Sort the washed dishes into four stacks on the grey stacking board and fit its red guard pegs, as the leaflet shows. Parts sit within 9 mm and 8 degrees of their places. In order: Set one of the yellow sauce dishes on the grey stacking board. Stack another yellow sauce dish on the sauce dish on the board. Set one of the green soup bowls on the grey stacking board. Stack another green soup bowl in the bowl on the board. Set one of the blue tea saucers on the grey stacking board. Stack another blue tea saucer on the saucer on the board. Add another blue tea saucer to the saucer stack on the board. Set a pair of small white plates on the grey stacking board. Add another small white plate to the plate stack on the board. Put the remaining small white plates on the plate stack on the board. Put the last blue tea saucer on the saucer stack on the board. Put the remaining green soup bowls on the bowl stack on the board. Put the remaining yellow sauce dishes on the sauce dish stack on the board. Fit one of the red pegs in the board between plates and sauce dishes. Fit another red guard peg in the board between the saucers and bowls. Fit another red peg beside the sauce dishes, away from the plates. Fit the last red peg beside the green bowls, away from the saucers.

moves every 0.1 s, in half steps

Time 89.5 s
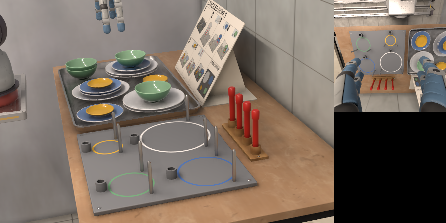C523 R458585603500600499477501597126t518426647i518574647m482574647r482426647e372488625

hold
B500496505
B500486519
B500474537
B499463552
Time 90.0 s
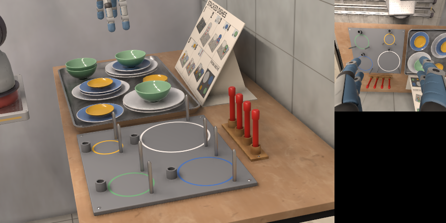C523 R460585608500600499470501595126t518426647i518574647m482574647r482426647e373488624

B497456561
B496454563
B494458559
B493467548
B495478532
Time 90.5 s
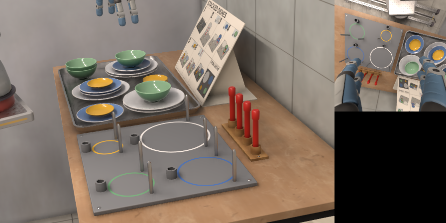C523 R461585619500600499451501587126t518426647i518574647m482574647r482426647e373488616

B497491514
hold
hold
hold
hold
hold
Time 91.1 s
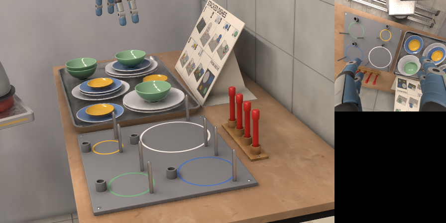C523 R461585620500600500449501586126t518426647i518574647m482574647r482426647e373488616

R492500525500502500500t500503500i500497500m500497500r500503500
R481500553500506500500t500506500i500494500m500494500r500506500
R473500583500508500500t500509500i500491500m500491500r500509500
R467500602500508500500t500510500i500490500m500490500r500510500
R462500613500510500500t500509500i500491500m500491500r500509500
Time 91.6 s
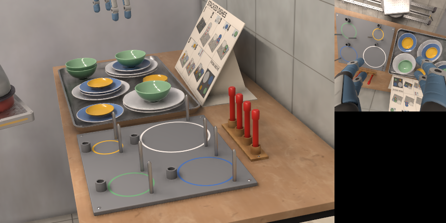C523 R455585636501600499454501589113t518436647i518564647m482564647r482436647e370488617

R461500615502512501500t500501501i500495501m500495501r500505501
R461500615502510501500t500512502i500478502m500478502r500522502
R463500616502510501500t500496499i500499499m500499499r500501499
R463504616502510501500t500499499i500502499m500502499r500498499
R463512616502510501500t500497499i500505499m500505499r500495499
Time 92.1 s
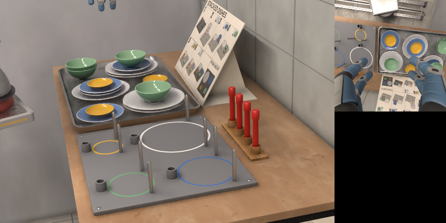C523 R445586668501600499463501593099t518440647i518554648m482554648r482446648e371489621

R462522613502510501500t500502499i500504499m500504499r500496499
R464536610502512501500
R466552602502510501500
R468568594502508501500
R474584581502508501500
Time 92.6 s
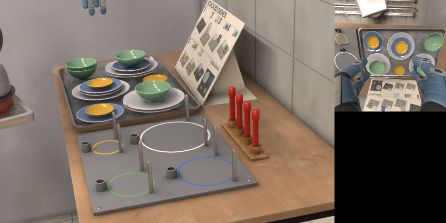C523 R435597697500600499472501596100t518442646i518558647m482558647r482442647e380491635

R479598568502506501500
R484608553503504499500
R488614541503504499500
R492616529502504501500
R493618521
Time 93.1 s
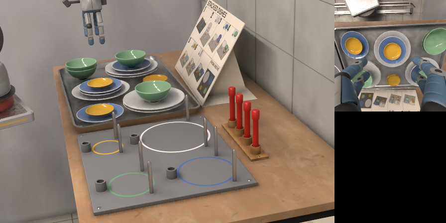C523 R431626711500600500477500597100t518442646i518558647m482558647r482442647e391500655

R495618511
R498612504
R500588500
R500560500
R500530500
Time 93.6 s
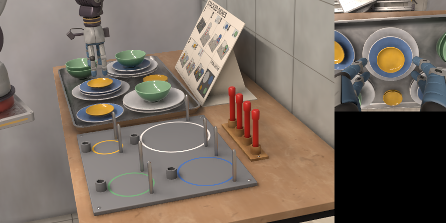C523 R430652712500600500477500597101t518442646i518558647m482558647r482442647e401511670

hold
hold
hold
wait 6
R502500501
hold
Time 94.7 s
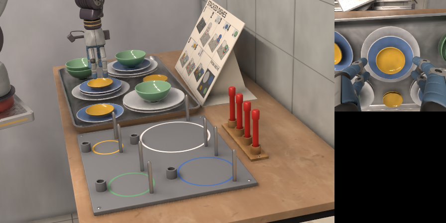C523 R431654712500600500477500597101t518442646i518558647m482558647r482442647e401512670

hold
hold
R501518503500502500500
R501536503
R501542503
R502540501
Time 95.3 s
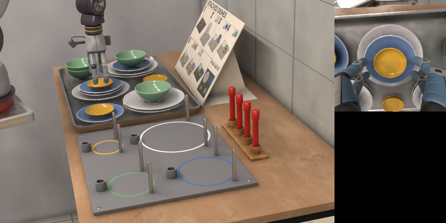C523 R431660713500600500478500597101t518442646i518558647m482558647r482442647e404516674

R502534501
R500522500
R498510499
R500504500
hold
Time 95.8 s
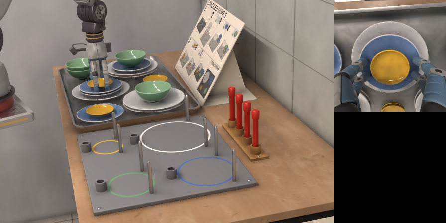C523 R431665713500600500478500597101t518442646i518558647m482558647r482442647e406519677

hold
Rt500504500i500498500m500498500r500502500
Rt500508500i500495500m500495500r500505500
Rt500511500i500492500m500492500r500508500
Rt500510500i500490500m500490500r500510500
Rt500498500i500497500m500497500r500503500
Rt500499500i500496500m500495500r500505500
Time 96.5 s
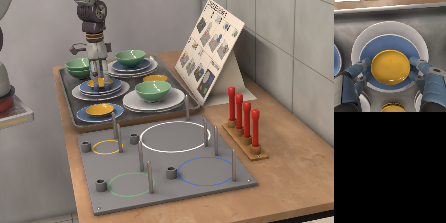C523 R431665713500600500478500597082t518452646i518549647m482550647r482451647e406519677

R500496500t500501500i500495500m500494500r500505500
R500476500i500494500m500493500r500506500
R500456500t500503500r500507500
R500448500
R500454500
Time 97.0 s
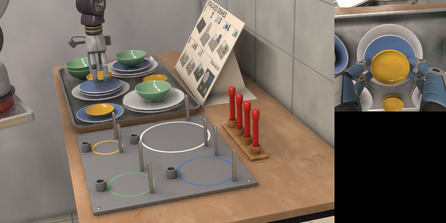C523 R431657713500600500478500597081t518451646i518548647m482548646r482451646e403514672

R500472500
hold
hold
hold
R503480486
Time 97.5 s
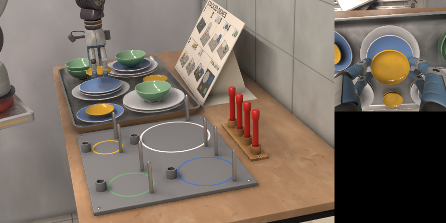C523 R431654713500600500478500597081t518451646i518548647m482549646r482451646e401512671

R506462467
R510462433
R514474404
R517480388
R517486385
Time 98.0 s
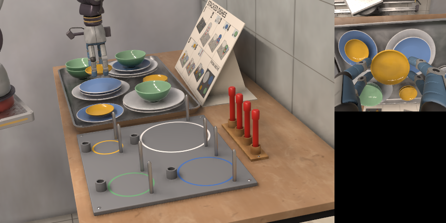C523 R435646690500600501478499597081t518451646i518548647m482549646r482451646e400503656

R517492383
R517496383498500499500
R517498383
R516498382
R518498383
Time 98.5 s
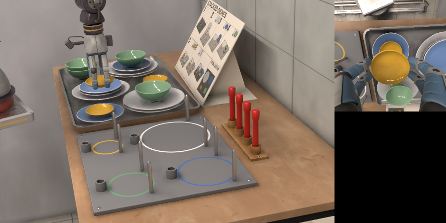C523 R439645657500600501478499597081t518451646i518548647m482548646r482451646e401498638

R517500383
R519500384
R519500384
R518500381
R518500381
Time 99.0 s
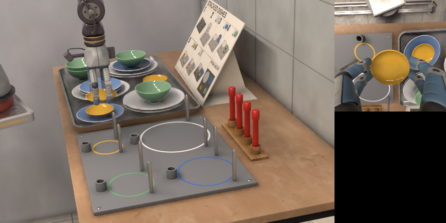C523 R443645625500600501477499597081t518451646i518548647m482548646r482451646e404497622

R518500386
R519500393
R515498413
R511500440
R507500470
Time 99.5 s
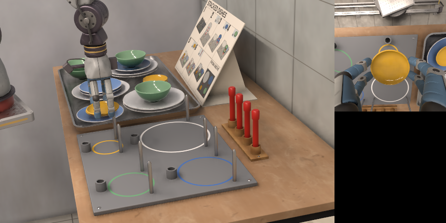C523 R447645602500600500478500597081t518451646i518548647m482548646r482451646e405497609

R503500490
hold
hold
hold
hold
hold
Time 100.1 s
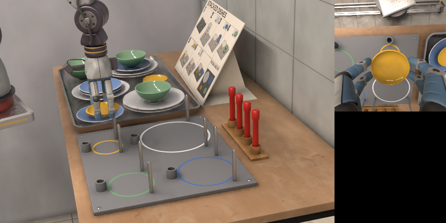C523 R447645602500600500478500597081t518451646i518548647m482549646r482451646e406497608

R503528499
R503558499
R503578499
R498580499
R500572500
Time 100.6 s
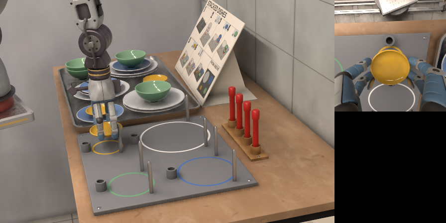C523 R447662602500600500478500597081t518451646i518548647m482549646r482451646e422507606

R500552500
R500536500
R498524499
R500512500
hold
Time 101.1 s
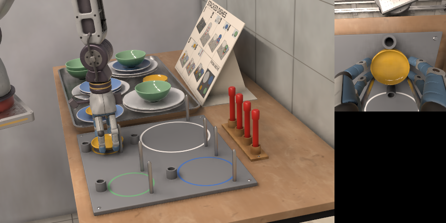C523 R447670602500600500477500597081t518451646i518548647m482549646r482451646e431514604

R500500500
hold
Ri500497500m500496500r500505500
Rt500501500i500499500m500499500r500502500
Rt500499500i500501500m500501500r500499500
hold
Rt500499500i500501500m500501500r500499500
Rt500498500i500501500m500501500r500499500
Rt500496500i500503500m500503500r500497500
Rt500493500i500508500m500507500r500494500
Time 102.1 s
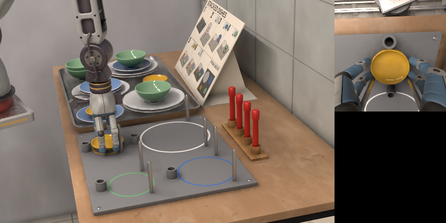C523 R447670602500600500478500597086t518448646i518550647m482551646r482448646e431514604

Rt500494500i500508500m500507500r500493500
Rt500496500r500495500
hold
Rt500499500
Rm500501500
hold
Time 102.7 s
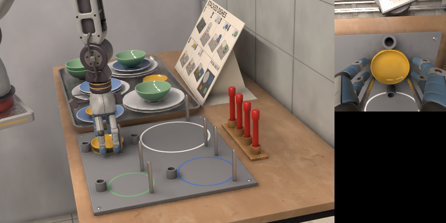C523 R447670602500600500478500597099t518442646i518557647m482558647r482442647e431514604

R500496500
R500472500
R500444500
R499418502
R500404509
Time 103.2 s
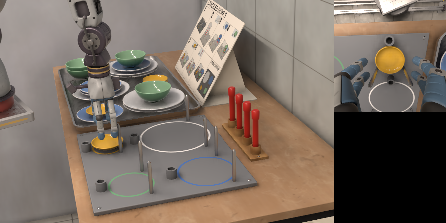C523 R447656602500600500478500597100t518442646i518557647m482558647r482442647e420506606

R495412536
R488436566
R483464590
R479486602
R479498606
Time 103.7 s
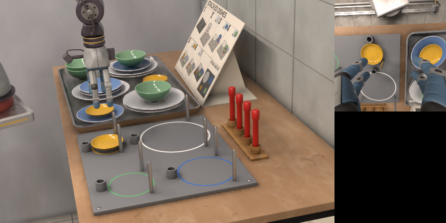C523 R443643623500600499478501597100t518442646i518557647m482558647r482442647e403496618

R479500606
R479502606
R479502606
R479502606
R481506603
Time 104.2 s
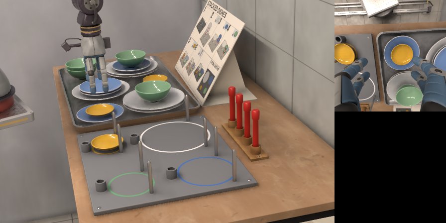C523 R437643652500600499478501597100t518442646i518557647m482558647r482442647e400496632

R486536576
R492564546
R496570521
R499558506
R500534500
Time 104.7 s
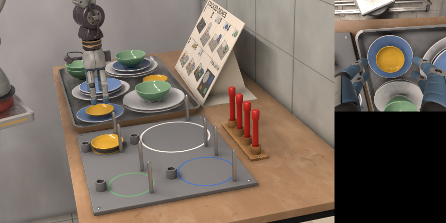C523 R436658661500600500478500597100t518442646i518557647m482558647r482442647e411505646

hold
hold
hold
hold
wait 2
R500518500
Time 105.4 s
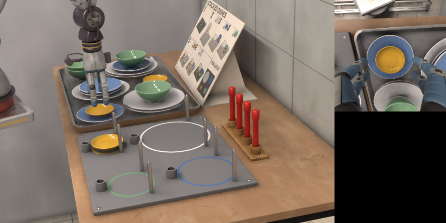C523 R436659661500600500478500597100t518442646i518557647m482558647r482442647e412506646

R500536500
R500542500
R498538499
R498532499
R498522499
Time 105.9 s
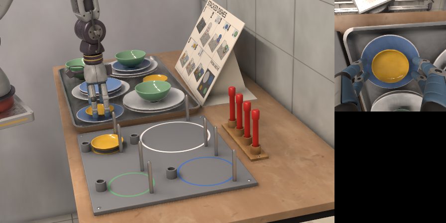C523 R436669661500600500478500597100t518442646i518557647m482558647r482442647e420513651

R500512500
hold
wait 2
Rt500504500i500497500m500496500r500504500
Rt500508500i500493500m500493500r500507500
Rt500510500i500490500m500490500r500510500
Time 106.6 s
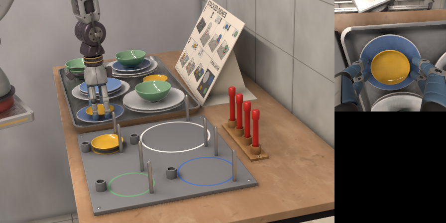C523 R436670661500600500478500597094t518446646i518555647m482555647r482445647e422514652

Rt500505500i500499500m500499500r500501500
Rt500501501i500495501m500494501r500506501
Ri500496500
R500488500t500501500i500494500m500493500r500506500
R500464500t500502500i500495500m500494500r500506500
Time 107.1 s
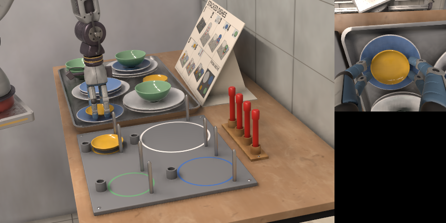C523 R436669661500600500478500597082t518450647i518548647m482549647r482450647e421513652

R500450500
R500450500
R500462500
hold
hold
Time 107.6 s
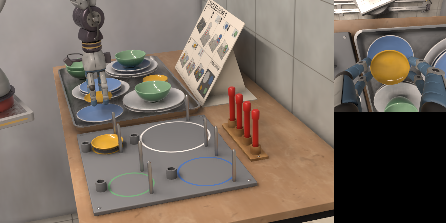C523 R436658661500600500478500597081t518451647i518547647m482548647r482450647e412506646

hold
hold
R501474498
R503448490
R508436463
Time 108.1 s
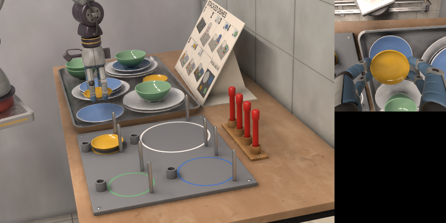C523 R436653660500600500478500597081t518451647i518547647m482548647r482450647e407502643

R512440437
R515452418
R518472408
R520486400500498500500
R520492400
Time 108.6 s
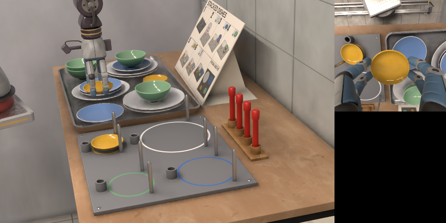C523 R440642638500600501477499597081t518451647i518547647m482548647r482450647e399495626

R520496400
R520500400
R521502398
R521504403
R518512417
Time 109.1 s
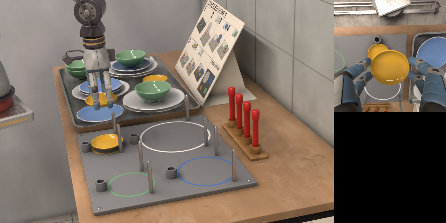C523 R445642610500600501477499597081t518451647i518547647m482548647r482450647e402496613

R512524437
R508544466
R504562488
R500576500
R497576501
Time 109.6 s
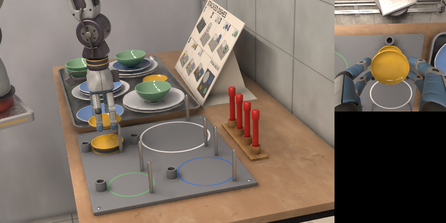C523 R447655602500600500477500597081t518451647i518547647m482548647r482450647e417504606

R500562500
R500542500
R500528500
R500520500
R500512500
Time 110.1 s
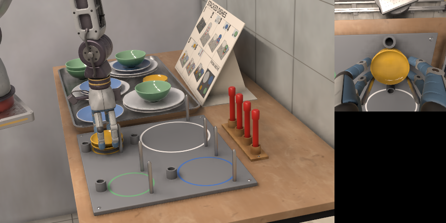C523 R447667602500600500477500597081t518451647i518547647m482548647r482450647e429512604

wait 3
Ri500498500m500496500r500505500
Rt500501500i500499500m500499500r500502500
Rt500499500i500501500m500501500r500499500
hold
Rt500498500i500501500m500501500r500499500
Ri500501500m500501500r500499500
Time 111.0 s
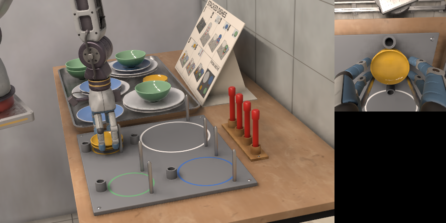C523 R447668602500600500477500597084t518449647i518549647m482550647r482449647e429512604

Rt500497500i500503500m500503500r500497500
Rt500493500i500508500m500507500r500493500
Rt500490500i500511500m500510500r500490500
Rt500489500i500513500m500512500r500488500
Rt500488499i500513499m500512499r500488499
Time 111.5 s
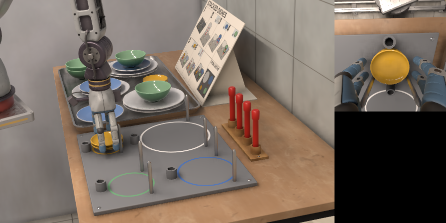C523 R447667602500600500477500597108t518437647i518561647m482561647r482437647e429512604

Rt500490500i500512500m500512500r500488500
Ri500511499m500511499r500491499
Rt500494500m500507500r500495500
Ri500503500
hold
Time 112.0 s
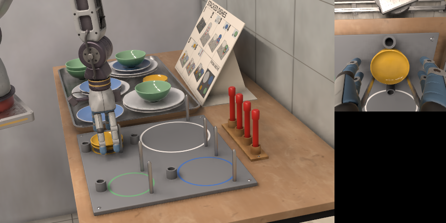C523 R447667602500600500477500597126t518426647i518575646m482574647r482426647e429512604

R500496500
R500474500
R500446500
R502414505
R502400519
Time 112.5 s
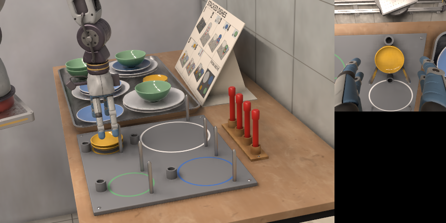C523 R447653603501600500477500597126t518426647i518574647m482574647r482426647e418504607

R503418555
R506450593
R507476614
R506492620
R507502623
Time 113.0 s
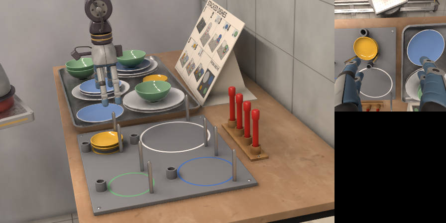C523 R449643630500600499477501597126t518426647i518574647m482574647r482426647e405497621

R506502624
R507502623
R507502623
R507502623
R506504624
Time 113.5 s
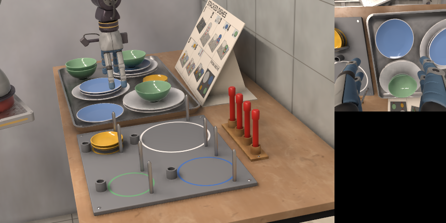C523 R451643663500600499477501597126t518426647i518574647m482574647r482426647e406500638

R507502623
R507502623
R507502623
R507502623
R506500620
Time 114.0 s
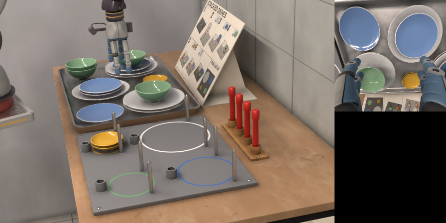C523 R452643697500600500477500597126t518426647i518574647m482574647r482426647e408507655

R506500620
R507502623
R507502623
R507500623
R506500620
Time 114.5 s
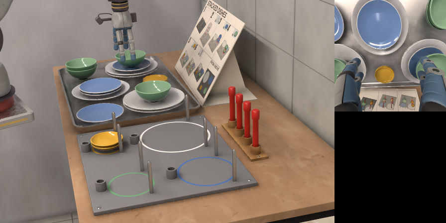C523 R454643730500600500477500597126t518426647i518574647m482574647r482426647e409518673

R506502620
R507502621
R506504620
R506506611
R504512581
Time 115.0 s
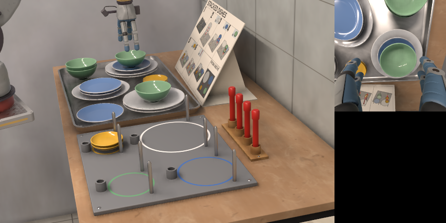C523 R456644762500600500477500597126t518426647i518574647m482574647r482426647e411536690

R504518549
R502512521
hold
hold
R500500500
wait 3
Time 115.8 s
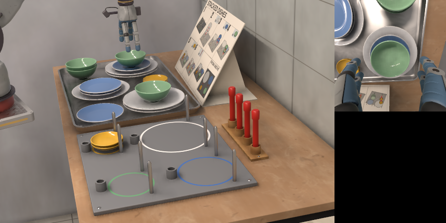C523 R456646766500600500477500597126t518426647i518574647m482574647r482426647e411542694

R500518500
R500534500499500502500
R499542502
R499538502
R498534499
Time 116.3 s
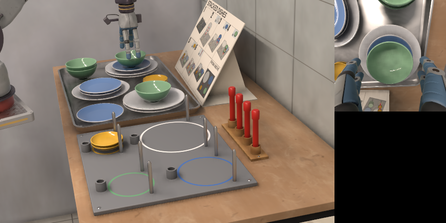C523 R456654766500600500477500597126t518426647i518574647m482574647r482426647e413547696

R501522498
R500512500
hold
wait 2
Rt500504500i500496500m500496500r500503500
Rt500507500i500493500m500493500r500507500
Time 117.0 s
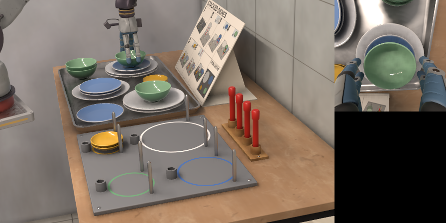C523 R456658766500600500477500597126t518428647i518572647m482572647r482428647e413548697

Rt500510500i500490500m500490500r500510500
Rt500510500i500490500m500490500r500510500
Rt500502501i500496501m500496501r500504501
Rt500503501i500492502m500492502r500508502
R500486500t500504502i500490503m500490503r500510503
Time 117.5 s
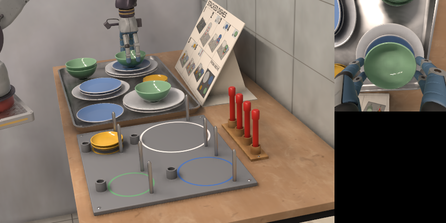C523 R456657766500600500477500597112t518436648i518563648m482563648r482436647e413548697

R500466500t500507501i500489502m500489502r500512502
R500450500
R502446501i500491501m500491501
R500460500
R500482500
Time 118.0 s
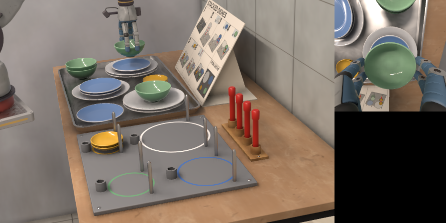C523 R456646766500600500477500597110t519437648i518563647m482563647r482437647e411543694

Ri500490502m500490502
hold
hold
R502480483
R502462461
R505460424
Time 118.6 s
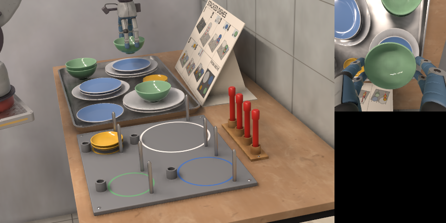C523 R456641760500600500477500597110t519437648i518563648m482563647r482437647e411538691

R505474395
R507480378
R506486375
R507492373
R507494373
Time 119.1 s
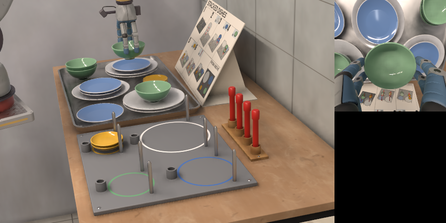C523 R458638726500600501477499597110t519437648i518563648m482563648r482437647e410518672

R507496373
R507498373
R506500375
R506498375
R508498376
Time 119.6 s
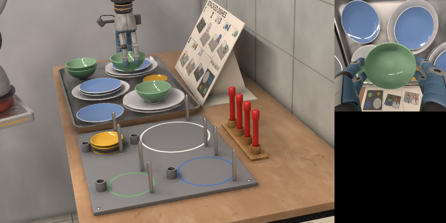C523 R460638692500600501477499597110t519437648i518563648m482563648r482437647e409507654

R509498374
R507498373
R506498375
R508500376
R508498376
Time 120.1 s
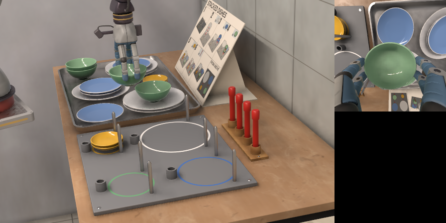C523 R461638657499600501477499597110t519437648i518563648m482563648r482437647e409501636

R507498373
R507498373
R508500376
R506498375
R509500374
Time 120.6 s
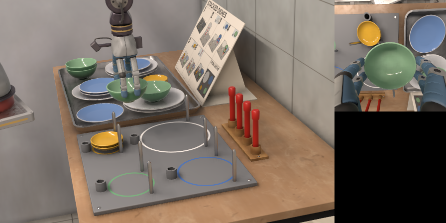C523 R463638622500600501477499597110t519437648i518563648m482563648r482437647e408499620

R509500374
R509500374
R507498373
R509498374
R509498374
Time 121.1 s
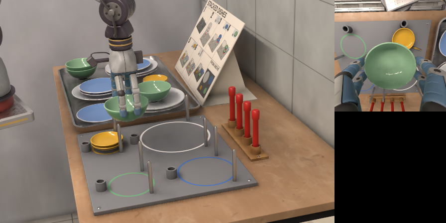C523 R464638588499600500477499597110t519437648i518563648m482563648r482437647e410500604

R509500374
R509500374
R510500375
R509500381
R507500407
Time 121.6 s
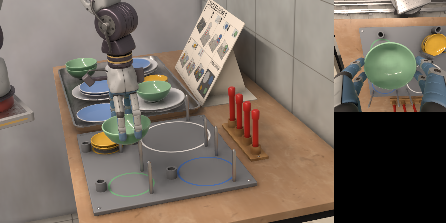C523 R466638554499600500477500597110t519437648i518563648m482563648r482437647e412505587

R504498435
R504498466499500497500
hold
hold
hold
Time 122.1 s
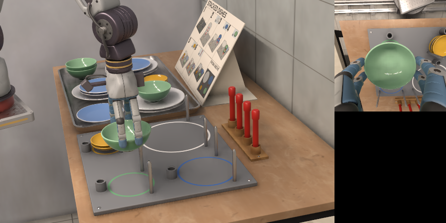C523 R467638548500600500477500597110t519437648i518563648m482563648r482437647e412506583

hold
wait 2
R500528500
R500556500
R500576500501502503500
R500580500
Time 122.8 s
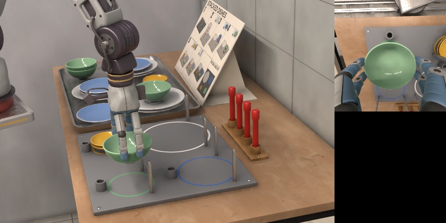C523 R467648548500600500477500597110t519437648i518563648m482563648r482437647e418511579

R500572500500500500500
R499552502
R499536502
R500524500
R498510499
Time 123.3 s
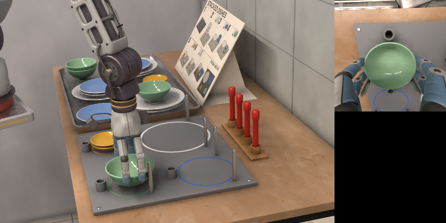C523 R467662548499600500477500597110t519437648i518563648m482563648r482437647e426519575

R500502500
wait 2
Rt500503501i500495501m500495501r500505501
Rt500499500i500500501m500500501r500500501
Ri500501500m500501500r500499500
hold
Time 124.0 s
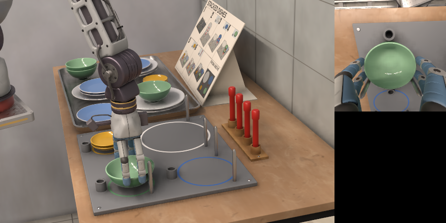C523 R467662548500600500477500597113t519435647i518564648m482564648r482435648e426519575

Rt500499500i500501500m500501500r500499500
hold
Rt500495500i500505500m500505500r500495500
Rt500492500i500507500m500507500r500493500
Rt500493499i500507499m500507499r500493499
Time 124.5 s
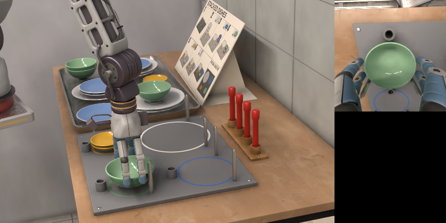C523 R467662548500600500477500597124t519430647i518570647m482570647r482430647e426519575

hold
hold
Rt500499500
R500486500
R500460500
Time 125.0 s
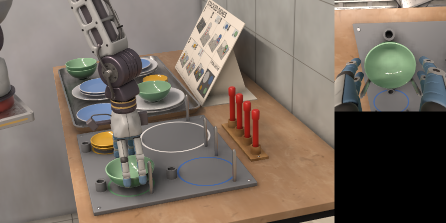C523 R467661548500600500477500597126t519426647i518573647m482573647r482426647e425519575

R502434514
R504418540
R506428571
R510456599
R511484618
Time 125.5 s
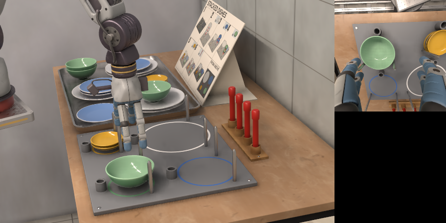C523 R468644563500600500477500597126t519426647i518573647m482573647r482426646e417507588

R511494623
R511498623
R511500623
R511502623
R511500623
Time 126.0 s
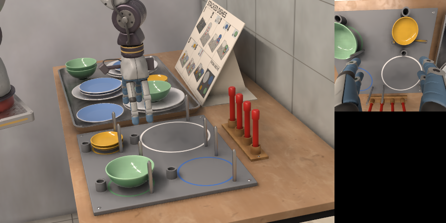C523 R472643597500600500477500597126t519426647i518573647m482573647r482426646e418504606

R511500623
R511500623
R511500623
R511500623
R511500623
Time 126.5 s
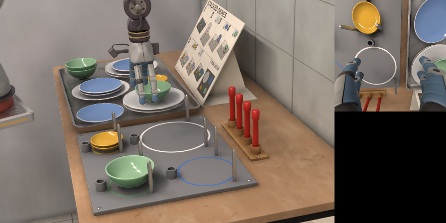C523 R475643631500600500477500597126t519426647i518573647m482573647r482426646e419505623

R509502622
R511502623
R511502623
R510504620
R511506618
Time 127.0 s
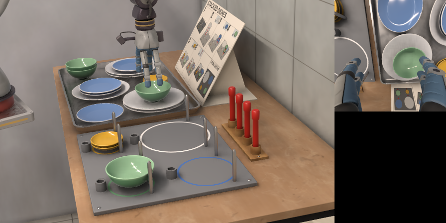C523 R478644664500600500477500597126t519426647i518573647m482573647r482426646e422510640

R509514597
R506526559
R502526526
R501514507
R500502500500500500500
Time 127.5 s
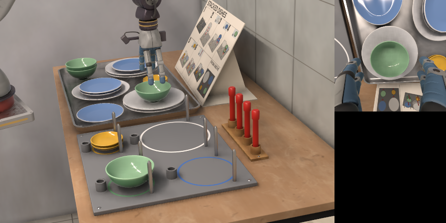C523 R479649679500600500477500597126t519426647i518573647m482573647r482426646e425515649

hold
hold
hold
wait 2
R500518500
R500534500
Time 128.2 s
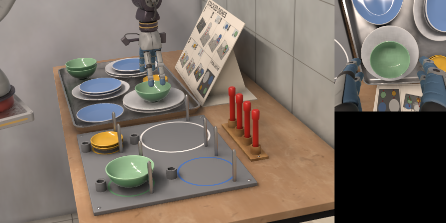C523 R479651679500600500477500597126t519426647i518573647m482573647r482426646e425516650

R500542500
R498540499
R500534500
R500522500
R500512500
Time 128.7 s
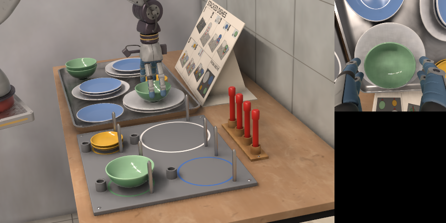C523 R479660679500600500477500597126t519426647i518573647m482573647r482426646e430521652

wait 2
Rt500502500i500498500m500498500r500502500
Rt500505500i500495500m500495500r500506500
Rt500508500i500492500m500492500r500509500
Rt500510500i500490500m500490500r500510500
Rt500509500i500496500m500496500r500504500
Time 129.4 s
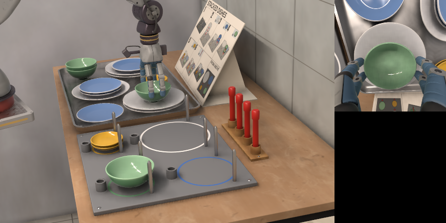C523 R479660679500600500477500597113t519436647i518564647m482564647r482436647e430521652

Rt500501500i500496500m500496500r500499500
Rt500497500r500504501
Rt500501502i500490502m500490502r500510502
R500496500t500506502i500488502m500488502r500515502
R500476500
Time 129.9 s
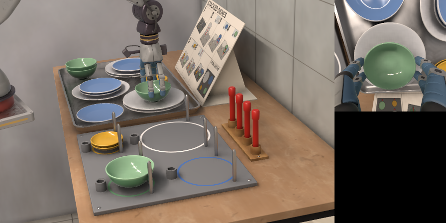C523 R479659679500600500477500597111t519435648i518562647m482562647r482436647e430521652

R500454500t500505501
R500448500i500489502m500489502
R502454501
R502470501
hold
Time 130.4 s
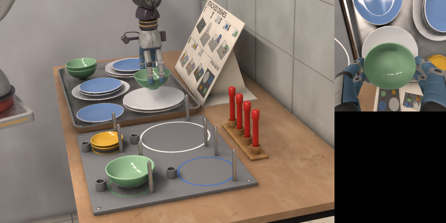C523 R479649679500600500477500597110t519436648i518562647m482562647r482436647e425515649

hold
hold
R498476490
R498452477
R495444444
R492452410
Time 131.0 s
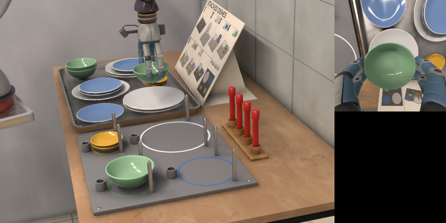C523 R479641673500600500477500597110t519436648i518562647m482562647r482436647e421510644

R490462389
R491476383
R490486380499500502500
R488490379
R490496380
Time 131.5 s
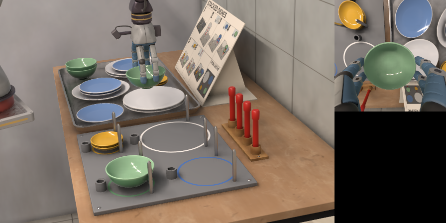C523 R476635641499600501477499597110t519436648i518562647m482562647r482436647e414502627

R490498380
R490498380497500501500
R490498380
R490500380
R491500378
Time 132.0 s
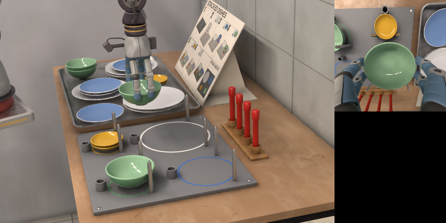C523 R473635608499600500477500597110t519436648i518562647m482562647r482436647e412500612

R491498378499500502500
R490498380
R490500380497500501500
R490500380
R490500380
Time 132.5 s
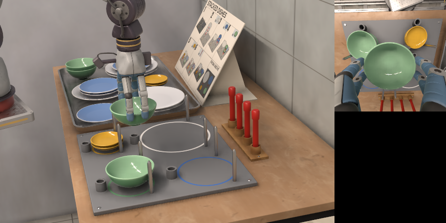C523 R469635575498600500477500597110t519436648i518562647m482562647r482436647e412502597

R491500383
R491504392
R494512407497500501500
R497534445
R498554481
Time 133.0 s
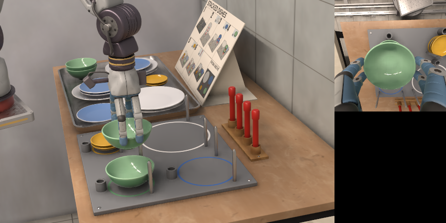C523 R467638549497600499477500597110t519435648i518562647m482562647r482436647e414507583

R498570499
R499576502
R502564501
R500546500
R500532500500500500500
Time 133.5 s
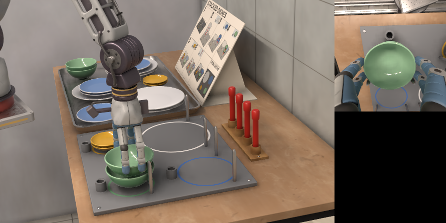C523 R467656548497600499477501597110t519435648i518562647m482562647r482436647e423516577

R499522502
R500510500
hold
hold
Rt500504501r500515503
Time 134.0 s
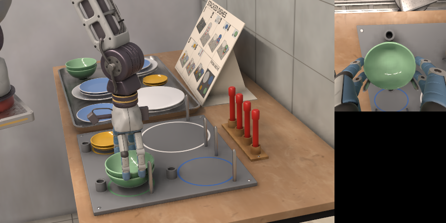C523 R467659548497600499477500597111t519435648i518562647m482562647r482436647e425517576

R500500500t500503501i500490502m500490502
Rt500498499i500498501m500498501r500506502
Rt500485494i500515496m500515496r500488497
Rt500472486i500530489m500530489r500470488
Rt500469482i500534484m500534484r500467485
Rt500478485i500527485m500526485r500472484
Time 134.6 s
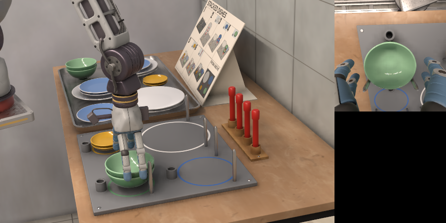C523 R467659548497600499477500597126t519410636i518587639m482587639r482412639e425517576

Ri500515490m500515490
Ri500507494
hold
R499496502t500501501i500499500m500498501r500501500
R500474509t500505504i500495503m500493504r500506503
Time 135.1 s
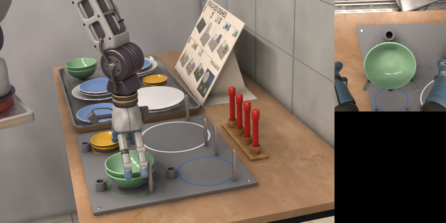C523 R467659549497600499477500597126t519400628i518600630m482602629r482398629e425517577

R500452522t500508507i500492505m500490506r500510506
R498444555t500510508i500494503m500494503r500506503
R495448592t500506505i500494503m500495503r500505503
R493460614t500504503i500495503m500496503r500505503
R492476620500500500500t500502501m500496502
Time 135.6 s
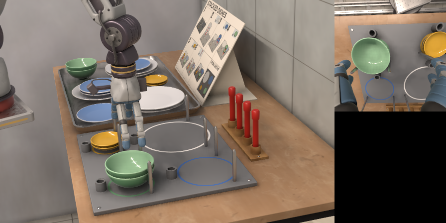C523 R466646567497600498477501597126t519410636i518591635m482592635r482408635e417507590

R493486622t500506503i500492505m500491505r500509505
R493490622t500501500i500499501m500499501r500501501
R493496622t500501500i500497501m500496502r500502501
R492498624501500498500t500497499i500502499m500503499r500497499
R494500625m500502499
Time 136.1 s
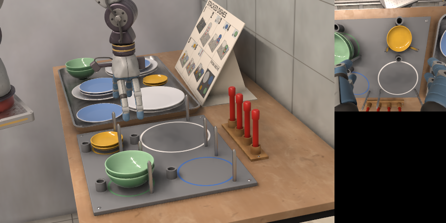C523 R464643601498600498477502597126t519412637i518587638m482586638r482413638e414502609

R493500622
R493500622
R493500622
R495502623
R494500625500500500500
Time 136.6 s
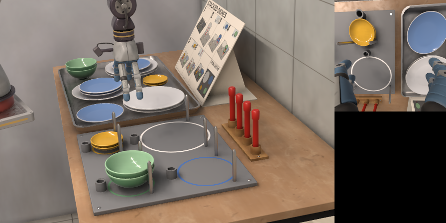C523 R463643635499600498477502597126t519411637i518589637m482589637r482411637e414502626

R494500625
R493500622
R495500623
R495502623
R493502622501500498500
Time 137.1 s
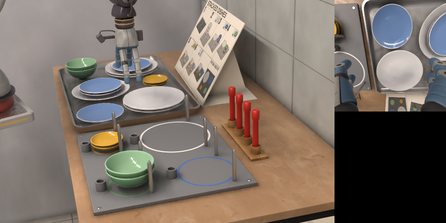C523 R461643669499600497477503597126t519411637i518589637m482589637r482411637e413505643

R493500622
R492500624
R492502624
R493500622
R495500623
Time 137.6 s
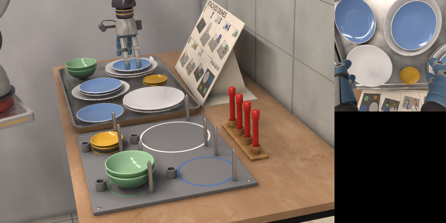C523 R459643703500600497477503597126t519411637i518589637m482589637r482411637e412512661

R495500623
R494502625
R493506622
R493508622501500498500
R493512622
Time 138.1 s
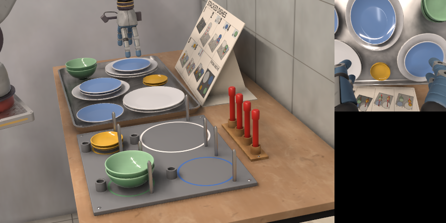C523 R458644737500600497478503597126t519411637i518589637m482589637r482411637e412525679

R493518622
R495532614
R495544601
R497550563
R497548528
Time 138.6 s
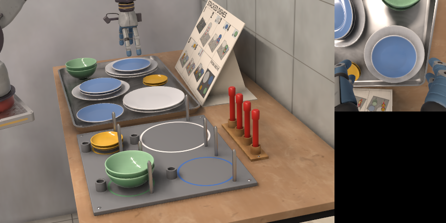C523 R456654764500600496478504597126t519411637i518589637m482589637r482411637e412546696

R500530504
R500512500
hold
hold
hold
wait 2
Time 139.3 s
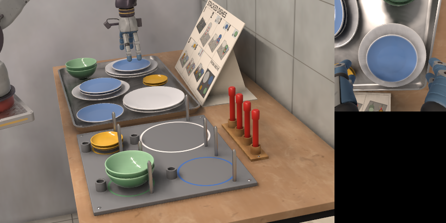C523 R456657765500600497477503597126t519411637i518589637m482589637r482411637e413549697

R502520501498500499500
R502540501
R502548501
R501542498
R504530488
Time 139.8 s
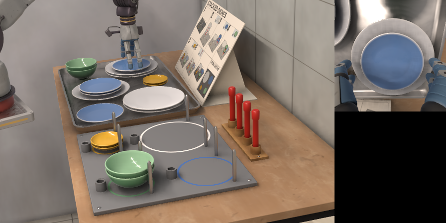C523 R457666765501600496477504597126t519411637i518589637m482589637r482411637e414554699

R505516478
R507504472
R507504470
R507502470
R506500476
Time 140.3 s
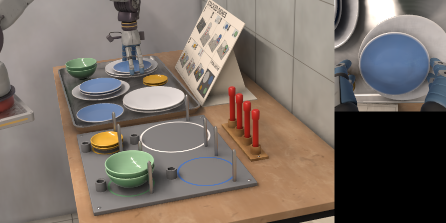C523 R458669758501600497477503597126t519411637i518589637m482590637r482411637e416551696

R502502492
R498506508
R497506510
hold
hold
Rt500503502i500499501m500497502r500503502
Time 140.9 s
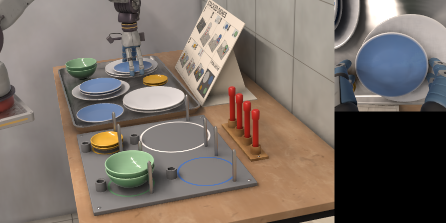C523 R458670758501600496477504597126t519411637i518589637m482589637r482411637e416552697

Rt500506504i500495503m500494504r500507504
Rt500509506i500492506m500491506r500510506
Rt500510507i500489507m500489507r500510507
Rt500504502i500494504m500500499r500504503
R500500500t500499499i500498501m500498501r500500499
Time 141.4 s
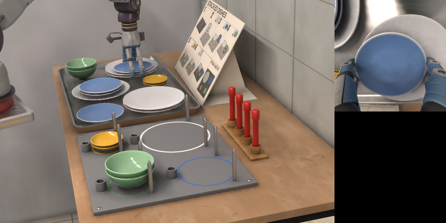C523 R458669758501600497477504597126t519419643i518583642m482584641r482419643e416551696

Rt500503500i500493503m500492503r500506502
Rt500508503i500486506m500484507r500513505
R500496500t500511504i500482506m500481507r500517506
R500478500i500483506
R500456500m500484506
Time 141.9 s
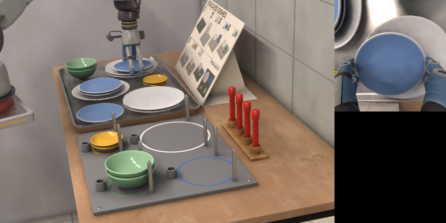C523 R458666758501600497478504597126t519420642i518580642m482580642r482420643e416550696

R500446500i500485506
R500452500
R500470500
hold
hold
hold
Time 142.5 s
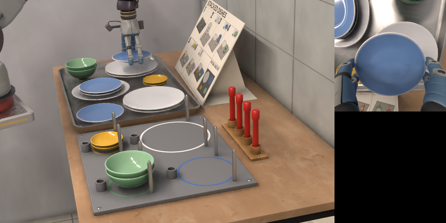C523 R458658758501600496477504597126t519420643i518581642m482581642r482420643e414545694

R503476490
R507456472
R518450439
R529460409
R532470390t499511504i500486505r500516506
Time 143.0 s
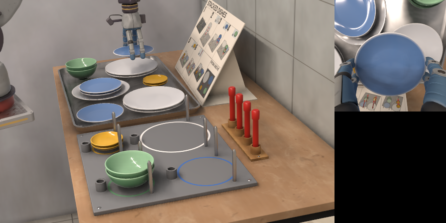C523 R462649746501600497478503597126t519420643i518581642m482581642r482420643e415534685

R532480386
R533488384500500500500
R534492385
R534494385500500500500
R533496384
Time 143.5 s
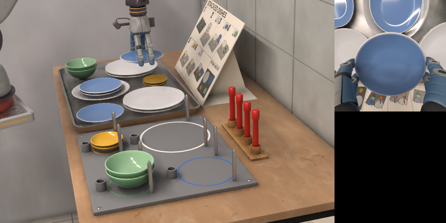C523 R471646714501600498477503597126t519420643i518581642m482581642r482421643e419521668

R534498382
R534500385
R534498385500500500500
R533498384
R533498384500500500500
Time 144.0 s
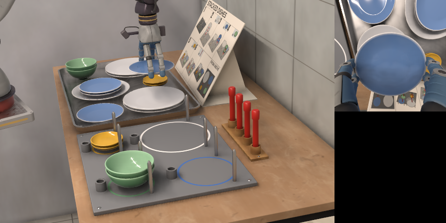C523 R480646682501600498477502597126t518420643i518581642m482581642r482421643e424515651

R533500384
R535498383
R534498385
R534498385500500500500
R533498384
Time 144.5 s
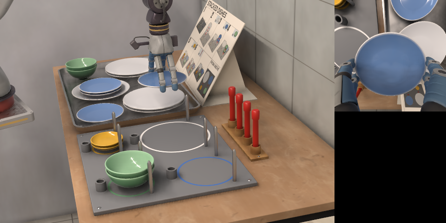C523 R489646650500600499477501597126t518420643i518581642m482581642r482421643e429513634

R534500382
R533500384
R534498385500500500500
R534498385
R534500385
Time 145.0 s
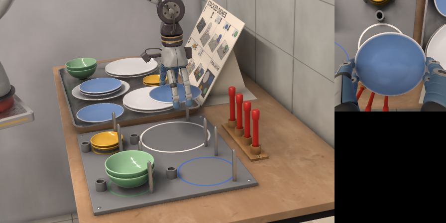C523 R498646618500600499477501597126t518420643i518581642m482581642r482421643e433515617

R533500384
R533498384
R535498383500500500500t500512505m500485506
R534500385
R534500385
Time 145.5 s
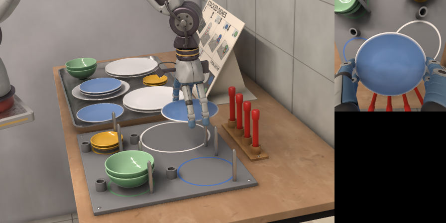C523 R507646586500600500477500597126t519421643i518581642m482581642r482421643e438521600

R534498387
R531500392
R523498415
R517498441
R510500471500500500500
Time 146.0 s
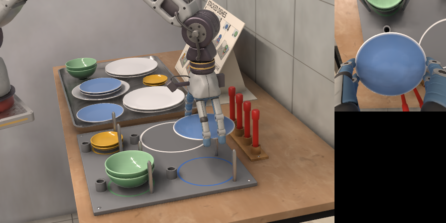C523 R514646561500600500477500597126t519421643i518582642m482582642r482421643e442530587

hold
hold
R499498502
hold
hold
hold
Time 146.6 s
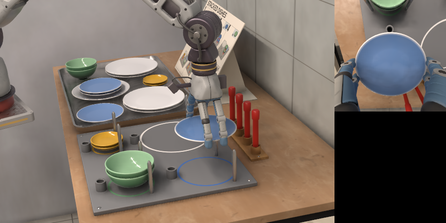C523 R515646560500600500477500597126t519421643i518582642m482582642r482421643e442530586

R498520499
R498542499
R498560499
R498566499
R500570500
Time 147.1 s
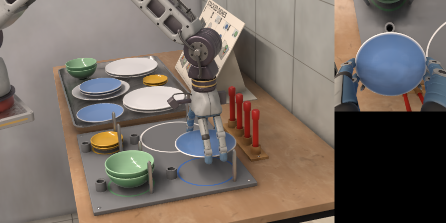C523 R514658559499600500477500597126t519421643i518582642m482582642r482421643e446536585

R500562500
R500546500
R500530500
R500520500
R500516500m500483506r500514505
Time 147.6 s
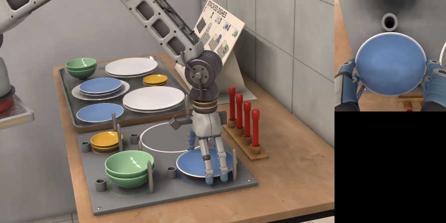C523 R515670559500600500477500597126t519421643i518582642m482582642r482421643e450543583

R500508500
hold
hold
R499500502t500509503i500489504m500488505r500510504
Rt500503501i500496502m500496502r500503502
R500500500t500499500i500501500m500501500r500499500
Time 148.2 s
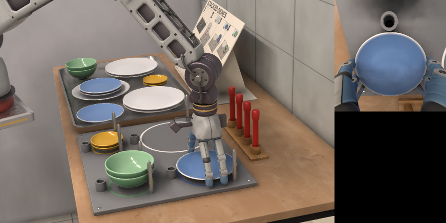C523 R515672560500600500477500597126t519420643i518582642m482582642r482420643e450544583

Rt500499500i500501500
Rt500499499i500501499m500501499r500500499
Rr500499499
Rt500497497i500503497m500503497r500497497
Rt500493495i500506495m500506495r500493495
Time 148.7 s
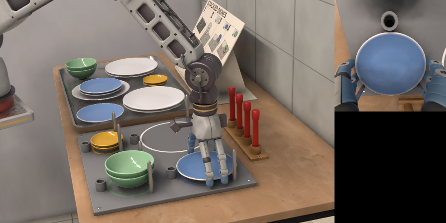C523 R515671559500600500477500597126t519417641i518585640m482584640r482418641e450544583

Ri500506496m500506496
Ri500503498m500503498r500495497
R500496500
R500474500r500498499
R497446505t499499500
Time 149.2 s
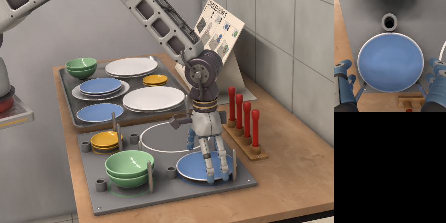C523 R514668559500600500477500597126t519412637i518589637m482589637r482412637e450543583

R489420521
R478410543
R463418567
R452436585
R446456596
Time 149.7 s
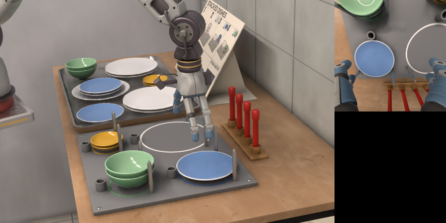C523 R505647576500600500477501597126t518411637i518589637m482589637r482411637e439524593

R443470601
R443482606
R443488606
R443494606
R441496605
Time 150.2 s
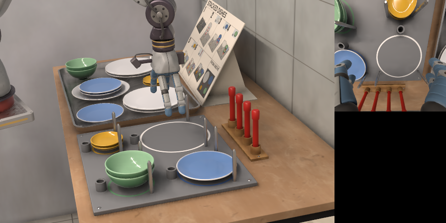C523 R490643605500600499477501597126t518411637i518589637m482589637r482411637e428511609

R441500605
R441500605
R441500605
R441500605
R443500606
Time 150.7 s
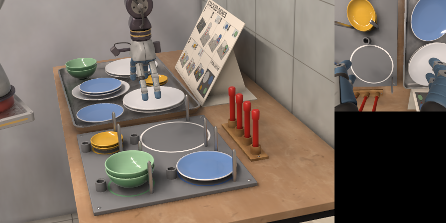C523 R474644634500600499477501597126t518411637i518589637m482589637r482411637e420505623

R443500606
R443500606
R441500605
R441500605
R441500605
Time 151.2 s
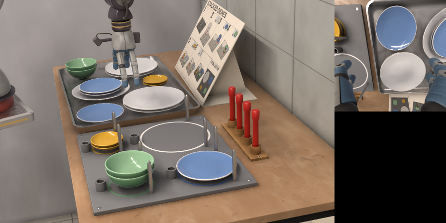C523 R458644663500600500477501597126t518411637i518589637m482589637r482411637e412503638

R441500605
R443502606
R443504606
R443508606
R441514605500500500500
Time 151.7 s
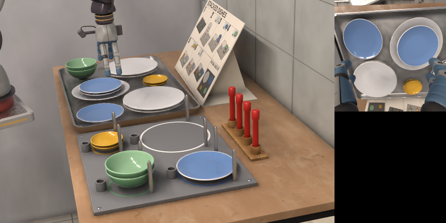C523 R442645693500600500477501597126t518411637i518589637m482589637r482411637e404504654

R442522603
R449538595
R456552581
R473556549
R490550520
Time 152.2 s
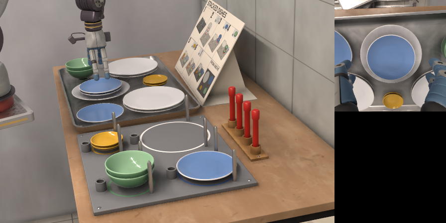C523 R431657713500600499477501597126t518411637i518589637m482589637r482411637e402513671

R501530503
hold
hold
R500500500
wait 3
R500518500
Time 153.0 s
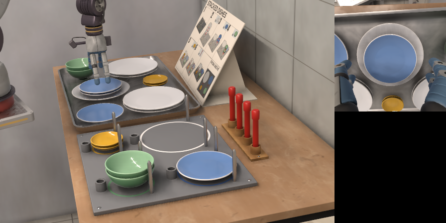C523 R431659713500600500477500597126t518411637i518589637m482589637r482411637e403516674

R500534500
R500542500
R498538499
R500532500
R500522500
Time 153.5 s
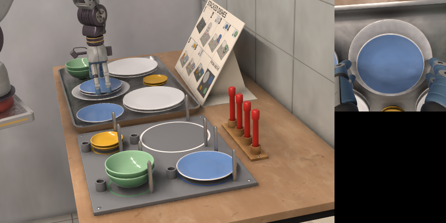C523 R431669713500600500477500597126t518411637i518589637m482589637r482411637e407522679

R502512501
R500504500
hold
hold
Rt500502502i500500501m500499501r500501501
Rt500506504i500496503m500496503r500505503
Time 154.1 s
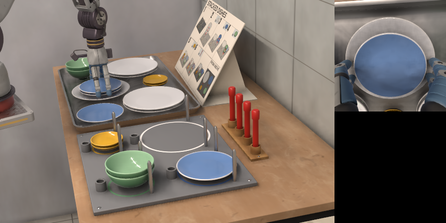C523 R431670713500600500477500597126t518412638i518589637m482588637r482412637e408523680

Rt500509506i500492506m500492506r500508506
Rt500506504i500489507m500490507r500511507
Rt500504502i500495503m500495503r500505504
Rt500499499i500499500r500501500
Rt500503501i500494503m500493503r500507503
Rt500508503i500487505m500486505r500514505
R500496500t500512505i500482507m500481507r500518507
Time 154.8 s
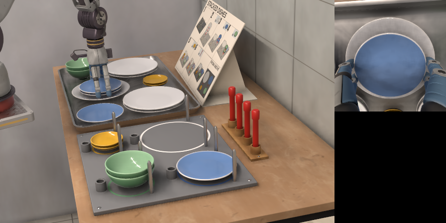C523 R431670713500600500477500597126t518418642i518581642m482581642r482418642e408523680

R500478500
R500456500m500484506r500518506
R499446502
R500452500i500485505
R500470500r500517506
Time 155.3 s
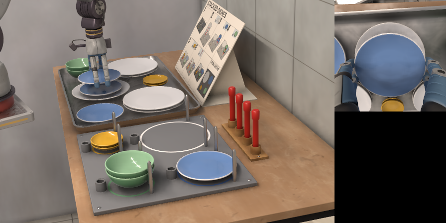C523 R431660713500600500477500597126t518419642i518580643m482581642r482419642e404516674

hold
hold
hold
R504474493
R511446483
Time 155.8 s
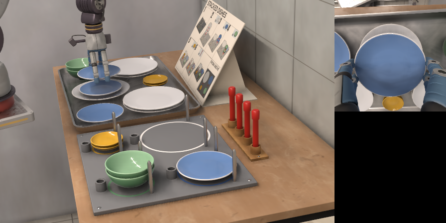C523 R432655712500600500477500597126t518419643i518580643m482581642r482420642e403514672

R527436451
R544444419
R555458402
R558472395
R560484392500502500500
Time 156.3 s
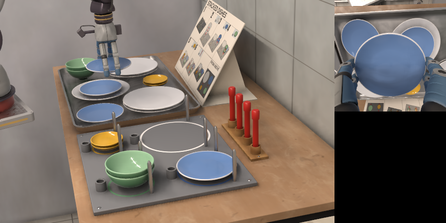C523 R445644688500600500477500597126t518419643i518580643m482581642r482420642e404504654

R559488391
R561494390
R561498390
R561500390
R561498390
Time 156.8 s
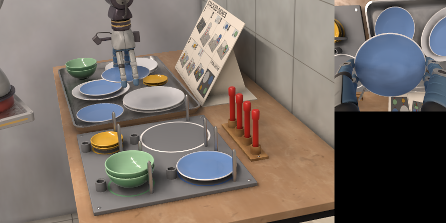C523 R461643658500600501478499597126t518419643i518580643m482581642r482420642e411503638

R561498390
R560500392
R561500390
R561500390
R561500390
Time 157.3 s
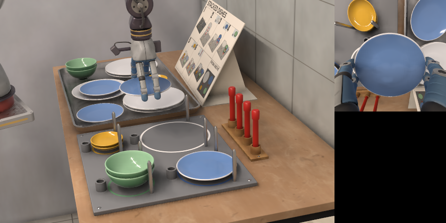C523 R477643627500600501478499597126t518419643i518580643m482581642r482420642e420505623

R562500393
R560500392
R561500390
R561500390
R560500392
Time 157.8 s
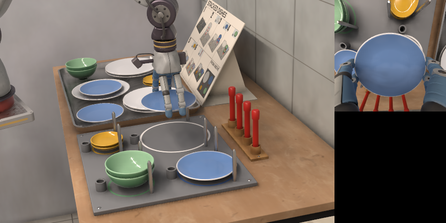C523 R494643597500600500478500597126t518419643i518580643m482581642r482420642e429511607

R560498392
R561498390
R561500390
R559502393
R553508406
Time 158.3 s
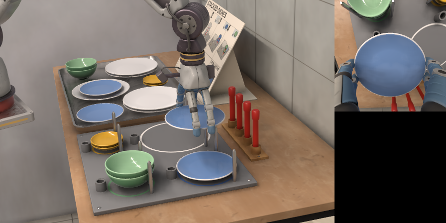C523 R510643567500600500478500597126t518419643i518580643m482581642r482420642e438523592

R543518425
R524540458
R507560486
R500576500
R499582502
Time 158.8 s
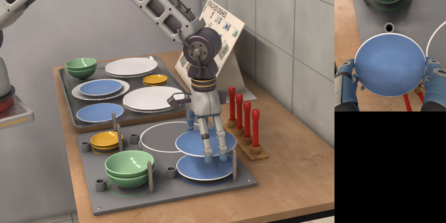C523 R514658559500600500478500597126t518419643i518580643m482581642r482420642e445535585

R499568502
R499550502
R499534502
R500522500
R500510500
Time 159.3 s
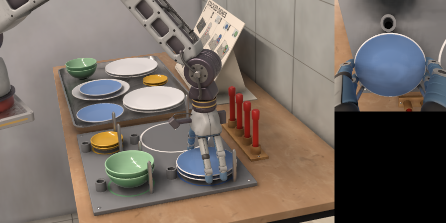C523 R514670560500600500478500597126t518419643i518580643m482581642r482420642e450542583

Rt500511504i500486505
hold
hold
R500500500t500505502i500493503m500492503r500508503
Rt500499500i500499500m500499500r500500501
Ri500501500m500501500r500499500
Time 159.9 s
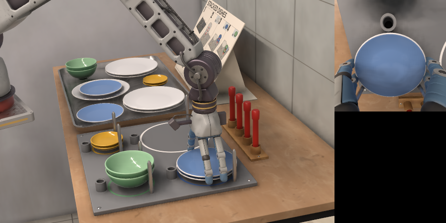C523 R514670560500600500478500597126t518418642i518581642m482582642r482418642e450543583

Rt500499500i500501500m500501500r500499500
R500498500t500500499i500501499m500501499r500500499
Rt500499499i500501499r500499499
Rt500495495i500504496m500504496r500496496
Rt500494496i500506496m500506496r500494496
hold
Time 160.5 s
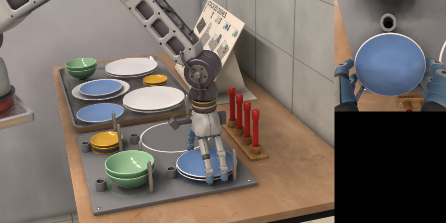C523 R514670560500600500478500597126t518414638i518585639m482585639r482415639e450543583

hold
R500486500
R499460502
R493434514
R482416536
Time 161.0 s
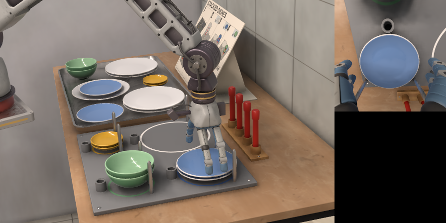C523 R514662561500600500478500597126t518411637i518588637m482588637r482412638e447537585

R467416560502498501500
R454432580
R449454595
R444468600
R442480603
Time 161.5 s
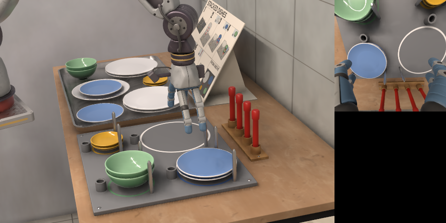C523 R502645583500600500477500597126t518411637i518588637m482588637r482412638e435518598

R441486605
R443492606502500501500
R443496606
R443500606
R441500605i500501500
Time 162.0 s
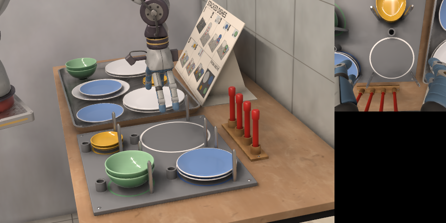C523 R486643612500600500477500597126t518411637i518588637m482588637r482412638e425509614

R441500605504500502500
R441500605
R443500606
R443500606
R441500605
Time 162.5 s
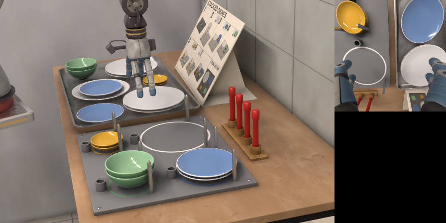C523 R470644641500600501477499597126t518411637i518589637m482588637r482412638e417504628

R441498605
R443500606
R443500606
R441500605
R441502605504500502500
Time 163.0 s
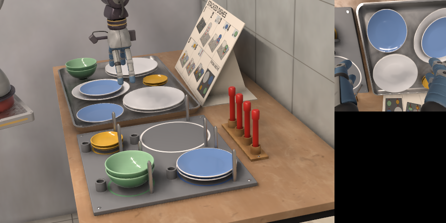C523 R454643670500600501477499597126t518411637i518589637m482588637r482412638e409503643

R443504606
R443506606
R443512606
R444520604
R448532597
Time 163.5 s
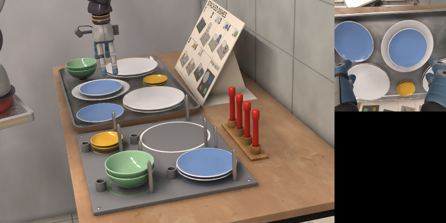C523 R439646700500600502477498597126t518411637i518589637m482588637r482412638e403506659

R452548588
R464558565
R482558531
R495542509
R500518500
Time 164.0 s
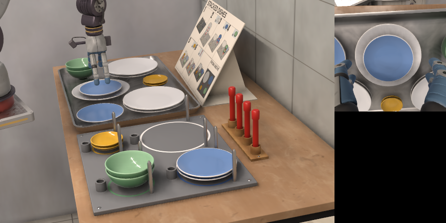C523 R431660714499600503477497597126t518411637i518589637m482588637r482412638e404516673

hold
hold
hold
hold
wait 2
R500520500
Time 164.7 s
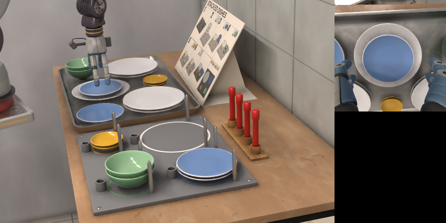C523 R431660714499600503477497597126t518411637i518589637m482588637r482412638e404516673

R500540500
R502546501
R500540500
R497528510
R495514522
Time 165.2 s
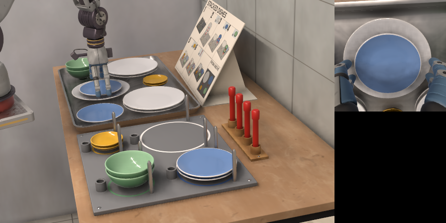C523 R431670714499600503477497597126t518411637i518589637m482588637r482412638e408523679

R493506530
R493504530
R492502529
R494502524
R498504508
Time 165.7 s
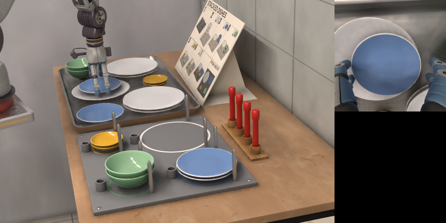C523 R429671722499600503477497597126t518411637i518589637m482588637r482411637e406525683

R502506492
R501504489
hold
hold
hold
Rt500504503i500495504m500497503r500504503
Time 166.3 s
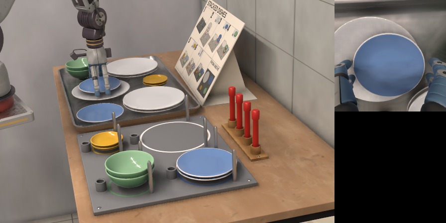C523 R429672721499600503477497597126t518411637i518589637m482588637r482411637e407525683

Rt500507505i500491506m500494505r500508505
Rt500510507i500493505m500490507r500510507
Rt500504503i500492504m500493504r500505503
Rt500498498i500494503m500493504r500499499
Rt500503500i500492503m500492503r500506502
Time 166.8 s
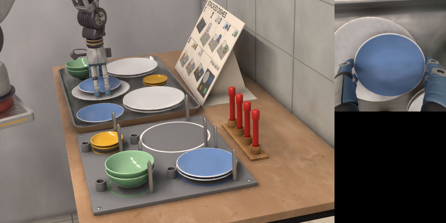C523 R429672721499600503477497597126t518416641i518580643m482581643r482416641e406525683

Rt500508503i500487505m500487505r500513505
Rt500513506i500484506m500484506r500520508
R500488500i500485505m500485505
R500466500r500519507
R502450501
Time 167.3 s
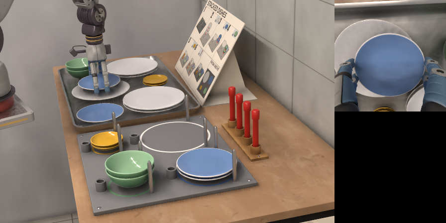C523 R429667721499600503477497597126t519419642i518579644m482580643r482419642e405523681

R502446501
R500460500
hold
R500496500
hold
hold
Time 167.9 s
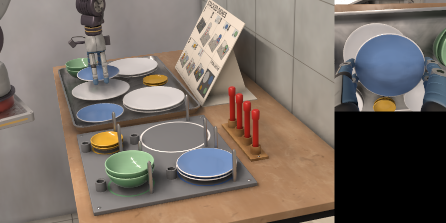C523 R429660721499600503477497597126t519419642i518579643m482580643r482419642e403518677

R505472496
R511444483
R525432452
R543440421
R554452400
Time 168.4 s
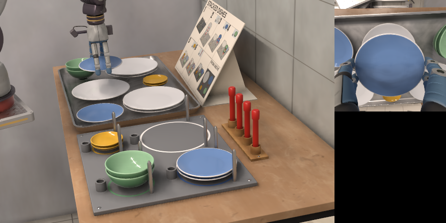C523 R435648711499600503477496597126t519419642i518579643m482580643r482419642e401509665

R558468392
R559482389
R559488389
R560494387
R560498387
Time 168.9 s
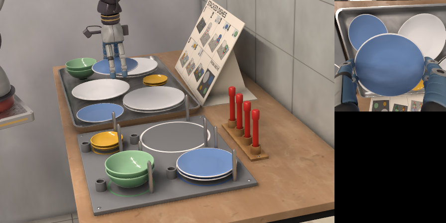C523 R451643680499600504477496597126t519419642i518579643m482580643r482419642e407503647

R562500388496500498500
R560498387
R560498387
R560500387
R562500388
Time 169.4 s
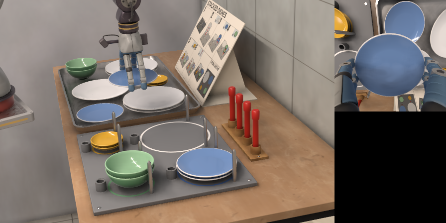C523 R467643649499600503477497597126t519419642i518579643m482580643r482419642e415503631

R562500388
R562500388
R562500388
R560500387
R560500387496500498500
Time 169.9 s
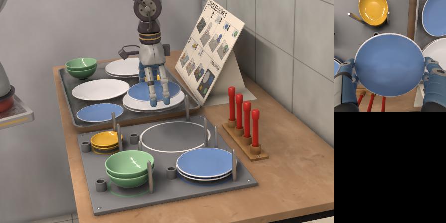C523 R484643618499600503477497597126t519419642i518579643m482580643r482419642e424508616

R560500387t499511504i501485505m501486505
R562498388
R561498390
R559500389
R560500387
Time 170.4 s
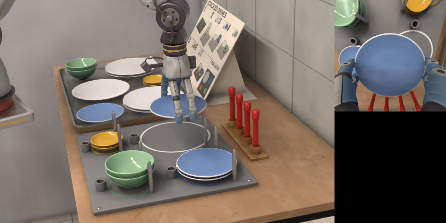C523 R500643587500600501477499597126t518420643i518579643m482580643r482419642e433516600

R559500389
R557502394
R552508403
R535526437
R515548472
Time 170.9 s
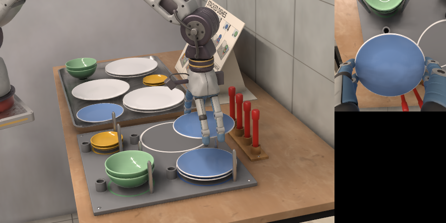C523 R514646561499600501477499597126t518420643i518579643m482580643r482419642e441529586

R504570493496500498500
R501580498
R501570503
R499552502
R499536502
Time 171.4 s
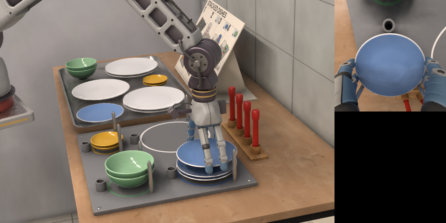C523 R515664560500600500477500597126t518420643i518580643m482580643r482419642e448539584

R500524500
R500510500
R500502500
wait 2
Rt499508503i501488505m501489505r501513505
R500500500t500503501i500496502m500496502r500504502
Rt500499500i500501500m500501500r500499500
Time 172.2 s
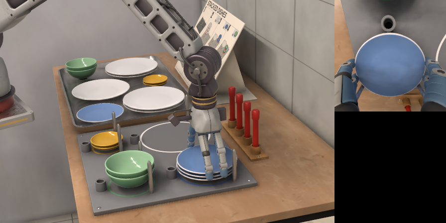C523 R515667560500600500477500597126t518419642i518580643m482581643r482419642e449541584

hold
Rt500499499i500500499m500500499r500499499
Rt500499499i500500499m500500499
Rt500497497i500503497m500503497r500497497
Rt500495496i500506496m500505496r500494496
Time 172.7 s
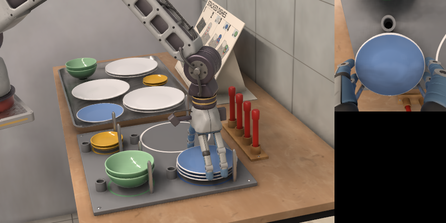C523 R515667560500600500477500597126t518416640i518583641m482583641r482416640e449541584

Rt500496497m500505497
Rr500497498
R500498500r500499500
R500484500r500500501
R500470500
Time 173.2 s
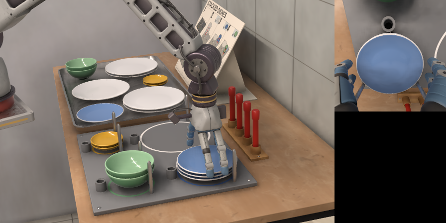C523 R514665560500600500477500597126t518413638i518587638m482588638r482412638e448540584

R500464500r500501500
R500470500
R500482500
R500494500
hold
hold
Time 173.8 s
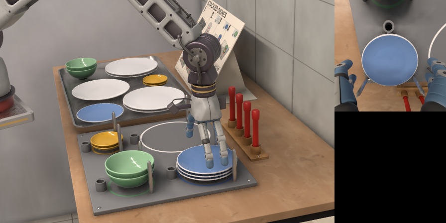C523 R514660560500600500477500597126t518413638i518587638m482588638r482413638e446537585

R498474508t500502502i500498502m500497503r500502502
R494448520t500505504i500495504m500493505r500506504
R482440552494498499500t500509506i500491506m500490506r500509506
R472448585490496497500t500511507i500489507m500488507r500511507
R467458609488496496500t500510505i500488505m500488504r500511505
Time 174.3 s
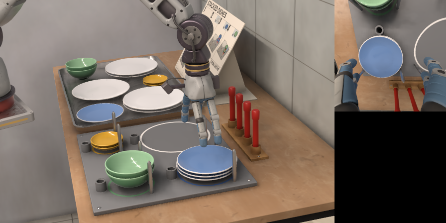C523 R511648571502600496476504597126t518421644i518580644m482579644r482420643e440525593

R463472616488496496500t500508503i500488503m500488503r500511503
R461484619488496498500t500507501i500489501m500489501r500511501
R459490618488496498500t500505500i500490500m500490500r500510500
R461496619488496496500t500505500i500491500m500490500r500510500
R461496619488496496500t500506500i500490500m500490500r500510500
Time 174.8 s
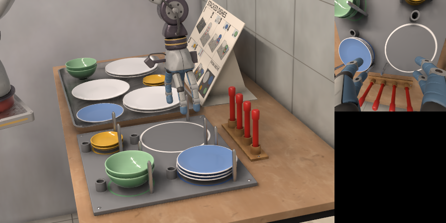C523 R501644603506599484473517595114t518432647i518562647m482561647r482437646e432514614

R461498619488496496500t500508500i500489500m500489500r500510500
R461500619488496496500t500509500i500489500m500489500r500511500
R462502618488496496500t500509500i500489500m500489500r500511500
R462502618490496497500t500509500i500489500m500489500r500512500
R461500619490496497500t500509500i500488500m500488500r500512500
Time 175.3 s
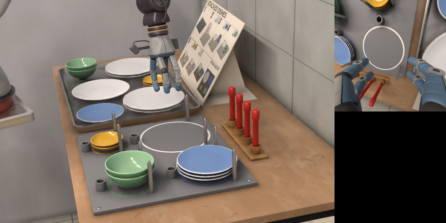C523 R491643635511596473470529591085t518446647i518546647m482545647r482453646e426511634

R461500619488496496500t500509500i500488500m500488500r500512500
R464502619488496496500t500509500i500488500m500488500r500512500
R464504619488496496500t500509500i500488500m500488500r500512500
R461506619488496498500t500509500i500494500m500495500r500510500
R461508619488496498500t500510500i500495500m500495500r500505500
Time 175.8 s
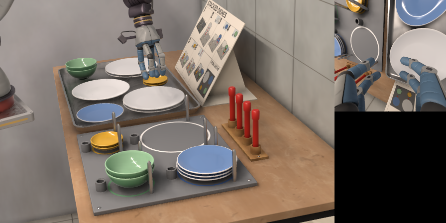C523 R480644668515591463468540586054t518460647i518530647m482529647r482471646e421515656

R462514618488496496500t500510500i500496500r500503500
R463522616488496496500t500511500
R465538608488496496500t500503499i500495499m500494499r500506499
R470552593490496497500t500505498i500490497m500490497r500511497
R481556558t500503500i500501500m500501500r500500501
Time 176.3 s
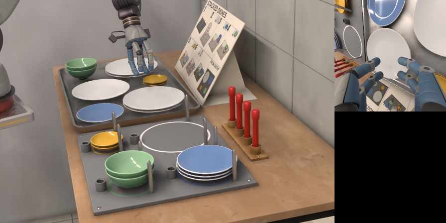C523 R471652698520586453466551579036t518471646i518523646m482523646r482477645e417529679

R493552523t500504500i500497500m500498500r500501500
R498532504t500501501i500505502m500505502r500494502
Ri500503501m500503501
hold
Rm500502500
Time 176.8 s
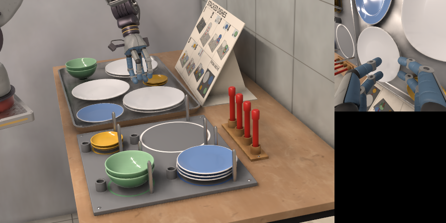C523 R470659701520586453466551579036t518474647i518525647m482525647r482474647e418534683

hold
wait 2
R502522501498500499500
R502542501
R501548503
R500538500
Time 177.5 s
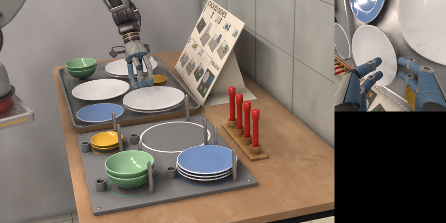C523 R470666701520586452466552579036t518474647i518526647m482526647r482474647e420539685

R500528496
R502516492
R505508489
R506502488
hold
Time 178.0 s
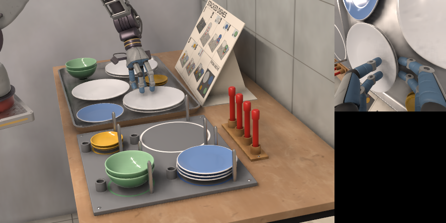C523 R471670699520586452466552579036t518474647i518526647m482526647r482474647e422541686

hold
R500500500
hold
Rt500502500i500498500m500498500r500502500
Rt500505500i500495500m500494500r500506500
Rt500505500i500495500
Rt500505500i500495500m500494500r500506500
Rt500505500i500500499m500499500r500506500
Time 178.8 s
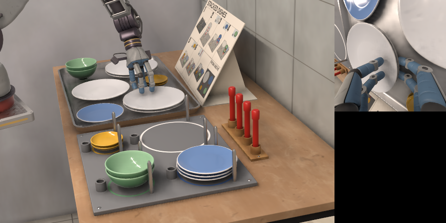C523 R471670699520586452466552579027t518479647i518523647m482522647r482480647e422541685

Rt500505500i500501500r500506500
Rt500505500r500506500
Rt500505500m500500499r500506500
Rt500505500r500506500
Rt500505500r500501499
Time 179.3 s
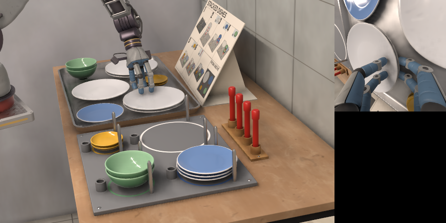C523 R471670698520586452466552579021t518487647i518524647m482523647r482487647e422541685

Rt500505500
Rt500505500r500500499
Rt500505498i500491497m500492498r500509497
Rt500514492i500475491m500476491r500523490
Rt500523485i500463481m500463481r500534479
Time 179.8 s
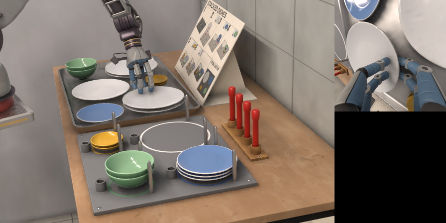C523 R471670699520585452466552579010t518495644i518521647m482521646r482492645e422541685

Rt500523485i500460478m500460478r500536476
R501500498t500517490r500534478
R500494500498500499500t500514492i500461477m500461477r500530481
R500486500495500497500t500513493r500527485
R500482500490498497500i500461477m500460476r500526485
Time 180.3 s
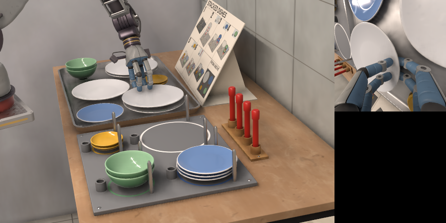C523 R471668698523582448468557576004t518499642i518518646m482519646r482496642e421541687

R500482500490498497500
R500482500490500497500i500464479m500463478r500528483
R502478501488500496500
R501470503485500494500
R499460502484500492500t500517490i500468480m500467479r500529481
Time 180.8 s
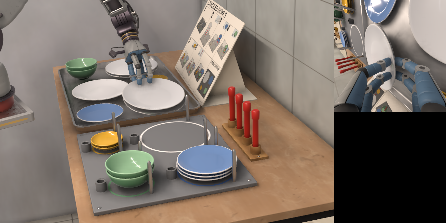C523 R471661698527573437471568567003t518496644i518514645m482515645r482496644e419543689

R498452504482500491500
R500442504480498492500i500470482m500469481r500528481
R498424504480498492500t500519488i500471483m500471483
R499402502482500491500i500472484m500472484r500530479
R499386502488500494500t500521487i500474486m500473485
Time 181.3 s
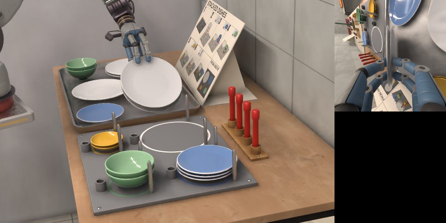C523 R471641698532560427476580555004t518492646i518512643m482513643r482493646e414538690

R499378502492500498500t500523485i500475487m500473486r500533476
R500376496494500499500
R503386486495498497500
R509426444496490498500
R516470400496482498500t500524485i500475488m500474487r500534475
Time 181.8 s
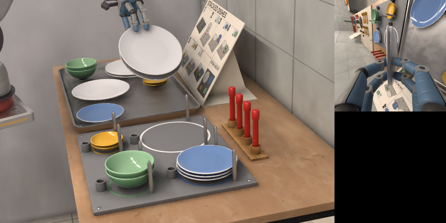C523 R473615690536559428474581553004t518493646i518513643m482513643r482493646e407521678

R518494379496480498500
R515496379496480498500
R516498378496480498500
R516498378496480498500
R516498378496480498500
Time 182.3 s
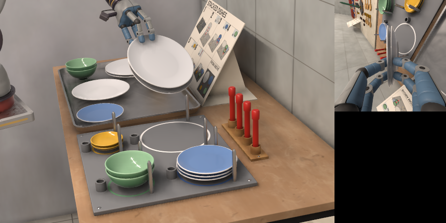C523 R478615656550558436465581546004t518493646i518513643m482514644r482494646e404506657

R517496380498478499500
R516496382498480499500t501524485m500473486r500534474
R515496388497482496500
R512498412497484496500
R507496438496488498500
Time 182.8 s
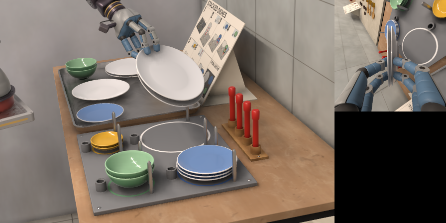C523 R482615628560558445457581540004t519494645i518514644m482514644r482494646e401498639

R505496469
hold
hold
R499498502
R499498502497500496500
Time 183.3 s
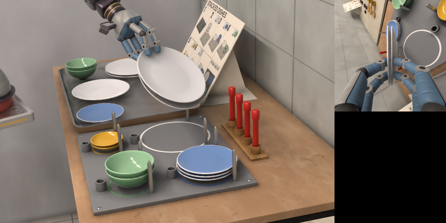C523 R482615626561558446456581539004t519494645i518514644m482514644r482494646e401498636

hold
R500496500497500496500t500523484i500474487r500534473
hold
R500496500497500496500
hold
hold
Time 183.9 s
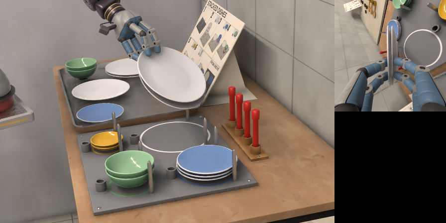C523 R482615626561558446457582538004t519495645i518514644m482515644r482495645e401498636

R499522502
R499552502
R503574499
R505580496497500496500
R508584493
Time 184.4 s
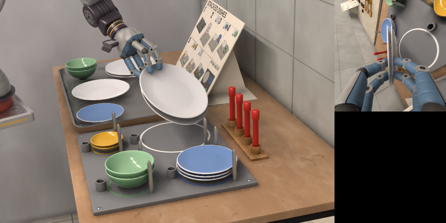C523 R483630625561557446457582538004t519495645i518515644m482515644r482495645e415506643

R505580494
R497570501
R486560511
R482554513500500500500
R485552512501500503500
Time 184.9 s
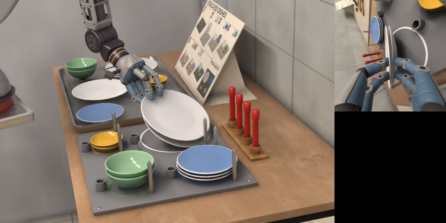C523 R482649626561558446457582538003t519496644i518515644m482515644r482497643e429520652

R488550510504500506500t500520487i500472487m500470485r500531476
R492550507505500507500
R496542503507500508500i500471485m500469484r500529478
R497534501507500508500
R498524499507500508500t500517489i500469483m500467481
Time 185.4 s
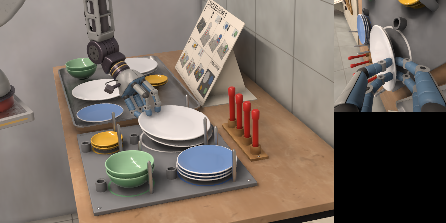C523 R480662628557564449452577543002t518499642i518516646m482517646r482499642e435528655

R501518498507500508500t500516490i500468483m500466481r500527480
R501514498506500505500
R503512499506500505500t500515491i500467482m500464479r500526481
hold
hold
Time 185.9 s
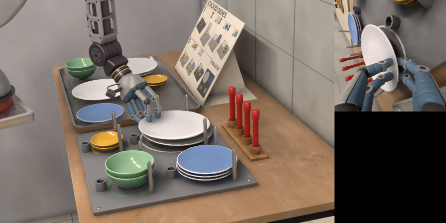C523 R480666628554569452449572547002t518500641i518517646m482519646r482500641e437529653

Rt500514492i500466481r500525483
hold
R501502498502500505500t500510495i500473487m500471486r500519488
R501500498t500504498i500490496m500489496r500507496
Rt500499500i500499500m500501500r500500501
R501498498i500500499r500499500
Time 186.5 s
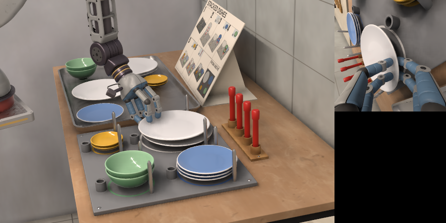C523 R480666628553570453448571547006t518499642i518520647m482521647r482499641e437528652

R500496500t500499500i500499499
Rt500499500i500498499m500499499r500499500
R500496500t500497500i500499499m500500499r500496500
R500496500t500487502i500503499m500504499r500488502
Rt500481504i500508499m500508499r500482504
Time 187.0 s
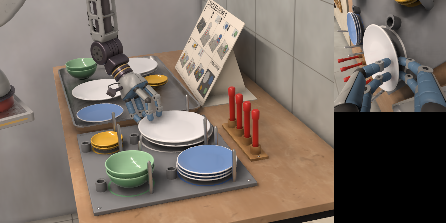C523 R480665628553571453447571547019t518491643i518525647m482526647r482492642e436528652

R499496502t500480504i500511499m500512499r500479505
R496496503t500486502i500510498m500511498r500484503
R495496504t500492501m500507499
R493498505i500501500m500501500
R490496506i500496501m500496501r500498501
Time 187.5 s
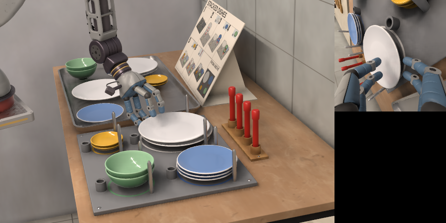C523 R479664629553571453447571547047t518473646i518536646m482537646r482473646e435527653

R489496508i500495501m500494501
R487492511i500495500m500494500r500499500
R486488513i500496500m500495500
R486480513i500496500m500496500
R487474511m500497500
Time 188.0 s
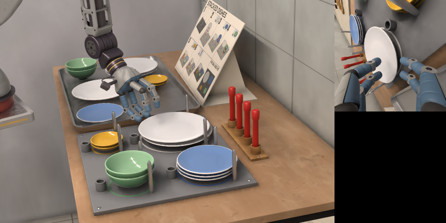C523 R476661632553571453447571547040t518473646i518529646m482529646r482472646e431524655

R489466508
R492462507
R497464505
R499472502
R501478498
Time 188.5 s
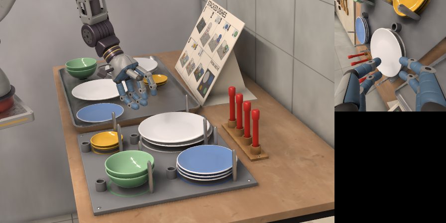C523 R474652633553571453447571547039t518473646i518528646m482528646r482472646e424516652

R501480498
R500488500
hold
hold
hold
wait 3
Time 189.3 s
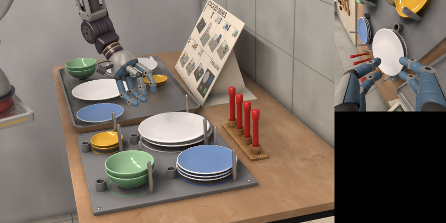C523 R474650633553571453447571547039t518473646i518528646m482528646r482472646e422514651

R489486517t500503500i500497500m500497500r500503500
R475472539502498501500t500504500i500496500m500496500r500504500
R454472568504498505500t500504500i500496500m500496500r500504500
R440482591504498506500t500504500i500496500m500496500r500504500
R433488603504498506500t501500500i500499500m500499500r500501500
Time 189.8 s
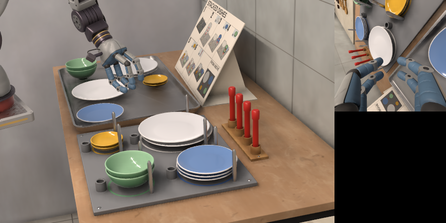C523 R463644650551573455445568548030t518478646i518523646m482524646r482477646e411509657

R431494604505498507500t500507498i500489497m500489497r500511497
R431496604506496505500t500501500i500499500m500499500r500501500
R433498605506496505500t500503499i500496499m500496499r500504499
R432498607505498507500t500511497i500485495m500485495r500515495
R430500606505498507500t500499501i500502501m500501501r500498501
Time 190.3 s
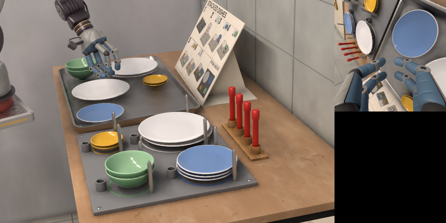C523 R444643679548578460440563549010t518486644i518512643m482513643r482488643e395509669

R431502604505498507500t500496502
R433502605505498507500
R433504605505496507500
R431508604505496507500
R431516604505498507500
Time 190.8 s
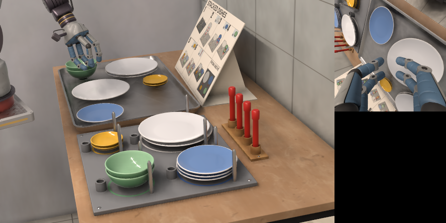C523 R425645708545582465435557550026t518479647i518521646m482520646r482479646e383513680

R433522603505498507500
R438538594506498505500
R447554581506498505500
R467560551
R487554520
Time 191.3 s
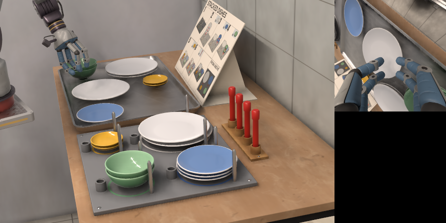C523 R412657728542585468432552551026t518479647i518521646m482520646r482479646e376525695

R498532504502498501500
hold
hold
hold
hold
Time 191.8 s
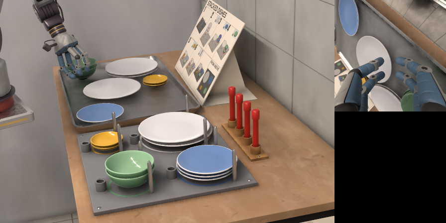C523 R411660728542586469431552551026t518479647i518521646m482520646r482479646e376527697

hold
hold
R504474497502502501500
R508448493504502505500
R523438478513504514500
R538444466521508520500
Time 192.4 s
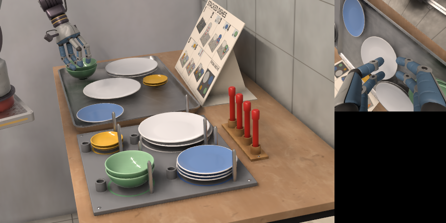C523 R415650725535590475430543556026t518479647i518521646m482520646r482479646e379519689

R546456459524510524500
R545472460526510524500
R548484459526512524500
R546488459526512524500
R546494459526510524500
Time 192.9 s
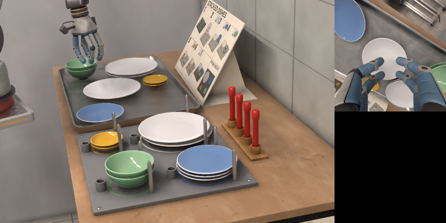C523 R427644714511599496430511570026t518479647i518521646m482520646r482479646e390507669

R544496458524510524500
R546500459524510524500
R546502459526510524500
R547506457526510524500
R544510458526510524500
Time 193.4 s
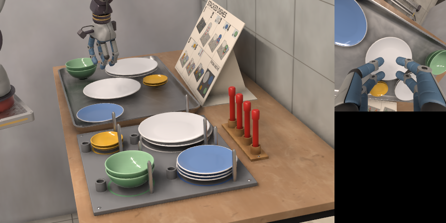C523 R439644703489598519438478576026t518479647i518521646m482520646r482479646e404505656

R545516460526510524500
R545522460526510524500
R545538460527508523500
R539556464524508519500
R525560477514506512500
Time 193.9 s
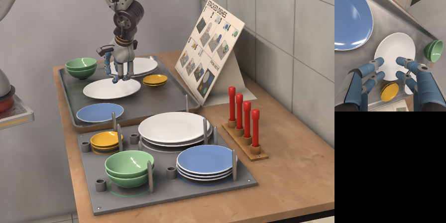C523 R449654693473587542452450572026t518479647i518521646m482520646r482479646e425515648

R509552491504502505500
R501532498
R500512500500500500500
hold
hold
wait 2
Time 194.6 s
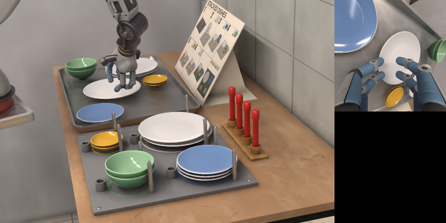C523 R450660693472586543453449572026t518479647i518521646m482520646r482479646e432521648

hold
R500474500
R501446498
R505426498500506500500
R513430497500510500500
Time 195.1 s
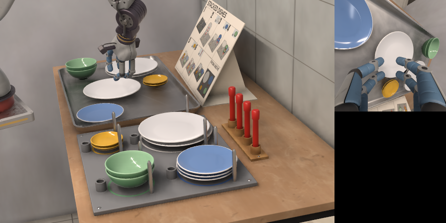C523 R451648693473586544455449573026t518479647i518521646m482520646r482479646e426514645

R513490496500510500500
R513558497500510500500
R507578499
R501556498
R500530500500500500500
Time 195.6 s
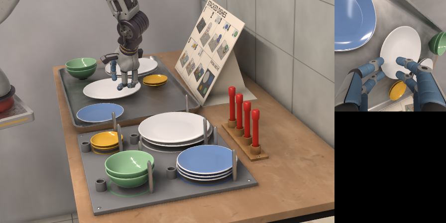C523 R453659692476586545459449576026t518479647i518521646m482520646r482479646e431520647

hold
hold
R500500500
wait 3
R500522500
R500542500
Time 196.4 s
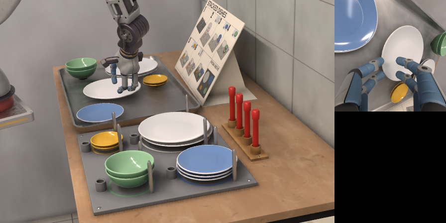C523 R453663692476586545459449576026t518479647i518521646m482520646r482479646e433522648

R500548500
R500540500
R498528504
R496516507
R495506511
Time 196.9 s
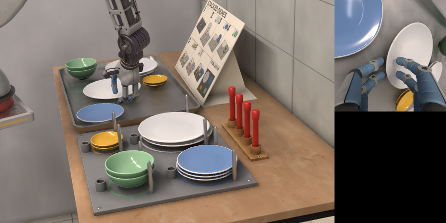C523 R452671693476586545459449576026t518479647i518521646m482520646r482479646e438529651

R494502512
hold
R499500502
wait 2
Rt500504500i500497500m500497500r500503500
Rt500506500i500496500m500496500r500504500
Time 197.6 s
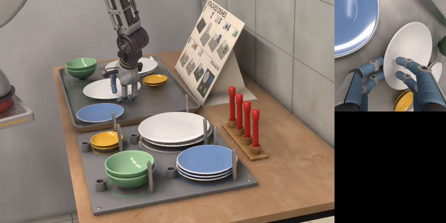C523 R452671694476586545459449575023t518481647i518520646m482519646r482480646e438529652

Ri500496500m500496500r500504500
Rt500500499i500496500m500496500r500505500
Ri500496500m500496500r500505500
Ri500496500m500496500r500501500
Ri500495500m500496500r500500499
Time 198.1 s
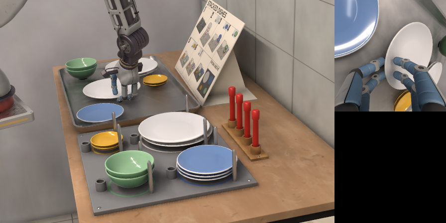C523 R452671694476586545459449575017t518482646i518514646m482513646r482483647e438529652

Ri500495500m500496500
Rt500499500i500495500m500496500
Ri500495500m500495500
Ri500495500m500495500
Ri500495500m500495500r500500501
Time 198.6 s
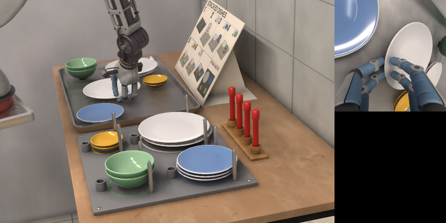C523 R452671695476586545459449575010t518481646i518507647m482507647r482482646e438529652

Rt500504499i500494497m500494497r500507498
Rt500515495i500481489m500481489r500522491
Rt500524489i500469479m500470479r500534481
Rt500525487i500467476m500468477r500538477
R500496500502500501500
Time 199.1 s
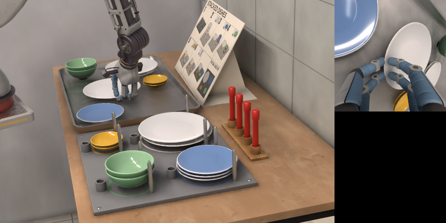C523 R452670695475585546460447575003t519483646i518502644m482502643r482484646e438529652

R501490498505500503500t500525487i500469478m500471480
R501484498509500505500t500525486i500472480r500538476
R501482498511500505500i500474482m500474483
R501480498511500505500
R501480498511500505500
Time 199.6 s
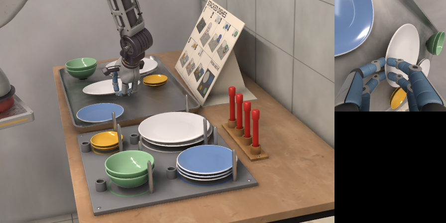C523 R452665695470578555463437569000t519485645i518500643m482500643r482486646e439529648

R501472498512500506500
R501464498514500507500
R501454498518500509500
R501450498520500513500t500521489m500473482r500534478
R503434499519500512500
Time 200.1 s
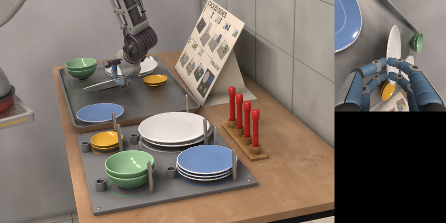C523 R452654694464565567470424558000t519487643i518501643m482502644r482488644e440527642

R502410501518500509500
R501388498514500507500t500520490i500472480m500471479r500532480
R501378498509500505500t500519490i500470478m500469477
R506382483505502503500t500518491i500469477m500467475
R518398455504508502500
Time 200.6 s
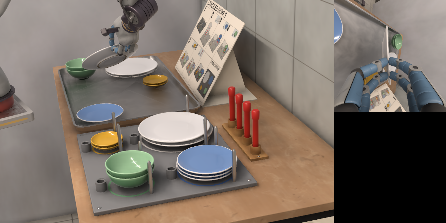C523 R453624692463558572473419552000t519489643i518502645m482503645r482488644e426511634

R530426423504514502500
R538456400504520502500
R542478389502522501500
R542488384502522501500
R544496383502522501500
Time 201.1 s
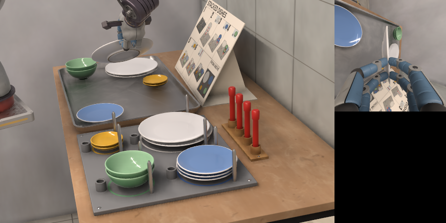C523 R464615663477558578484418555000t519489643i518502645m482503645r482488644e419504616

R544500383502522501500
R543500385502522501500
R544500383500522500500
R544500383500524500500
R544500383502524501500
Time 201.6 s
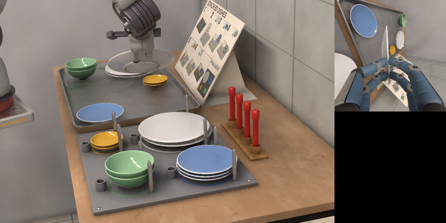C523 R476615631495558581497418558000t519489643i518502645m482503645r482488644e420506600

R545500386502522501500
R543500385502522501500
R543500385501522498500
R543500387501522498500
R536500404502520501500t500517492m500467474r500532481
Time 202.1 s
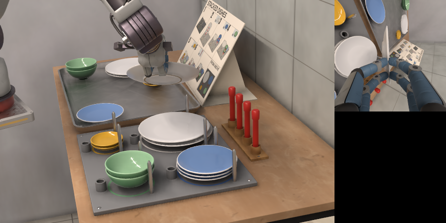C523 R488615600512558581508418557000t519488643i518502645m482503645r482488644e422512584

R529500427502516501500
R518498457501510498500
R506498483
hold
hold
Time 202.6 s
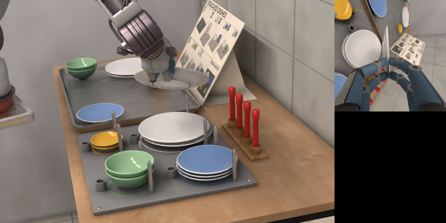C523 R491615592517558580512419557000t519488643i518502645m482503645r482488644e422514578

hold
hold
R500498500504500500500
hold
hold
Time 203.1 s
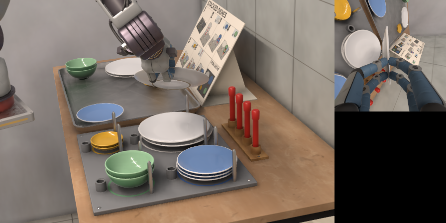C523 R491615592517557580512418556000t519488643i518502645m482503645r482488644e422515578

hold
R500524500i500469476m500466473
R501550503
R502570510
R502576514
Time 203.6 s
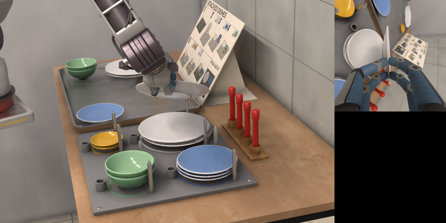C523 R491626594517557581512418556000t519488643i518502645m482503645r482488644e427519576

R503578513
R499574506500500500500
R497568496
R497560489500500500500
R498554486497500501500
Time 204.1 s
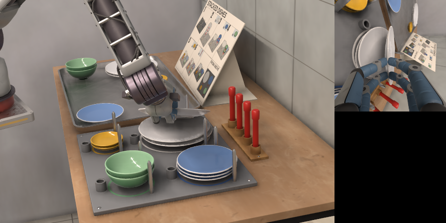C523 R491645593516558580512418556000t519488644i518501644m482502644r482488644e435530571

R497552487493500501500i500470478m500468474r500531482
R497550489491500500500
R497546492490500502500
R498540495489500503500i500472479m500470477r500532481
R499532497489500503500
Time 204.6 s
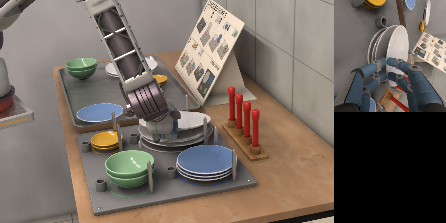C523 R491658591515564575513424563000t519487645i518500643m482500643r482487645e439537569

R500522500490500502500t500520489i500473480m500471478
R500514500491500500500
R499512502491500500500
R499510502492500503500i500473481r500534479
R500508500495500502500
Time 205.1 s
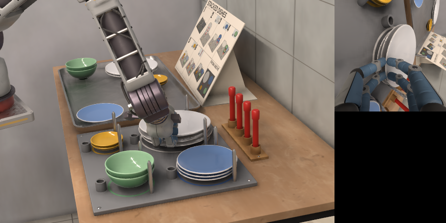C523 R491662591514569571514428568000t519486645i518500643m482500642r482486646e440537570

Ri500474482m500472479
hold
hold
R500498500496500500500t500511495i500486492m500485491r500519491
Rt500499500i500499500m500499500r500501500
R499496502i500501500m500501500r500499500
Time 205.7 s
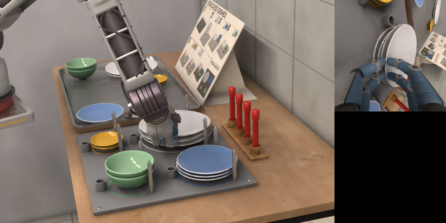C523 R491662591514570570514429569000t519484645i518500643m482500643r482485646e440537571

R500494500
R500494500t500500499i500501500m500502500
R502496501i500501500r500500499
R500494500t500495499i500506500m500506500r500496499
Rt500490501i500516502m500514503r500493500
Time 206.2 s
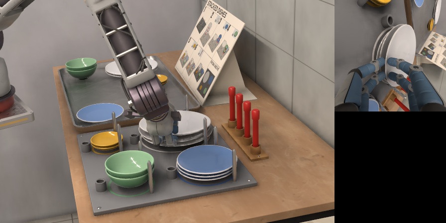C523 R491661591514571569514429569005t519482645i518503643m482503643r482482646e439536571

R499496497t500489502i500519503m500518503r500492500
Rt500494502m500515503r500494500
R500498496t500499501i500509502m500510502
R498502495t500503500r500501500
R499502493r500503500
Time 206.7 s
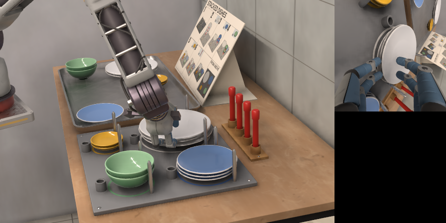C523 R490660590514571569514429569033t519473647i518522647m482522647r482473646e439535571

R499502493t500503500
R498500490t500503500i500501500
R497498487r500501500
R497492485
R495486484
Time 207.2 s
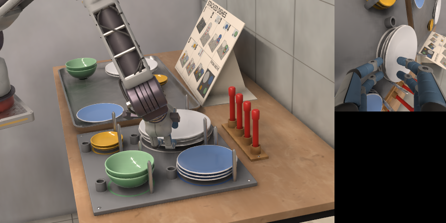C523 R490660587514571569514429569030t519477647i518523647m482522647r482476646e438536569

R496478482
R498470483
R497464487
R499462493
R500466496
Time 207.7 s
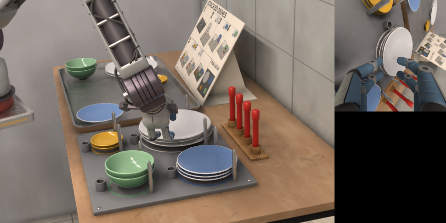C523 R489651583515571569514429569030t519477647i518523647m482522647r482477646e434530569

R500472500
R500476500
R500480500
R500490500
hold
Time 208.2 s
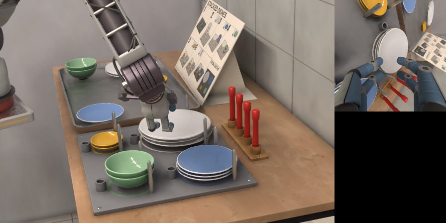C523 R489646583514571569514429569030t519477647i518523647m482522647r482477646e431527571

hold
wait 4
R494494524t500497500i500503500m500504500r500497500
R489488553497500501500
R482490583495498502500m500503500
R475494604495498502500r500499500
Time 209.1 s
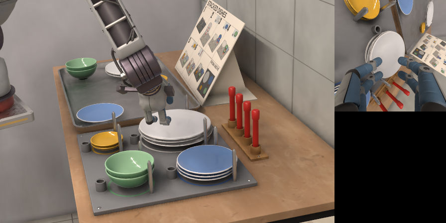C523 R487644594514572568514431571035t519475647i518525647m482526647r482474646e431522577

R472496616496498500500
R472496616496498500500
R473498619495498502500
R473498619495498502500
R473500619496498500500
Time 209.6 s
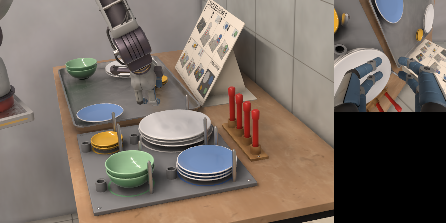C523 R479643626512576564514434574036t519474647i518526647m482526647r482474646e429513597

R474500617496498500500
R474498617495498502500
R473498619496498503500
R473500619497498501500
R474500617496498500500
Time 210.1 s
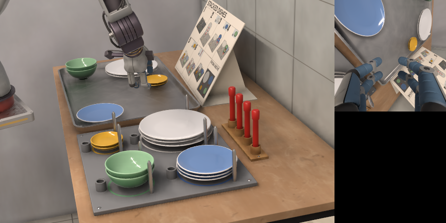C523 R472643658510578561513438577036t519474647i518526647m482526647r482474646e426509618

R472500616495498502500
R474500617495498502500
R474498617496498500500
R473498619496498500500
R473500619496498500500
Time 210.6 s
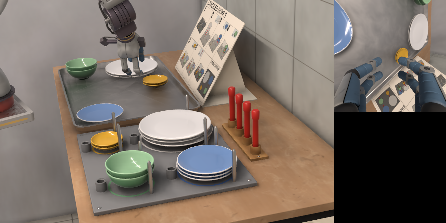C523 R465643691508582557512442581036t519474647i518526647m482526647r482474646e420508639

R475502618496498500500
R474504617496498500500
R474508617497498501500
R474514617497498501500
R474520615495498502500
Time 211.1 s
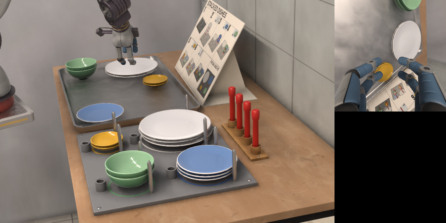C523 R458645723507584553511446584036t519474647i518526647m482526647r482474646e415513658

R476536607
R480550591497498501500
R488556554
R495548522
R501528503
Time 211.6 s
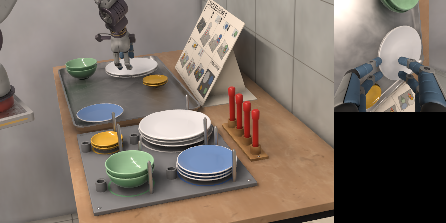C523 R453658743505586551510449585036t519474647i518526647m482526647r482474646e416524674

R500510500
hold
hold
hold
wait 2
R501520498
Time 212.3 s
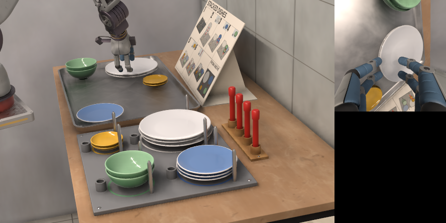C523 R453659743506586551510448585036t519474647i518526647m482526647r482474646e417525675

R499540497498500499500
R501546498
R500536500
R500528504
R500516509
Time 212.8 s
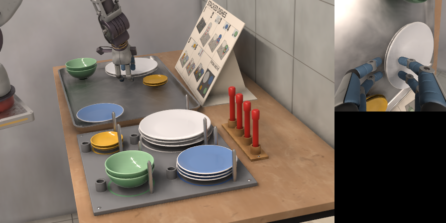C523 R453669743506586551510449585036t519474647i518526647m482526647r482474646e420532679

R501506512
R501500512
R500500509
hold
hold
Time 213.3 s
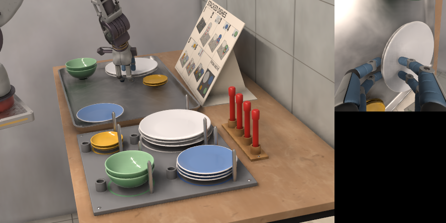C523 R453670745506586551510449585036t519474647i518526647m482526647r482474646e420533680

hold
Rt500504500i500496500m500496500r500503500
Rt500505500i500495500m500495500r500504500
Rt500502500i500495500m500495500r500504500
R502500501t500499500i500495500m500495500r500499500
Ri500495500m500495500r500499500
Ri500495500m500495500
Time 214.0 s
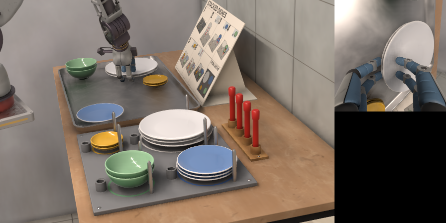C523 R454670745506586551510449585029t519475647i518519647m482519647r482475647e420533680

Ri500495500m500495500
Ri500495500m500495500
Ri500495500m500495500
Ri500494500m500494500
Ri500494500m500494500
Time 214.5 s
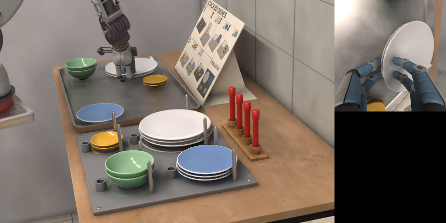C523 R453670745506586551510449585022t519475647i518512647m482512647r482475647e420533680

Ri500497500m500494500
Rt500508497i500490495m500490495r500511497
R498502499500500500500t500510497i500489494m500489494r500512496
R498498499503500499500t500510497i500489494m500489494r500513496
R498490499507500499500t500510497i500490496m500490495r500514496
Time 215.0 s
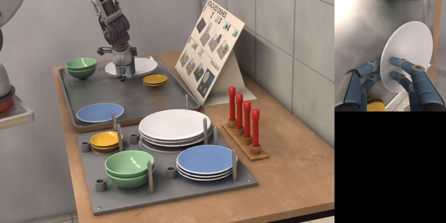C523 R453670745506585552510448585015t519476646i518507645m482507645r482476646e420533680

R500482500512500499500t500511497i500490496m500490496r500515496
R501480498512500499500t500511496i500490495m500490495r500515495
R501480498513500497500t500511496i500489495m500489495r500515495
R500478500514500498500t500511496m500488494r500515494
R498472499516500499500i500489495r500515495
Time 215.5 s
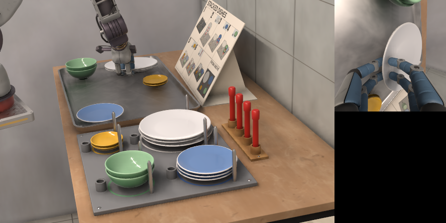C523 R453664745508578562509437577006t519481645i518503643m482503644r482481645e421530677

R499464497519500498500t500510496i500488494m500487494r500515494
R500456496520500497500t500510496i500487493m500486493r500515494
R502448496521500498500t500511496i500486493m500485492r500515494
R499432497523500498500i500485491m500483490r500516493
R501412498521500498500t500512495i500484490r500518492
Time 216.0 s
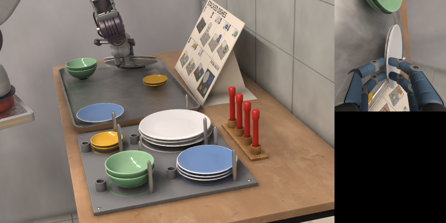C523 R453651745509564576508423564004t519483645i518502644m482503644r482483644e420525671

R501392498515500497500t500513495i500482489m500481489
R501382498510500498500i500480488m500479487r500519493
R500376496i500477484m500475483r500520492
R504378488504500500500t500512495i500473481m500471479r500521492
R511406461t500513495i500472479m500470478r500522491
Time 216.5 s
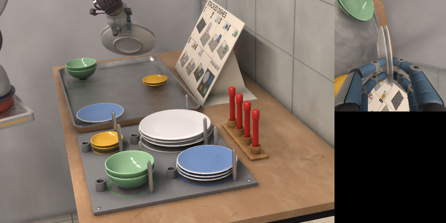C523 R454620744510559580507419558004t519485644i518505645m482505646r482484643e407507656

R524454418
R533488389t500515494i500472480r500525490
R532498381t500516493i500471479m500471479r500526489
R532498381t500517493i500470478m500470478r500527488
R532498381t500517492i500469477m500469476r500528487
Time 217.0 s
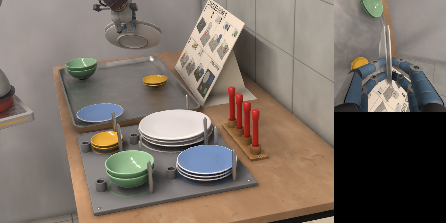C523 R461615716510559580507419558004t519484644i518504645m482504645r482483644e407501639

R532496381t500518491i500468475m500468475r500529486
R532496381
R534498382
R532498381504500500500
R532498381
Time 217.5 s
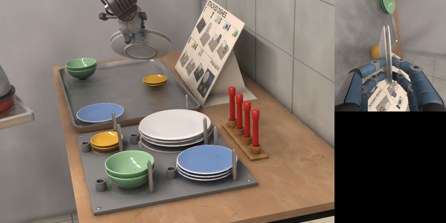C523 R469615683510559580507419558004t519485643i518504645m482504645r482483644e411500624

R535498381
R535498381
R534498382t500517493i500467474m500467474
R534498382
R535498381
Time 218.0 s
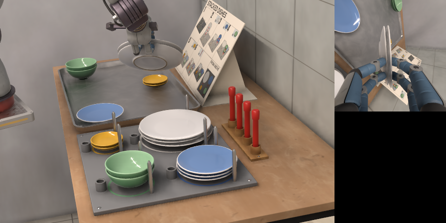C523 R478615651510559580507419558004t519484644i518504645m482504645r482483644e416503608

R535498381
R534498382
R534498382
R533500380
R534498382
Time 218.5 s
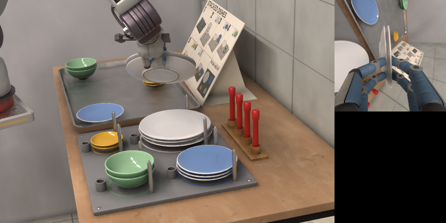C523 R486615618510559580507419558004t519484644i518504645m482504645r482483644e421509592

R534498385
R529498400i500467473m500467473r500529487
R521500425
R514498455
R507498481
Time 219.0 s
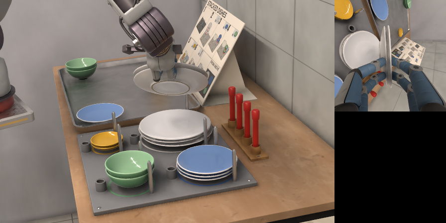C523 R493615595510559580507419558004t519484644i518504645m482504645r482483644e425516579

hold
hold
R500496500505500498500
hold
hold
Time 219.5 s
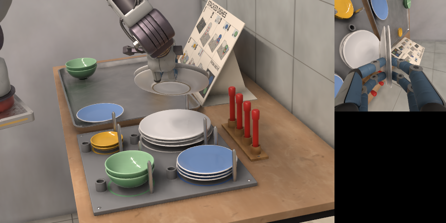C523 R493615594510558581507419558004t519484644i518504645m482504645r482483644e425517579

hold
R503524504504500500500
R504554506i500467472m500467472r500528488
R504574513
R502576514
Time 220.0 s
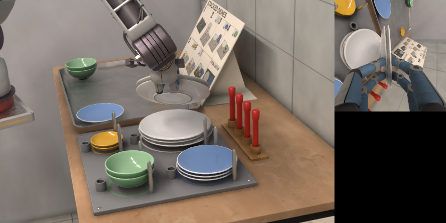C523 R494625596510558581507418557004t519484644i518503644m482503645r482483644e430522577

R500576504
R497568489
R497562480500500500500
R497558480497500501500i500469475m500470476
R497556485496500500500
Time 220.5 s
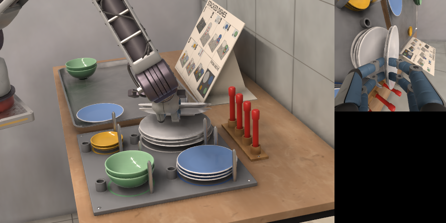C523 R493644594509558581507419558002t519482645i518501642m482500642r482482644e438533572

R497552489491500500500t499520491i500471477m500472478r500530486
R498544495488500501500i500473479m500473480r500531486
R499536497487500503500
R498526499489500503500t500522490i500475481m500475482r500532485
R499516502490500502500
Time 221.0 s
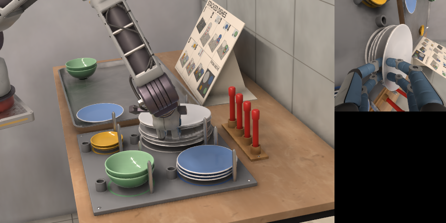C523 R493656592509566575508425565003t518480646i518499641m482499641r482480646e441537571

R499512502491500500500t500524489i500476482m500477483r500534483
R501512503493498501500
R501508503495498502500
Rt500525488i500477484m500478485r500535482
hold
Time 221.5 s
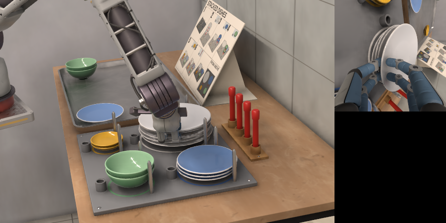C523 R493658592508569572508428568003t519480646i518499640m482498640r482479646e441537572

Rr500536481
R501502503496500500500t500520491i500482489m500484490r500528487
R501500503t500507498i500494497m500494497r500510497
R501496503t500499500i500500501m500501500r500500501
R501496503497500501500i500501500r500499500
R500494500i500502500m500502500
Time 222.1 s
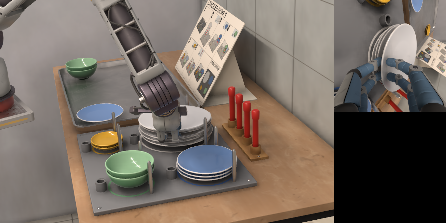C523 R493658592508570571508429570007t519476647i518499641m482499641r482476647e441536573

R500494500t500501499r500501499
R500494500t500499499i500504500m500503500r500500499
R500494500t500495499i500512503m500512503r500496499
R500494500t500492499i500521505m500521505r500492499
R499496497t500492499i500522505m500523505r500493499
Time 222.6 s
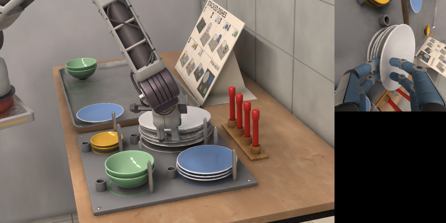C523 R493657592508570570508429570024t519470647i518510643m482509643r482470647e440535573

Ri500517503m500517503r500495499
R500498496t499498500i500510502m500510502r500500499
R498500495t500502501i500506501m500506501r500499500
R499502493t500504501
R499502493
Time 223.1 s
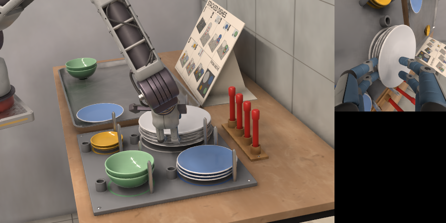C523 R493657591508571570508429570045t519467647i518527647m482527647r482465646e440535573

R498500490t500505500
R497498487t500510497i500485496m500485496r500516497
R498492486t500501500i500501500m500500501r500501500
R499486484t500499501i500502501m500502501r500502501
R498478481t500499501i500504501m500504501r500500501
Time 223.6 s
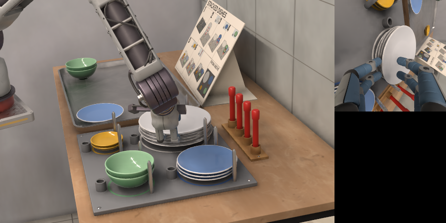C523 R492655587508571570508429570036t519473646i518525646m482524647r482470646e439535571

R498470481t500499500i500503500m500504500r500502500
R498464486i500502500m500502500r500502500
R499462493t500499500
R499466497
R500472500
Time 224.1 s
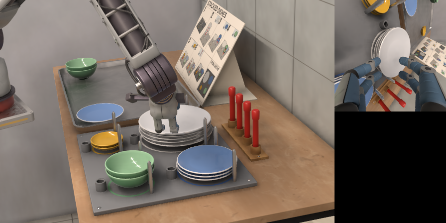C523 R492646584508571570508429570040t519472646i518528646m482528647r482472646e435530572

R500478500
R500480500
R500488500
hold
hold
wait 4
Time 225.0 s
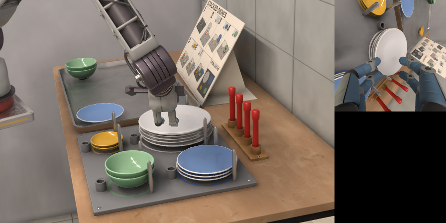C523 R492642584508571570508429570040t519472646i518528646m482528647r482472646e433527572

R485500521495502502500t500497500i500504500m500504500r500497500
R466498548487506504500t500493500i500507500m500508500r500493500
R448496575479510505500t500490500i500510500m500511500r500490500
R435498590474510507500t500489500i500512500m500512500r500488500
R429498598471512508500t500489500i500512500m500512500r500488500
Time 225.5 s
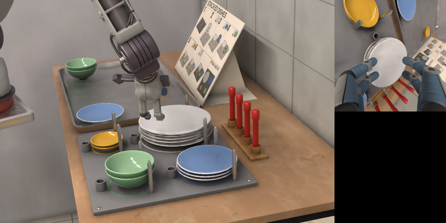C523 R482642599509580559515440579059t519462647i518537647m482538647r482463646e426515585

R428498600470512509500t500489500i500512500m500512500r500488500
R425496601472512510500t500489500i500512500m500512500r500488500
R427498602473512509500t500488500i500512500m500512500r500488500
R428500600473512509500t500488500i500512500m500512500r500488500
R428504600472512510500t500489500i500512500m500512500r500488500
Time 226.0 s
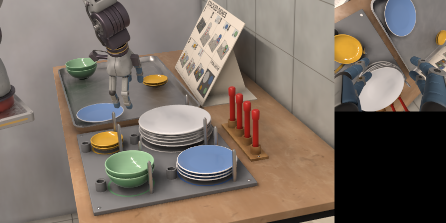C523 R462642626508593535530464589095t519444647i518555647m482555647r482445647e412501609

R433506596473510509500t500489500i500512500m500511500r500488500
R435510590476510508500t500490500i500512500m500511500r500489500
R441518584478510507500t500491501i500511500m500511500r500489500
R446524578478510507500t500491499i500511498m500511498r500489498
R449534573480510508500t500489496i500510496m500511496r500489496
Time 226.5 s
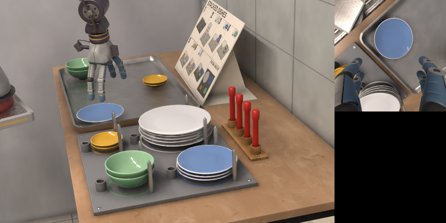C523 R445646650504599511539488591126t519428647i518574646m482574647r482426646e406498630

R452554567483510507500t500488494i500511494m500511494r500489494
R459572558484508505500t500487492i500511493m500511493r500489493
R475570535t500492495
R490554511497504501500i500504497r500496497
R498528499
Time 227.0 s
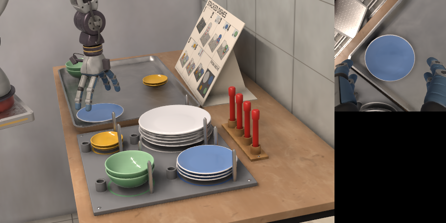C523 R436663661500600500545500589126t519413639i518587639m482586639r482413639e416509649

R500508500
hold
hold
hold
hold
hold
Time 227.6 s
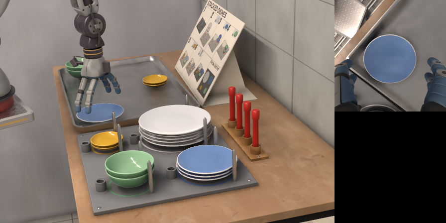C523 R436664661500600500545500589126t519412639i518587639m482587639r482413639e417509649

R500518500
R502536501
R502542501
R500538500
R500532500
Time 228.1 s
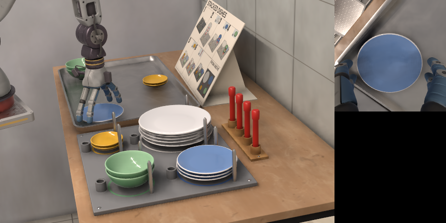C523 R436673661500600500545500589126t519413639i518587639m482587639r482413639e423516653

R501524498
hold
R500504500
hold
hold
Rt500505503i500498501m500497502r500501501
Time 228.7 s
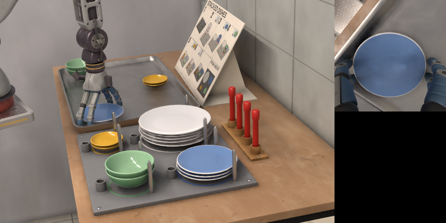C523 R436675661500600500545500589126t519413639i518587639m482587639r482413639e426519655

Rt500508505i500495504m500494504r500505504
Ri500491506m500494504r500508506
Rt500502501i500495503m500494504r500506504
Rt500498499i500498501m500497502r500507504
Rt500503501i500493503m500493503r500508503
Rt500508503i500486506m500486505r500515506
R500500500t500512505i500480508m500481507r500520507
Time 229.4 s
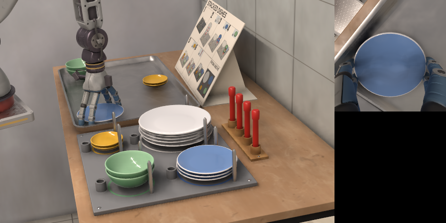C523 R436675661500600500545500589126t519419642i518581643m482580643r482418643e426519655

R500496500t500510504i500481507r500520507
R500478500r500521507
R500458500m500483506r500520507
R500448500
R500452500
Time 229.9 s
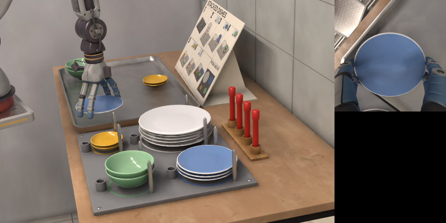C523 R436666661500600500545500589126t519420643i518580643m482580643r482419643e420512651

R500470500
hold
hold
R500498500
R500494500
R501472498502498501500
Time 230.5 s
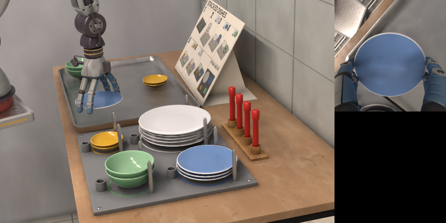C523 R437663661500600500545500589126t519420643i518580643m482580643r482419643e416509649

R507450490
R525432468500494500500
R546428445500488500500
R559440425500484500500
R569458414500484500500
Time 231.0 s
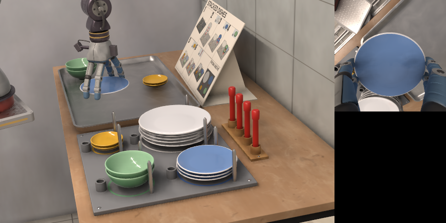C523 R445647650500600501537499593126t519420643i518580643m482580643r482419643e407500634

R572474409500482500500
R573482407498482499500
R574492405498482499500
R576496404498482499500t499509504i500483506r500521507
R576498404498480499500
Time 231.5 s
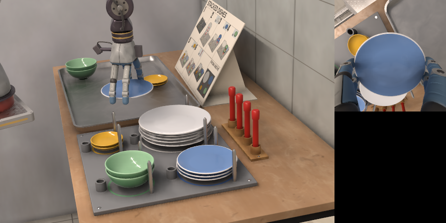C523 R465643624500600501521499598126t519420643i518580643m482580643r482419643e414501619

R575500406498480499500
R574502405498482499500
R575500403498482499500
R576500404498482499500
R575500406500482500500
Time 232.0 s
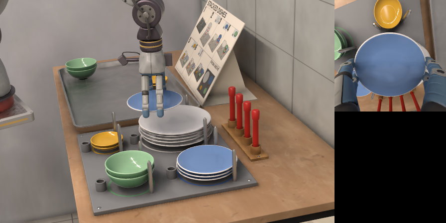C523 R485643598500600500503500600126t519420643i518580643m482580643r482419643e425509606

R574500405500480500500
R574500405498480499500
R575500406499482497500
R574500408499482497500
R571502411498482499500
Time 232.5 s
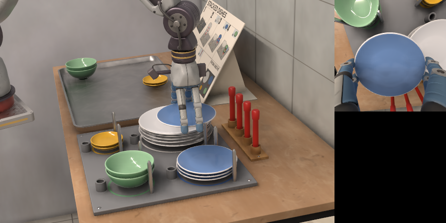C523 R506643572500600501485499599126t519420643i518580643m482580643r482419643e436521593

R561508421498484499500
R538526448
R518546478500496500500
R505566496
R500576500
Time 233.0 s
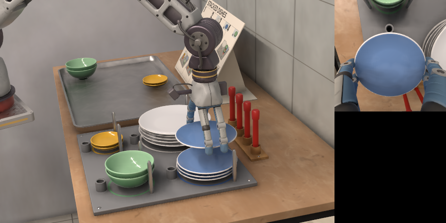C523 R515652560499600500477499597126t519420643i518580643m482580643r482419643e444534585

R499564502t499509503i500484506r500522507
R499544502
R500530500
R500522500
R500510500
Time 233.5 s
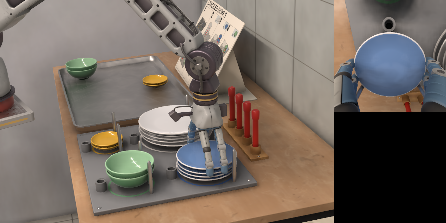C523 R515665560499600500477500597126t518420643i518581643m482580643r482420643e448540584

hold
hold
R500500500t500506503i500488505m500487505r500516506
Rt500502501i500496502m500496502r500505503
Rt500499500i500501500m500501500r500499500
hold
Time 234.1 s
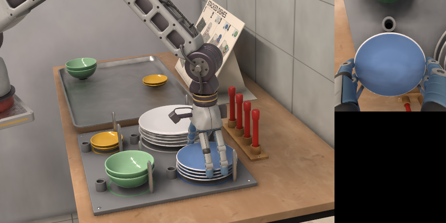C523 R515665560499600500477500597126t519419642i518582643m482581643r482418642e449541584

Rt500499499i500500499m500500499r500500499
Ri500500499m500500499r500500499
Rt500497497i500503497m500503497r500497497
Rt500495496i500507495m500507495r500494495
Ri500505496m500506496r500495496
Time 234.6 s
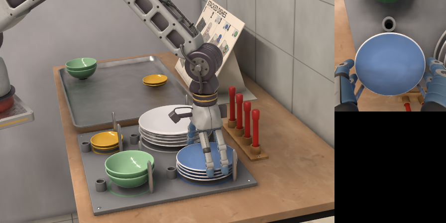C523 R515665560499600500477500597126t519414639i518586639m482586639r482414639e449541584

Ri500503498m500503498r500497498
R500498500t500499500r500499500
R500484500
R500470500
R500464500
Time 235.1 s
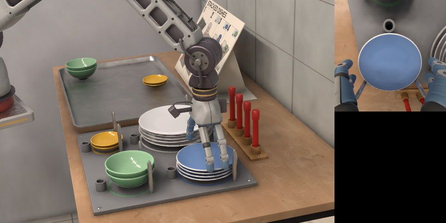C523 R515661560499600500477500597126t519413638i518588638m482587638r482412638e447538584

R500470500
R500482500
hold
hold
R495474509t500502501i500499501m500499501r500502501
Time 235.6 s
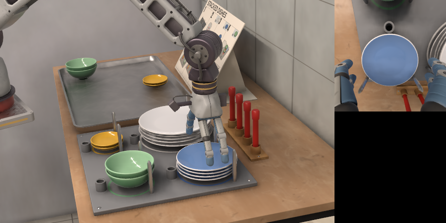C523 R514657560499600500477500597126t519413638i518588638m482587638r482412638e446536585

R488450523t500505504i500495504m500496504r500505504
R472442555t500509506i500492506m500492506r500509506
R453454586500500500500t500511507i500489507m500489507r500511507
R444464604t500504503i500493504m500492505r500506504
R441478609t500502501i500493503m500493503r500506503
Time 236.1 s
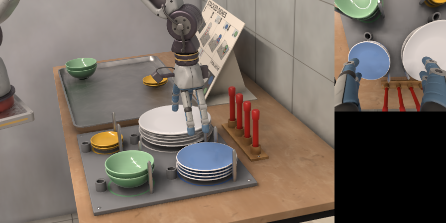C523 R504645580500600500477500597126t519423645i518578645m482577645r482422645e437521595

R441488611t500501500i500496502m500496502r500504502
R441492611t500503501i500497502
R440496613t500500499i500501500
R440498613t500503501i500493503m500492503r500508503
R441498611t500501500i500499500m500499500r500501500
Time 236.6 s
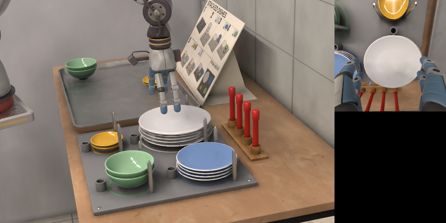C523 R488643611500600500477500597126t519425646i518573647m482571648r482429648e427510612

R439498610t500501501m500501499r500499499
R439500610i500502499r500496499
R441500611
R441500611m500501500
R441500611
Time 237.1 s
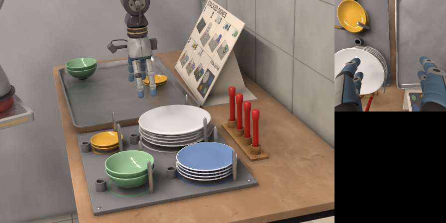C523 R471643642500600500477500597126t519426646i518574646m482574646r482425647e418505627

R441500611
R441500611
R441500611
R441500611
R441500611
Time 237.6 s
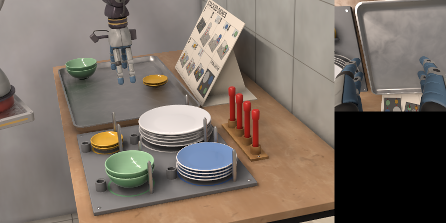C523 R455643673500600500477500597126t519426646i518574646m482574647r482425647e410503643

R441500611
R440500613
R440500613
R441500611
R442500612
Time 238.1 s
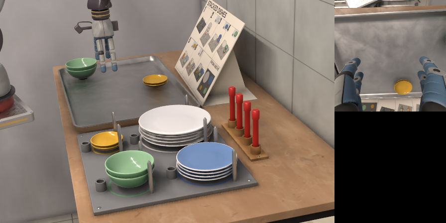C523 R438643703500600500477500597126t519426646i518574646m482574647r482426647e402505658

R442502612
R441500611
R441500611
R441502611
R441504611500500500500
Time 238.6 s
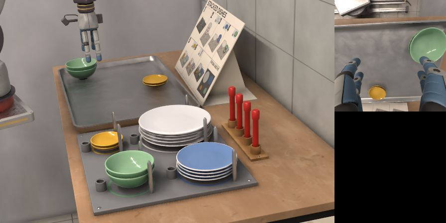C523 R422644734500600500477500597126t519426646i518574646m482574647r482426647e394512674

R441504611
R441508609
R445512602
R461524572
R481532537
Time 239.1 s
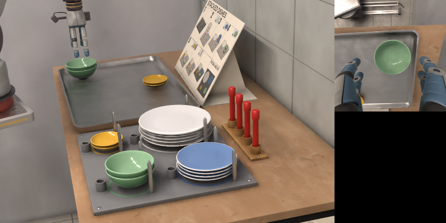C523 R409648759500600499477501597126t519426646i518574646m482574647r482426647e387523690

R494522515
R498508504
hold
hold
hold
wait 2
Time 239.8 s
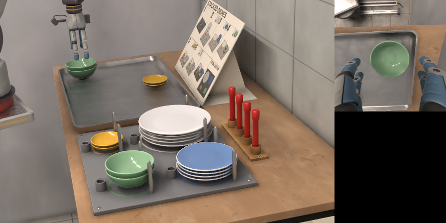C523 R408650760500600500477500597126t519426646i518574646m482574647r482426647e387525692

R501522498
R501544498
R501556498
R501552498
R500544500
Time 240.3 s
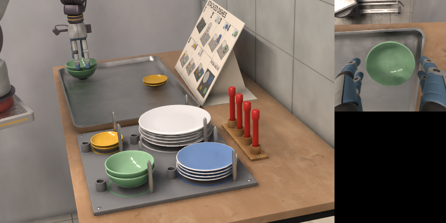C523 R409660760500600500477500597126t519426646i518574646m482574647r482426647e388531696

R500530500
R500514500
hold
R500500500
hold
Rt500503500i500498500m500498500r500502500
Rt500506500i500494500m500495500r500506500
Rt500509500i500491500m500492500r500509500
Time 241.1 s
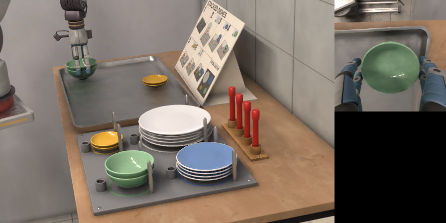C523 R409664760500600500477500597126t519429646i518571647m482572647r482428647e389533698

Rt500510500i500490500m500490500r500510499
Rt500502501i500497501m500497501r500501501
Rt500503502i500493502m500493502r500506502
Rt500508502i500485503m500487503r500513503
Rt500511502i500482503m500483503r500517503
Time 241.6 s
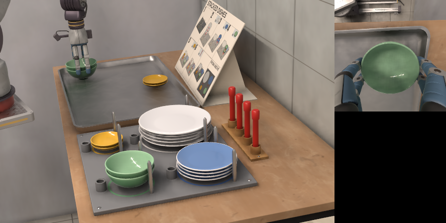C523 R409664760500600500477500597112t519436648i518564647m482563648r482437648e389533698

R500498500
R500484500i500483503
R500466500
R500448500
R499438502
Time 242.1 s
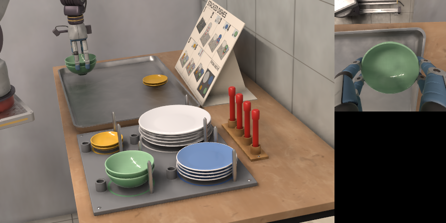C523 R409658760500600500477500597111t519436648i518563648m482562648r482437648e388529695

R500444500499500502500
R500460500
R502480501
hold
R500498500
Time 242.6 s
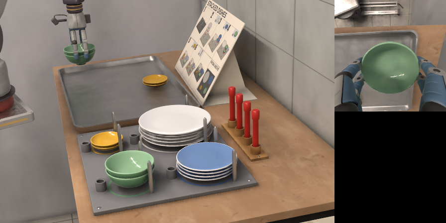C523 R409649760499600500477500597111t519436648i518563648m482562648r482437648e387525692

hold
R501494498
R502474492
R506450480
R516442447
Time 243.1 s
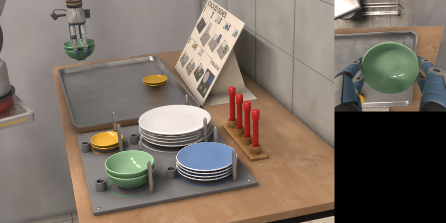C523 R410643756500600500477500597111t519436648i518563648m482562648r482437648e387521689

R525448412
R531460392
R532474386
R534484382
R534488382
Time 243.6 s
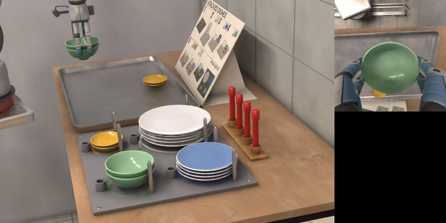C523 R418635726499600500477499597111t519436648i518563648m482562648r482437648e388506669

R534492382
R534494382
R534496382
R534498382
R534498382
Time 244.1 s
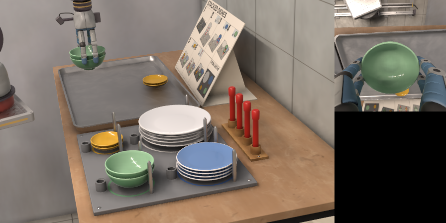C523 R427634694499600500477499597111t519436648i518563648m482562648r482437648e390498651

R534498382
R534498382
R534498382
R534498382
R534498382
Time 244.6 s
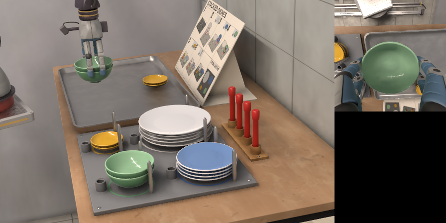C523 R436634661499600500477499597111t519436648i518563648m482562648r482437648e391494635

R534498382
R534498382
R535498383
R535498383
R536498381
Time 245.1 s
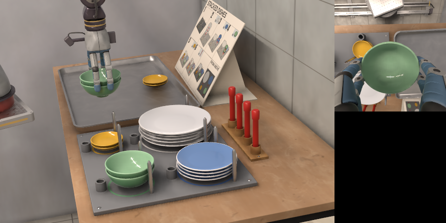C523 R445634629499600500477499597111t519436648i518563648m482562648r482437648e394493622

R536498381
R536498381
R538498382
R536498381
R537498380
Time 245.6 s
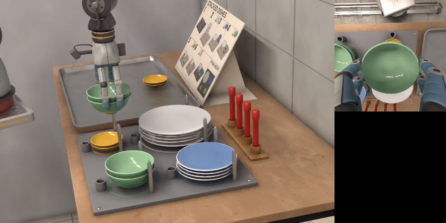C523 R454634596499600500477500597111t519436648i518563648m482562648r482437648e399495609

R537498380
R539498381500500500500
R536498381
R536500381
R535500383
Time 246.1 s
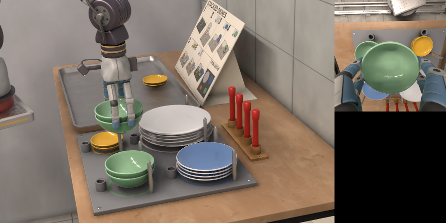C523 R463634564499600501477499597111t519436648i518563648m482562648r482437648e407500593

R534502389
R524516418
R514534451
R507556479t499510502i501485502m501486502
R503568495
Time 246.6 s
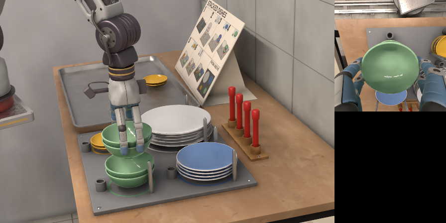C523 R467644548499600500477499597111t519436648i518563648m482562648r482437648e416509581

R501562503
R499544502
R500530500
R500522500
R500510500
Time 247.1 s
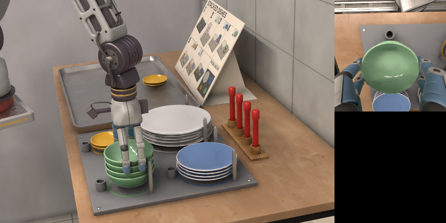C523 R467655548499600500477499597111t518436648i518563648m482562648r482437648e422515577

hold
hold
R500500500t500505501i500492501m500493501r500508501
Rt500501500i500500501m500500501r500500501
Rt500499500i500501500m500501500r500499500
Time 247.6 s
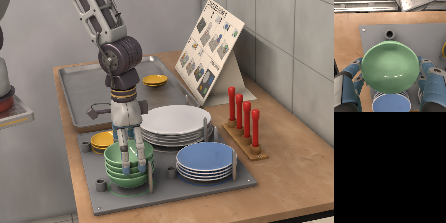C523 R467655548499600500477500597113t519436647i518565648m482564648r482436648e422515577

Rt500499500
Rt500499500i500500501m500500501r500499500
Rt500499500i500501500m500501500r500499500
Rt500495500i500505500m500505500r500495500
Rt500494499i500506499m500507499r500493499
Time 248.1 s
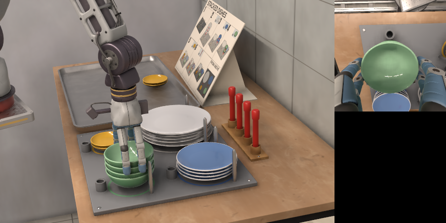C523 R467655548499600500477500597121t519431647i518568648m482568648r482432648e422515577

hold
Rm500503499
R500492500t500499500r500499499
R500476500i500501499
R500466500
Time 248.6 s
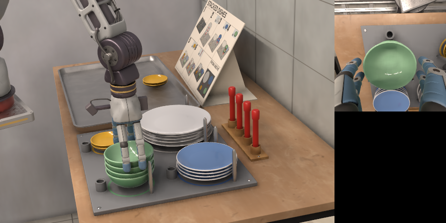C523 R467651548499600500477500597126t519428647i518572647m482572647r482428647e421514578

R500466500
R500476500i500501500
hold
hold
hold
hold
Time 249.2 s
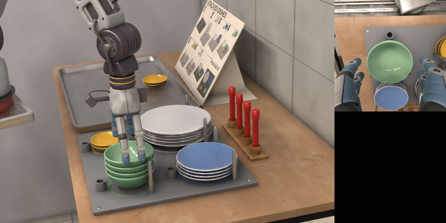C523 R467647548499600500477500597126t519428647i518573647m482572647r482428647e418511580

R502490523t500504500i500496500m500498500r500503500
R503482551t500507500i500493500m500494500r500507500
R505482581t500510500i500490500m500491500r500510500
R507490605t500510500i500490500m500490500r500511500
R508494619t500502500i500498500m500499500r500502500
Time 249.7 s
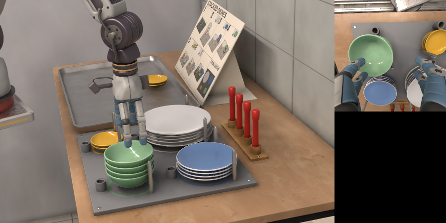C523 R469644565499600500477500597108t519438647i518562647m482563647r482438647e417507589

R507496621t500502501i500493501m500494501r500507501
R507496621t500496500i500499500m500500499r500501500
R507498623t500501499i500497499m500498499r500503499
R507500623t500503499m500499499r500500499
R507500621t500504500i500496500m500496500r500504500
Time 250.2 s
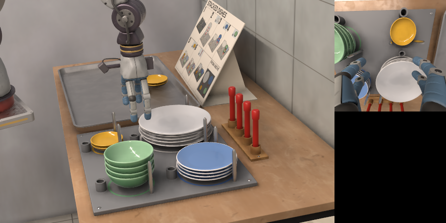C523 R471643598499600499477500597103t519439647i518558647m482560647r482442647e418504607

R507500621t500509501i500487501m500487501r500513501
R507500621t500501500i500501500m500499500r500499500
R507500621
R507500621i500507499
R507500621
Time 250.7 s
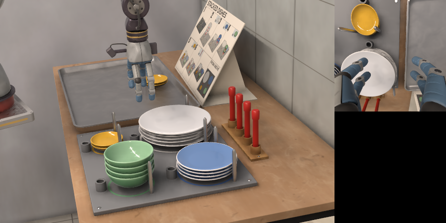C523 R473643632499600500477500597099t519442647i518557647m482557647r482443647e419505624

R508500619i500501500r500499500
R507500621
R507502621
R508500621
R507500621
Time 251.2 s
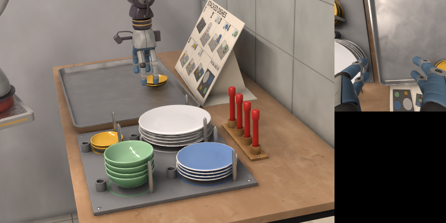C523 R475643665499600500477500597101t519442647i518558647m482558647r482442647e420509641

R507500621
R507504621
R507506621
R507508621
R508512619
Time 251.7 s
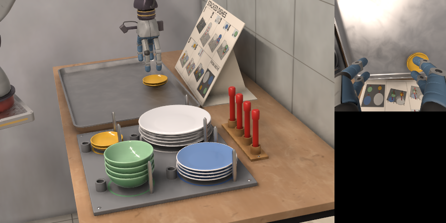C523 R477644698499600500477500597101t519442647i518558647m482558647r482442647e422518658

R509518617
R509534610
R504546597
R503552560
R502548523
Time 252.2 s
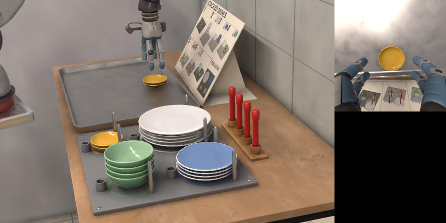C523 R479654725499600500477500597101t519442647i518558647m482558647r482442647e426533674

R502530505501500498500
R500510500
hold
hold
R500500500
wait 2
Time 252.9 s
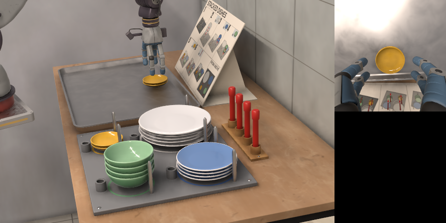C523 R479658725500600500477500597101t519442647i518558647m482558647r482442647e427535676

R500520500
R500540500
R500552500
R500548500
R500540500
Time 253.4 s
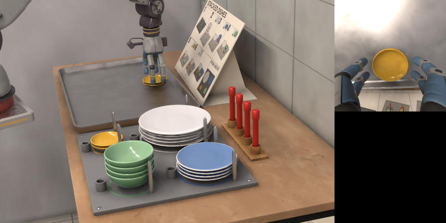C523 R479668726500600500477500597101t519442647i518558647m482558647r482442647e429541678

R500526500
R500514500
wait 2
Rt500503500i500498500m500499500r500501500
Rt500506500i500495500m500496500r500505500
Rt500509500i500491500m500492500r500508500
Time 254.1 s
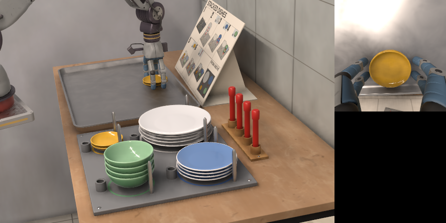C523 R479671726500600500477500597096t519444647i518557647m482557647r482443647e430543679

Rt500510500i500489500m500490500r500511500
Rt500498500i500498500m500499500r500502500
Rt500501500i500494500m500494500r500506500
R500496500i500494500m500494500r500506500
R500472500t500505500i500492500m500492500r500508500
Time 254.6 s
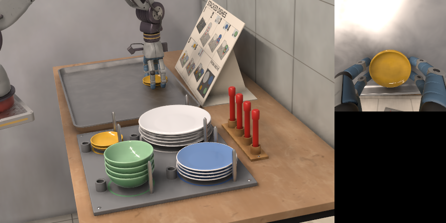C523 R479671726500600500477500597082t519450647i518548647m482549647r482450647e430543679

R500446500t500504500i500493500m500493500r500508500
R500438500r500509500
R500446500i500493500
R500466500
hold
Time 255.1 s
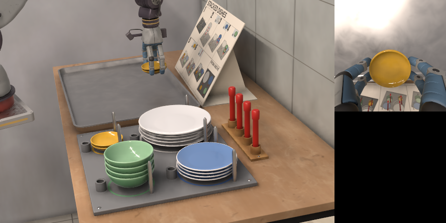C523 R479658725500600500477500597080t519451647i518547647m482548647r482451647e427535676

hold
R499472493
R495444479
R486434443
R477446409499500502500
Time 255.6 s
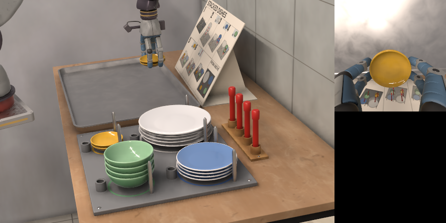C523 R478649720500600500477500597080t519451647i518547647m482548647r482451647e423527670

R471458386
R469472381
R469482376
R469490376
R469494376497500501500
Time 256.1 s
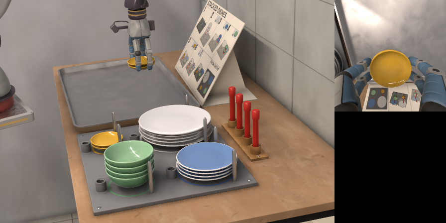C523 R470642687500600501477499597080t519451647i518547647m482548647r482451647e417510651

R468496378
R468498378
R469500376
R468500375
R468498375498502504500
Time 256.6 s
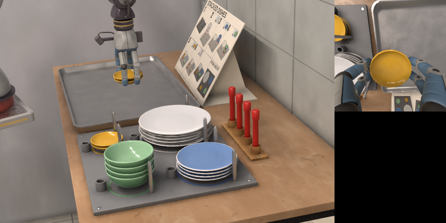C523 R461642653499600500477500597080t519451647i518547647m482548647r482451647e411502634

R469498376
R471500377497500501500
R469498376
R468498378
R471500382
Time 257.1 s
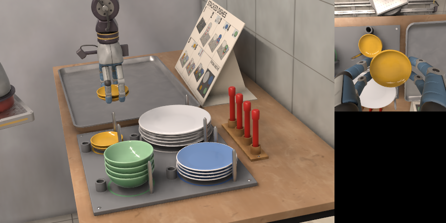C523 R452642619498600500477500597080t519451647i518547647m482548647r482451647e406497617

R474506390
R483524424497500501500
R492546462
R497568487
R499578497
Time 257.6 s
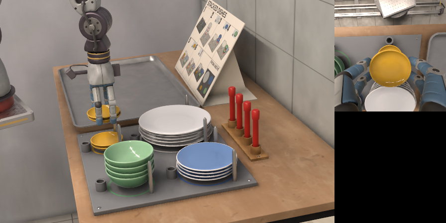C523 R447651602498600499477501597080t519451647i518547647m482548647r482451647e413501608

R500570500
R500552500
R500536500
R502524501
R500512500
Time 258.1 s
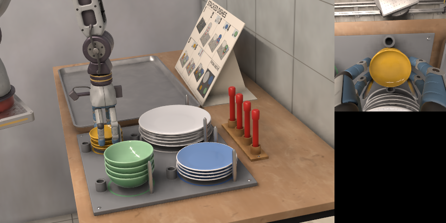C523 R447665602498600499477501597080t519451647i518547647m482548647r482451647e427511606

hold
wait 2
Rt500502500i500497500m500497500r500504500
Rt500501500i500500501m500500501r500500501
Rt500499500i500501500m500501500r500499500
hold
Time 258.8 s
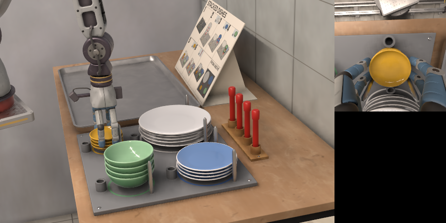C523 R447665602498600498477501597082t519450647i518549647m482549647r482449647e428511606

Rt500498500i500501500m500501500r500499500
Rt500498500r500499500
Rt500495500i500505500m500505500r500495500
Rt500494500i500507500m500506500r500494500
Rr500495500
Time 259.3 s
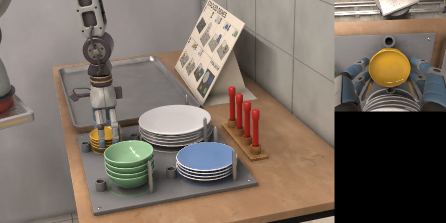C523 R447665602498600498477501597094t519445647i518554647m482554647r482444647e428511606

Rt500498500r500498500
hold
hold
R500486500
R500460500
R500432500
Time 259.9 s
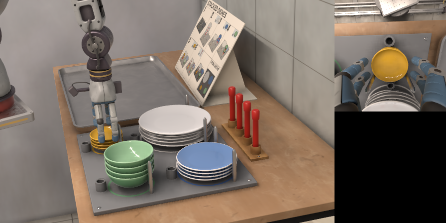C523 R447659602498600498477501597096t519444647i518556647m482556647r482443647e424508606

R500410500
R500410500
R500428500
R502456501
R502480501
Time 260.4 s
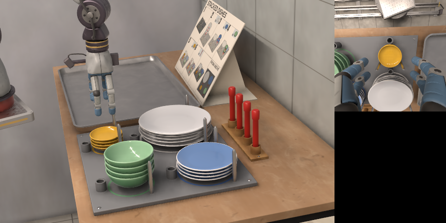C523 R447641602498600498477501597096t519444647i518556647m482556647r482443647e403496609

hold
hold
hold
B502504495
B506516482
B509531464
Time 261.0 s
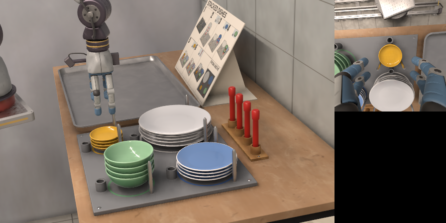C523 R447641602498600498481501598096t519444647i518556647m482556647r482443647e403496610

R500500500 B512543451
B512547447
B509542453
B505530466
B501513484
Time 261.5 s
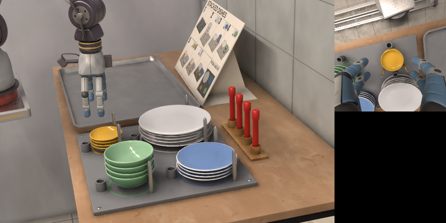C523 R442641600497600499497501600096t519444647i518556647m482556647r482443647e401496615

hold
hold
hold
hold
hold
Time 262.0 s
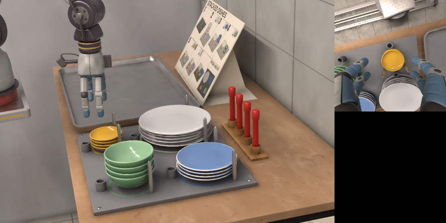C523 R443641599497600499497501600096t519444647i518556647m482556647r482443647e400496615

R521488506t500504500i500499500
R544476513500498500500t500507500i500496500m500496500r500504500
R575478521500494500500t500510500i500493500m500493500r500507500
R600486528501494498500t500510500i500490500m500490500r500510500
R615492533501494498500i500489500m500489500r500511500
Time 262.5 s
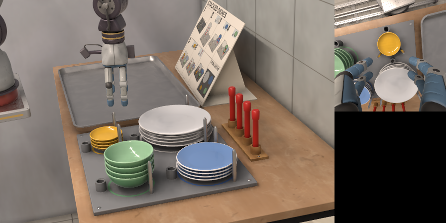C523 R461636604498600499493501600077t519455647i518548647m482548647r482451647e405498618

R617494533502494499500t500504500i500489500m500489500r500511500
R617498533502494499500t500503500i500489500m500489500r500511500
R616498531501492498500t500504500i500488500m500489500r500512500
R618500531501492498500t500506500i500488500m500488500r500512500
R617500533501494498500t500508500i500488500m500488500r500512500
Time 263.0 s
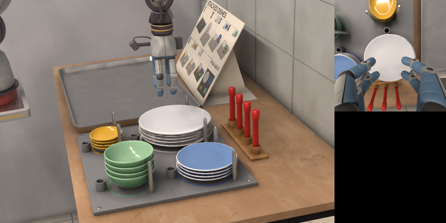C523 R493636613498600499487500599054t519462647i518531647m482532647r482468647e424508621

R615500533501494498500t500510500i500494500m500493500r500511500
R615500533501492498500t500511500i500494500m500494500r500506500
R618502531501492498500t500511500i500496500m500496500r500504500
R617502533501494496500t500503499i500492498m500492498r500506498
R615502533501494496500t500501500i500498500m500498500r500501500
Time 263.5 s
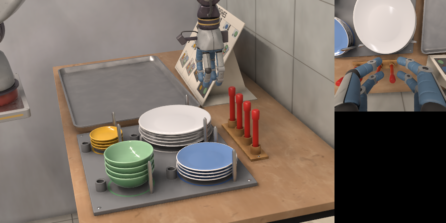C523 R525636622499600500481500598031t519474646i518522646m482522646r482478646e442525625

R608500531501494498500t500502500
R587500525501496498500t500505499i500497499m500497499r500504499
R560500517501496498500t500501500i500501500m500501500r500499500
R531500509t500501500r500499500
hold
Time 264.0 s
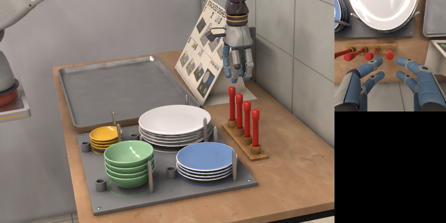C523 R542636627499600500477500597029t519477646i518522646m482522646r482478646e454541628

hold
R500500500
hold
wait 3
R501516498
R501534498
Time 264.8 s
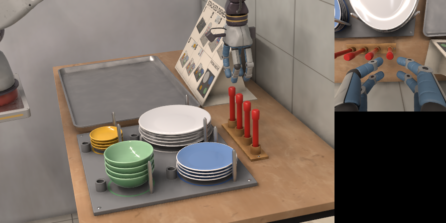C523 R542637627500600500477500597029t519477646i518522646m482523647r482477646e454542628

R502542501
R500538500
R500532500
R500522500
R500512500
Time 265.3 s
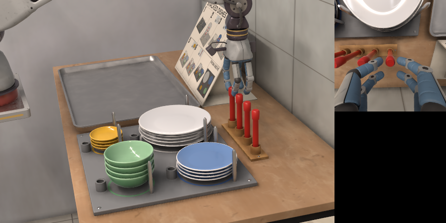C523 R543646627500600500477500597029t519477646i518522646m482523647r482477646e456546628

hold
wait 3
Rt500501500i500499500m500498500r500501500
Rt500505500i500495500m500495500r500505500
Rt500508500r500508500
Rt500504500i500495500m500495500r500505500
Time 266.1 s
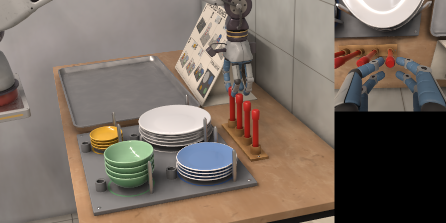C523 R543647627500600500477500597022t519482646i518519646m482519647r482481647e456546628

Rt500504500i500495500m500495500r500505500
Rt499500500i500499500m500498500r500501500
Rt500504498i500495498m500496498r500505498
Rt500505498i500494498m500495498r500505498
R500496500t500506498i500493497m500495498r500506498
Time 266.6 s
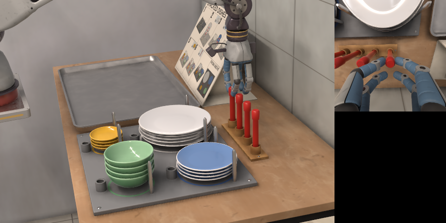C523 R543647627500600500477500597018t518484646i518517646m482513645r482487645e456546628

R500472500i500493498
R498444499
R485418496
R465408490m500499500
R433418481
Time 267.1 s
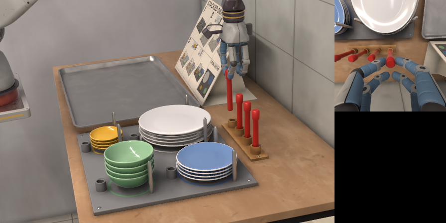C523 R539630626500600500477500597017t518485646i518517647m482510644r482491644e450535627

R407442476i500492498
R392460471
R387474468
R385484467
R383490467
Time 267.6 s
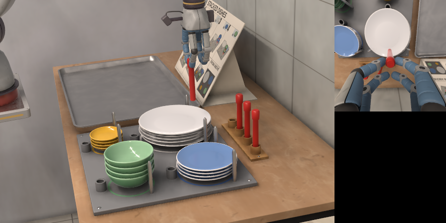C523 R510620618501600500477500597017t518484646i518517647m482510644r482491644e428511624

R383494467
R384496469
R386500470
R392500469
R413498475
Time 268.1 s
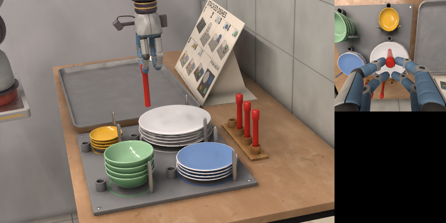C523 R479620609501600500477500597017t518484646i518517647m482510644r482491644e406498621

R440498483
R471500494
R490500497
R500500500
hold
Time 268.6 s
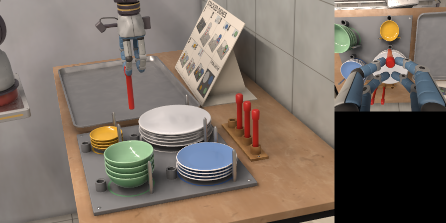C523 R470619607500600500477500597017t518484646i518517647m482510644r482491644e400496621

Ri499492497
hold
hold
R499526498502500499500
R499554498505500497500
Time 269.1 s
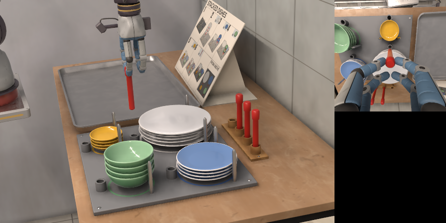C523 R470621607500600500477500597017t518484646i518517647m482510644r482491644e402496621

R498572499505500497500i499493498
R498572499i499493498
R498558499i499493497
R500538500i499492497
R500526500i499492497
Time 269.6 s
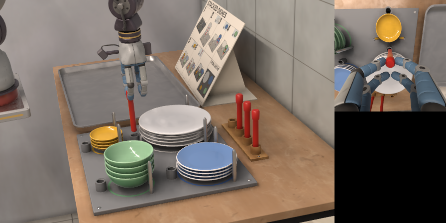C523 R470638607502600503477498597017t518484646i518517646m482510644r482491644e412501618

R500524500i498492498
R500524500i498493498
R500524500i498492498
R500522500i498492497
R500520500i498492497
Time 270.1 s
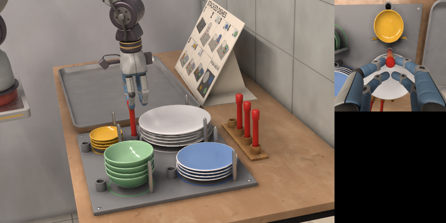C523 R470644607502600503477498597017t518484646i518517647m482510644r482491644e417504617

R498512499i498492497
Ri498492497
R500500500i498492497
Ri498493497
Rt500504499i499494498
Rt500501500i499498500
Rt500499500i500500501
Ri500501500m500501500r500499500
Rt500499500m500502500r500498500
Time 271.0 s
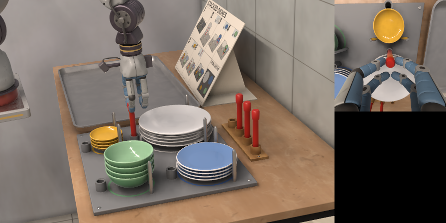C523 R470646607502600503477498597020t518483646i518518647m482510644r482490644e418505616

Rt500499500i500501499
Rt500497499i500503499m500504500r500496500
Rt500494500i500505500m500509501r500491501
Rt500495500m500509501r500490501
Rm500508502r500492502
R500496500i500501500m500505501r500495501
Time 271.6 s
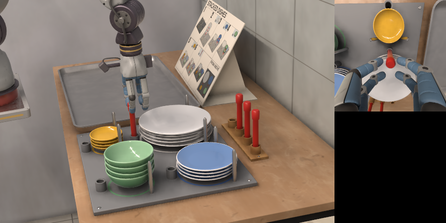C523 R470646607502600503477498597030t518477646i518523647m482520646r482480645e418505616

R504472501m500503501r500497501
R514450502
R555452503
R600468508499500502500
R622486510
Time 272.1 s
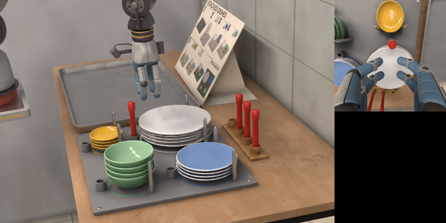C523 R482636608501600502477498597030t518477646i518523647m482522646r482478646e418505618

R626496509
R628500509498500499500
R628500509
R628502509
R628502509
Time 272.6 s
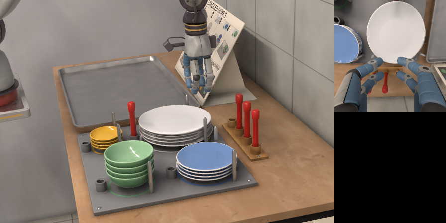C523 R517636610500600501477499597030t518477646i518523647m482522646r482478646e439522619

R626500511498500499500
R620500509
R596500506
R567500505
R537498502
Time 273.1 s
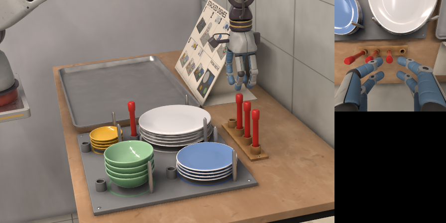C523 R544636612500600500477499597030t518477646i518523647m482522646r482478646e455545620

hold
hold
hold
R500500500
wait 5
R501500498
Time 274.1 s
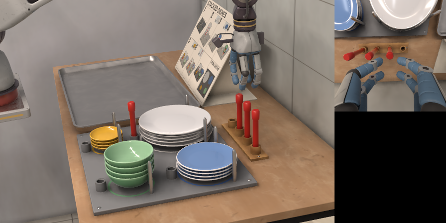C523 R546636612500600500477500597030t518477646i518523647m482522646r482478646e456546620

hold
hold
hold
R500516500
R498534499
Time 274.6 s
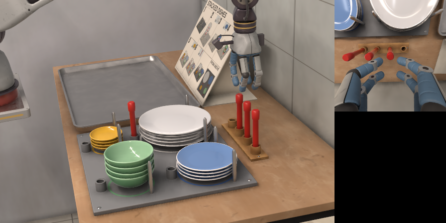C523 R546638612500600500477500597030t518477646i518523647m482522646r482478646e456547620

R498542499
R500538500
R500532500
R500522500
R500510500
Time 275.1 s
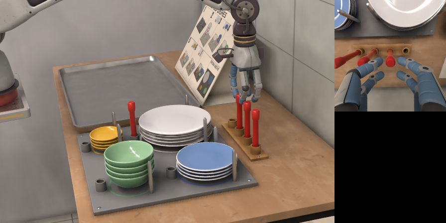C523 R546646612500600501477500597030t518477646i518523647m482522646r482478646e458550620

R500504500
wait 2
Rt500503500i500497500m500497500r500503500
Rt500506500i500493500m500495500r500506500
Rt500509500i500495500r500504500
Rt500504500i500495500m500495500r500504500
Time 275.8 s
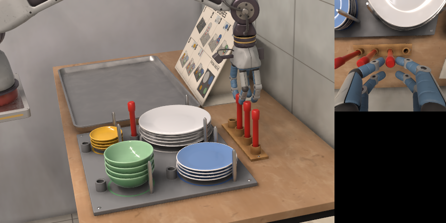C523 R546647612500600500477500597020t518482646i518518647m482519646r482482646e458550620

Rt500504500i500495500m500495500r500504500
Rt500499500i500499500r500504500
Rt500502499i500497498m500498499r500501499
Rt500506498i500492497m500495498r500505498
R500486500m500495498r500505498
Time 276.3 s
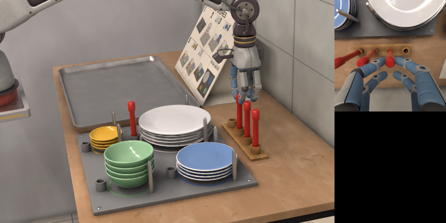C523 R546647612500600500477500597018t518484646i518517646m482513646r482486646e458550620

R500460500
R494430492
R485408481
R466408459
R445428437499500502500
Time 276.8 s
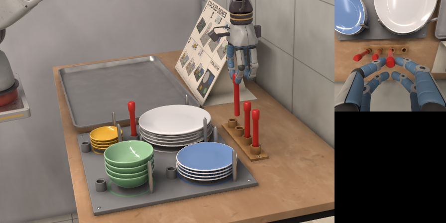C523 R542628607501600500477500597017t518484647i518517647m482509644r482490644e452539618

R429452420
R423470412
R420480409
R420488409
R420494409
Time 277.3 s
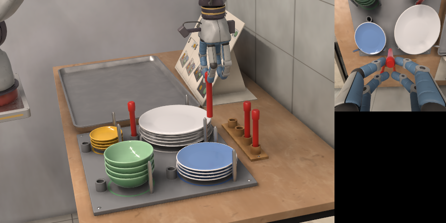C523 R521620584500600500477500597017t518484647i518517647m482509644r482490644e437522607

R420498409
R419498411
R421498411
R433500423
R450500442
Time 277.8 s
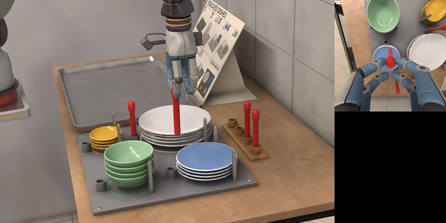C523 R500619560500600500477500597017t518484647i518517647m482509644r482490644e425515597

R470500467
R487498486
hold
R500500500
hold
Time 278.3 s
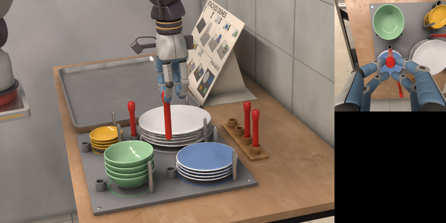C523 R496619555500600500477500597017t518484647i518517647m482509644r482490644e423514595

hold
hold
hold
R501526498
R501552496
R499570496
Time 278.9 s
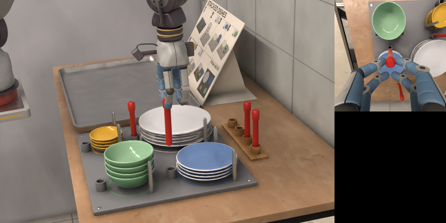C523 R496625555499600500477500597017t518484647i518517647m482509644r482490644e425516594

R498572499
R500558500
R500538500
R500526500
R500524500
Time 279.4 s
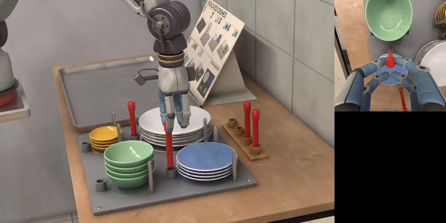C523 R496639555500600500477500597017t518484647i518517647m482509644r482490644e429521591

R500522500
R500524500
R500524500
R500520500
R500512500
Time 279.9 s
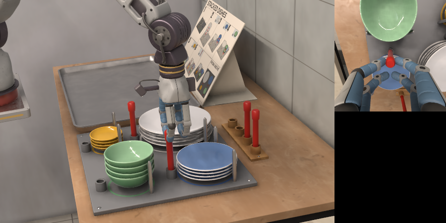C523 R496645555500600500477500597017t518484647i518517647m482509644r482490644e432524590

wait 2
Rt500504499i500494499
Rt500501500i500498500
Rt500499500i500501500
Rm500501500r500499500
Ri500501499m500502500r500498500
Rt500499500i500501500
Rt500497500i500503500m500504500r500496500
Rt500494500i500506500m500509501r500492501
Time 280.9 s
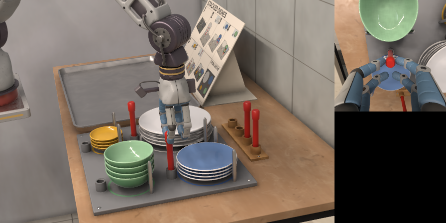C523 R496646555500600500477500597022t518482647i518520647m482511644r482488644e432524590

Ri500504500m500510502r500491502
Ri500502500m500508502r500492502
Rm500505501
hold
R500496500m500502500r500498500
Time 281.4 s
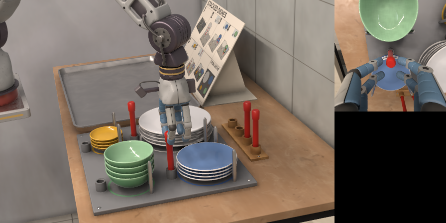C523 R496646555500600500477500597031t518477647i518523647m482522646r482478646e432524590

R500476500
R505456504
R529454523
R556466545
R571480558500500500500
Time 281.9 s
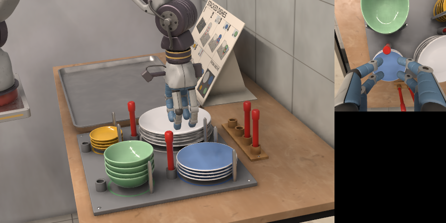C523 R502637560500600500477500597031t518477647i518523647m482523646r482477646e432522594

R574492561
R576500561
R578500562
R576502561
R576502561
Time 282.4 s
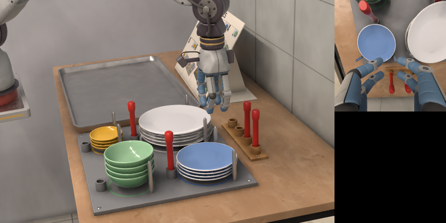C523 R523636576500600500477500597031t518477647i518523647m482523646r482477646e443531602

R576500561
R576500561
R575500559
R573502558
R559502548
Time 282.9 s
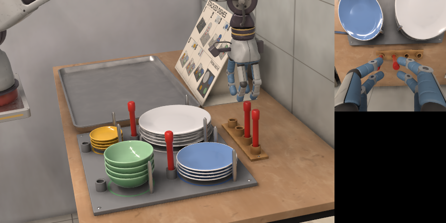C523 R544635593500600500478500597031t518477647i518523647m482523646r482477646e455547610

R543502533
R520500516
R507500506
hold
hold
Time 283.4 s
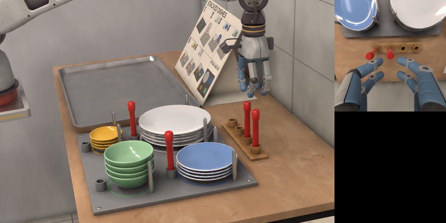C523 R550636597500600500477500597031t518477647i518523647m482523646r482477646e459554613

hold
hold
hold
R500518500
R499534502
R499542502
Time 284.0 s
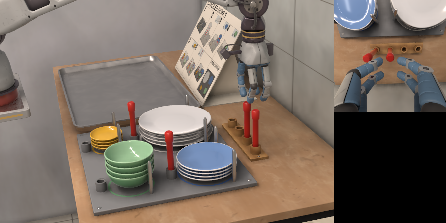C523 R550640597500600500477500597031t518477647i518523647m482523646r482477646e459555612

R500538500
R500532500
R500522500
R500512500
hold
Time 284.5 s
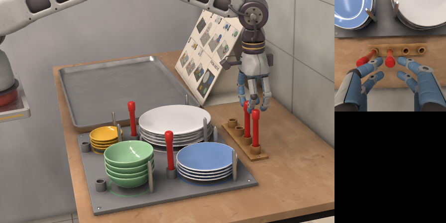C523 R550647597500600500477500597031t518477647i518523647m482523646r482477646e460558612

hold
hold
Rt500504500i500496500m500497500r500503500
Rt500505500i500493500m500494500r500506500
Rt500505500i500495500m500490500r500510500
Rt500505500i500495500m500495500r500504500
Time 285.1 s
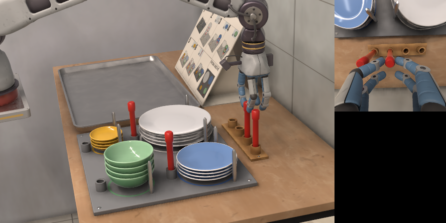C523 R550647597500600500477500597020t518482647i518518647m482516647r482483646e460558612

Rt500505500i500495500m500495500r500505500
Rt500503499i500495499m500497499r500503499
Rt500505498i500491497m500494498r500507498
hold
R500486500t500507498i500490497m500494498r500506498
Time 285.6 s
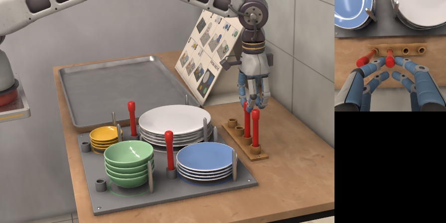C523 R550647597500600500477500597017t518484647i518517647m482510645r482490645e460558612

R500460500
R492432500
R477412500m500499500
R450408500
R418428502
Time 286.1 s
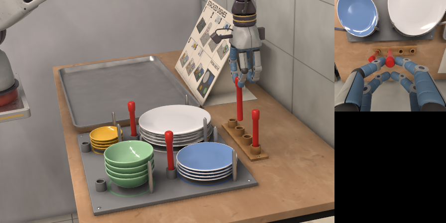C523 R542627597500600500477500597017t518484647i518517647m482507644r482492644e454543613

R396452501
R385468501
R381480502
R379488501
R379492501
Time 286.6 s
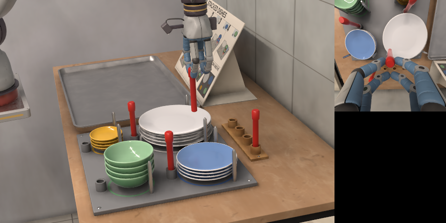C523 R510620598501600500477500597017t518484647i518517647m482507644r482492644e431515615

R379496501
R379498501
R379500501
R381500501
R381498502
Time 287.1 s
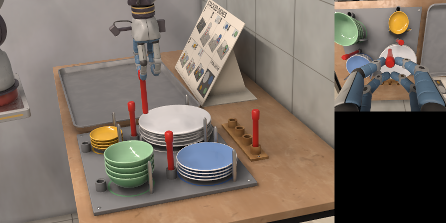C523 R477620598501600500477500597017t518484647i518517647m482507644r482492644e408499617

R379498501
R381500501
R383500502
R385498503
R400498501
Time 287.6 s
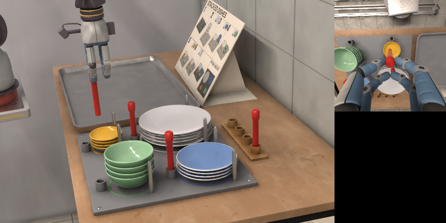C523 R445620599501600500477500597017t518484647i518517647m482507644r482492644e384491621

R425500500
R456500500
R483500501
hold
hold
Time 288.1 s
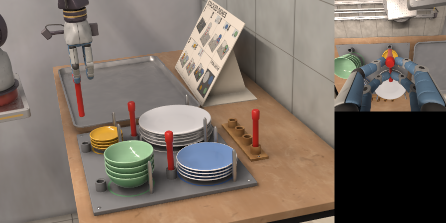C523 R437620599500600500477500597017t518484647i518517647m482507644r482492644e376489623

hold
hold
hold
hold
R498524499
R496552499
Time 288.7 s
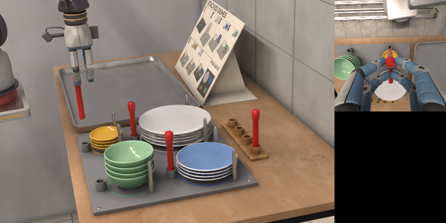C523 R437623599500600500477500597017t518484647i518517647m482507644r482492644e378489622

R499570498
R498572499
R500558500
R500538500
R500526500
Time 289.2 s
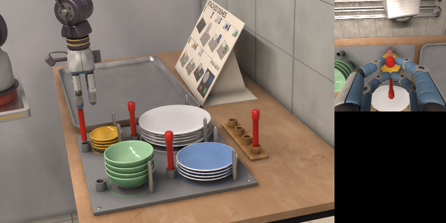C523 R437639599500600500477500597017t518484647i518517647m482507644r482492644e393493616

R500522500
R500522500
R500524500
R500524500
R500520500
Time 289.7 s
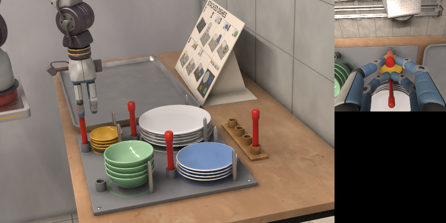C523 R437645599500600500477500597017t518484647i518517647m482507644r482492644e400496614

R500512500
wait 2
Rt500505498i500493497
Rt500502499i500497499r500501500
Rt500499500i500501500m500501500r500499500
hold
Rt500499500i500501500m500502500r500498500
Rt500499500i500501500m500502500r500498500
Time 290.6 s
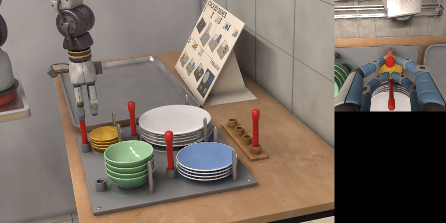C523 R437646599500600500477500597020t518482647i518518647m482509644r482491644e401497613

Rt500497500i500503500m500504500r500496500
Rt500494500i500506500m500510501r500491501
Ri500505500m500511502r500489502
Rt500497499i500503499m500510502r500490502
Rt500500499
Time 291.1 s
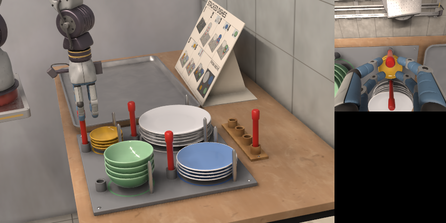C523 R437646599500600500477500597031t518476647i518523647m482520646r482480646e401497613

hold
R500496500m500502500
R502472501r500499500
R513450499
R554452493i500499500
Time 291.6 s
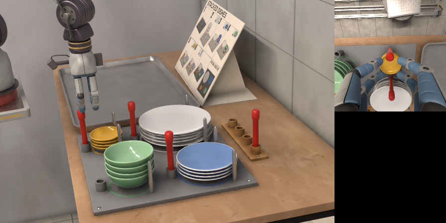C523 R439639599500600500477500597031t518477646i518524646m482523646r482478646e396495615

R598468486
R621484485
R625494484
R628502482
R626502482
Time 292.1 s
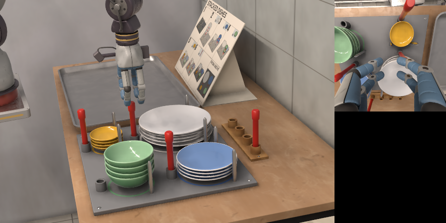C523 R472636594499600500477500597030t518477646i518523646m482523646r482478646e411501613

R626502482
R625500484
R627500484
R628500482
R626502482
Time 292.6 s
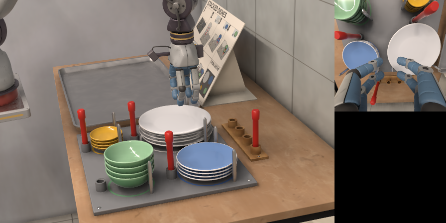C523 R507635589499600500477500597030t518477646i518523646m482523646r482478646e431516610

R625502484
R627500484
R625500484
R613500484
R602500485
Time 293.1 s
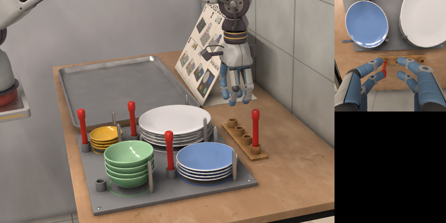C523 R539636585499600500477500597030t518477646i518523646m482523646r482478646e451541606

R591500486
R576500490
R552498494
R524498496
R507498498
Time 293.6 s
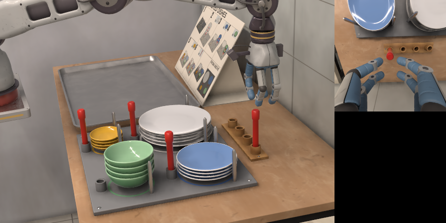C523 R553636583500600500478500597030t518477646i518523646m482523646r482478646e461566605

hold
hold
hold
hold
hold
R500518500
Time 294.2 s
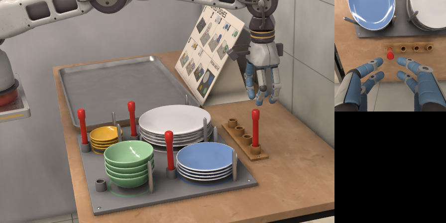C523 R553636583500600500478500597030t518477646i518523646m482523646r482478646e461566605

R499534502
R501542502
R502538501
R500532500
R498522499
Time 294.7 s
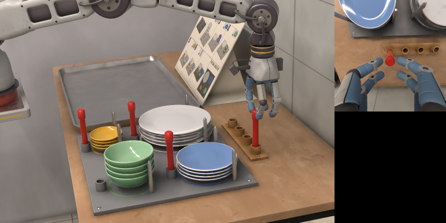C523 R553646583500600500478500597030t518477646i518523646m482523646r482478646e462569605

R500512500
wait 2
Rt500501500i500499500m500499500r500501500
Rt500505500i500495500m500496500r500504500
Rt500508500i500492500m500492500r500508500
Rt500504500i500496500m500496500r500504500
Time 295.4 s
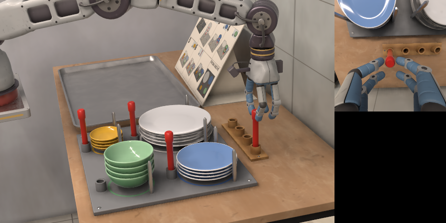C523 R553647583500600500478500597022t518481646i518519646m482520646r482481646e462570605

Rt500504500i500495500m500496500r500504500
Rt501500500i500499500
Rt500504499i500494498m500495499r500505499
Rt500505498i500492497m500493498r500506498
R500496500t500506498i500491497r500506498
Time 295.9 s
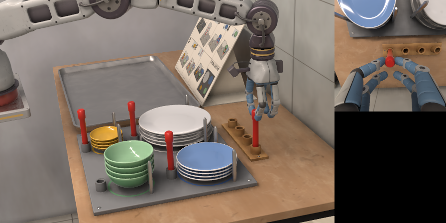C523 R553647583500600500477500597018t518483647i518517646m482513646r482487645e462570605

R500472500t500506498
R498444499m500498499
R493412496
R482394491
R454396481
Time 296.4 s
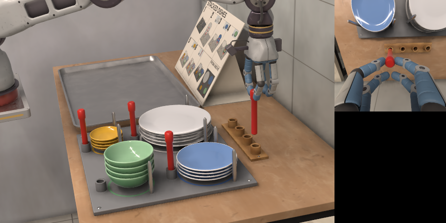C523 R551629582500600500478500597017t518483646i518516646m482509644r482491644e459560605

R427412473
R406432465
R395454460
R388470456
R385480457
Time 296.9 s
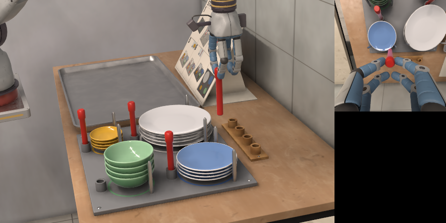C523 R526613572501600500478500597017t518483646i518516646m482509644r482491644e439526602

R385488457
R385494457
R385498457
R383500456
R384500455
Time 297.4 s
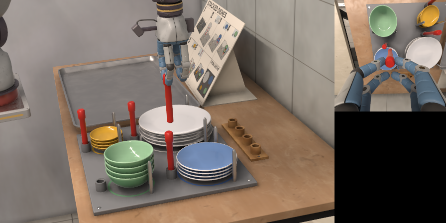C523 R494611561501600500477500597017t518484646i518516646m482509644r482491644e418509600

R386502455
R385504457
R385506457
R389512458
R399520461
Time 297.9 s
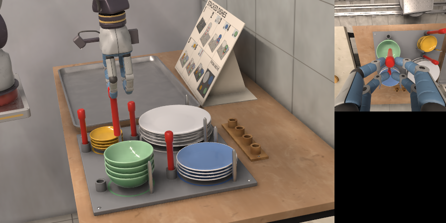C523 R463613549501600500477500597017t518484646i518516646m482509644r482491644e400500598

R430530474
R466536488
R488528497
hold
hold
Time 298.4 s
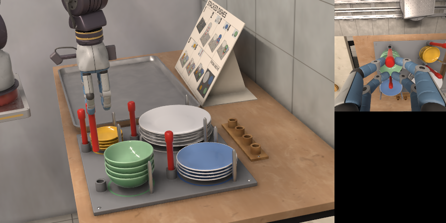C523 R452620545500600500477500597017t518484646i518516646m482509644r482491644e397500596

hold
hold
hold
hold
R501526498i501493498
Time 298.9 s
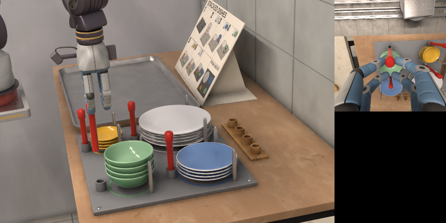C523 R453620545500600500477500597017t518484646i518516646m482509644r482491644e398500596

R501552498
R501570498
R500570500i501492498
R500558500i501492497
R500538500i501492497
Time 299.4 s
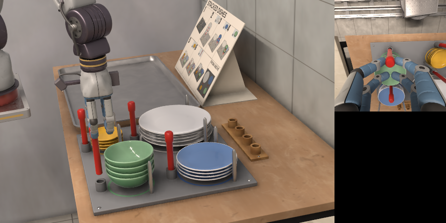C523 R453636545500600500477500597017t518484646i518517647m482509644r482491644e405506589

R500526500i501492497
R500522500i501492498
R500522500498500499500i501492498
R500524500i501492498
R500522500i501492497
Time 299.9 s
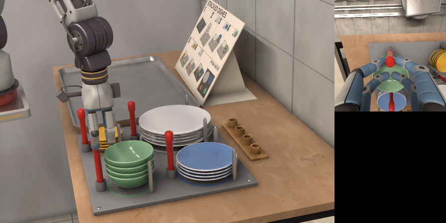C523 R453643545500600500477500597017t518484646i518516647m482509644r482491644e408508586

R500520500i501492497
R500512500i502492497
R500504500i502493497
Ri502493497
Ri502492498
Rt500504499i501494499
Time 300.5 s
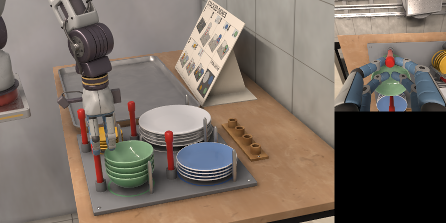C523 R453646545500600500477500597017t518484646i518516647m482509644r482491644e409510585

Rt500501500i500498500
Rt500499500i500500499
Ri500501500m500501500r500499500
Rt500499499m500502500r500498500
Ri500501500
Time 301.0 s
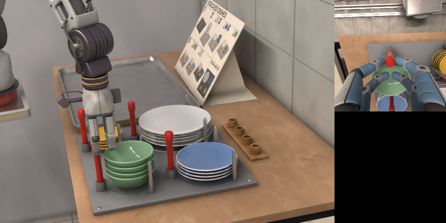C523 R453645545500600500477500597021t518482646i518518647m482510644r482490644e409510585

Rt500497499i500503499m500504500r500496500
Rt500494500i500506499m500509501r500490501
Rt500491501i500510500m500514502r500486502
Rt500489501i500512500m500516502r500484502
Rt500489500i500512500m500516501r500484501
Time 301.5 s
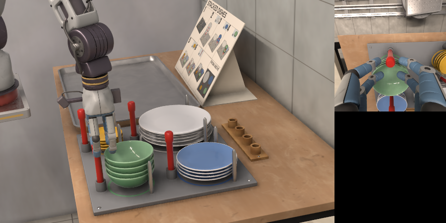C523 R453645545500600500477500597042t518471647i518529646m482525646r482474646e409510585

Rt500489500i500512500m500515501r500486501
Ri500508500r500490500
hold
hold
Rr500499500
R500496500
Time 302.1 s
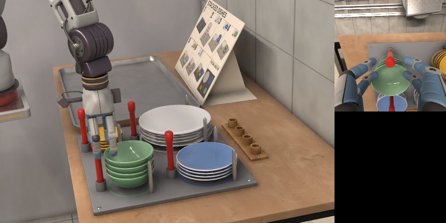C523 R453645545500600500477500597060t518462647i518538646m482538647r482462646e409510585

R500474500
R500446500
R502418501
R506400502
R512394501
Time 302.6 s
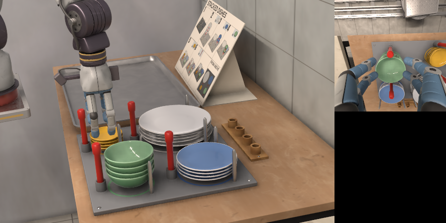C523 R453629545500600499477501597060t518462647i518538646m482538647r482462646e402503592

R520400504
R521420506
R517442505
R510470501
hold
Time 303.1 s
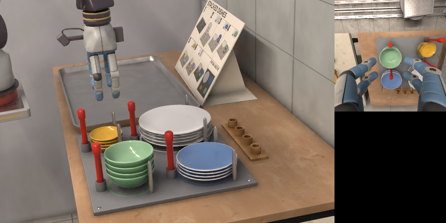C523 R457610546500600499477501597060t518462647i518538646m482538647r482462646e396498599

hold
R500500500
hold
hold
hold
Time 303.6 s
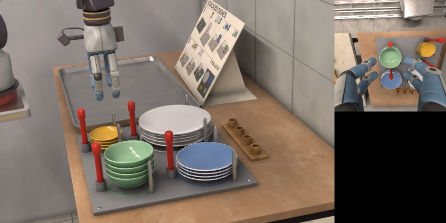C523 R457610546500600499477501597060t518462647i518538646m482538647r482462646e396498599

hold
hold
hold
hold
hold
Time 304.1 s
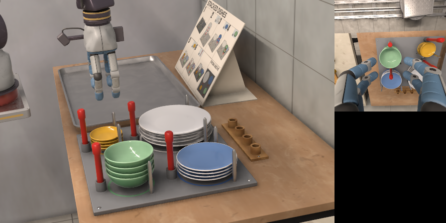C523 R457610546500600499477501597060t518462647i518538646m482538647r482462646e396498599

done
